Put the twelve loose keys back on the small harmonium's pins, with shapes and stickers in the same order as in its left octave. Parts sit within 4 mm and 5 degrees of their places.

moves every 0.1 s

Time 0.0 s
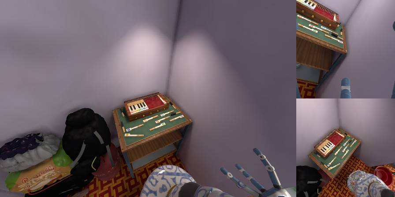C540 R598615281469507595595498531142t500418647i571541647m429541647e574543231

hold
Rt500506500i495497500m505497500
R500501500t500512500i490494500m510494500
Rt500511500i490494500m510494500
Rt500509499i491495499m509495499
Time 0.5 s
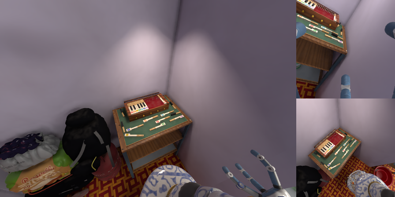C540 R598615281469507595595498531123t500430647i560535647m440535647e574543231

Rt500506500i491495500m509495500
Rt500505500i490495500m510495500
Rt500506500i490494500m510494500
Rt500507500i490494500m510494500
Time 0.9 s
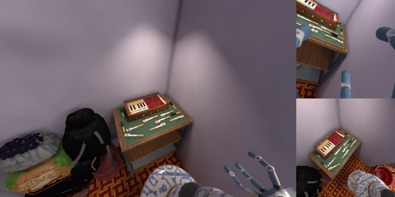C540 R598615281469507595595498531100t500438647i548528647m452528647e574543231

Rt500508500i490494500m510494500 B504499500
Rt500508500i490494500m510494500 B513497500
Rt500508500i490494500m510494500 B523495500
Rt500508500i490494500m510494500 B531492500
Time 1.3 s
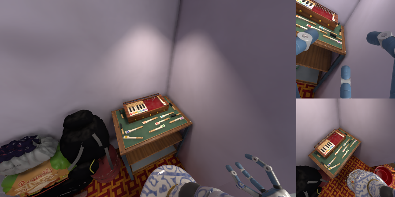C540 R598615281469507595595498531075t500448647i537521647m463521647e574543229

Rt500508500i489494500m511494500 B538491500
Rt500511500i489494500m511494500 B544489500
Rt500512500i489494500m511494500 B548489500
Rt500512500i495497500m505497500 B550488500
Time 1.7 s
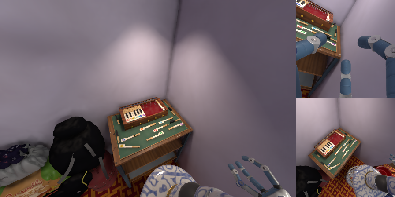C540 R598615281469507595595498531050t500460647i525515647m475515647e574543230

Rt500512500i495497500m505497500 B549488499
Rt500513500 B546489499
Rt500504498i492495497m508495497 B541490500
Rt500502500i499499500m501499500 B535492500
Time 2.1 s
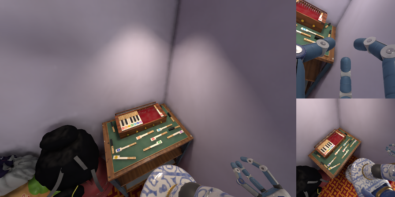C540 R598615281469507595595498531030t500473646i518511646m482511646e574543229

Rt500503500 B527494500
B517496500
B508498500
hold
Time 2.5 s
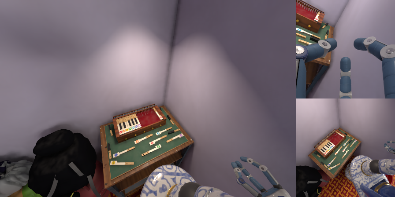C540 R598615281469507595595498531031t500476646i520511647m480511647e574543230

hold
hold
hold
hold
R498502503498499500500
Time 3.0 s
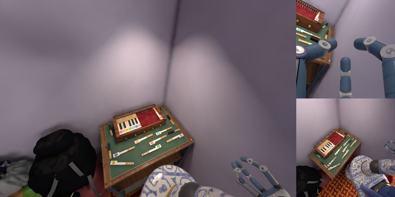C540 R598615281469507595595498531031t500476646i520511647m480511647e574543231

R492508510492496499500
R484515519484491497500
R476523524476488494500e480485537
R471528523471486490500e469483544
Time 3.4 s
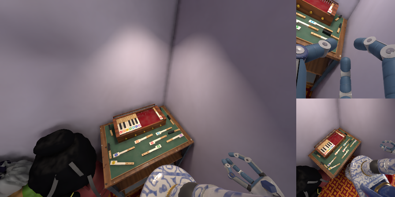C540 R591622288460528587591502542031t500476646i520511647m480511647e570540240

R471530519470485485500e458485541
R474528513471486481500e450489534
R481523507475488480500e449492524
R487517503481490481500e455496514
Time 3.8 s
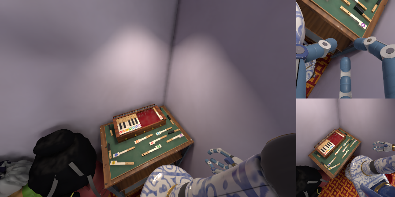C540 R581636293458569558581501558031t500476646i520511647m480511647e551534254

R494511501488493485500e466498506
R497505500493496490500e478500502
hold
R500500500
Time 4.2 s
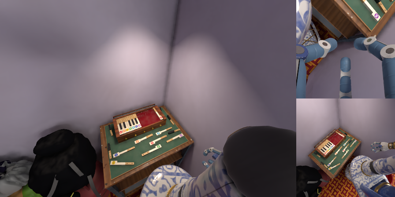C540 R579639293466582547577496564031t500476646i520511647m480511647e541534255

hold
hold
hold
hold
R499502501498498499500
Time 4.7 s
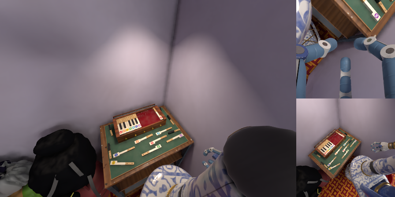C540 R579639293466582546577496564031t500476646i520511647m480511647e541534255

R498505503497496499500
R498507505496494498500
R498509506495493496500
R496511508494491495500e504500498
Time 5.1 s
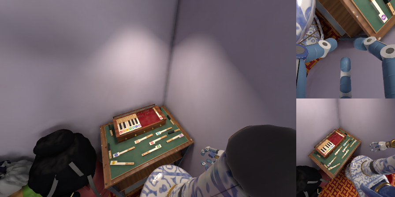C540 R578643295465586537570497571031t500476646i520511647m480512647e542534256

R495512511493489494500e506500498
R496513513493488492500e507500500
R496514516493487491500e506500502
R494514519494485489500e507501504
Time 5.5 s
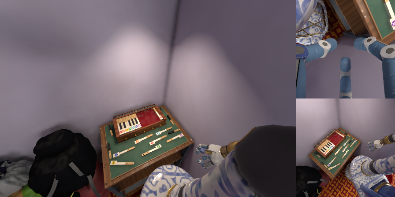C540 R576649301470593522556498583031t500476646i520511647m480512647e546534256

R493513523496484488500
R490512527498483487500
R487512531499482487500
R484510535502481486500
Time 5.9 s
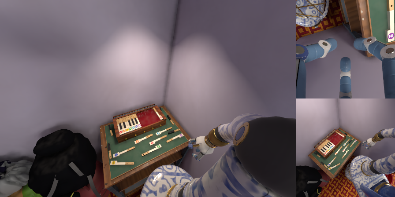C540 R572654312484598512531493595031t500476646i520511647m480512647e548534259

R479508538504481487500
R473506539506481488500
R467505538508481489500e495501513
R462504537509481491500e491501513
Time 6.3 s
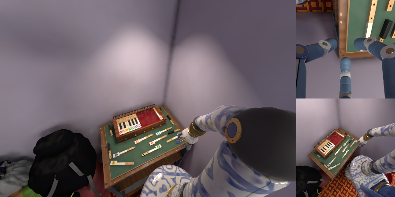C540 R562657328497598518503482598031t500476646i520511647m480511647e548535265

R455503537510480492500e489502513
R452502533510481494500e489502511
R454499525510483496500e490501508
R455499520509484498500e490501506
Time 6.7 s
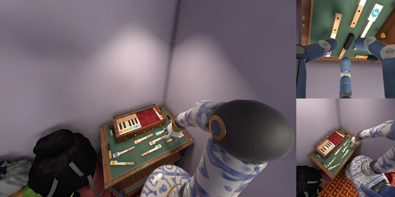C540 R542658342498595531475470592031t500477646i520511647m480511647e544536270

R457499516509486499500e491501505
R462499512507488500500e492501504
R468498508505491501500
R475498505504493501500
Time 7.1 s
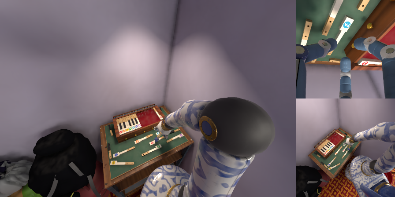C540 R528657346494592538462463585031t500477646i520511647m480511647e540536272

R484499502503495501500
R492500500
hold
hold
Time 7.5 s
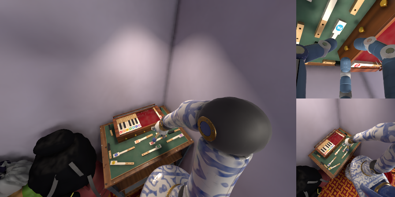C540 R524657347491591540459460582031t500477646i520511647m480511647e539536272

hold
R500507497494500498500
R498515494486500497500
R496523493477500495500
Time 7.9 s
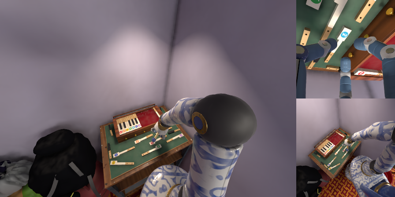C540 R523661345494596528458473586031t500476646i520511647m480511647e538537276

R496526493472500494500
R497524494478500495500
R498519495487501497500
R500510497
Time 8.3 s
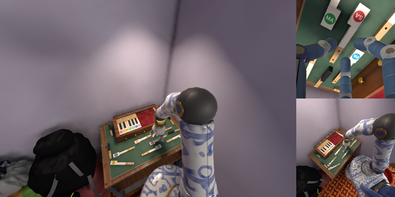C540 R522670342501600500458500591031t500476646i520511647m480511647e534544292

R500503499499500500500
hold
hold
R501507505
R502515509
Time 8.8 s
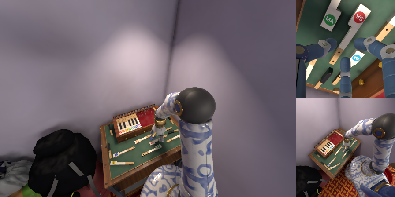C540 R522672343500600500457500590031t500476646i520511647m480511647e533545294

R502522510
R502525507
R501522504
R500517502
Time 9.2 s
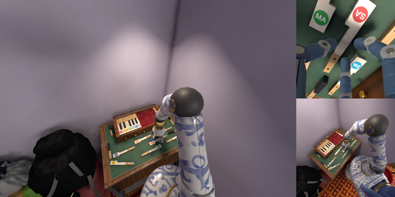C540 R523681346500600500458500591031t500477646i520511647m480511647e532551303

R500509500
hold
hold
hold
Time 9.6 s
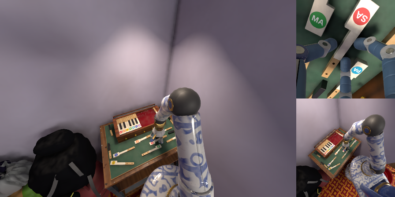C540 R523684346500600500457500591031t500476646i520511647m480511647e532552304

R500500500t500502501i497498500m503498500
Rt500504501i495497500m505497500
Rt500505500i495497500m505497500
Rt500502499i498499499m502499499
Rt500504498i495498498m505498498
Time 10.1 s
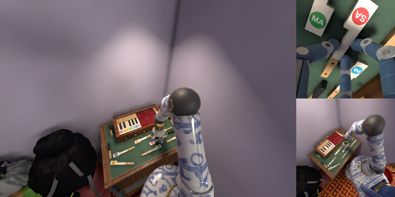C540 R523684346500600500457500591021t500481647i516509647m484509647e532552304

Rt500504499i496498498m504498498
hold
Rt500503499
hold
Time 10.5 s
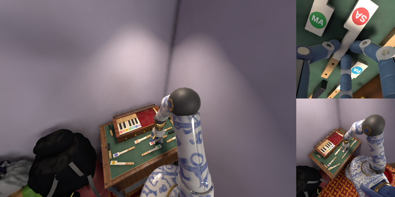C540 R523684346500600500457500591017t500482647i513509646m487509646e532552304

hold
R499490501
R498480502501500500500
R493471505505496501500
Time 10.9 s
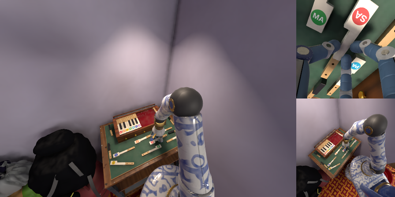C540 R523680346500600501457499590017t500482646i513509646m487509646e532550301

R488468509510490502500
R484469512517481502500
R481474514522475502500
R477479517522470499500
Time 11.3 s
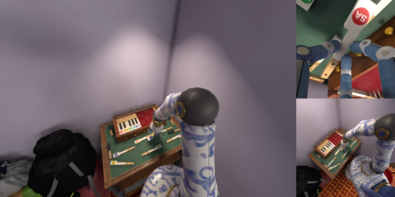C540 R516667352495597523437479575017t500482646i513509646m487509646e534543290

R475484519519468496500
R473487520513466492500
R473487522507465489500
R473487522503465487500
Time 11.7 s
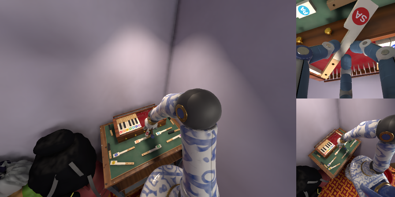C540 R505661361489592538408477531017t500482646i513509646m487509646e533542288

R474487523499466486500
R474488523492468485500
R473488524487469485500e496522536
R472490524483472486500
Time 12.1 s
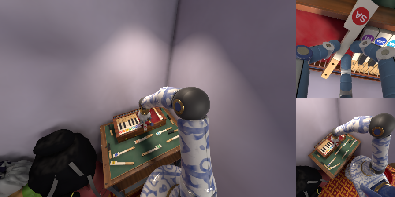C540 R494655370494597524401498484017t500482646i513509646m487509646e533549299

R472492523481476488500
R478498519486484492500
R485504513493492496500
R492503506498497498500
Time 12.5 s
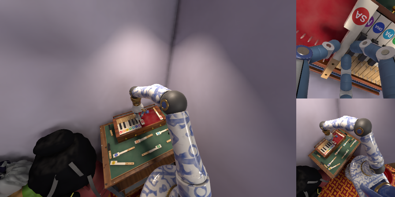C540 R485654377504600503408505460017t500482646i513509646m487509646e526562314

R497501502
hold
hold
R502506501499500501500
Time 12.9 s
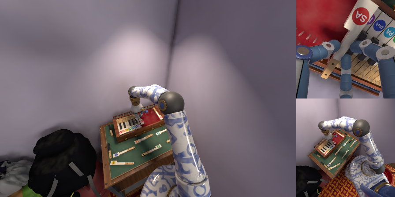C540 R484654378504600503409505459017t500482646i513509646m487509646e525563315

R503512502
R503509501499501501500
R501503500
hold
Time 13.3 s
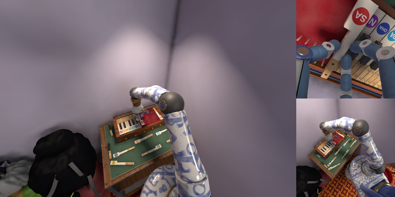C540 R485658378503600501408503460017t500482646i513509646m487509646e526565316

hold
R499501500500499500500
hold
R499502500
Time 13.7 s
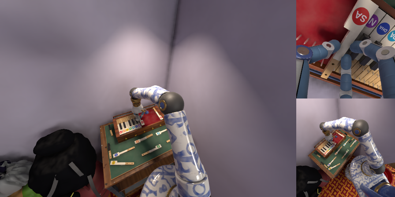C540 R485658378503600501409503459017t500482646i513509646m487509646e526565317

R500502500
R500503500
R501503500
R500502500
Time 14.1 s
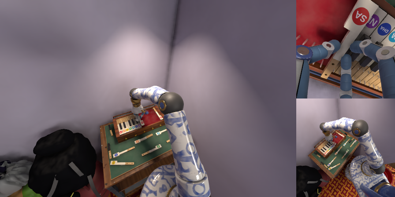C540 R485659378503600501409503459017t500482646i513509646m487509646e526566317

R500501500
R500501499
R501502499
R501502500
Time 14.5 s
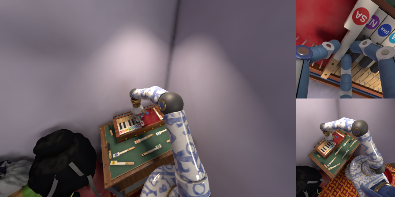C540 R485660378503600501409503459017t500482646i513509646m487509646e526566317

R501503500
R500503500
hold
hold
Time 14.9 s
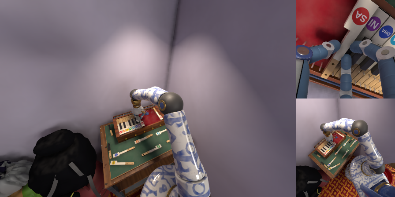C540 R485661378503600501409503459017t500482646i513509646m487509646e526566317

hold
Rt500502499
Rt500500499i501500500m499500500
Rt500498500i504501501m496501501
Rt500498500i505502501m495502501
hold
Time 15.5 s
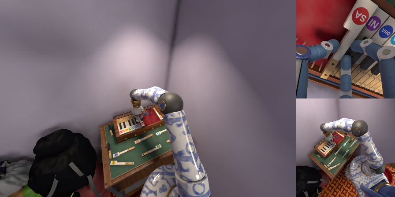C540 R485661378503600501409503459021t500480646i515509646m485509646e526566317

hold
hold
hold
R500490502501499496500
R499482505503499493500
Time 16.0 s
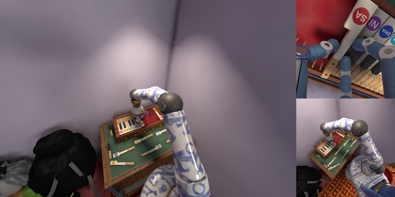C540 R485660379505600502409505459025t500480646i518511647m482510647e525566317

R497486509505500488500
R497495514507501485500
R496501516508501484500
R497502515507500485500
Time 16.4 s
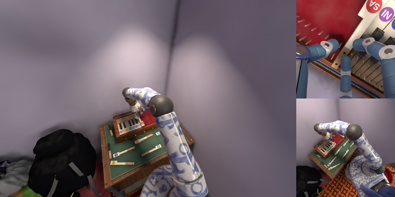C540 R485656384524597510412526461026t500480646i518511647m482511647e515570316

R498505509505500491500
R499508504
R500508500
R501509500
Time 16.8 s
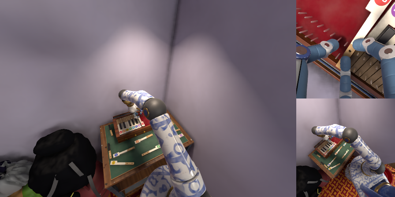C540 R484658387531594514414535462025t500480646i518511647m483509646e510574317

R501510500
R501511500
R501512500
R502513500m498505502
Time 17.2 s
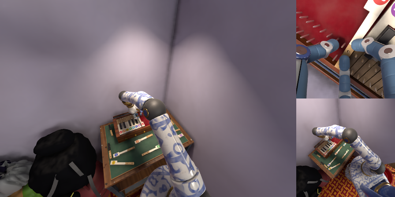C540 R484661387531594515414534463022t500480646i517509645m484507645e510575318

R502511501m497505503
Rm497506503
Ri502504503
R502507501499500499500i503505503m496507504
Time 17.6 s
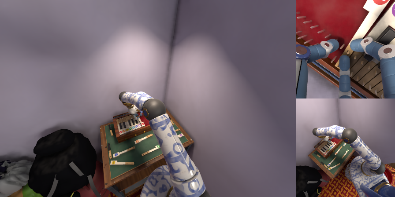C540 R484662387531594515414534463021t500480646i516507645m484507645e510575318

Rm496508504
Ri504506503m495508504
R503506500i504506504m495509504
R505498499i504507504m494509504
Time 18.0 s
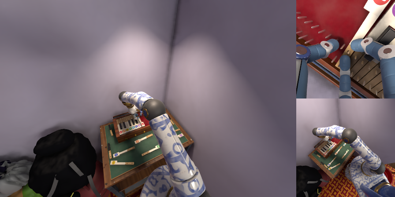C540 R484662387532594514414535462022t500480646i516509645m484508646e510575318

R509490496501501500500m494509504
R520485489507506505500
R532484482514512510500i501499499m499500500
R542490475520519515500i499497498m503495498
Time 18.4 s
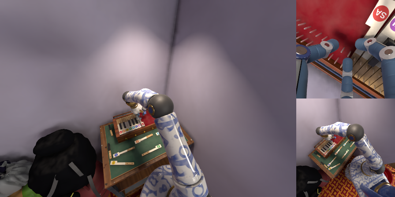C540 R492657383527594522409532474032t500480646i520514649m479516649e517562310

R547498472523524519500i498496498m503494497
R550503469521528522500
R552505467516530524500
R553506467509533524500
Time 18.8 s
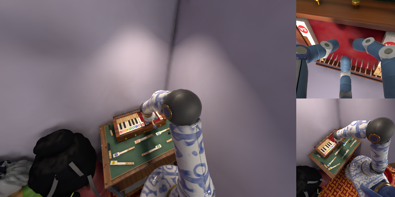C540 R512657371511589543402504517026t500480646i518510647m482511646e526545291

R555507467502535523500
R556507469494535520500
R557506470488535517500
R555507472480533512500
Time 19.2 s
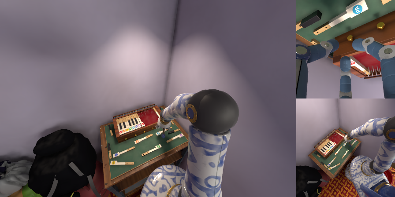C540 R535660358504593536425479563026t500480646i518510647m482510646e540540284

R550509473475529509500
R540514478476522507500
R533518482481516505500
R521520489488509502500
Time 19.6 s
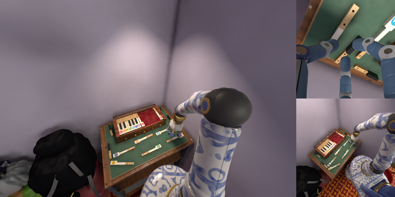C540 R553666347501600504454497589026t500480646i518510647m482510646e551543290

R511519494
R503512497499500500500
R501504499
hold
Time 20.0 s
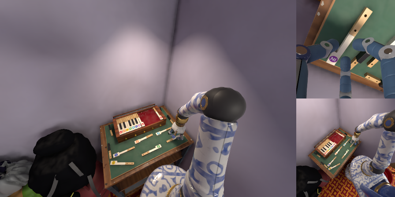C540 R556671345500600500456500590026t500480646i518510647m482510646e553545295

hold
R501506506t500496500i503502500m498502500
R503513510
R504521512500501500500
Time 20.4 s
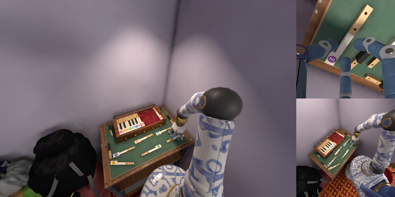C540 R557673347500600500456500590029t500478646i519511647m481511646e553547298

R504524510
R503522506
R501517502
R500510500
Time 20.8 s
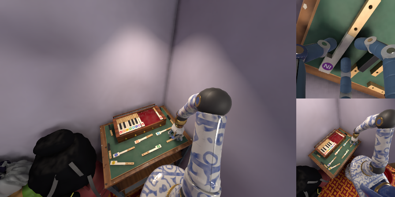C540 R558683350500600499457501590032t500476646i521512647m480512646e555553305

hold
hold
hold
Rt500504500i495497500m504497500
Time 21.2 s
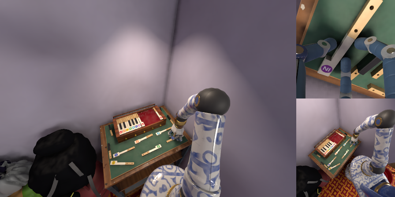C540 R558684350500600500457500590032t500476646i521512647m480512646e555554306

hold
Rt500504500
Rt500504500i496498499m504498500
Rt500504500
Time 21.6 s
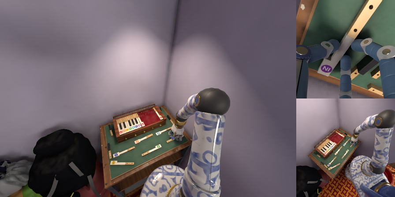C540 R558684350500600500457500590021t500481646i515509647m484509647e555554306

Rt500502499i496497498m503498498
hold
Rt500502499i496497499m503498499
hold
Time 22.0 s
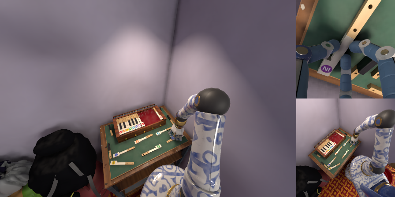C540 R558684350500600500457500590017t500481646i512508646m487508645e555554306

hold
Rt500503499
R500495500
R499486501
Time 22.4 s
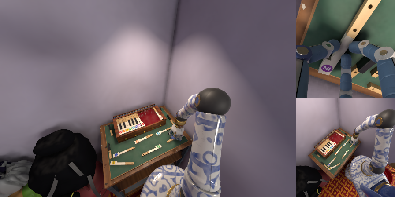C540 R558683350500600500457500590016t500481646i512508646m488508646e555553305

R496476504503502500500
R493469509507506499500
R489467513513513500500t500501500m501499500
R486470517521520501500t500498501i502501501m499500501
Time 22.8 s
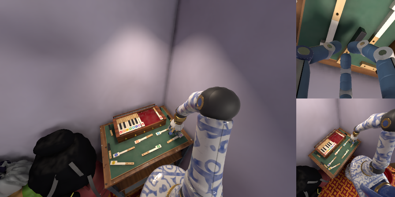C540 R555670355501599514469487594012t500484645i511506645m489507645e551546296

R483476520525525504500t500501500i499500499m501499499
R481481522523527508500t500500501i503502501m498501501
R480484525518529512500
R480485527512531515500
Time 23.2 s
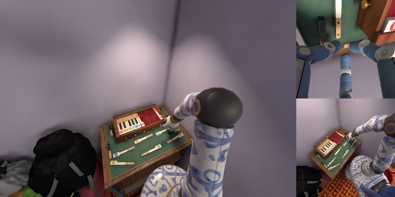C540 R546661365501591542512458590015t500484647i513508646m487508646e544542288

R479486528506532517500
R479487529501532518500
R479487529496532517500
R479486529490531515500
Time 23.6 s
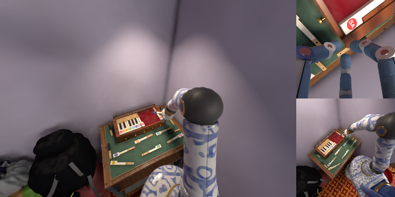C540 R538656376499591542556466575016t500484647i514508646m487508647e536543291

R478486530483530512500
R478488532478528509500
R478491532477525505500
R478496531478521501500
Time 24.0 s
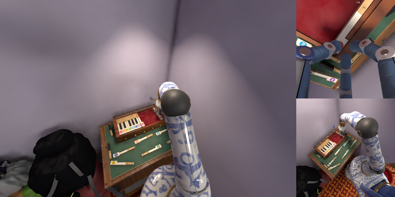C540 R528651389499599511588496548016t500484647i514508646m487508647e525555306

R481504525483515500500
R488513516492507500500
R496513506
R499506501
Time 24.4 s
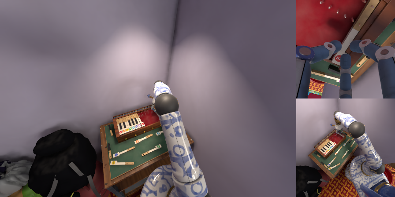C540 R524655395500600499592500539016t500484647i514508646m487508647e522568318

hold
hold
hold
R504495494501498500500t500494500i505503500m495503500
R508491488504496500500t500492500i507504500m493504500
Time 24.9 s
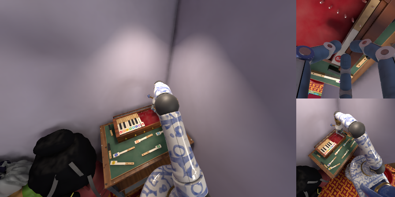C540 R524655394500600500592500540018t500483647i515509646m486508647e522567317

R514494478513489500500
R519501470522481500500m496502500
R521505465526475497500
R521508465525473493500
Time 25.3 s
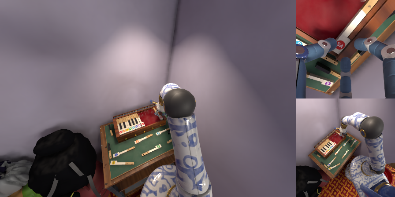C540 R531654384497596527579485560031t500476647i520512646m480512646e528549300

R520511466520470488500
R521512466515469484500
R521512467508467481500
R520512468502467480500
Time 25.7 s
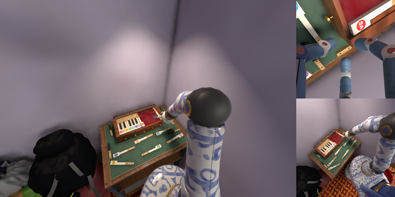C540 R539659371499588548539456581032t500476647i521512646m479512647e540542289

R519512469496467481500
R519511470490467482500
R520511471482468485500
R519511473477471489500
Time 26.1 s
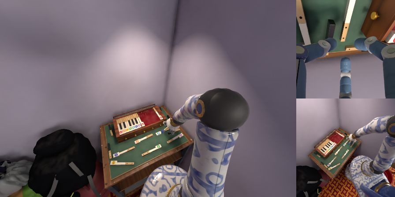C540 R547663359501592540491460591032t500476647i521512646m479512647e546541286

R519512474474474493500
R518513475474477497500
R514513480481485499500
R510512486489492500500
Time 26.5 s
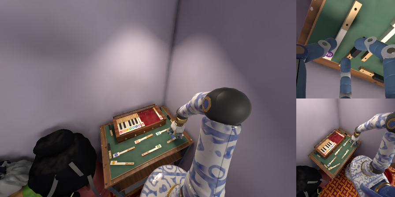C540 R555669346500600505454496588032t500476647i521512646m479512647e552544292

R505507492495496500500
hold
hold
hold
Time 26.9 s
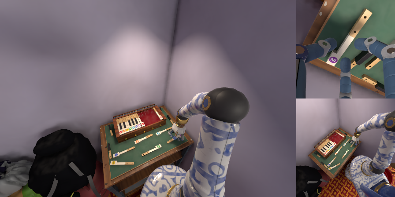C540 R556671344500600500450500587032t500476647i521512646m479512647e554545294

R502506506
R504513512
R504520513
R503524510500501500500
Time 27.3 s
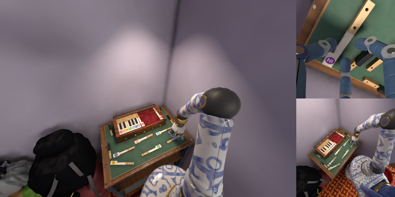C540 R558677348500600500451500587032t500476647i521512646m479512647e555549299

R502522505
R501518503500500500500
R500510500
R500503500
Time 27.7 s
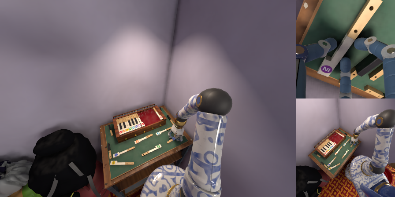C540 R558684349500600500451500587032t500476647i521512646m479512647e556553305

hold
hold
Rt500505500i496498500m504498500
hold
Rt500505500i496498500m504498500
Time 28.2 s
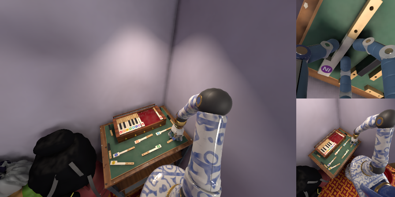C540 R558684349500600500451500587025t500480647i518510646m482510647e556553305

Rt500504500i496497500m504498500
Rt500502499i497498499m503498499
Rt500503499i497498499m503498499
Rt500504499i497498499m503498499
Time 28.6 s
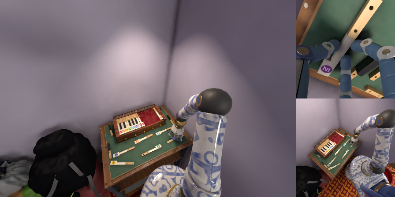C540 R558684349500600500451500587020t500482647i515509646m485509646e556553305

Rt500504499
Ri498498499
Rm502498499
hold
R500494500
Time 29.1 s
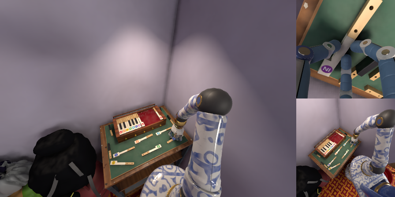C540 R558684349500600500451500587018t500483647i514509646m486509646e556553305

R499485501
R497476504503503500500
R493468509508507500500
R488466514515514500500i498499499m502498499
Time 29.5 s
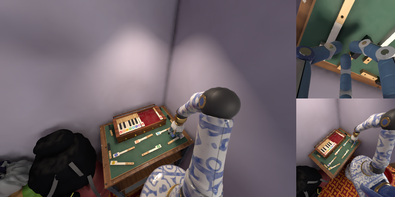C540 R556672352501600508457493590013t500486646i513507645m487508645e554548298

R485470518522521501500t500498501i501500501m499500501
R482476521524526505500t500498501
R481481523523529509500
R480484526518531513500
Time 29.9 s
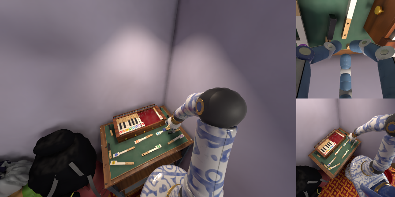C540 R548663362502592539496461592016t500484647i514508646m487508646e546542288

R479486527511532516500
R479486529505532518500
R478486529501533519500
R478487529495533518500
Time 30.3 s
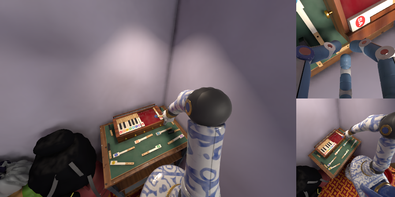C540 R540657373499589545543460581016t500484647i514508646m487508646e539542290

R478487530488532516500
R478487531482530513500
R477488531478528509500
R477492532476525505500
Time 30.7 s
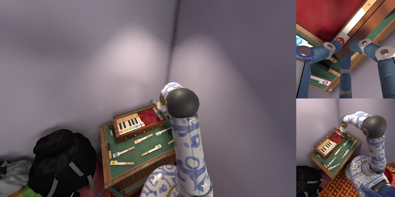C540 R529651387497598518583492555016t500484647i514508646m487508646e529550301

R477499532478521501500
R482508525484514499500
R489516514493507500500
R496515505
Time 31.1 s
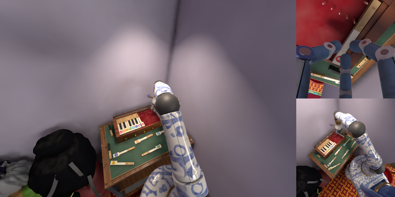C540 R523655395499600499592501540016t500484647i514508646m487508646e523568317

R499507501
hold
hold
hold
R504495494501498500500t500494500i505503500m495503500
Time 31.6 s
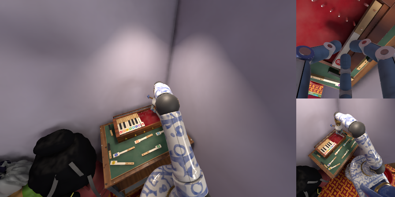C540 R523656395498600500592502540016t500484647i514508646m487508646e523568318

R509491487504496500500t500492500i507504500m493504500
R515493478514489500500
R520500470522481499500
R521504464526476496500m498501500
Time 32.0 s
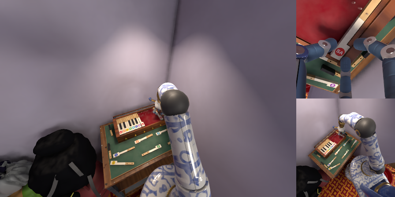C540 R528655387497598518584493554031t500476647i520511646m480511646e527554305

R522508463526473493500
R522511464521471488500
R523511465516469483500
R522511466509467480500
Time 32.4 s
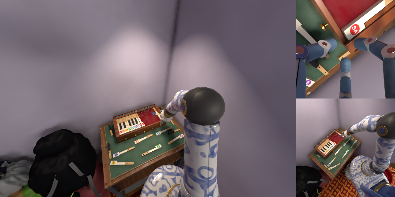C540 R537659373497588548551460576032t500476647i521512646m479512646e539543290

R521511466502466479500
R521511467495467480500
R521511468489468481500
R521511469482469485500
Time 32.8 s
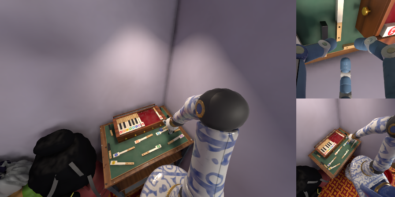C540 R546663359501590544497456590032t500476647i521512646m479512646e545541286

R520511471476471488500
R521511473474475493500
R518512475474478497500
R515512479480485500500
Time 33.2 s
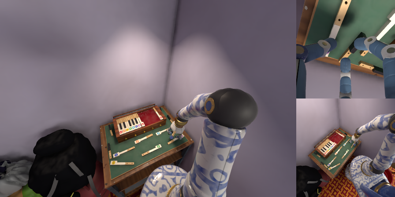C540 R555668346501599511457491590032t500476647i521512646m479512646e553543289

R510512485488492501500
R505507492
R501502498498499500500
R500500500
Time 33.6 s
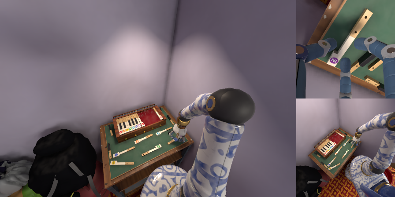C540 R558672342500600500450500587032t500476647i521512646m479512646e556545292

hold
R500501501
R502505506
R503512512
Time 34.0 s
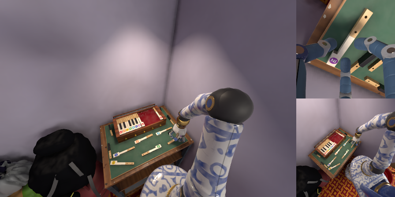C540 R558672343500600500450500587032t500476647i521512646m479512646e556546294

R504520514
R503524512
R502523507
R501518502
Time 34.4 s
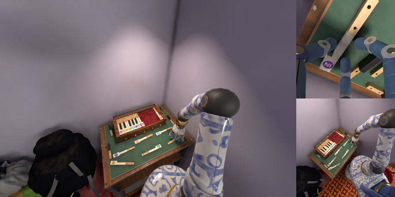C540 R559682347500600499450500587032t500476647i521512646m479512646e558552303

R500510500
R500503500
hold
hold
Rt500505500i496498500m504498500
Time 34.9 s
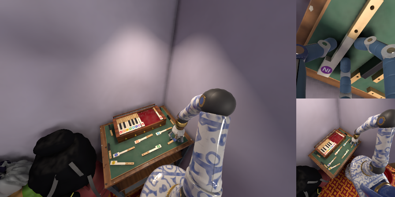C540 R559684348500600500450500587032t500476647i521512646m479512646e558553305

hold
Rt500505500i496498500m504498500
Rt500504500i496498500m504498500
Rt500502499i497499499m503499499
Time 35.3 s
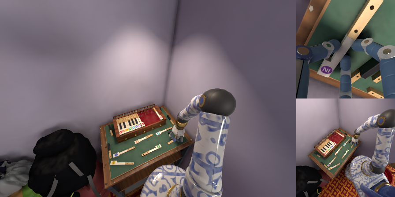C540 R559684348500600500450500587021t500482647i516509647m484510647e558553305

Rt500502499i497498499m503498499
Rt500503499i497498499m503498499
hold
Rt500504499m501498499
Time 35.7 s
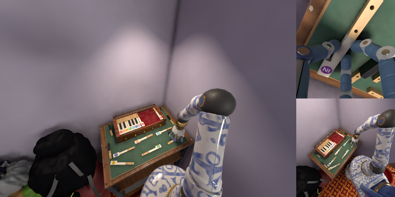C540 R559684348500600500450500587018t500482647i514509646m486509646e558553305

Ri499498499
Rt500503499
R500494500
R499485501
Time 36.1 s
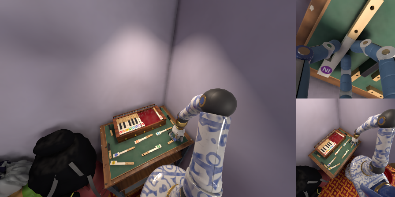C540 R559683348500600500450500587018t500483647i514509646m486509646e558553304

R496475505503503499500
R492467510508507499500
R488466514515514500500
R485470518523521502500
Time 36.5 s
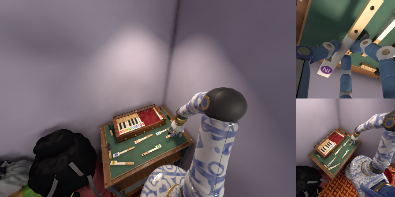C540 R555670353502599516464486592018t500483647i514509646m486509646e553546294

R481476522525526505500
R479481525523528509500
R479484527518531513500
R479486528512532517500
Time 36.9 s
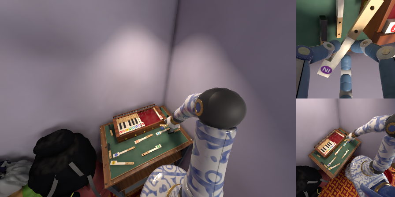C540 R546661364501590544509456589018t500483647i514509646m486509646e545541287

R478486529506533520500
R478486530500533520500
R477486530494532519500
R476486531488531517500
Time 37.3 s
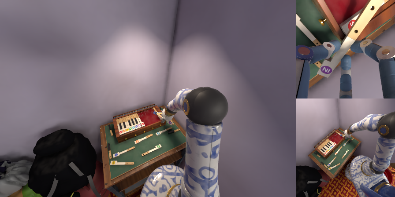C540 R537656377497591541560469574018t500483647i514509646m486509646e539543291

R477487532482530513500
R477488533477528509500
R477493533475525505500
R477500533477521502500
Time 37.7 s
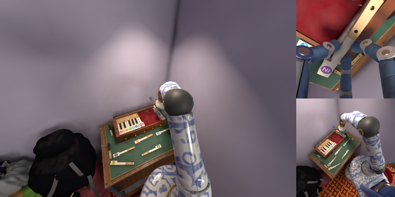C540 R527652390497599510587498549018t500483647i514509646m486509646e528554306

R481508526484515500500
R488515514493507500500
R496514505
hold
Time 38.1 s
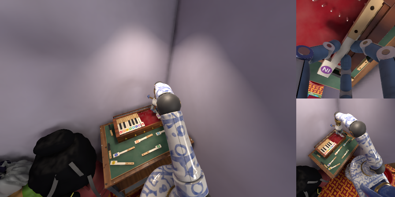C540 R523656395497600500592502540018t500483647i514509646m486509646e524568318

R500502501
R500500500
hold
R501500500499500501500
R501502500498499502500
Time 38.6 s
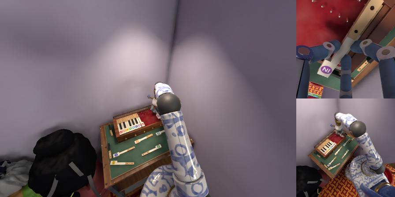C540 R523657395497600500591503540018t500483647i514509646m486509646e524568319

R501504500498499503500
R501506500
R501506500
R500505500
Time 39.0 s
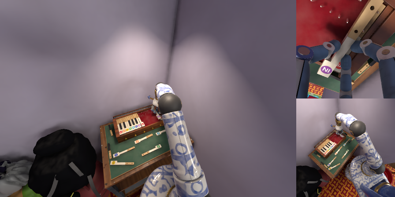C540 R523659395494600498591506541018t500483647i514509646m486509646e526570320

R500503500
R500502500
hold
R500501499
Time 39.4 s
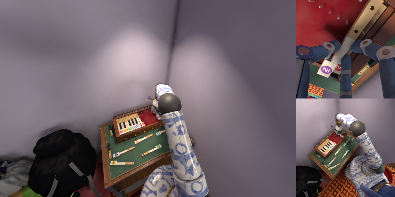C540 R523660395494600498591506541018t500483647i514509646m486509646e526570320

R500502499
R500503499500501500500
R500504500
R500504500
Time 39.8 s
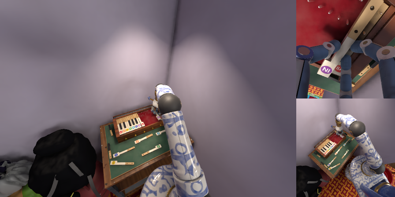C540 R523662395494600498591506540018t500483647i514509646m486509646e525570320

hold
hold
R500500500
hold
hold
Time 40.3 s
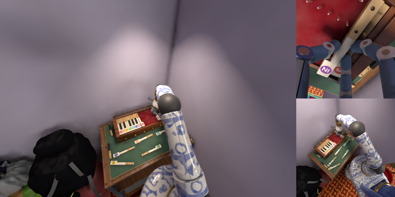C540 R523662395494600498591506540018t500483647i514509646m486509646e525571321

Rt500501500i499499500m501499500
Rt500501500i500500501m500501500
Rt500499500i501500500m499501500
Rt500498500i502501500m498501500
hold
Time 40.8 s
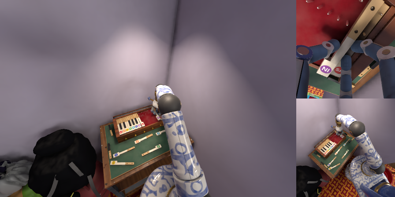C540 R523662395494600498591506540022t500480647i515510646m484510646e525571321

Rm499500500
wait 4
R500492500499500502500
R499485502498500505500
R496487506496500509500
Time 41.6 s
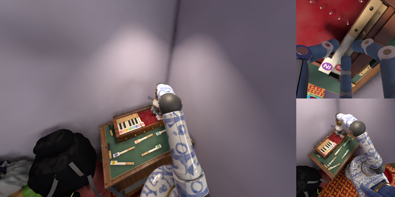C540 R523659395491600497591510540022t500480647i515510646m484510646e527570321

R494494510494500512500i501500500m499500500
R494499512493500514500i502500500
R493500512494500515500
R493501511494500514500m499501501
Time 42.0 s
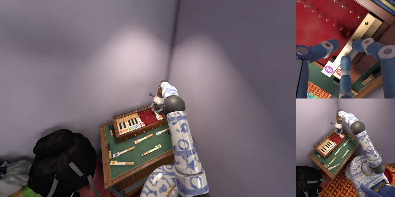C540 R519657399473595488587530538023t500480647i517510646m483510646e534580328

R493503510495500512500
R496505506497500508500
R499507502
R499508500i501500501
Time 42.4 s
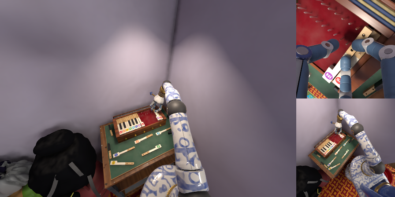C540 R517658402462591483583541537024t500480647i517510646m483510647e539589332

R499509500
R500510500m499500500
R500511500i502503502
R499511500m498502501
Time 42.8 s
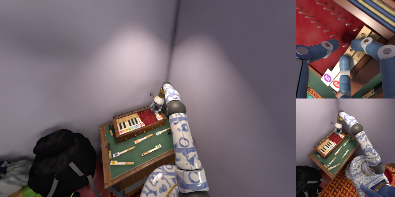C540 R517661403462591484583542537022t500480647i516507645m483507645e539590333

R499512499m498504502
Ri503506503m498506503
Ri504508504m496508504
Ri505510504m495509504
Ri506511504m495510505
R499508500i506512505m494511506
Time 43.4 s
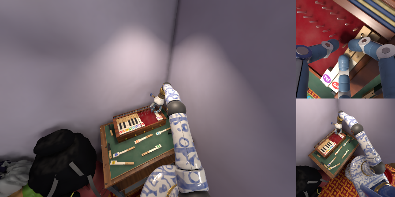C540 R517662403462591484583542537019t500480647i515505644m485505644e539591333

R499502500i507513505m494512506
R499496500i507514505m493513506
R502494501i508513504m492512505
R505496502m493509503
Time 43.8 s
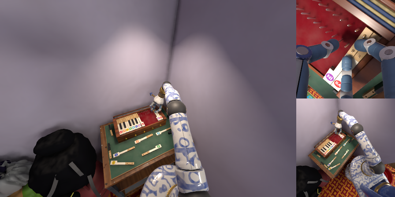C540 R517660402462591484583542537030t500480647i520516648m481515649e539590333

R504502501i504504501
R501506500i499500500m498502500
R500509500i498498500m499501500
R500511500i497497499m499500499
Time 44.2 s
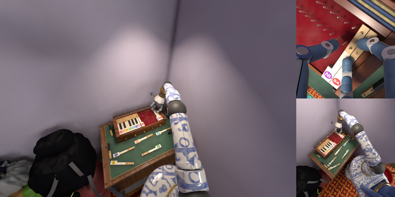C540 R518660403462591484583541537032t500480647i521516648m479515648e539591333

R499513499i498497499m500500499
R498515499i498499499m501501500
R498516499i498500500
R498517499i499503502m500505503
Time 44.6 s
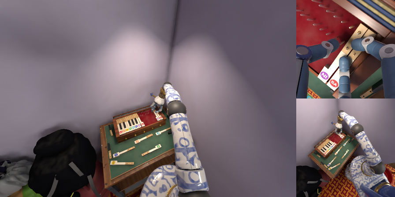C540 R519662403462591484583541537024t500480647i518507645m482507645e539591334

R497516499
Rm499509504
Ri500507504m498510505
Ri500508504
R495513498i500509504m498511505
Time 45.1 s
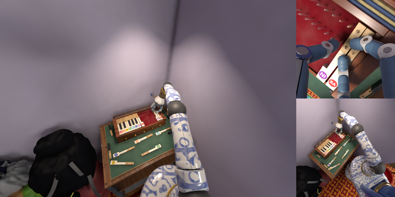C540 R519662404462591485583541537022t500480647i518505645m482505645e539592334

R495505498i501510504m497512505
R494495497499499500500i501511504m497513505
R492482493501498500500i500510503m498513504
R490470487504497500500i501506502
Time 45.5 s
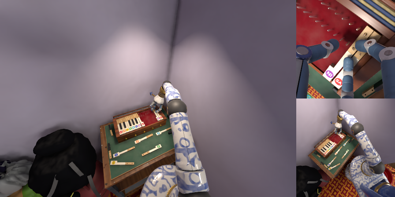C540 R517657401462591485583541539031t500480647i518517649m481518650e539588331

R484470476511493500500i500497499m500498499
R478481467518488500500i500494498m501492497
R473491460523484499500i500494498m501492497
R469500453527479497500
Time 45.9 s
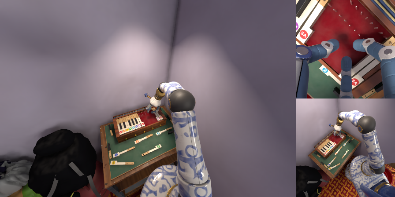C540 R507650388464593504573526564026t500480647i518511647m482512647e534561315

R465507446528476495500
R465510445526474493500
R465510446522473491500
R464510447517472489500
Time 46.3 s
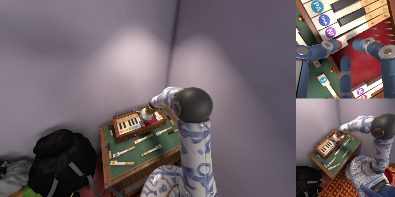C540 R491654366467591525543491590025t500480647i518511647m482511647e532545294

R463510448513471488500
R463510449509471487500
R463510449504472486500
R462510450498473485500
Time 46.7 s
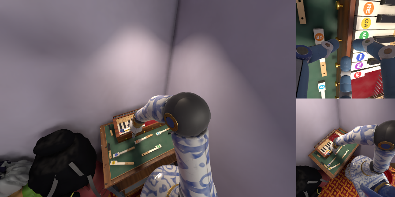C540 R476658344475594523499476597025t500480647i518510647m482511647e525542284

R462510451492474483500
R463511453488476482500
R467514458488480483500
R474519465491485487500
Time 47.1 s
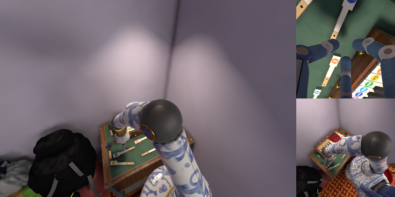C540 R462664324495600504464494593025t500480647i518510647m482511647e511546282

R482521475494490492500
R490521486497496496500
R496517494
R499509498
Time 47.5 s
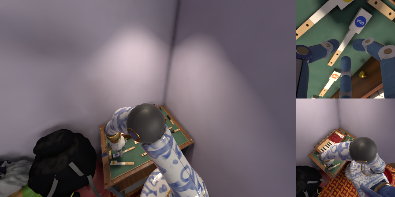C540 R458672319501600500459500591025t500480647i518510647m482511647e503551284

hold
hold
hold
R503506504t500496500i503502500m497501500
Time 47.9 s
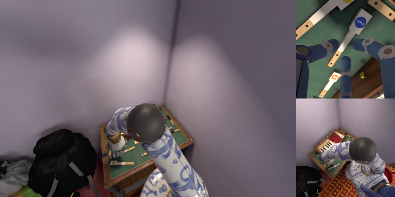C540 R458672319500600500459500591026t500480647i518511647m482511647e502551285

R505513509
R506520510
R505523508500501501500t500499499
R503521505
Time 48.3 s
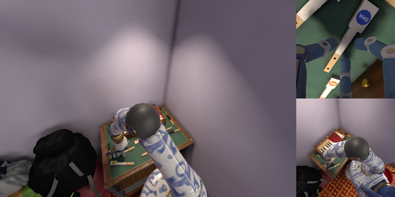C540 R460681323500600500459500591032t500476647i521512647m479512647e500555289

R502517502
R501509500
hold
hold
hold
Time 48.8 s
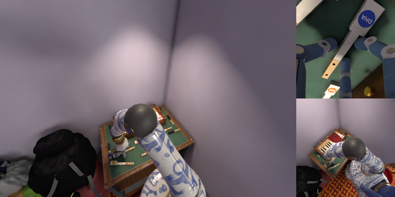C540 R460684323500600500459500591032t500476646i521512647m479512647e499558291

hold
R500500500t500504501i495497500m505498500
hold
Rt500505500i495497500m505498500
Rt500506500i496497500m504497500
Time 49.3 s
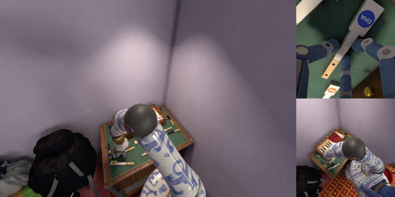C540 R460684323500600500459500591022t500481647i516509647m484510647e498558291

Rt500504498i496497498m504497498
Rt500503499i496497498
Rt500504498i496497498m504497498
Rm502498500
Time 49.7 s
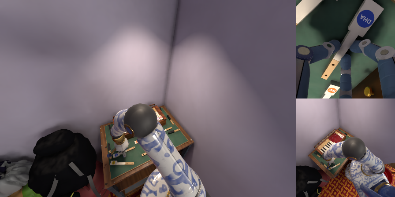C540 R460684323500600500459500591016t500483646i513508646m487508646e498558291

Rt500504499
Ri499498500
hold
R500494500
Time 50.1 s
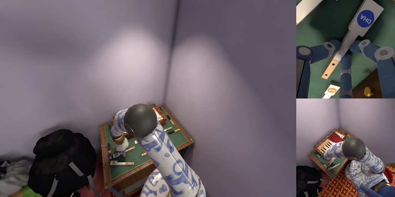C540 R460684323500600500459500591016t500483647i513508647m487508646e498558291

R500485500
R500474500
R500464500
R503456504502497502500
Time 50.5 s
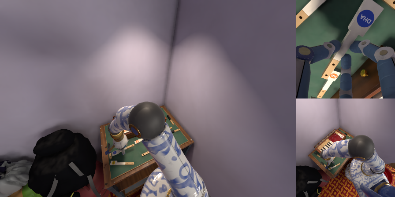C540 R460672323499600501459499591016t500483647i513508647m487508646e503552287

R508451510507492506500
R517456519513486510500i500497499m500497499
R526467529520480513500
R533481537525476511500
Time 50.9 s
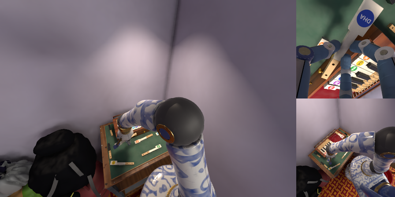C540 R468655333481596521441472576016t500483647i513508646m487508646e519541279

R536492541527474504500
R535497542525473496500
R535499543520472489500
R535500544515472483500
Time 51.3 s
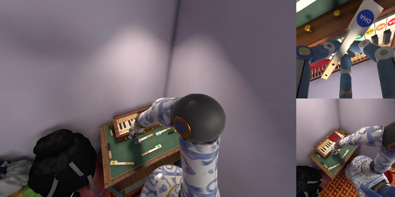C540 R483654352475588542415460535016t500483647i513508646m487508646e528539279

R535500545512472480500
R534499546506471478500
R534498546498472476500e518514535
R535498547489473477500e518521543
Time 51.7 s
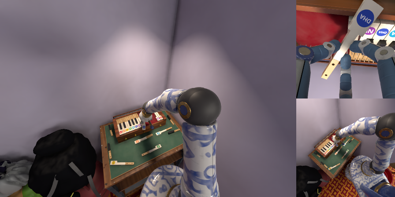C540 R498653371488592536401490494016t500483647i513508646m487508646e535543291

R533499546482474480500
R530501544480477485500
R528503539480481489500
R522505529485487493500
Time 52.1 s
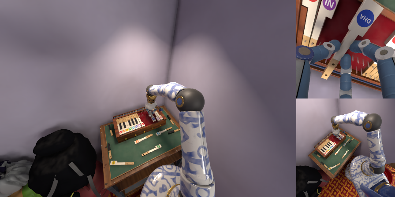C540 R511654387501600506407503464016t500483647i513508646m487508646e541559313

R516509520492493496500
R509508512497497498500
R504504505
R501501501501500500500
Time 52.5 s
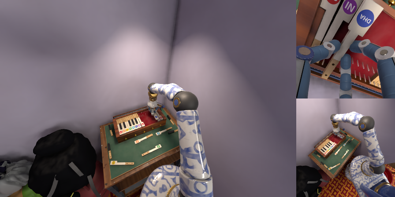C540 R515657391503600501408503460016t500483647i513508646m487508646e541567320

hold
hold
R498501500500501499500
R497502500500501498500
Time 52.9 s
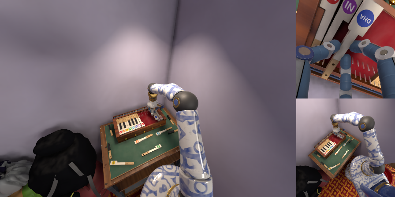C540 R514657392504600502408504461016t500483647i513508646m487508646e541567320

R498504500500501498500
R499505500
R500505500
R500504500
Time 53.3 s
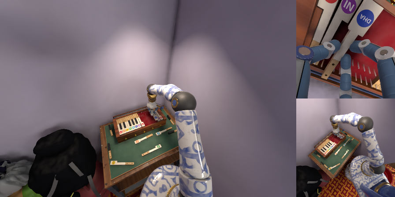C540 R514659392505600502408505461016t500483647i513508646m487508646e540568321

R500503500
R500502500
hold
R501501499
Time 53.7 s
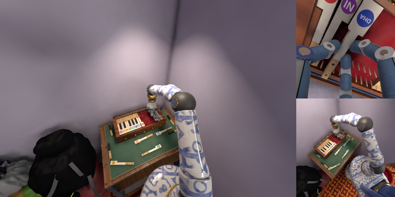C540 R514660392505600502408505461016t500483647i513508646m487508646e540568321

R500502499500501500500
R499502499500502500500
R499502500500502500500
R500502500i497498499m502499499
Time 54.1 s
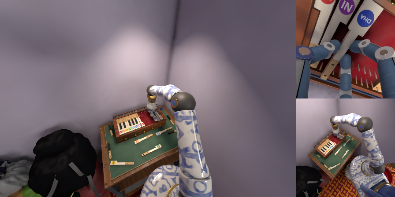C540 R514661392505600501407505464016t500483647i513508646m487508646e539569321

R500503500
R500505500
R500505500500499500500
R501504500500498500500
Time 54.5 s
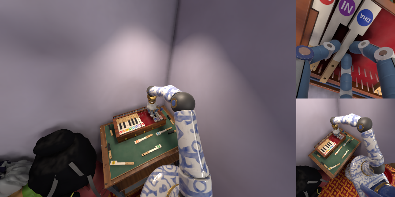C540 R514663392505600501407505463014t500483647i511508646m488508646e539569322

R501502500500497500500
R501501500i500497499m500498500
R501500500500498500500
hold
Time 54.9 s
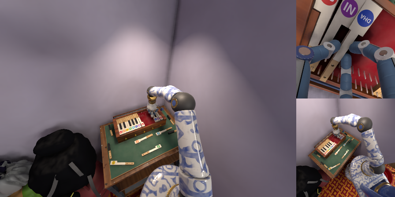C540 R515664392505600502409505460015t500483647i511508646m488508646e540570322

hold
hold
Rt500502499i500498500m500499500
Rt500501500i500500501m499500500
Rt500499500i501501500
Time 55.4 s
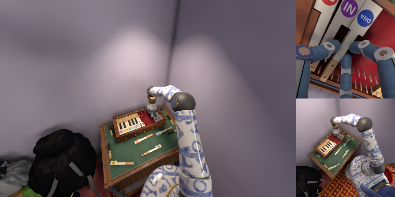C540 R514663392505600502409505460015t500482647i512508646m488508646e540570322

Rt500498500i502501500m498501500
Rt500498500i503501500m498501500
Rt500498500i503501500m497501500
Rm498501500
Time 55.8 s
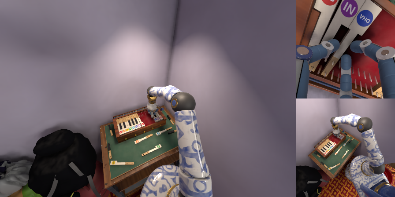C540 R514663392505600502409505460020t500480647i514510646m485509646e540570322

Rt500498500
hold
Rt500498500
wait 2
R501490499
R503481496501502501500
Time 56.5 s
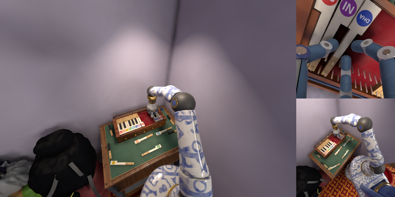C540 R515662391505600501409505460023t500478647i515510646m484510646e540569321

R509479487507510502500t500501500i501500500
R515483478513519504500i502500500m499500500
R517490473516528507500
R517499473515534510500t500501500
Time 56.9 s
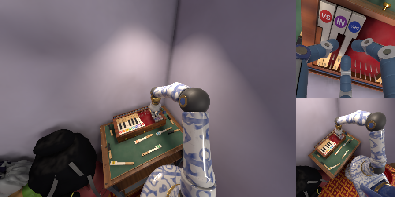C540 R519655384501598517401504485023t500479647i516510646m484510646e543554308

R516505476511537511500
R515507478506539512500m499500501
R515508479500539512500
R514509479496539511500
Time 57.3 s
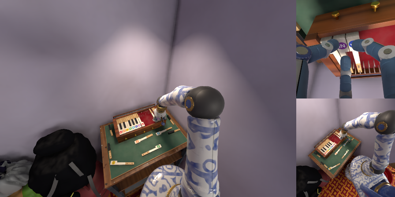C540 R526658375498596528409486539024t500480647i517510646m483510647e542546297

R514511480491539509500
R514513481486538506500
R513517482482534503500
R512521483481529501500
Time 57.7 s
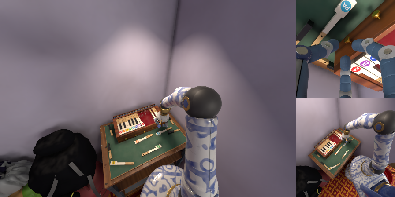C540 R532664366500599511445490583024t500480647i517510646m482510647e541548299

R509522488487517501500
R506519493495506500500
R503511496
R500504498
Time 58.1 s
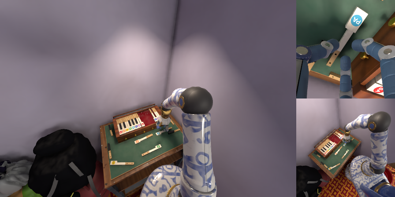C540 R534672362500600500459500591024t500480647i517510646m482510647e541552305

hold
hold
R503506504t500498500i503501501m498501500
R507513508t500496500i504502501m497502500
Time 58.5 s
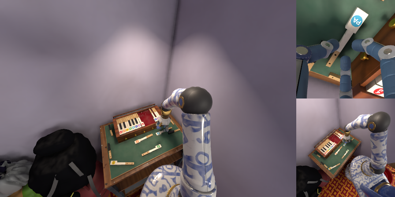C540 R535673363500600500458500591025t500480647i517510646m482510647e541553306

R508520509i504502500
R506523507
R503522503
R502517501
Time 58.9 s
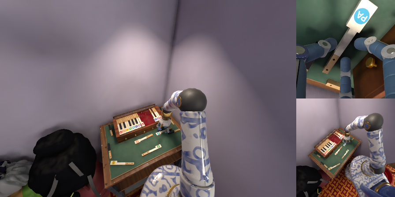C540 R537682365500600500458500591032t500476647i521512647m480512647e542558312

R501509500
hold
hold
Rt500504500i498499500m503498500
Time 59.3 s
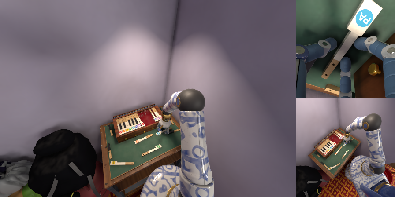C540 R537684365500600500458500591032t500476647i521512647m480512647e542560314

Rt500506500i496498500m505497500
R500499500500501500500t500506500
Rt500505500i496497500m505497500
Ri496497500
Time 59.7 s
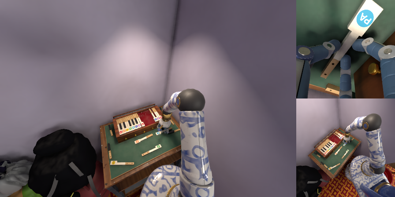C540 R537684365500600500459500591021t500482647i517510647m484509647e542560314

Rt500502499i499499499m502499499
Rt500503498i498498498m503498497
hold
R500500500t500505499i497498500m503497499
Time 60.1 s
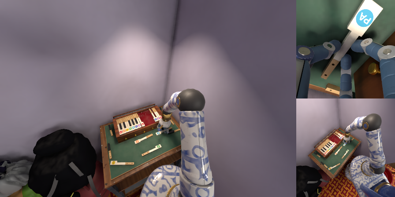C540 R537684365500600500459500591018t500483647i515509646m487509645e542560314

Ri498498500m502497500
hold
R500498500
R500490500
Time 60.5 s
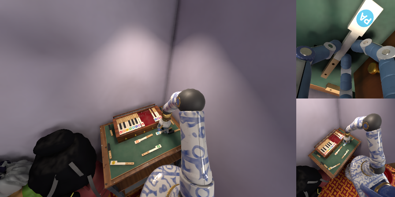C540 R537684365500600500459500591017t500484647i515509646m487508647e542559314

R500480500t500504498i499498499m501497499
R500468500t500503498
R499460501501498500500i500498499m500497499
R495457504507490500500t500504498m501497499
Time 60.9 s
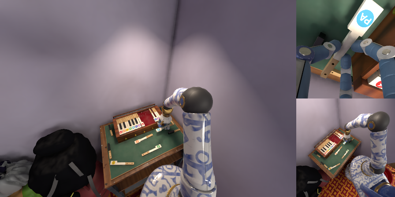C540 R537669366500600502456498590017t500483647i515509646m487508646e542553307

R490459506514480499500i499498499m501497499
R486467509517472498500
R483476512517468496500
R481484515513464493500
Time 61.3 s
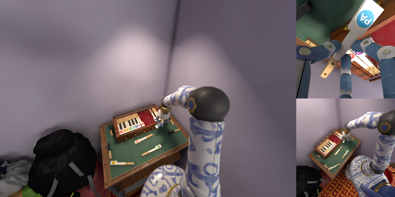C540 R532657370499597523428483567017t500483647i515509646m487508646e543545294

R479489516508463491500
R477494518503463490500
R477497519500463489500
R477498519495463489500
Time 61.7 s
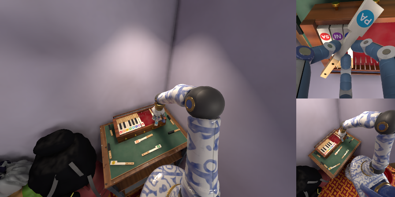C540 R521654379499596527401496511017t500483647i515509646m487508646e542546297

R476499520491464489500
R475501522486466490500
R475504522483470492500
R479507518486479494500
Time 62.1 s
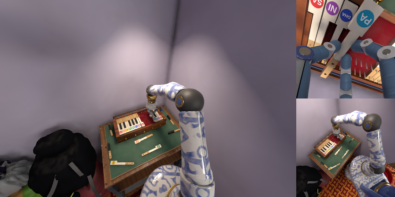C540 R511655387504600506407506465017t500483647i515509646m487508646e541559313

R485509512492488497500
R492506505497495499500
hold
hold
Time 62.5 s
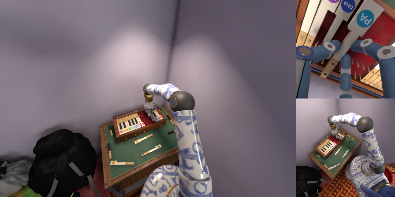C540 R508657389505600502409506458017t500483647i515509646m487508646e538566319

hold
R500501501502500501500
R500503501502499502500
R500505500
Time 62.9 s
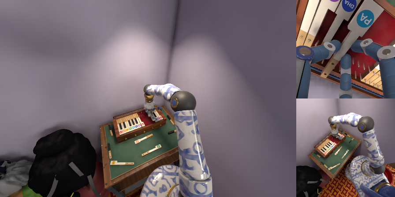C540 R508658389504600504410505457017t500483647i515509646m487508646e538566319

R500506500
R500505500
R501504499
R500502500
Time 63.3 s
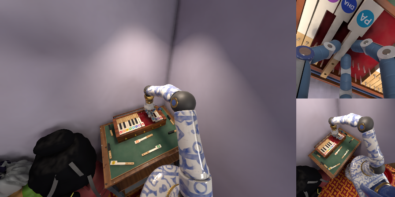C540 R508660389504600504410505457017t500483647i515509646m487508646e538566320

R500501501
R500501500
R501501499
R500502499500501500500
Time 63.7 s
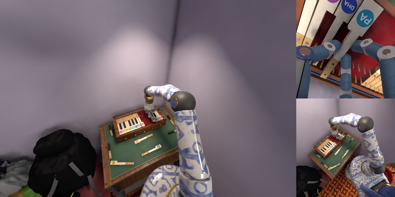C540 R508660389504600504410505458017t500483647i515509646m487508646e538567320

R499502500500502500500
R499502500
R500502500
R500504500
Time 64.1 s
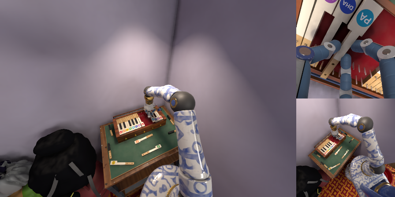C540 R508661389504600504409505459017t500483647i515509646m487508646e538567320

R500505500
R500505500500499500500
R501504500
R501502500500498500500
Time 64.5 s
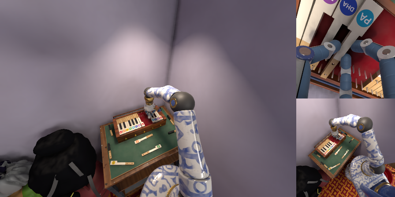C540 R508663389504600504409505458017t500483647i515509646m487508646e538568321

R501501500500498500500
R500500500
hold
hold
Rt500502499i500499500m500498500
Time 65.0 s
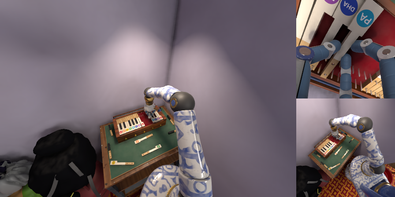C540 R508664389504600504410505457017t500483647i515509646m487508646e538568321

Rt500501500i499500500m500499500
Rt500499500i501501500m499500500
Rt500498500i502501500m498501500
Rt500498500i503501500
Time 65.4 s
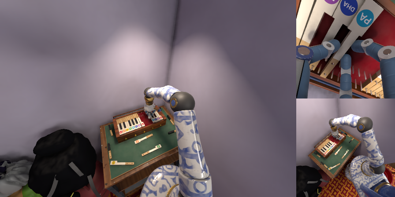C540 R508664389504600504410505457020t500481647i516510646m486509647e538568321

Rm498501500
Rt500498500i500499500m498501500
Ri499499500
hold
Rt500499500
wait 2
R501490498
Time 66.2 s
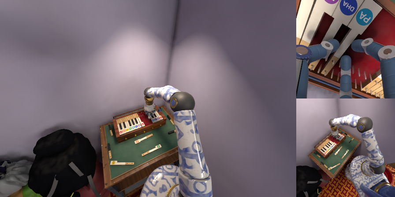C540 R508663389504600504410505457023t500480647i516510646m484510647e538568321

R500481494501501500500
R500477482507506502500
R501481469514512505500i501500501
R502490459520519510500m499500500
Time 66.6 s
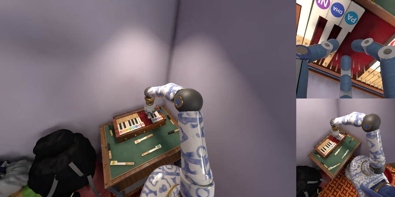C540 R508656382501599514406506465023t500479647i516510646m483510647e540556310

R502501455523524514500
R501507456519526517500
R501509459514526518500t500501500
R501511460507528518500
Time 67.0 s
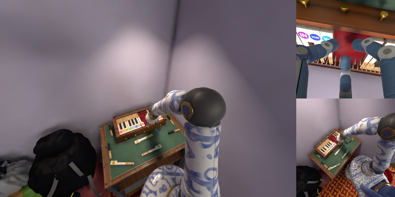C540 R509658366490590543401489501024t500480647i517510647m483510647e535542288

R500511457500531520500
R501511455493533520500
R501512456487534517500
R500512457481534512500
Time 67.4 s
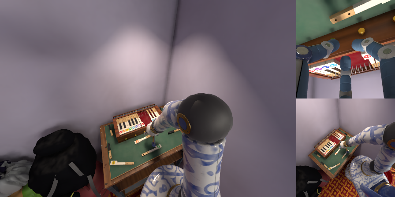C540 R509662347486589543419465546024t500480647i517510647m483510647e531539278

R499513458476532507500
R499512460474529502500
R498513462473524497500
R497513468477518495500
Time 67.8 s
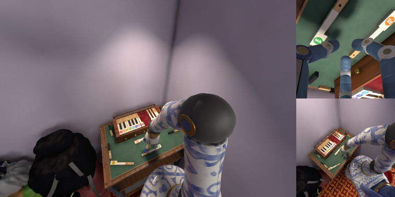C540 R509667331493598519446480582024t500480647i517510647m483510647e531539279

R498513477485511496500
R500509486492506497500
R500504494
hold
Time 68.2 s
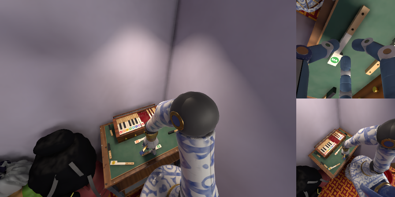C540 R509672322500600501459499591024t500480647i517510647m483510647e528541283

R500500500
hold
R502504502t500496500i504502500m497502500
R504510506
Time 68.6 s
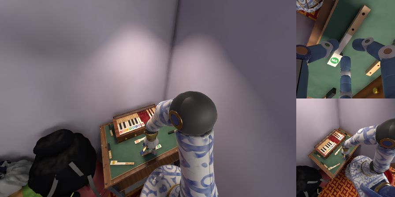C540 R509673323500600500458500591027t500478647i519511647m481511647e528541284

R506517509
R506523509500501500500i501501500
R505523506t500499500
R503520503
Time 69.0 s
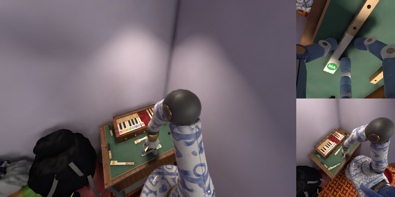C540 R511682325500600500459500591032t500476647i521512647m480512647e525546293

R501513500
hold
hold
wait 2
Rt500506500i495497500m505497500
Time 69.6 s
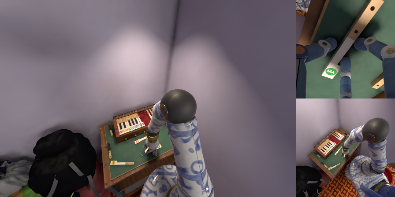C540 R511685325500600500459500591032t500476647i520512647m480512647e524548296

hold
Rt500506500i495497500
Rt500503499i497498499m503498499
Rt500503498i496498498m504498498
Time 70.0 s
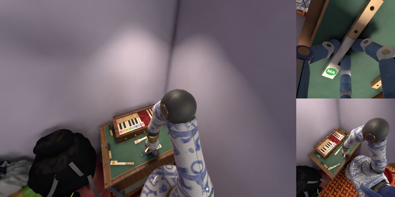C540 R511685325500600500459500591021t500482647i516509647m484509647e524548295

Rt500504498i496497498m504497498
hold
Ri498498499
Rt500503499
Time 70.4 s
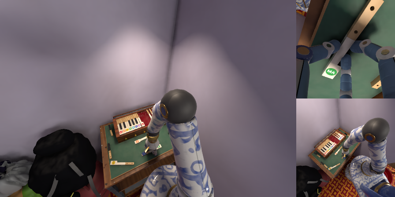C540 R511685326500600500459500591017t500482646i513509646m487509646e524548295

Ri499498500m501498500
hold
R500496502
R500488504
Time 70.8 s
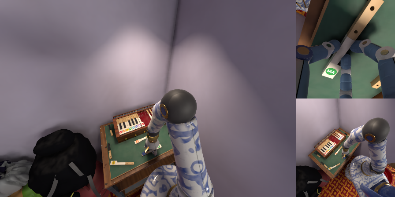C540 R511684326500600500459500591017t500482646i513509646m487509646e524548295

R499480509504504503500
R498475517512511506500
R498475524518517510500i500497499m500497499
R498478528521521513500
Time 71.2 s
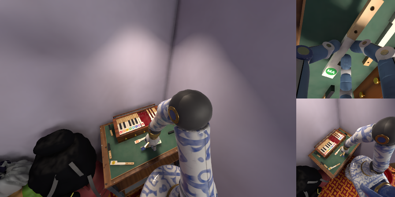C540 R510675333493599516473483595017t500482646i513508646m486508646e529542287

R498481531520525514500
R497482534517528516500
R496482535510530517500
R497482537503532517500
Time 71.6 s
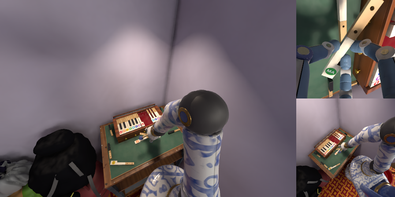C540 R509666348484589542518460590017t500482647i514508646m486508646e534540284

R496482538497532515500
R495482539492531514500
R494482539487530511500e476507508
R494483538482529507500
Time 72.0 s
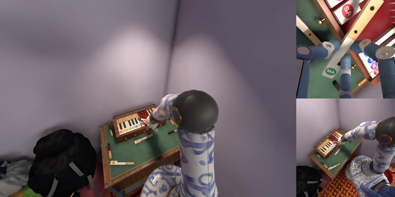C540 R506659364485591539563478575017t500482647i514508646m486508646e528542286

R494483538478527503500
R495485538475525499500
R495490538476521497500
R494497537480517496500
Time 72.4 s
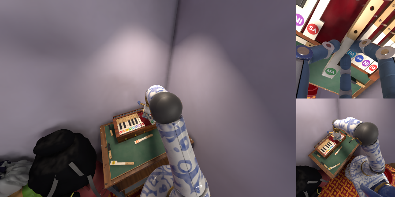C540 R505653379495599509587500550017t500482647i514508646m486508646e515554301

R496505529487511497500
R498513516
R500513506
R500507502
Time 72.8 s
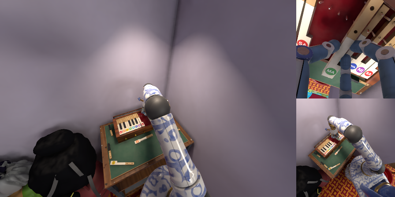C540 R504657387498600498591503541017t500482647i514508646m486508646e512566312

hold
hold
hold
R500500499499500500500
R499502499
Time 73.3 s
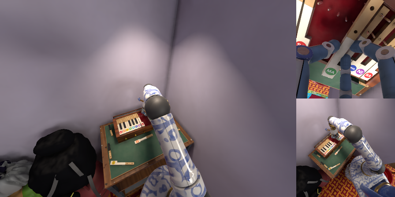C540 R504657387498600498591503541017t500482647i514508646m486508646e512566312

R499505499
R500506500
R500505500
R500503500
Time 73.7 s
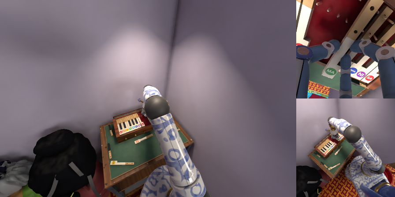C540 R504659387498600497591503541017t500482647i514508646m486508646e512567313

R500502500
R500502500
hold
R501501499
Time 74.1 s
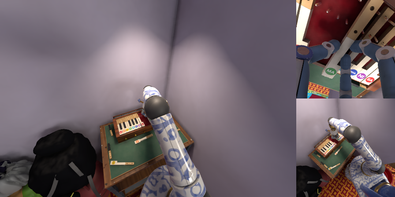C540 R504660387498600497591503541017t500482647i514508646m486508646e512568313

R501502499500501500500
R500504500
R499505500
R500506500
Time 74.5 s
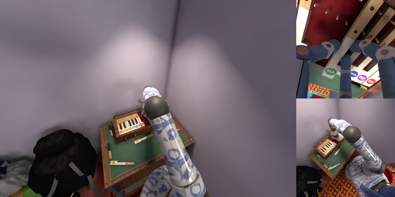C540 R504662387498600497591503540017t500482647i514508646m486508646e512568314

R500505500
R501504500500499500500
hold
R501501500500499500500
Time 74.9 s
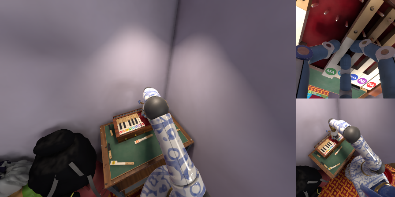C540 R504664387498600497591503541017t500482647i514508646m486508646e512569314

R500500500
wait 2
Rt500502499i500499500m500499500
Rt500501500i499500500m501500500
Rt500499500i501500500m499501500
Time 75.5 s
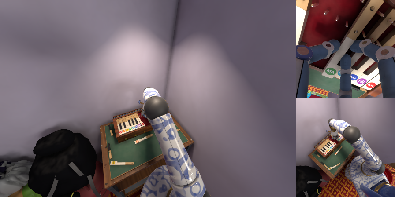C540 R504664387498600497591503542018t500481647i514508646m486508646e512569314

Rt500498500i502501500m498501500
Rt500498500
Ri502501500
Ri502501500m498501500
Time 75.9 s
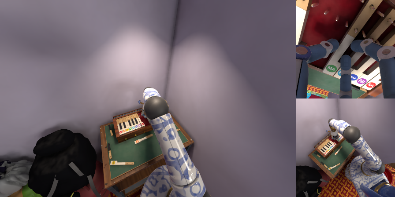C540 R504664387498600497591503542023t500479647i516510646m484509646e512569314

Ri502501500
Rm498501500
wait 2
R499490498
R498481495501499500500
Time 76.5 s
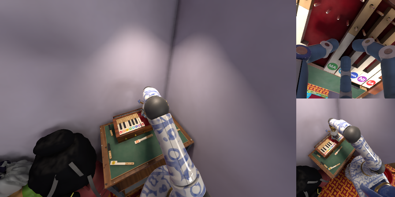C540 R503661386498600497591503542025t500479647i517510646m482510646e512568313

R493476485504497501500i501500500
R486478474509495503500
R479487459517490505500
R475499449524485507500
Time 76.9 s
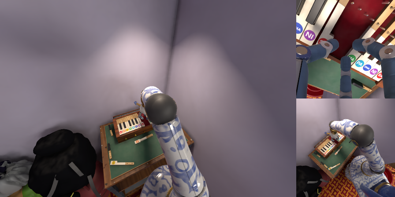C540 R496655374491598516585499552026t500479647i518511646m482510646e513554299

R474507443525481508500
R473511441523478506500
R474512443518477503500
R473511444512476500500
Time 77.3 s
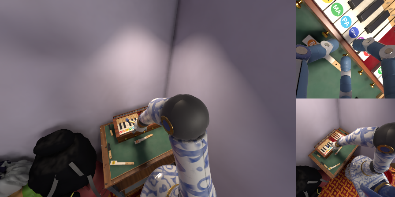C540 R484659350475588540565485574026t500479647i518511646m482510646e523541281

R472511445506475497500
R471511446502475495500
R471511448496476492500
R472510450492478488500
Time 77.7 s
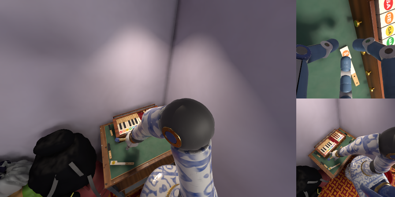C540 R472664327470591530533480592026t500479647i518511646m482510646e522540276

R470510451487479484500
R470510452485481481500e465510488
R474510457486485481500
R478510463488488483500
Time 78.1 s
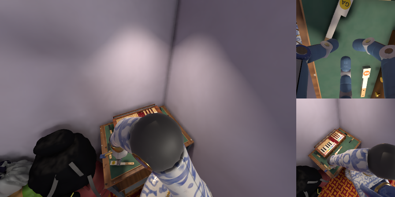C540 R461668307491599507505494600026t500479647i518510646m482510646e508543269

R484511472491492488500
R489511481495496493500
R494507489
R498503496499499500500
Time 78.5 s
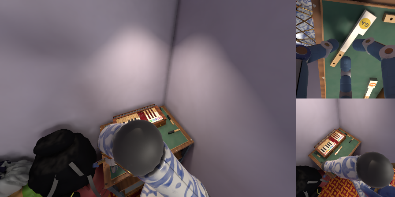C540 R457672300501600500499500600026t500479647i518511646m482510646e499548269

hold
hold
R504505505t500498499i501501500m498501500
R508512510500501500500t500497499i503501500m497502500
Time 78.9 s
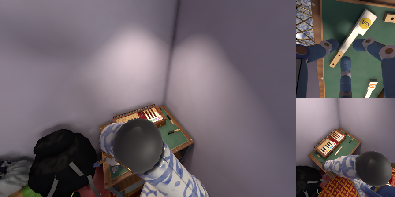C540 R458673301500600500498500600026t500479647i518511646m482511646e499548270

R509520512t500497500
R507524509
R504522505
R502517502
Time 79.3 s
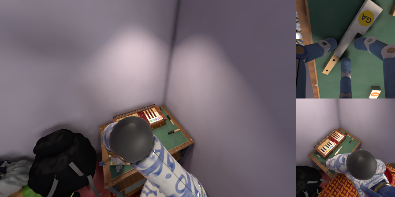C540 R460683304500600500499500600032t500476647i521512646m479512646e495552275

R501510500
hold
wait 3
Rt500503500i498499500m502499500
Rt500505500i496498500m503498500
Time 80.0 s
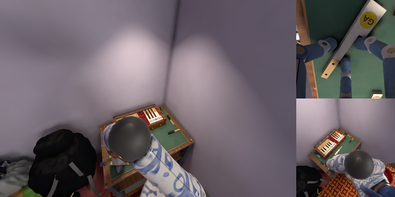C540 R460684304500600500499500600031t500476647i521511646m480512646e494554276

Rt500505500m503498500
Rt500505500i496498500m504498500
Rt500504500i496498500m504498500
Rt500501500i499500500m501499500
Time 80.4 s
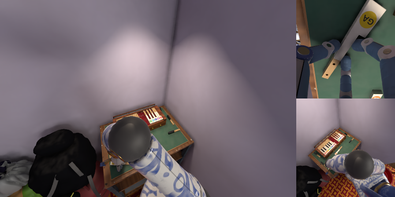C540 R460684304500600500499500600022t500482647i517510646m483510646e494554276

Rt500502499i498498499m502498499
hold
Rt500504499i497498499m503498499
hold
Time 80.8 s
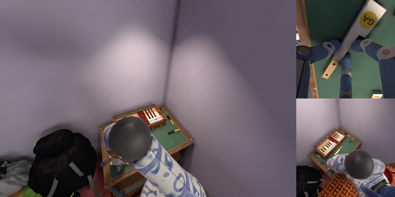C540 R460684304500600500499500600019t500483647i514509646m485510646e494554276

hold
Ri498498499m501498499
hold
R500498500
R501490501
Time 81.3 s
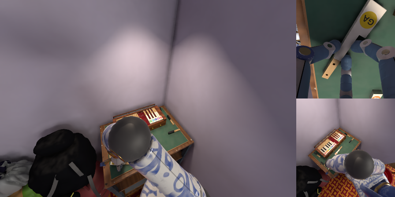C540 R460684304500600500499500600018t500483647i514509646m486510646e494554276

R502480503501500501500
R505470510503496503500
R509466518506490507500
R516469529512483511500
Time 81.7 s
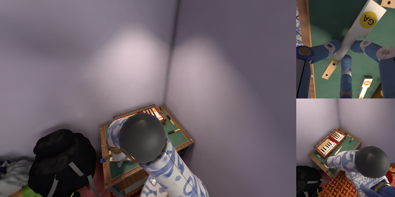C540 R463673309495600504493496600018t500483647i514509646m486510646e503547273

R521475537519476514500
R522482541523472511500
R522488541525471505500t500504498i499497499
R521490541524470498500
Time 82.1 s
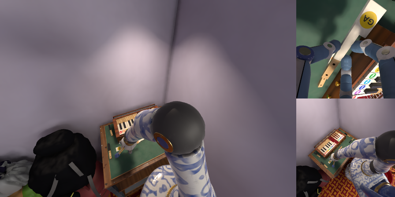C540 R471665326474592528459463584018t500483647i514509646m486510646e519541275

R521490541522469492500
R520490542519468487500
R520491543516468482500
R519491544512469480500m500497500
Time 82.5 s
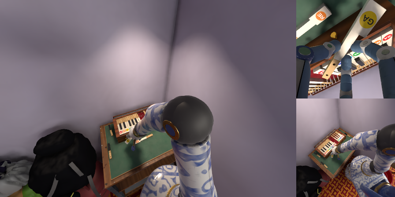C540 R479661344473587540421456543018t500483647i514509646m486510646e524541279

R519490543508469478500
R520490545501469477500e522509531
R520489545495469477500
R519490546488470478500
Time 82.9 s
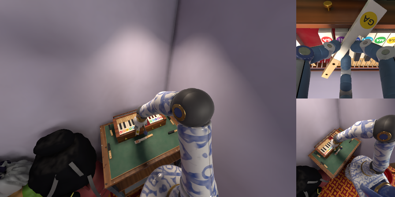C540 R488656363485593533401485500018t500483647i514509646m485509646e532545293

R519491546484472481500
R518494544482475485500
R517498540484480489500
R513506529490488494500
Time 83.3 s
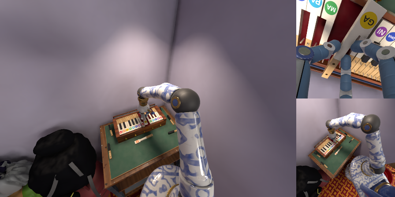C540 R496654378499600509405502469018t500483647i514509646m485509646e536560313

R508511517496494498500
R504508507499498499500
hold
R499500500
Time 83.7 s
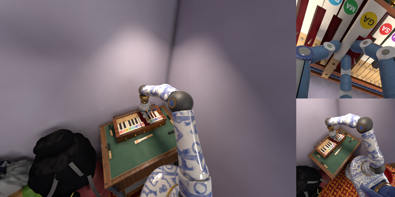C540 R499657385502600501408503461018t500483647i514509646m485509646e535566319

hold
Ri500497499
hold
R500500500
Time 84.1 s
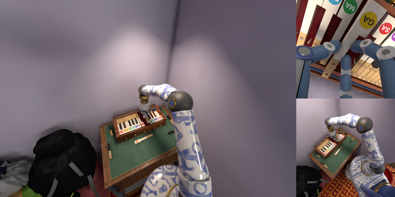C540 R499657385502600502408503461018t500483647i514509646m485509646e535566319

R499502500501499500500
R499504500
R500505500
R501506500
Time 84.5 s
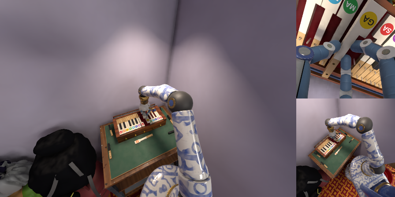C540 R499658385502600503408503460018t500483647i514509646m485509646e535566319

R500505500
R500503500
R500501500
R500501500
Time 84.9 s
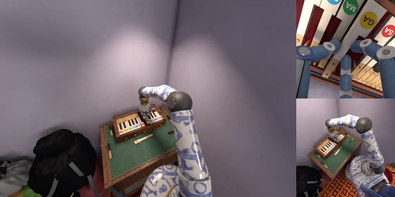C540 R499660385502600502408503460018t500483647i514509646m485509646e535566319

R500501499
R501502499
R501503500
R500504501
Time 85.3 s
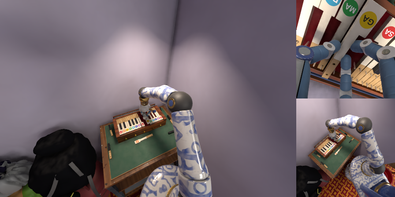C540 R499661385502600503408503460018t500483647i514509646m485509646e535567319

R499503500
R500502500
hold
R500500500
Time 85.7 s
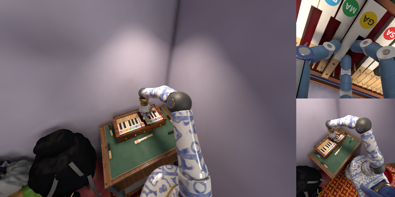C540 R499662385502600503408503460018t500483647i514509646m485509646e535567320

hold
hold
Rt500502499i500499500m500499499
Rt500501500i500499500m501500500
Rt500499500i501500500m499501500
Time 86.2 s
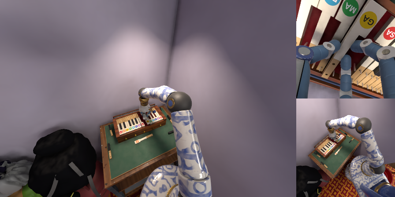C540 R498662385502600503408503460019t500482647i514509646m485509646e535567320

Rt500498500i502501500m498501500
Rm497501500
Ri502501500
Rt500499499
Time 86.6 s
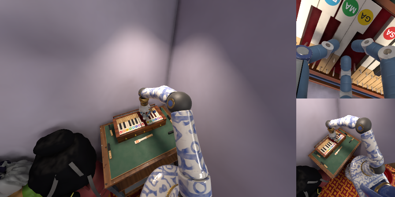C540 R498662385502600503408503460023t500480647i516510646m483510646e535567320

hold
Rt500499500
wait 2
R499493495501502501500t500497500i504502501m497501501
R498487488502505503500
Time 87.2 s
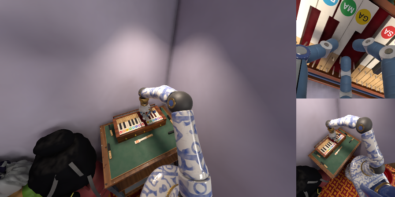C540 R498660383502600504408503462028t500478647i518511646m481511647e535566319

R497486478505515508500m497501500
R495490472508525514500t500499500
R496493470506530518500
R496495471501531521500
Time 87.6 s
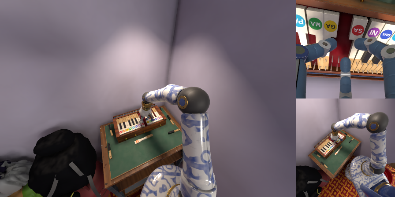C540 R496657373484598515401485496032t500476647i520512647m479512646e540553307

R497497474495530523500
R497498475490529524500
R497499476488529523500
R496499476486528523500
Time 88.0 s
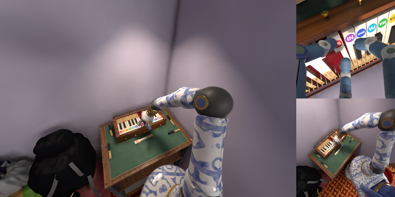C540 R493656361459590515419457540032t500476647i521512647m479512646e550548300

R496500475484528521500
R496502475481528518500
R495506474479529513500
R494511474478528508500
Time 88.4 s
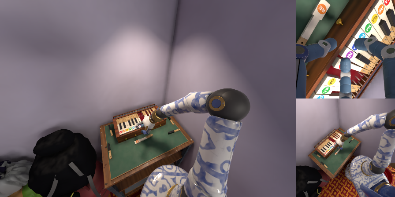C540 R491658350445583513456459580032t500476647i521512647m479512646e559548297

R495519476483521504500
R496525481489513502500
R498525488495506501500
R499520495498502500500
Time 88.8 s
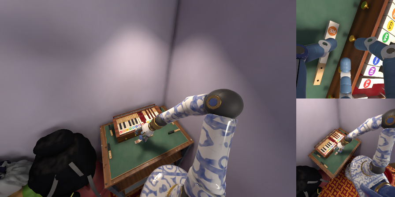C540 R489667344445583511472469591032t500476647i521512647m479512646e561552302

R499511498
hold
hold
hold
R501508501
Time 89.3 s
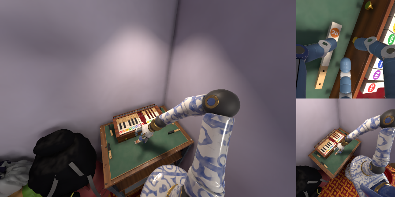C540 R489669343445583510472470591032t500476647i521512647m479512646e561554304

R501516501
R501522502
R501524501
R500521500
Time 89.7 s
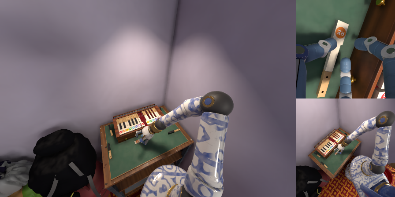C540 R489678344445583510472470591032t500476647i521512647m479512646e564561311

R500515499
R500508499
hold
R502500497
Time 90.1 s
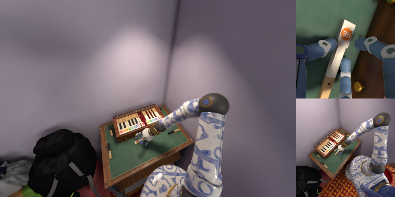C540 R489682344445583510472470591032t500476647i521512647m479512646e566565314

R504499493
R505499491
R504499492
R502497494
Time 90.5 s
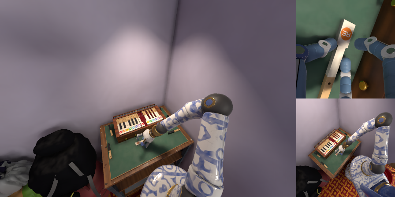C540 R491682341445583511472470591032t500476647i521512647m479512646e568565313

R502494498500500498500
R503490499499499492500
R503487499498498486500
R501486499497497481500
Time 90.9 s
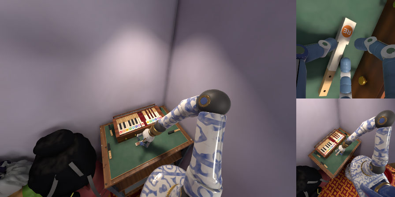C540 R492678340454588509468474591032t500476647i521512647m479512646e555555307

R501487500497496477500e420473467
R501487500497496475500e431484470
R504488499496496473500e441494475
R504489499497497474500e453500482
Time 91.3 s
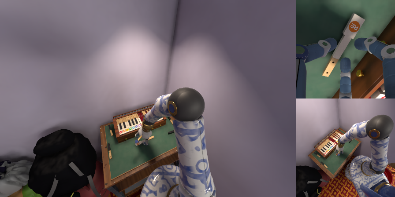C540 R494674339485599502457492590032t500476647i521512647m479512646e527547296

R503493500499498483500e473502490
Re489501497
hold
hold
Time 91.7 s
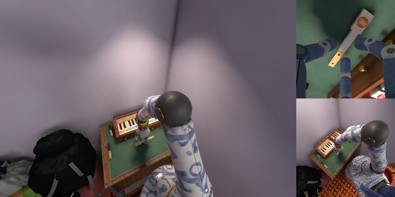C540 R496672339500600500455499589032t500476647i521512647m479512646e520547293

R501506506500501500500
R503513511
R503520512500502500500
R503524510
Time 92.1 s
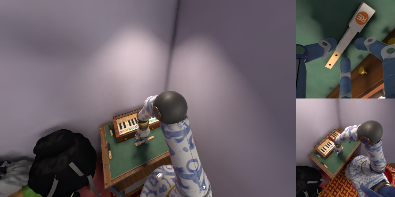C540 R496677342500600500456500590032t500476647i521512647m479512646e519551298

R502522506500501500500
R501517502
R500509500
hold
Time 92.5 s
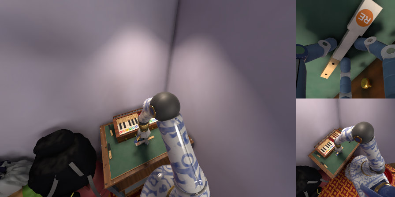C540 R497684344500600500457500590032t500476647i521512647m479512646e517555303

hold
hold
Rt500505500i495497500m504498500
hold
Rt500505500m504498500
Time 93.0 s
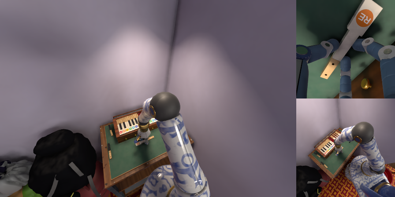C540 R497685344500600500457500590024t500480647i517510647m482510647e517555303

Rt500502499i497498498m502499499
Rt500503499i497498498m503498499
Rt500504498i496497498
Ri498498500
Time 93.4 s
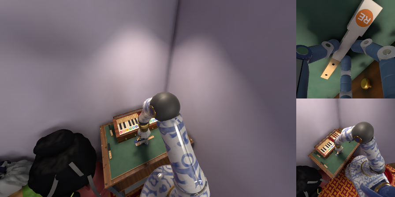C540 R497685344500600500457500590021t500481647i515509646m484510646e517555303

Rm502498499
Rt500503499
hold
hold
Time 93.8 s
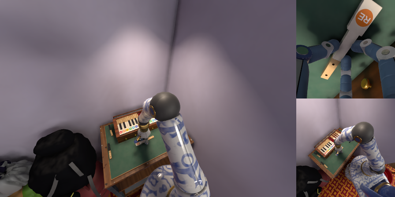C540 R497685344500600500457500590021t500481647i514509646m484510646e517555303

R500490500
R500479500
R500467500i499497499m500497500
R500460501501499500500
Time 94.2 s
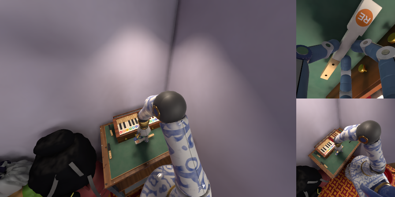C540 R497674344500600500457499590021t500481647i514509646m484509646e519551298

R499457506506491502500
R499459511513482505500
R499467516517474505500
R498475520518468502500
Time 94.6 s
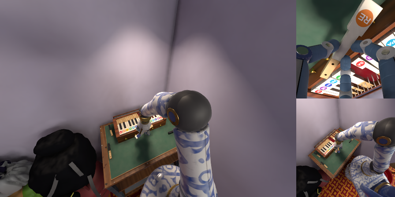C540 R496659350491598518433481572021t500481647i514509646m484509646e527543287

R496484525515465498500
R496489527512464494500
R496494529508463491500
R496497530504463489500
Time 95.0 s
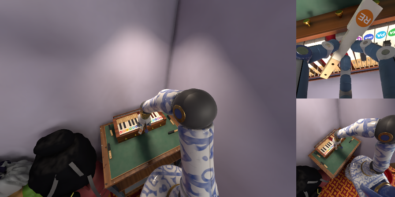C540 R494654362488595527405481524021t500481647i514509646m484509646e531543288

R495499531499464487500
R495500531494465487500
R494501533488467487500
R494503534484470488500e490541548
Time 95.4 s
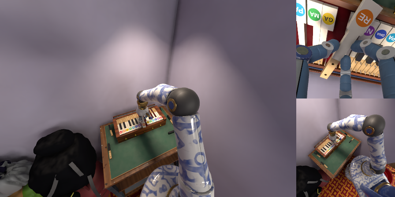C540 R493654375497599511403499476021t500481647i514509646m484509646e531552304

R495507528487479492500
R496509519493488496500
R499506510
R500502503500499500500
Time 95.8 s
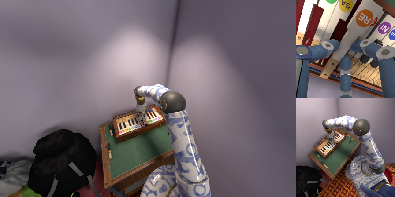C540 R492657382502600500408502461021t500481647i514509646m484509646e527564316

R500500500
hold
R501500499
R504499492
R508499484
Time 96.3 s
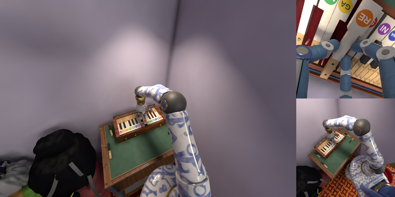C540 R492657381501600501408501461021t500481647i514509646m484509646e528563315

R512499476
R514500469
R515499466500499500500
R516499465
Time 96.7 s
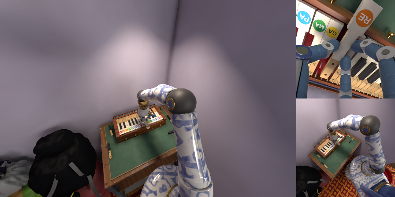C540 R498657369501600501408502461021t500481647i514509646m484509646e532554307

R516499465
R515500466
R513506472
R510512480500499500500
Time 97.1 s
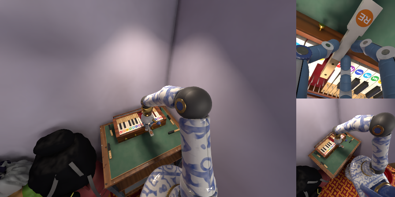C540 R504658355501600502408502460021t500481647i514509646m484509646e535547298

R505515490
R501514496
R496509498
R493503498
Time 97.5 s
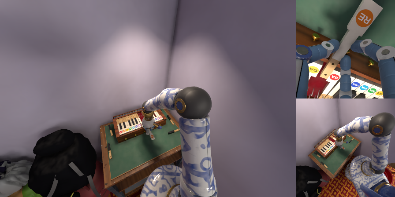C540 R505664352501600502409502459021t500481647i514509646m484509646e535548299

R494499498
R497499499
hold
R501500500
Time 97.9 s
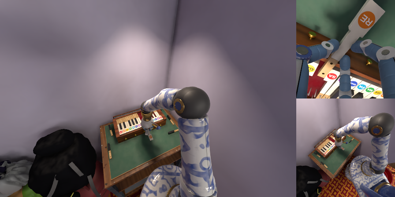C540 R503664351501600502409502459020t500480647i514510646m484508646e534548299

R503499501
R505496502
R504489502
R501483503
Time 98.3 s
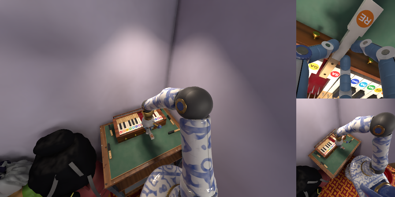C540 R504661352501600502409502459020t500481647i514509646m484509646e535547298

R495484511
R490489521
R487495529
R486499533
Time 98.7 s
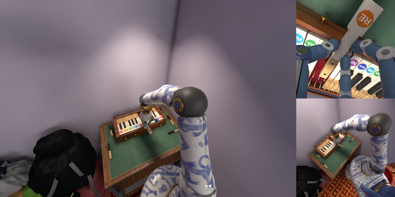C540 R500657361501600501409502459020t500481647i514509646m484509646e534549301

R485501534
R485501534
R486501532
R487501529
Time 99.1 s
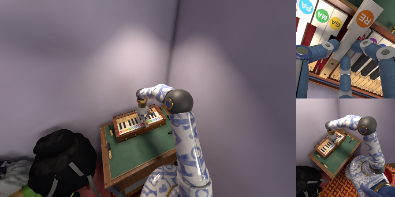C540 R494657375501600501409501459020t500481647i514509646m484509646e530558311

R490500524
R492500517
R496500509
hold
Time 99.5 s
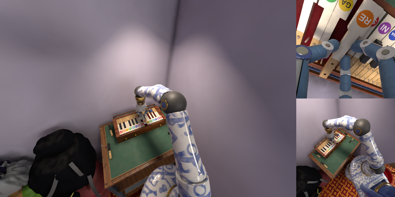C540 R492657382501600501409502459020t500481647i514509646m484509646e528564316

hold
hold
R500501499500499500500
R500503499500497499500
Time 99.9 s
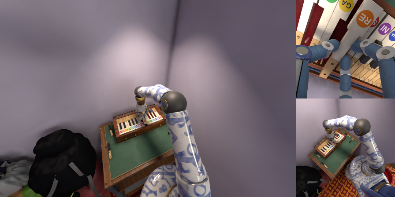C540 R492657381501600501409502459020t500481647i514509646m484509646e528564316

R500504499
R500505500
R500504500
R500503500
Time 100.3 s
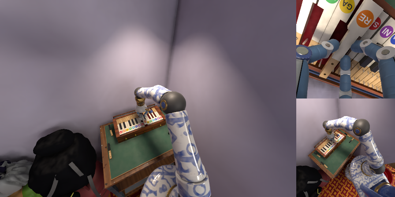C540 R492659381502600502410502457020t500481647i514509646m484509646e528565316

R500502500
R500502500
hold
R501501499
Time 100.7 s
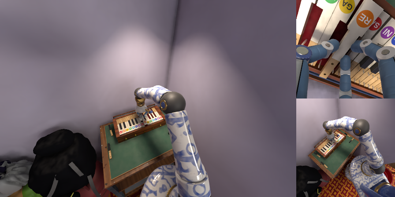C540 R491660381502600501410502457020t500481647i514509646m484509646e527565317

R501502499
R501503500500499500500
R500504500
R500503500
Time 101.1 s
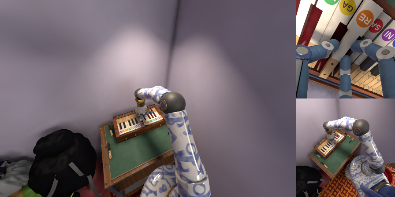C540 R492662381502600501410502456020t500481647i514509646m484509646e528565317

R500502500
hold
R500501500
R500501500
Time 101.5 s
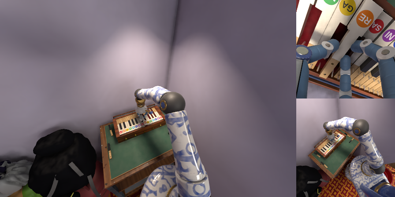C540 R492662381502600501410502456020t500481647i514509646m484509646e527566317

R500501500
R500501500
R500502500
R500503500
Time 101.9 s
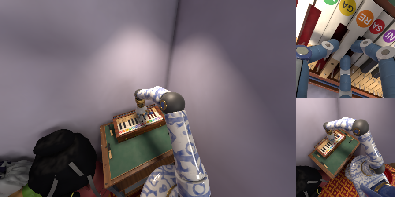C540 R492663381502600502410502456020t500481647i514509646m484509646e527566317

hold
hold
hold
Rt500502499i500499499m501499499
Rt500501500i499500500m500499500
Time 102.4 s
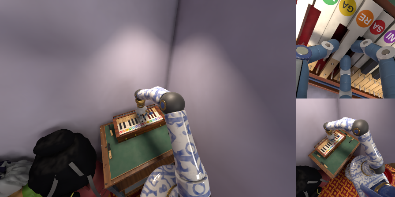C540 R492663381502600502410502456020t500480647i514509646m484509646e527566318

Rt500499500i501500500m499500500
Rt500498500i502501500m498501500
Rt500498500i503501500m497501500
Rt500498500
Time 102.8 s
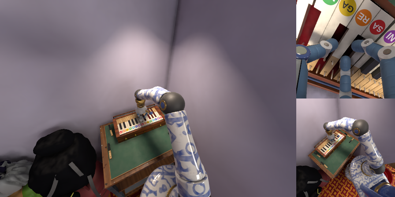C540 R492663381502600502410502456025t500478647i516510646m482510646e527566318

Rt500499500i503501500
Ri502501500
hold
hold
R504491501
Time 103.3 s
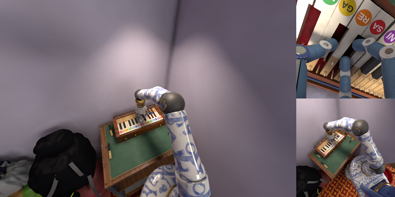C540 R492663381502600501410502456027t500477647i518511646m481510646e527566318

R508483502502502501500i501502501
R517481504508513504500i501501501m500501500
R525484506514525508500i501500500
R528489506517532510500
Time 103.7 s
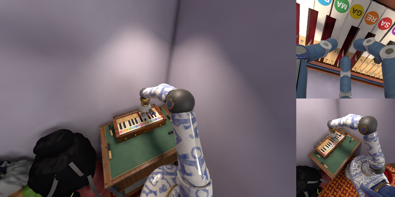C540 R500656384496599516402500480028t500477647i519511646m481511646e532558311

R528494506518535512500t500501500
R525497506516535514500
R524498505513535515500
R524499505510536516500
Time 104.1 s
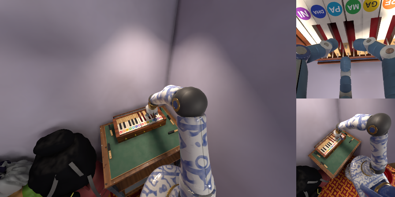C540 R510655387491591540406479528028t500478647i519511646m481511646e534549301

R523500506508536517500
R523500507505536518500
R522500507502536518500
R523500506499537518500
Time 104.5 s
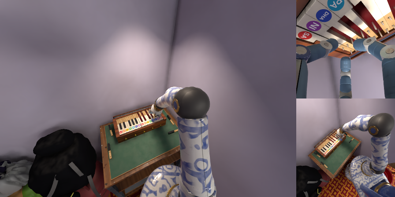C540 R519655390492586550442455568028t500478647i519511646m481511646e534548299

R522499506498536518500
R522499507497536518500
R522500507497536518500
R521500507495536518500
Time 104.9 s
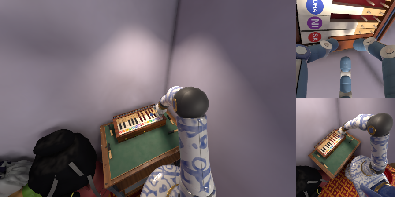C540 R529655393495587549499451587028t500478647i519511646m481511646e534548300

R522500507493536517500
R522500508490536515500
R522500508487536513500
R523501509484536511500
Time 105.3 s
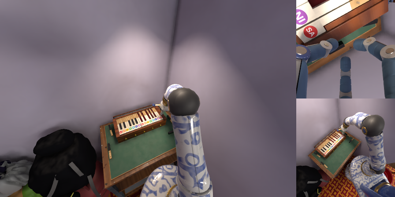C540 R537655395498592538547467582028t500478647i519511646m481511646e531552304

R524503509482535509500
R524507510481535507500
R524512510480533505500
R523520508483526503500
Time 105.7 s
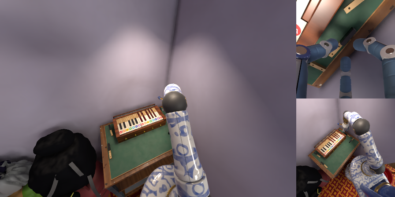C540 R549659399500600508587496548028t500478647i519511646m481511646e530566318

R519527506489518502500
R512526504495510501500
R506521502
R502512501
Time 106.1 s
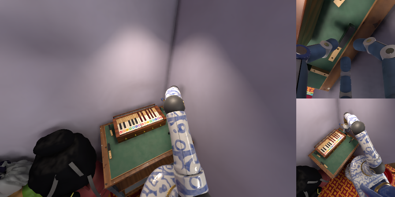C540 R553669400500600500593500537028t500478647i519511646m481511646e533578326

hold
hold
hold
hold
R502506500t500498499i502501500m498501500
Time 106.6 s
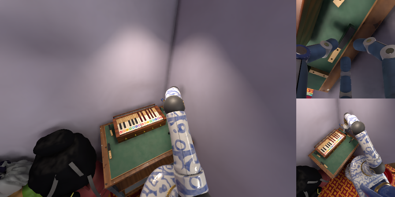C540 R553670400500600500593500537028t500478647i519511646m481511646e533578327

R504514499
R505521499t500498500
R504523499
R502521500
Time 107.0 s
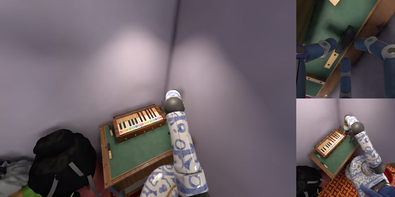C540 R555677400500600500593500537032t500476647i521512646m480512646e534581329

R501516500
R500508500
hold
hold
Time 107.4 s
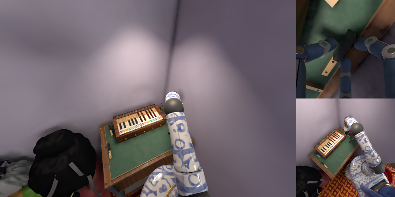C540 R555682400500600501593500537032t500476647i521512646m479512646e534584330

hold
Rt500503500i498499500m502499500
Rt500505500i496498500m504498500
Rt500505500
Rt500505500i496498500m504498500
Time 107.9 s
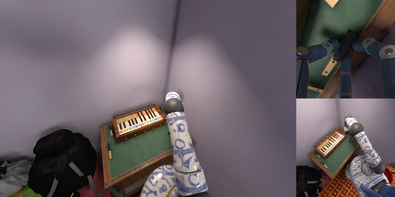C540 R555682400500600501593500537024t500481647i517511646m483510646e534584330

Rt500504500i496498500m504498500
Rt500501500i500499500m501499500
Rt500503498i498498498m503498498
Rm502498498
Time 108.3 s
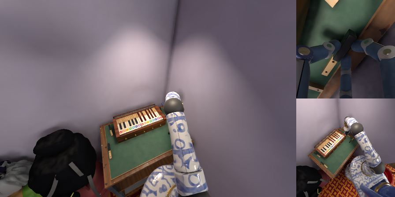C540 R555682400500600501593500537020t500483647i516510646m485509646e534584330

Rt500504499i497498499m503498499
Rm502498500
hold
hold
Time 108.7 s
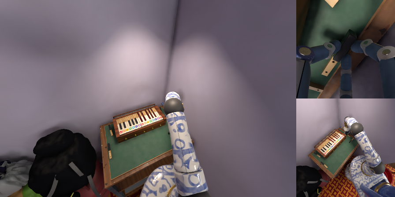C540 R555682400500600501593500537018t500483647i514510646m486509646e534584330

hold
R500490500e496498499
R500479500e495492496
R499467500i500497500m501497499e497486493
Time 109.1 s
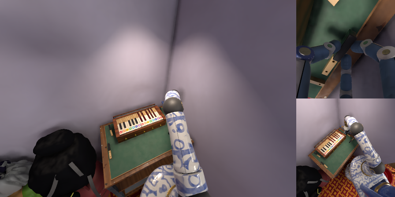C540 R555676400500600501593500537018t500483647i514509646m486509646e533582329

R498461500500498499500e499481490
R495463499504487499500e498473484
R492469498509475498500
R490477496511467497500i498498499m502498499
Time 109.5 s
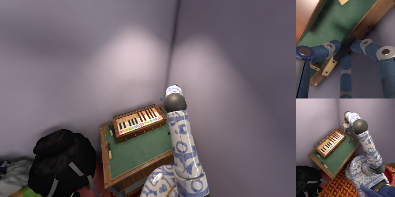C540 R553663400501600507585496553018t500483647i515509646m486509646e532571322

R489482496511463495500
R489487496510463494500
R488489496509463493500
R487491497507462491500
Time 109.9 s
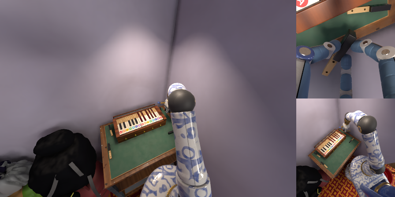C540 R548657398500597523544479587017t500483647i514509646m487509646e533560313

R486493497505462490500
R486494497503462490500
R486495497502462490500
R487496497501463489500
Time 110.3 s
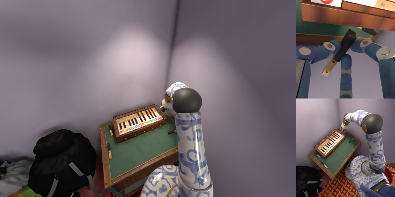C540 R541654397500596530480471594017t500483647i514509646m487509646e535555309

R486497497500463489500
R486498497499462489500
R486498497499462489500
R486498497498463489500
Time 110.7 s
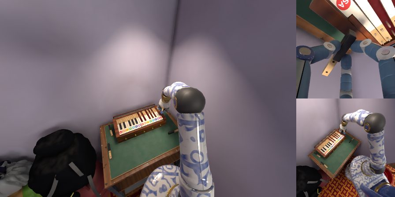C540 R536653396500596529435478573017t500483647i514509646m487509646e537554307

R485498497496463489500
R485498498495462490500
R485498498493462491500e499506506
R484499497491462491500e498509509
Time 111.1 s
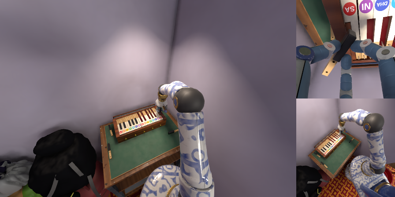C540 R529652395500598520402496521017t500483647i514509646m487509646e538555309

R482500497490463492500
R481500498489463494500
R480501497488465495500
R481505497490473497500
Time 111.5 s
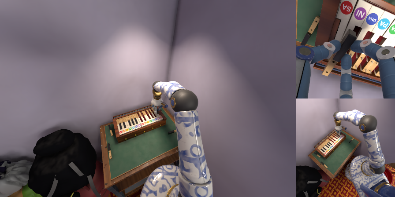C540 R521652393503600505405504469017t500483647i514509646m487509646e537561315

R484508497493483498500
R491506498497492499500
R496502499
hold
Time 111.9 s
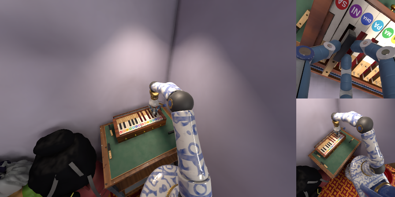C540 R518654392504600501409504459017t500483647i514509646m487509646e535565318

R500500500500500501500
hold
hold
R500501500
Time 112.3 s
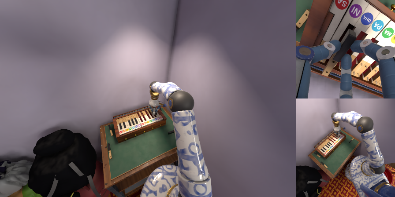C540 R518655392503600501409503459017t500483647i514509646m487509646e536565318

R500502500500501500500
R501504500
R501505500
R500505499
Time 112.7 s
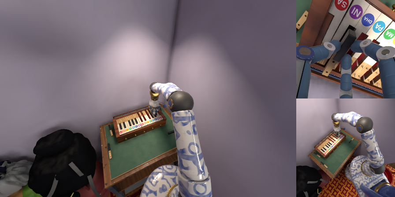C540 R518656392503600501408503460017t500483647i514509646m487509646e536566319

R500504499
R500502500
R500502501
R500501500
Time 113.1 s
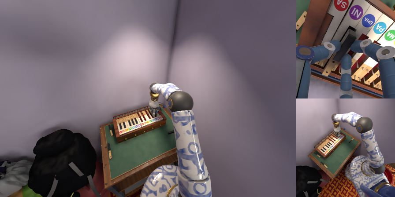C540 R518658392503600501408503460017t500483647i514509646m487509646e536566319

R500501499
R500502499
R500504500
R500505500
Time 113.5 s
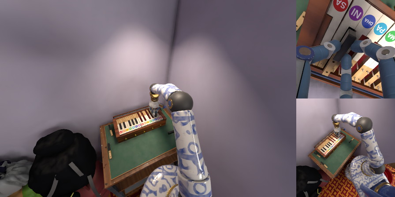C540 R518659392503600501409503460017t500483647i514509646m487509646e536566319

R500506500
R500506500
R500506500
hold
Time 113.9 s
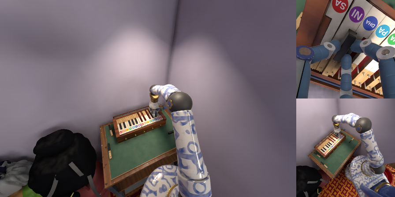C540 R518662392503600501409503460017t500483647i514509646m487509646e536567320

R500501500
hold
hold
Rt500502499i499499499m501499499
Rt500501500i499500500m501500500
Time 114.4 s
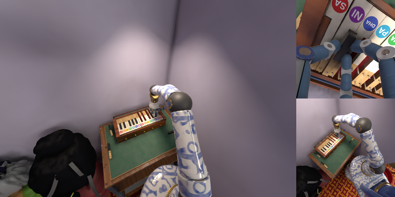C540 R518662392503600501408503460017t500483647i514509646m487509646e536568320

Rt500499500i501501500m499500500
Rt500498500i502501500m498501500
Rt500497500i503501500m497501500
hold
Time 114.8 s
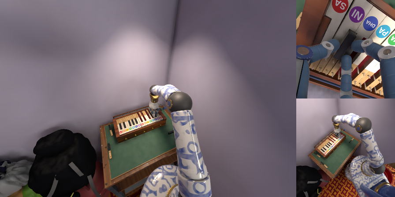C540 R518662392503600501408503460021t500481647i515510646m485510646e536568320

hold
Rt500500499i501500500m498500500
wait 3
R501492501t500497500i503501500m497501500
R503484504501500500500t500491500i508504500m492504500
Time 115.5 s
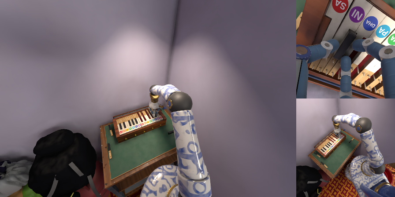C540 R518661393503600501408503460026t500479646i518511646m482511646e536567320

R508480512506500502500
R514482522513499503500
R521489531520497505500
R525496538523495507500
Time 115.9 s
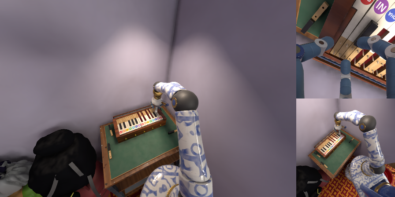C540 R524654402499598518409506459042t500471646i525514646m475514646e540563317

R527503542519495507500
R527508542511495506500
R523513537504496505500
R518516529499497504500
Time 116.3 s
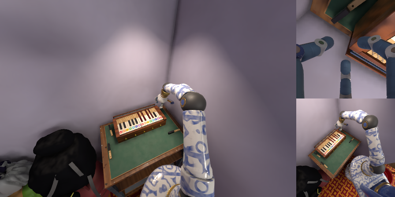C540 R534656419488593534412506453042t500471646i525515646m475515646e550570322

R511517518498499502500
R506516509
R502510503
hold
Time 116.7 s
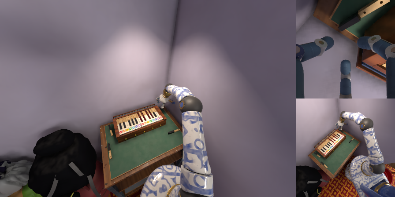C540 R537662424486594532412503453042t500471646i525515646m475515646e552579327

R500500500
hold
hold
hold
R499507502499501502500
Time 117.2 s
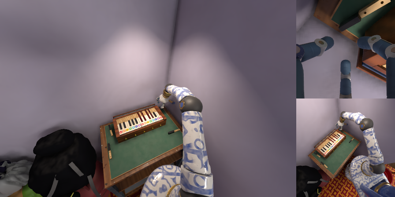C540 R537662424486594532412503453042t500471646i525515646m475515646e552579327

R497516505497502504500
R497525507495504507500
R496529506494505508500
R497529505495504507500
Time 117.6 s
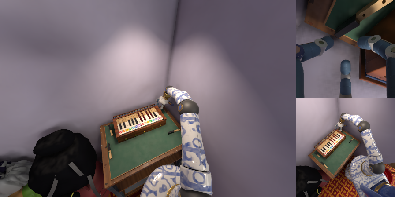C540 R535672426480594527410493457042t500471646i525515646m475515646e553590332

R498528504497503505500
R499522502
R500516500
R500507500
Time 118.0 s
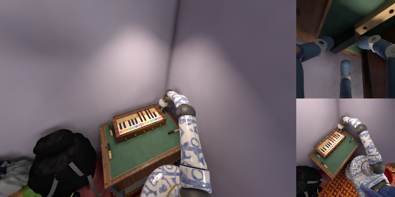C540 R535681427476594524409487460042t500471646i525515646m475515646e554599335

R500502500
hold
hold
R502500500499504499500t500503500i498499500m502499500
R504500499498508497500t500505500i497498500m504498500
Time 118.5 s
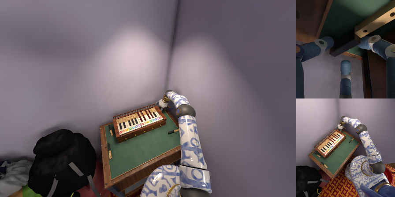C540 R535682427476594525409487461042t500471646i525515646m475515646e553599335

R505499498498509496500i497498500
R506499498498509496500t500503500i497498500m504498500
R506500498497510496500t500503499i497498499m503498499
R505500498497510495500t500501500i499499500m501499500
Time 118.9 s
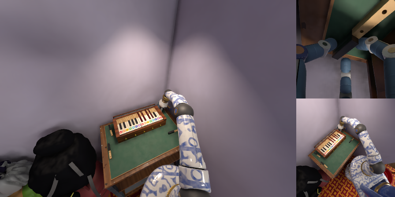C540 R537682427485596524404491474033t500476646i521512646m479512646e550597335

R506500498498509495500t500502499i498499499m502499499
R505500498498509496500m502499499
R504500499t500499500i500500501m500500501
R501499499499502499500t500501500i499499500m502499500
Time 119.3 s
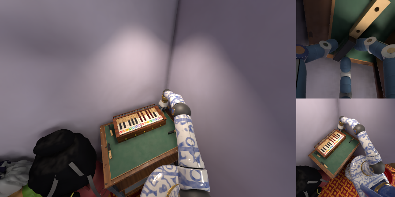C540 R540682426494597522401496487029t500478646i520511646m481511646e547597335

hold
Ri498499499
Rt500498501i501500501m498501501
R500500500t500498501
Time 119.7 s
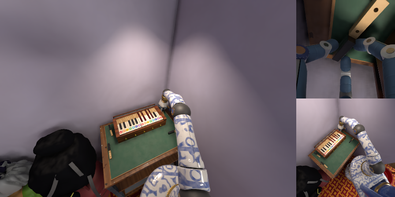C540 R540682426494597522401497488028t500478646i519511646m481511646e547597335

Rt500502501i499499501m502499501
Rt500504500i496498500m504498500
Rt500505500i495498500m505497500
Rt500505500i495498500
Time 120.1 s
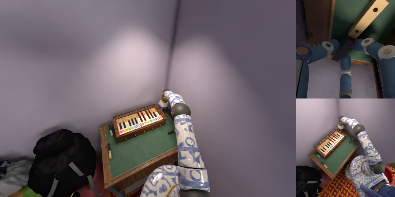C540 R540682426494597522401497488021t500482647i516510647m485509647e547597335

Rt500503499i497498498m504498498
Ri498498498m503498498
Rt500504498i497497498m504497498
Rt500504499i498498500
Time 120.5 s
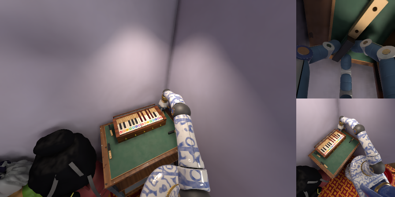C540 R540682426494597522401497488017t500483646i514509645m487508646e547597335

Rm502497500
hold
hold
R500491500
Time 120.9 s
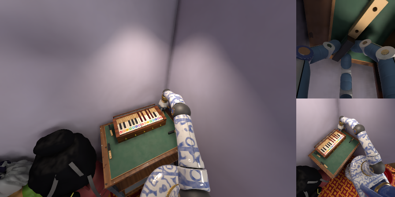C540 R540682426494597522401497488017t500483647i514509646m487508647e547597335

R500480500
R500468500
R500461500500501500500
R499456499502505500500
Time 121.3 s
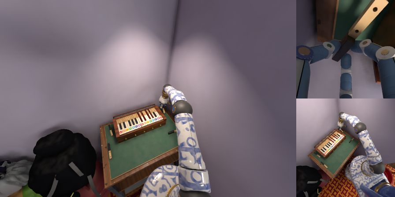C540 R540668426494597523401497489017t500483647i514509646m487508647e547591333

R497456497505511500500
R494462493509521502500i500497499m500497499
R491470489513530503500e478450471
R489478485514534504500e469455470
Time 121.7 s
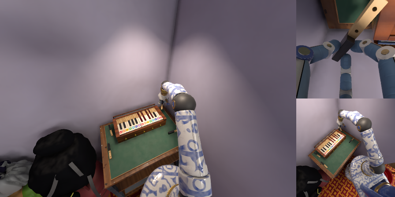C540 R537653423502593538403493522017t500482647i514508646m487508646e542572324

R487484483512535506500
R486490483510536509500
R486494484508536510500
R485496484505536511500
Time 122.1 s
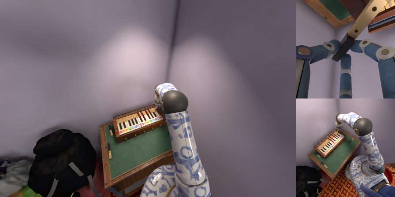C540 R532649416512588547428475565017t500482647i514508646m487508646e528562314

R485498484502536512500
R486500485500536513500
R486501485498537513500
R486501486497536513500
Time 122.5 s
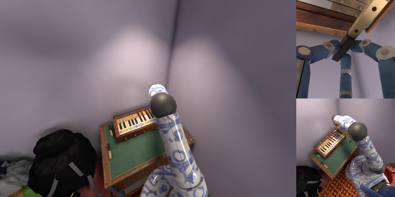C540 R526649409518591538477467591017t500482647i514508646m487508646e517562310

R486502485496536513500
R487502485495536513500
R487501485494536512500
R486502486491535511500
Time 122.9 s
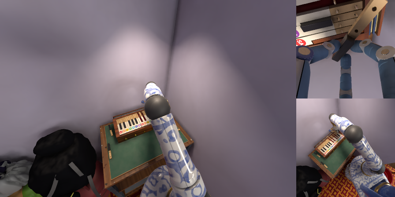C540 R520650402517596521532474591017t500482647i514508646m487508646e512565311

R486502485489535510500
R485503485487535508500
R485503484485535506500
R484506482484534504500
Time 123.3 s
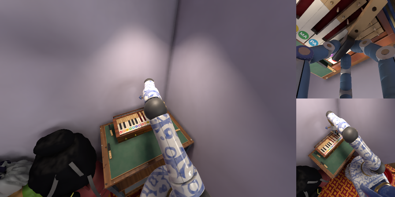C540 R513651395511599494575496566017t500482647i514508646m487508646e511574317

R483508481484532502500
R485510483488523500500
R490511488494513500500
R495507493498506500500
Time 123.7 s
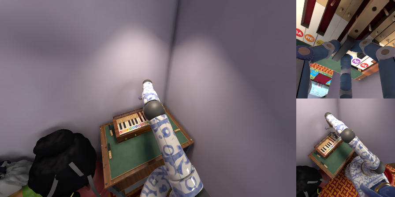C540 R507655388506597478591504541017t500482647i514508646m487508646e511581322

R499503498499502500500
hold
hold
R501501500
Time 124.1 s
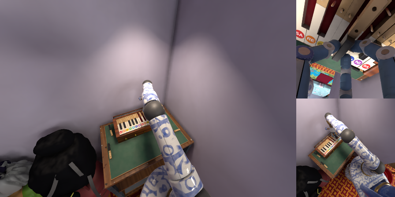C540 R507656388506597477591504541017t500482647i514508646m487508646e511582322

R501502500500500501500
R501504501
R500504501
R500504500
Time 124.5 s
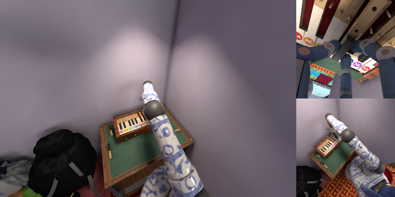C540 R507658388505597477591505541017t500482647i514508646m487508646e511582323

R500503499
R500502500
R499502501
R500501500
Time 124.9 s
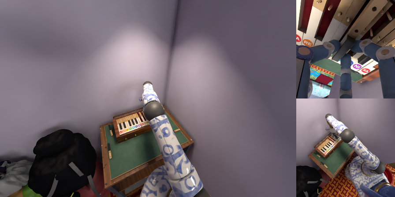C540 R507659388505597477591505541017t500482647i514508646m487508646e511583323

R501501498
R501502499
R500504500
R500505500
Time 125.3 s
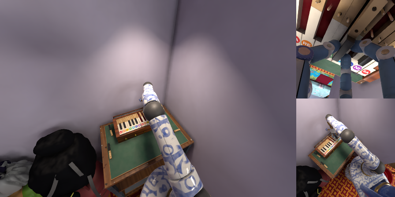C540 R507660388505597477591505541017t500482647i514508646m487508646e511583323

R500505500
R500504500
R500503500
hold
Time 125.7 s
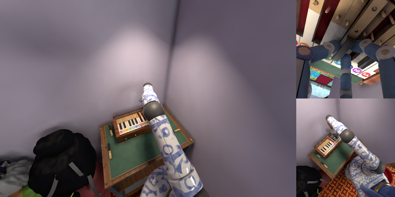C540 R507662388505597477591505541017t500482647i514508646m487508646e511584323

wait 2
Rt500502499i500499500m500499500
Rt500499500i499500500m501500500
Ri501500500m499500500
Rt500499500i502501500m498501500
Rt500498500i503501500m497501500
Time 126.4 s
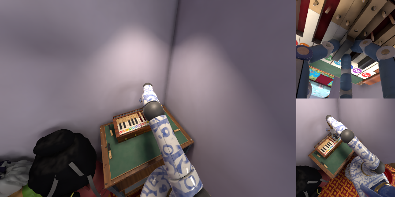C540 R507662388505597477591505541019t500481647i515509646m487509646e511584323

hold
hold
hold
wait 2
R495492499501499500500t500496500i504502500m496503500
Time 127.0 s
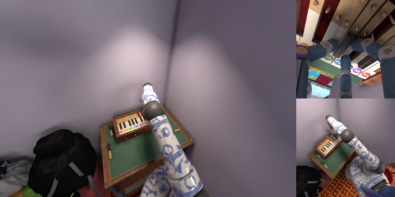C540 R507662388505597477591505541023t500479647i516509646m484509646e511584323

R489484498503499500500t500497499i505503500m495503500
R477481494509500502500e485474477
R465483491517500505500i502500500e479459461
R453487487526499509500m499500500e480449446
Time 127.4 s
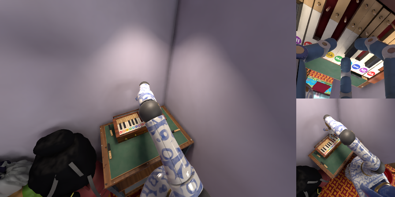C540 R498655386502600490591502542032t500476646i521512646m480512646e505573314

R447491484531498511500
R442493482530499512500
R440493483525499511500
R439494485519499509500
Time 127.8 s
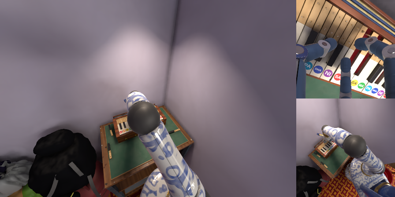C540 R473652381486594531590499544032t500476646i521512646m480512646e500557292

R438494486514499506500
R437495486508499502500
R436495487502499498500
R435496488495499493500
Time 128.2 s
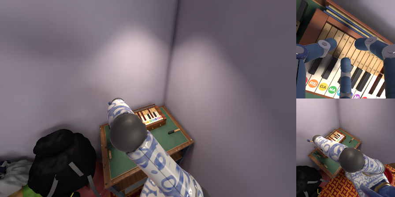C540 R447650375482589542589497545032t500476646i521512646m480512646e489560282

R436500488491499488500
R445514489490499486500
R455527491491499487500
R472536495494499492500
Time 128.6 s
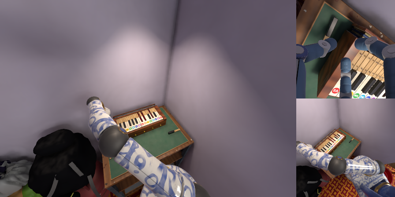C540 R424655370500596529588486546032t500476646i521512646m479512646e475584289

R487539497497499497500
R495533498
R499525500
R500514501
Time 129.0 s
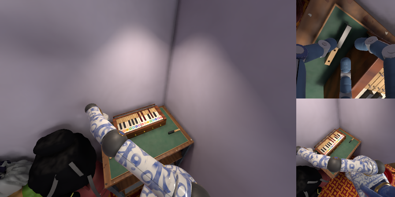C540 R420669369503596527587484547032t500476646i521512646m479512646e472595292

R500505501
hold
hold
R503507501
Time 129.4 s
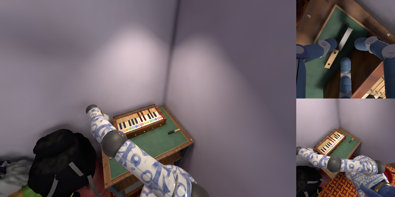C540 R420670370502596527587485547032t500476646i521512646m479512646e472596292

R505515502
R504521503
R503522502
R502519501
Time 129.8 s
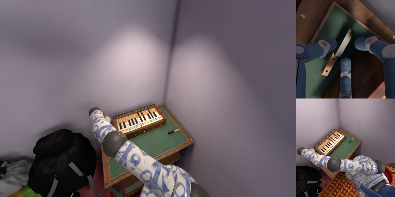C540 R422678370502596527587485547032t500476646i521512646m479512646e471599293

R501515500
R500507500
R500502500
hold
hold
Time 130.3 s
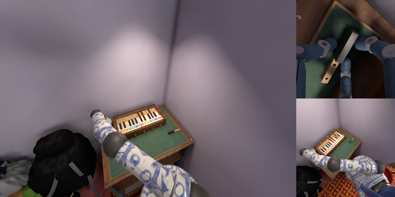C540 R422682371502596527587485547032t500476646i521512646m479512646e471601294

Rt500504500i497498500m504498500
hold
Rt500504500i497498500m504498500
Rt500504500i496498500m504497500
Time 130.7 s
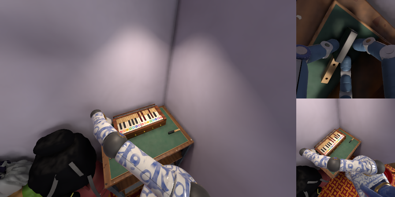C540 R422682371502596527587485547024t500480646i518511646m483510647e471600293

Rt500504500
Ri496498500
Rt500502499i498498499m503498498
hold
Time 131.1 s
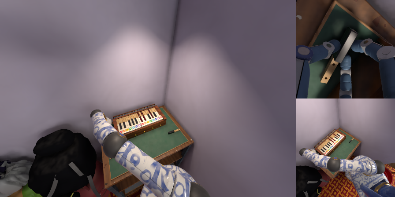C540 R422682371502596527587485547019t500482647i515509646m486509646e471600293

Rt500504499i498498499m504497499
Rt500504499
Rm502498500
hold
hold
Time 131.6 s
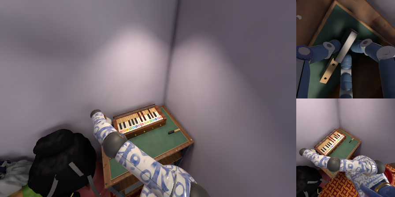C540 R422682371502596527587485547017t500483647i514509646m487508647e471600293

R500490500
R500479500
R500468500m500497499
R501461500501499500500
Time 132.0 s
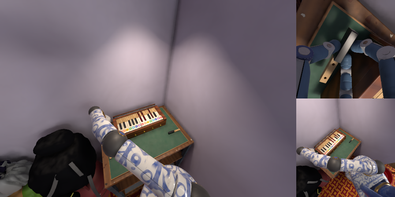C540 R422673371502596527587485547017t500482647i514509646m487508646e472596293

R502454500502495501500
R505451500504489503500i500497499e509459484
R512457502508479506500e517445478
R519467502511471508500e529437480
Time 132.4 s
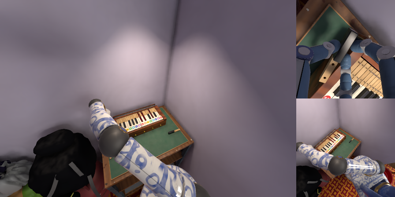C540 R425654371489593534575485565017t500482647i514508646m487508646e476579287

R526477502513467507500e539442490
R529485503514465504500
R530494503514465500500
R530498504514464498500
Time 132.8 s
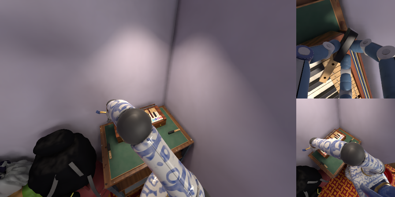C540 R436649372465584541536472589017t500482647i514508646m487508646e495558287

R528500504513464495500
R527500505512464493500
R526501504510464490500
R526501505509464489500
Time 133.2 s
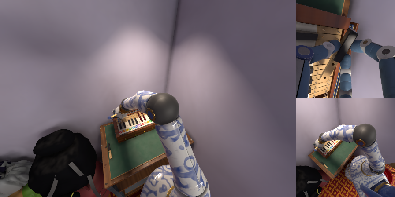C540 R447649374454582534483455588017t500482647i514508646m487508646e515553298

R524501505508465488500
R524501505507465487500
R524502505506465486500
R524501505506465486500
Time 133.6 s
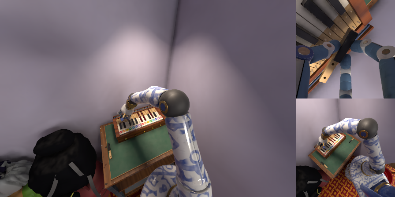C540 R457649376457588520435455561017t500482647i514508646m487508646e525555305

R524501505504465485500
R524501505502465484500
R525502506499465484500
R525502506497465484500
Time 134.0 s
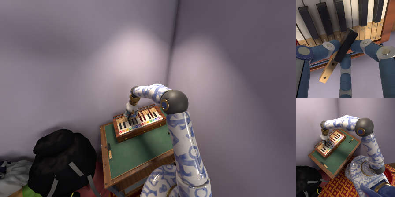C540 R469650378472596503406472518017t500482647i514508646m487508646e527560312

R526502506494465484500
R527503505492466485500
R530506506490467487500
R530508506489470489500t500504498i500499500
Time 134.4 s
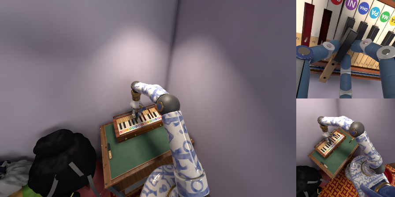C540 R482651380495598483404491472017t500482647i514508646m487508646e525571321

R524511504492479492500
R515512502496489496500
R508508500
R503503501
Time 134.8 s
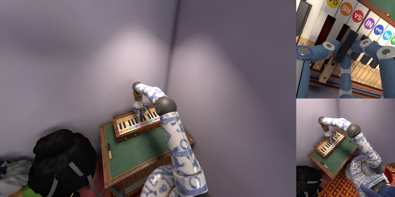C540 R488655380503597477409493459017t500482647i514509646m487508646e523579325

hold
hold
R500501500501499498500
R500503500502498497500
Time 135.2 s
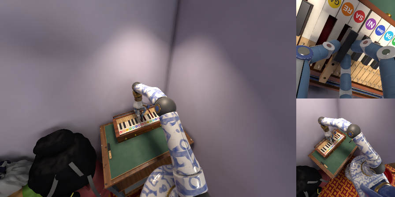C540 R488656381505597478409495458017t500482647i514509646m487508646e523579325

R499505499
R499506499
R500505500
R500504500
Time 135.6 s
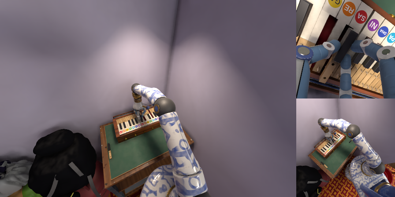C540 R488658381506598479410497458017t500482647i514509646m487508646e522579325

R500502500
R500502500
hold
R501501499500499500500
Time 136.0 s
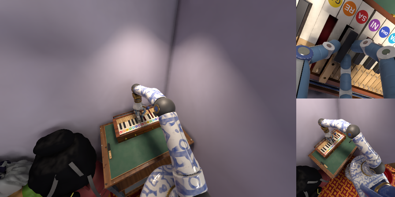C540 R488659381506598479410497457017t500482647i514509646m487508646e522579325

R501502499
R501502500500499500500
R500502501
R500502500
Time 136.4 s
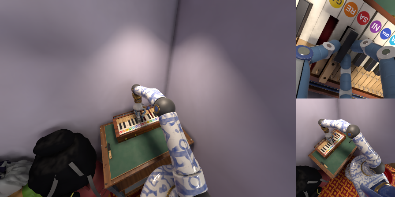C540 R488660381507597479410497456017t500482647i514509646m487508646e522580325

R500503500
R500504500
R500504500
hold
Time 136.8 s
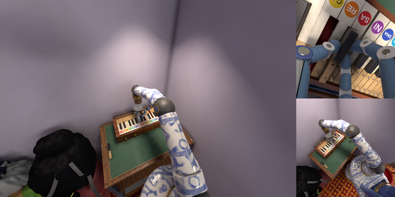C540 R488662381507597479410497456017t500482647i514509646m487508646e522580326

hold
R500499500
Rt500503499i500498500m500498500
Rt500501500i500499500m500499500
Rt500499500i501500500m499500500
Rt500499500i501501500m499501500
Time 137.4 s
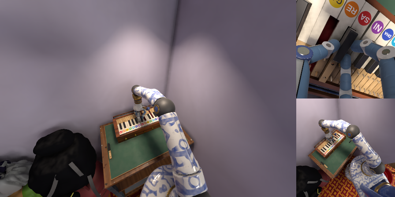C540 R488661381507598479410497456018t500481647i515509646m487508646e522580326

Rt500498500i502501500m498501500
Ri502501500
hold
Rm498501500
Rm498501500
hold
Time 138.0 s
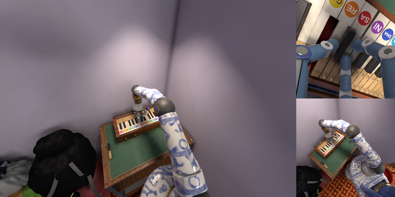C540 R488661381507598479410497456023t500479647i517510646m484510646e522580326

hold
R503491499
R508482497502501501500
R520480493509507504500e521456477
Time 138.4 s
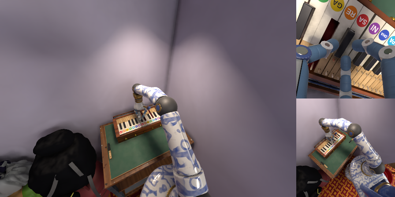C540 R490657380505598482410497458024t500479647i517510646m483510646e524577324

R533485488518514508500m499500500
R540493483524521511500
R541501482526526513500
R541507482524530515500
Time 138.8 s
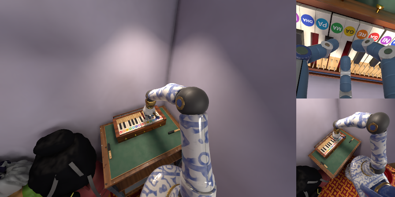C540 R506656375489598518401491487024t500479647i517510646m483510646e538552305

R542509482521533515500
R544510482514536514500
R545510482507538513500
R545511483499539511500
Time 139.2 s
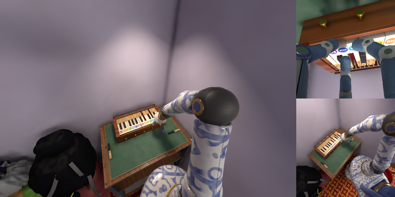C540 R524660368486590542411470535024t500479647i517510646m483510646e544543291

R545511484493539509500
R543510486485537506500
R541510487478534503500
R539511489474529501500
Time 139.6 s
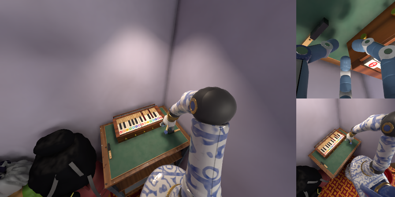C540 R542664361497597524445478581024t500479647i517510646m482510646e543543291

R536512490474524499500
R529512492481516499500
R520511494489509499500
R510507497495504499500
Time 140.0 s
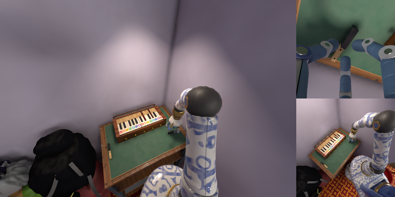C540 R553669357500600501464499593024t500479647i517510646m482510646e543548300

R503503499
hold
hold
R498506505t500498499i503501500m498502500
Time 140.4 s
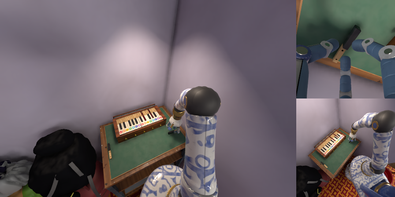C540 R554670357500600500464500593025t500479647i517510646m482510646e543549301

R496513510t500497499i504502500m497502500
R496521511
R497524509t500498500
R499522504
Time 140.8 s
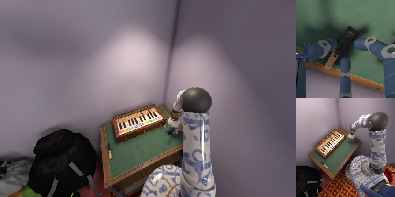C540 R552679361500600500464500593031t500476646i521512646m480512646e543554308

R500517502
R500509500
hold
hold
hold
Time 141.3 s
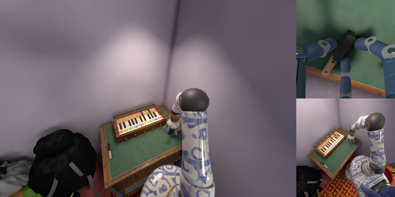C540 R552682362500600500464500593032t500476646i521512646m480512646e543557311

Rt500504500i497498500m504498500
hold
Rt500504500m504498500
Rt500504500i497498500m504497500
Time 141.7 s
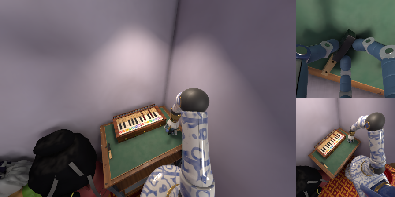C540 R552682362500600500464500593024t500480646i518510646m483510647e543557311

Rt500504500i497498500
Ri497498500
Rt500501500i499499500m502499499
Rt500502499i498499499m503498498
Rt500504499i497498499m504497498
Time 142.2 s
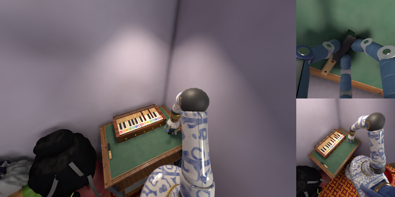C540 R552682362500600500464500593019t500482647i516509646m486509646e543557311

hold
Ri498498499
hold
hold
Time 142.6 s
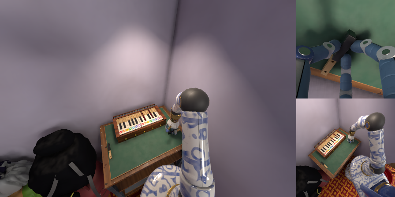C540 R552682362500600500464500593017t500483647i514509646m487508646e543557311

R499490501t500503498i500498499m501498499
R497480501501499500500
R491470503506495499500
R484466504513489499500i500498500m500497500
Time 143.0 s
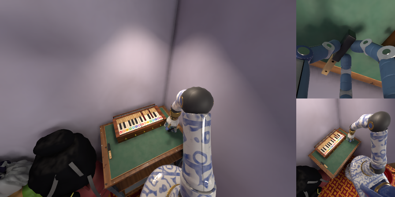C540 R550675362501600504461497592017t500482646i514509645m487508646e542552306

R477467506520481497500
R472471507525476496500
R468476509524471494500
R466480510521469492500
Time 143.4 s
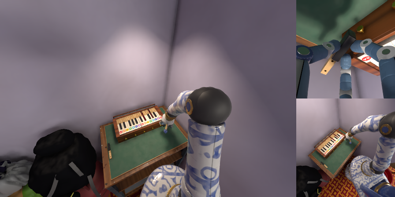C540 R537661367499592539428472564017t500482646i514509646m487508646e540543291

R463482512514466489500
R462481513508465487500
R462481514502464486500
R463481515497465486500
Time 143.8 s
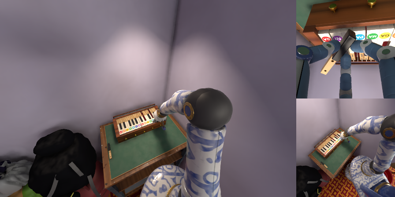C540 R521653373494589545403484517017t500482646i514509646m487508646e538541287

R464482515491466486500e499507514
R464483515484468486500
R461485516478470487500
R462490517476474488500
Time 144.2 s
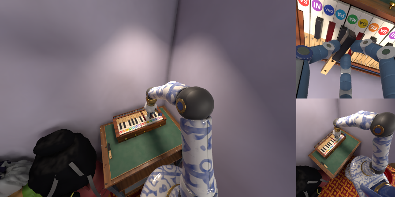C540 R506646379497598519404502473017t500482646i514509646m487508646e536547297

R465503514480480491500
R470516511486487495500
R482523506493494498500
R493521503
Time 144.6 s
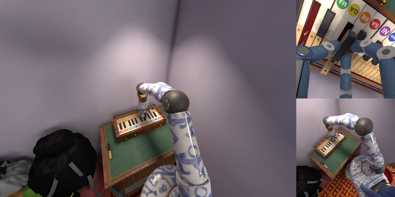C540 R496652382502600501410503457017t500482646i514509646m487508646e529561313

R499512500
hold
R500501500
hold
hold
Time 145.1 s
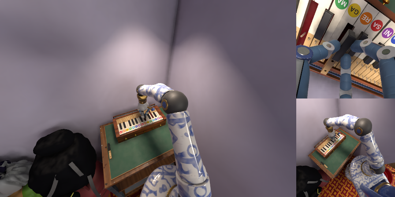C540 R495654382502600502410503457017t500482646i514509646m487508646e528562314

R501501499501500501500
R502503499502499503500
R501505499
R501505500
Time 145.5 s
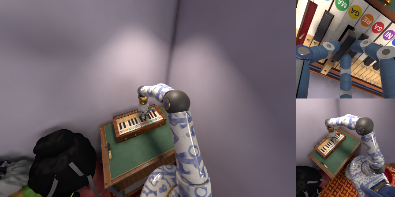C540 R496656382500600503410501456017t500482646i514509646m487508646e529561314

R499505500
R500504500
hold
R500501500
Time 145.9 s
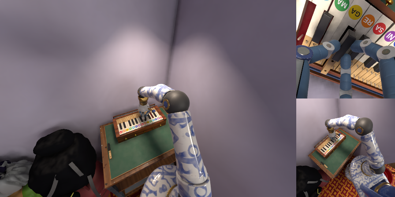C540 R496657382500600503410501456017t500482646i514509646m487508646e529562314

R500501500
R500502499
R501503499
R501504500500499500500
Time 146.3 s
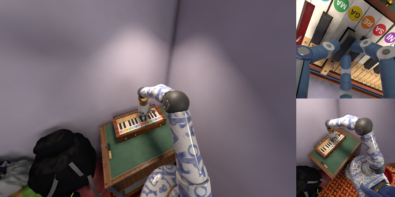C540 R496659382500600503410501456017t500482646i515509646m487508646e529562315

R500505501
R500505500
R500506500
R500505500
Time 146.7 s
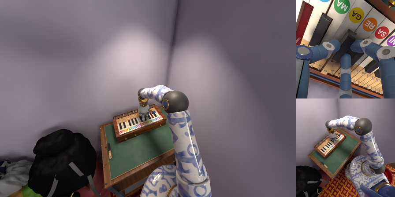C540 R496661382500600503410501456017t500482646i515509646m487508646e529563315

R500504500
R500502500
R500501500
hold
hold
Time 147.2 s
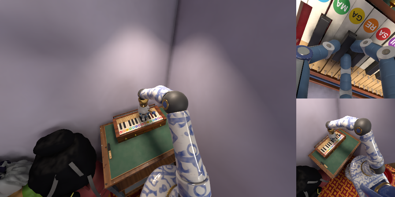C540 R496662382500600503410501456017t500482646i515509646m487508646e529564316

hold
Rt500502499i500499500m500499500
Rt500499500i499500500m501500500
Ri501501500m499500500
Rt500499500i502501500m498501500
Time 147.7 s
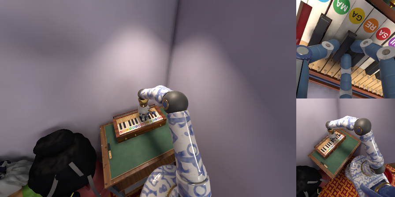C540 R496662382500600503410501456019t500481647i515509646m487508646e529564316

Rt500499500
hold
Rm498501500
Rm497501500
Ri501500500
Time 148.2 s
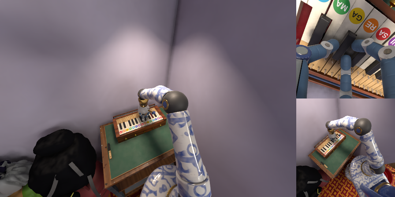C540 R496662382500600503410501456022t500480647i516510646m485509646e529564316

hold
Ri501500501
R499495499
R498486497
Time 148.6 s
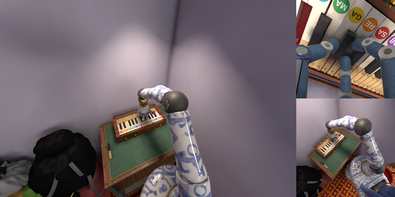C540 R496661382500600503410501456024t500480647i517510647m483510647e529563315

R491479491503500502500
R482477482510500505500
R472482471518501509500
R464490461525501514500
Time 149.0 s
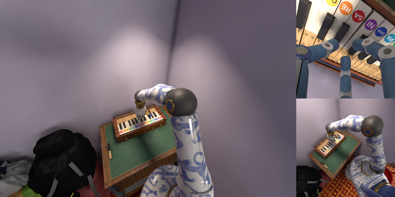C540 R486653374490597523410501457024t500480647i517510647m482510647e529552304

R459497456524501517500
R456501453518500517500
R454503454508499514500
R453503456499498510500
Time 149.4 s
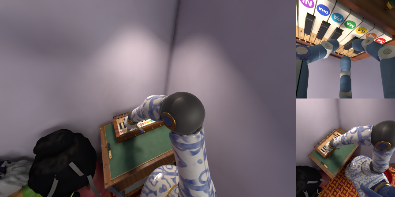C540 R467653355470586542411490456024t500480647i517510647m482510647e523543286

R453503458491499503500
R452503459483500494500
R451506459477500486500
R453511462474500479500
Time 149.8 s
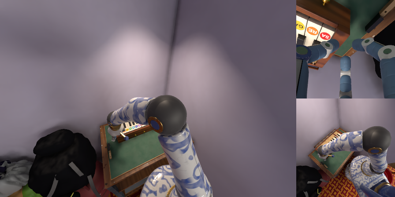C540 R447655337481596519410490459024t500480647i517510647m482510647e515546287

R460519467477500479500
R471527475485499485500
R484530485493499492500
R494526493
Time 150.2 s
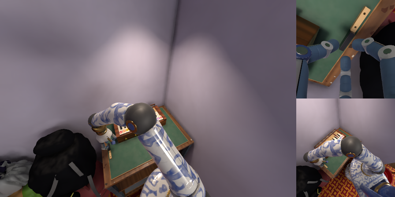C540 R437666327501600500409501459024t500480647i517510647m482510647e498561295

R498518498
hold
hold
hold
hold
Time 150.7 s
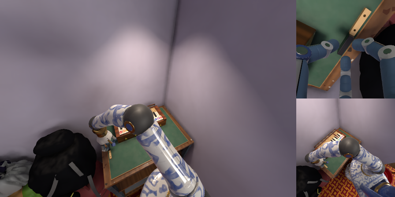C540 R436669327500600500409500459024t500480647i517510647m482510647e496563296

R494505503t500497500i502501500m498501500
R489511506500501500500t500496500i503502500m497502500
R487519507
R489524506
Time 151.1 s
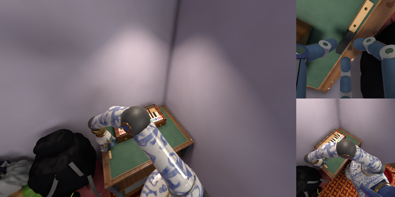C540 R433673329500600500408500460029t500477647i519511647m481511646e493568298

R493522503
R497517501
R500509500
hold
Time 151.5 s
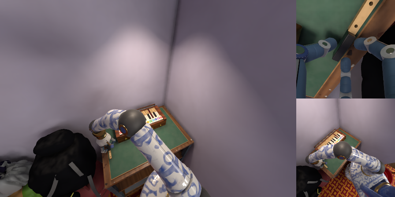C540 R431681330500600500408500460032t500476647i520512647m480512647e490573300

hold
hold
R500500500t500505500i495497500m504497500
hold
Rt500505500i495497500m504498500
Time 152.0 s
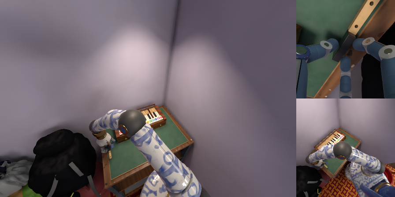C540 R431681330500600500408500460025t500480647i517510647m482510647e490573300

Ri498499500
Rt500503499i495497498m504498499
Rt500503499
Rt500504499m503498499
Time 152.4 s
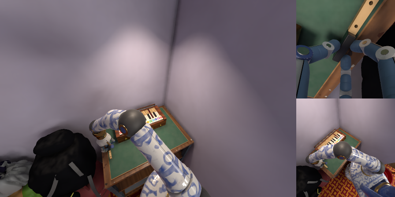C540 R431681330500600500408500460018t500482647i513508646m485509646e490573300

hold
Ri499498499
Rm501498499
hold
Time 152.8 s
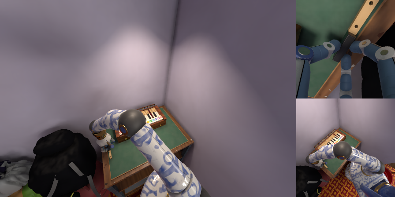C540 R431681330500600500408500460017t500483647i513508646m486509646e490573300

R500494500
R500485500e503491494
R501473501
R501463501
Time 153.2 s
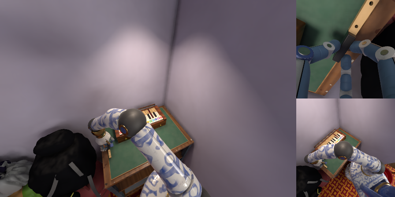C540 R431676330500600500408500460017t500482647i513508646m486509646e491570299

R507457505502506503500
R516454511505517509500
R526460516508526515500
R533472521509531518500
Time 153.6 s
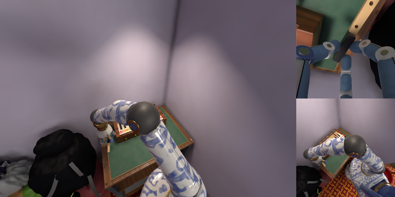C540 R437658334489599508403490480017t500482647i513508646m486509646e503555292

R535485523508534518500t500504498i500497500m500497500
R535492523506535518500
R534496523504535517500
R534497523501535517500
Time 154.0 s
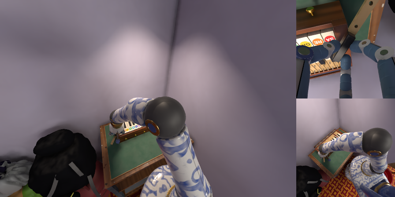C540 R451653345472592528410465527017t500482647i513508646m486508646e514545284

R532497522498536516500
R532497522496537515500
R531497522494536514500
R531497522492535513500
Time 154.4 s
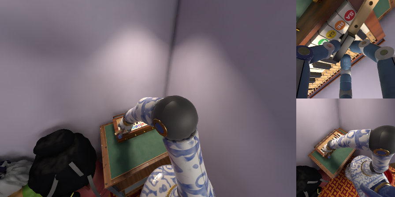C540 R464652354469587539447450568017t500482647i513508646m486508646e519543282

R531497522490536512500
R531497522490536512500
R530497523490536512500
R531497523489535511500
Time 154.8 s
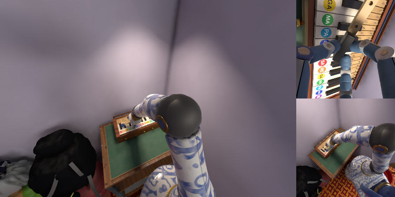C540 R477651364474588541499458591017t500482647i513508646m486508646e521543284

R530497523487535509500
R531497523485535507500
R531497524483535505500
R531497525482535504500
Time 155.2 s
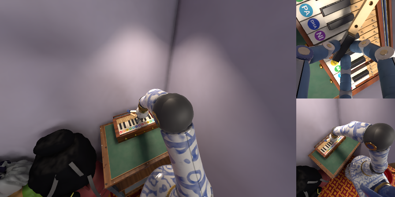C540 R491650373483593532549480585017t500482647i513508646m486508646e518546289

R533497527481534501500
R535498528479533499500
R535501527480531498500
R534506526483527498500
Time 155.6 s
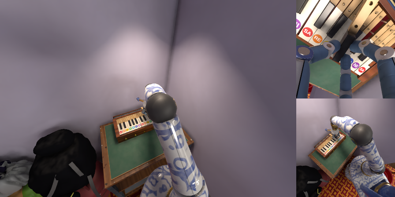C540 R506649384494599508584501554017t500482647i513508646m486508646e514557303

R527511521488519498500
R517516513494509499500
R508514506
hold
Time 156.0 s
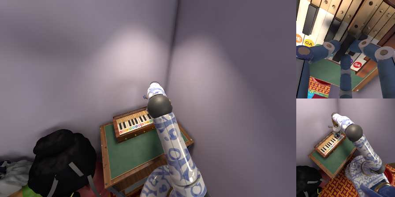C540 R514655390496600497592505538017t500482647i513508646m486508646e515567314

hold
hold
hold
R500501499501499498500
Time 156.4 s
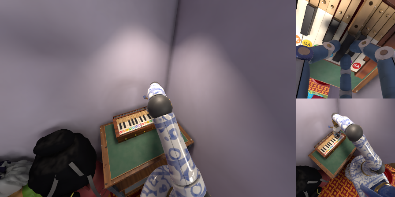C540 R514655390496600498592504538017t500482647i513508646m486508646e515567314

R500503499502499497500
R499504499
R499505500
R500505500
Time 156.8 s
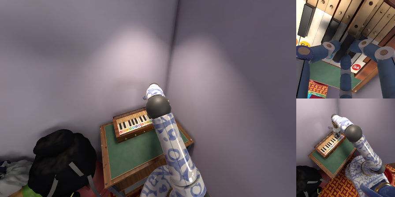C540 R514657390498600500592502539017t500482647i513508646m486508646e514567313

R500504500
R500502500
R500501500
R500501500
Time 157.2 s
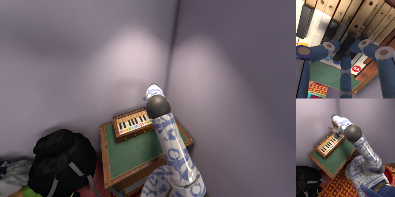C540 R514658390498600500592502539017t500482647i513508646m486508646e514568314

R500502499
R500503499
R500503500
R501505500
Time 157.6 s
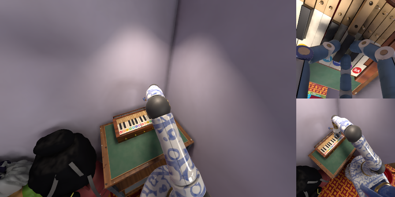C540 R514659390498600500592502539017t500482647i513508646m486508646e513568314

R501506500
R500506500
R500505500
hold
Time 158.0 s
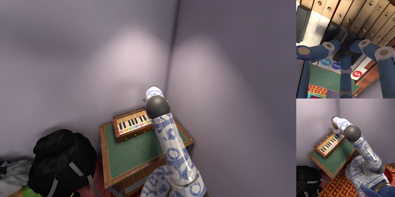C540 R514662390498600499592502539017t500482647i513508646m486508646e513569315

hold
hold
Rt500502499i500499499m500499499
Rt500501500i499500500m499500500
Rt500499500i501501500
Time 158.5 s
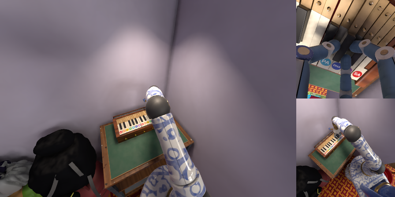C540 R514662390498600500592502539017t500482647i513508646m486509646e513569315

Rt500498500i502501500m498501500
Rt500498500i503501500m497501500
Rt500498500m498501500
hold
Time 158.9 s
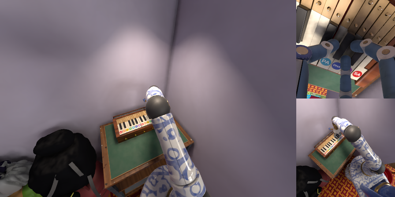C540 R514662390498600500592502539022t500480647i515509646m484509646e513569315

hold
Rt500499500
hold
Ri501501501m499501501
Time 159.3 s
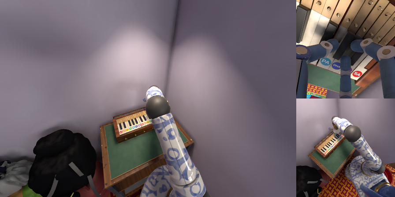C540 R514662390498600500592502539022t500479647i515509646m484509646e513569315

Rt500499500
Ri502501501
Rm499501500
Ri501502500
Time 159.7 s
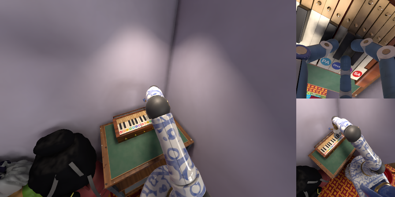C540 R514662390498600500592502539023t500479647i516509647m483510647e513569315

R500497500t500496500i504504500m496503500
R500486500t500489500i511507500m490506500
R501474498501499500500t500482499i518511499m487508500
R505464491504499500500t500483500i517509500m486508500
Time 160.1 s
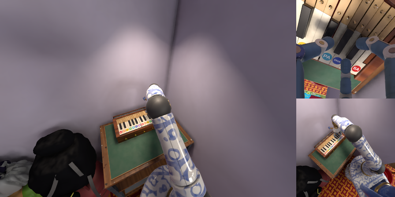C540 R514658390498600500592501539038t500472647i522514647m477513646e514566313

R512462483508500500500t500488500i512507500m488507500e503465466
R521471470511501499500i506503500e508458454
R528483460514501499500t500498500e516456446
R532492455515500499500i501500500
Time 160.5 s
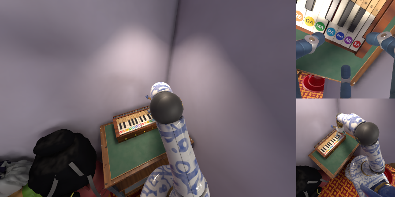C540 R522644379499599517592495539070t500457646i537522646m464521646e518549294

R533497454515500499500
R533500454515500499500
R531500455514500499500
R527500459511500499500
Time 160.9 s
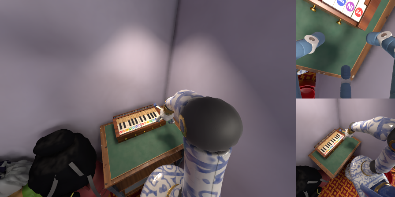C540 R534644362499593536592486537070t500457646i537521646m463522646e533537271

R523500466508500499500
R517501475504500499500
R511501482502500500500
R506500491
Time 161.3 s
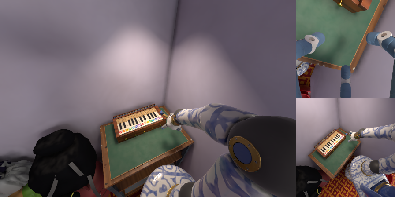C540 R543644349499588547592482535070t500457646i537521646m463522646e546534259

hold
hold
hold
hold
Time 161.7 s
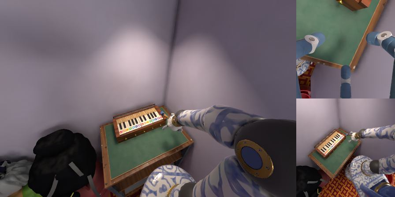C540 R544643348500588547592482535070t500457646i537521646m463522646e547534258

hold
hold
hold
hold
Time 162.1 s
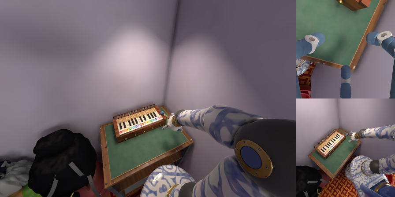C540 R544643348500588547592482535070t500457646i537521646m463522646e547534258

hold
hold
hold
hold
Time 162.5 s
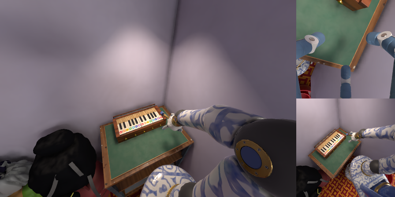C540 R544643348500588547592482535070t500457646i537521646m463522646e547534258

done
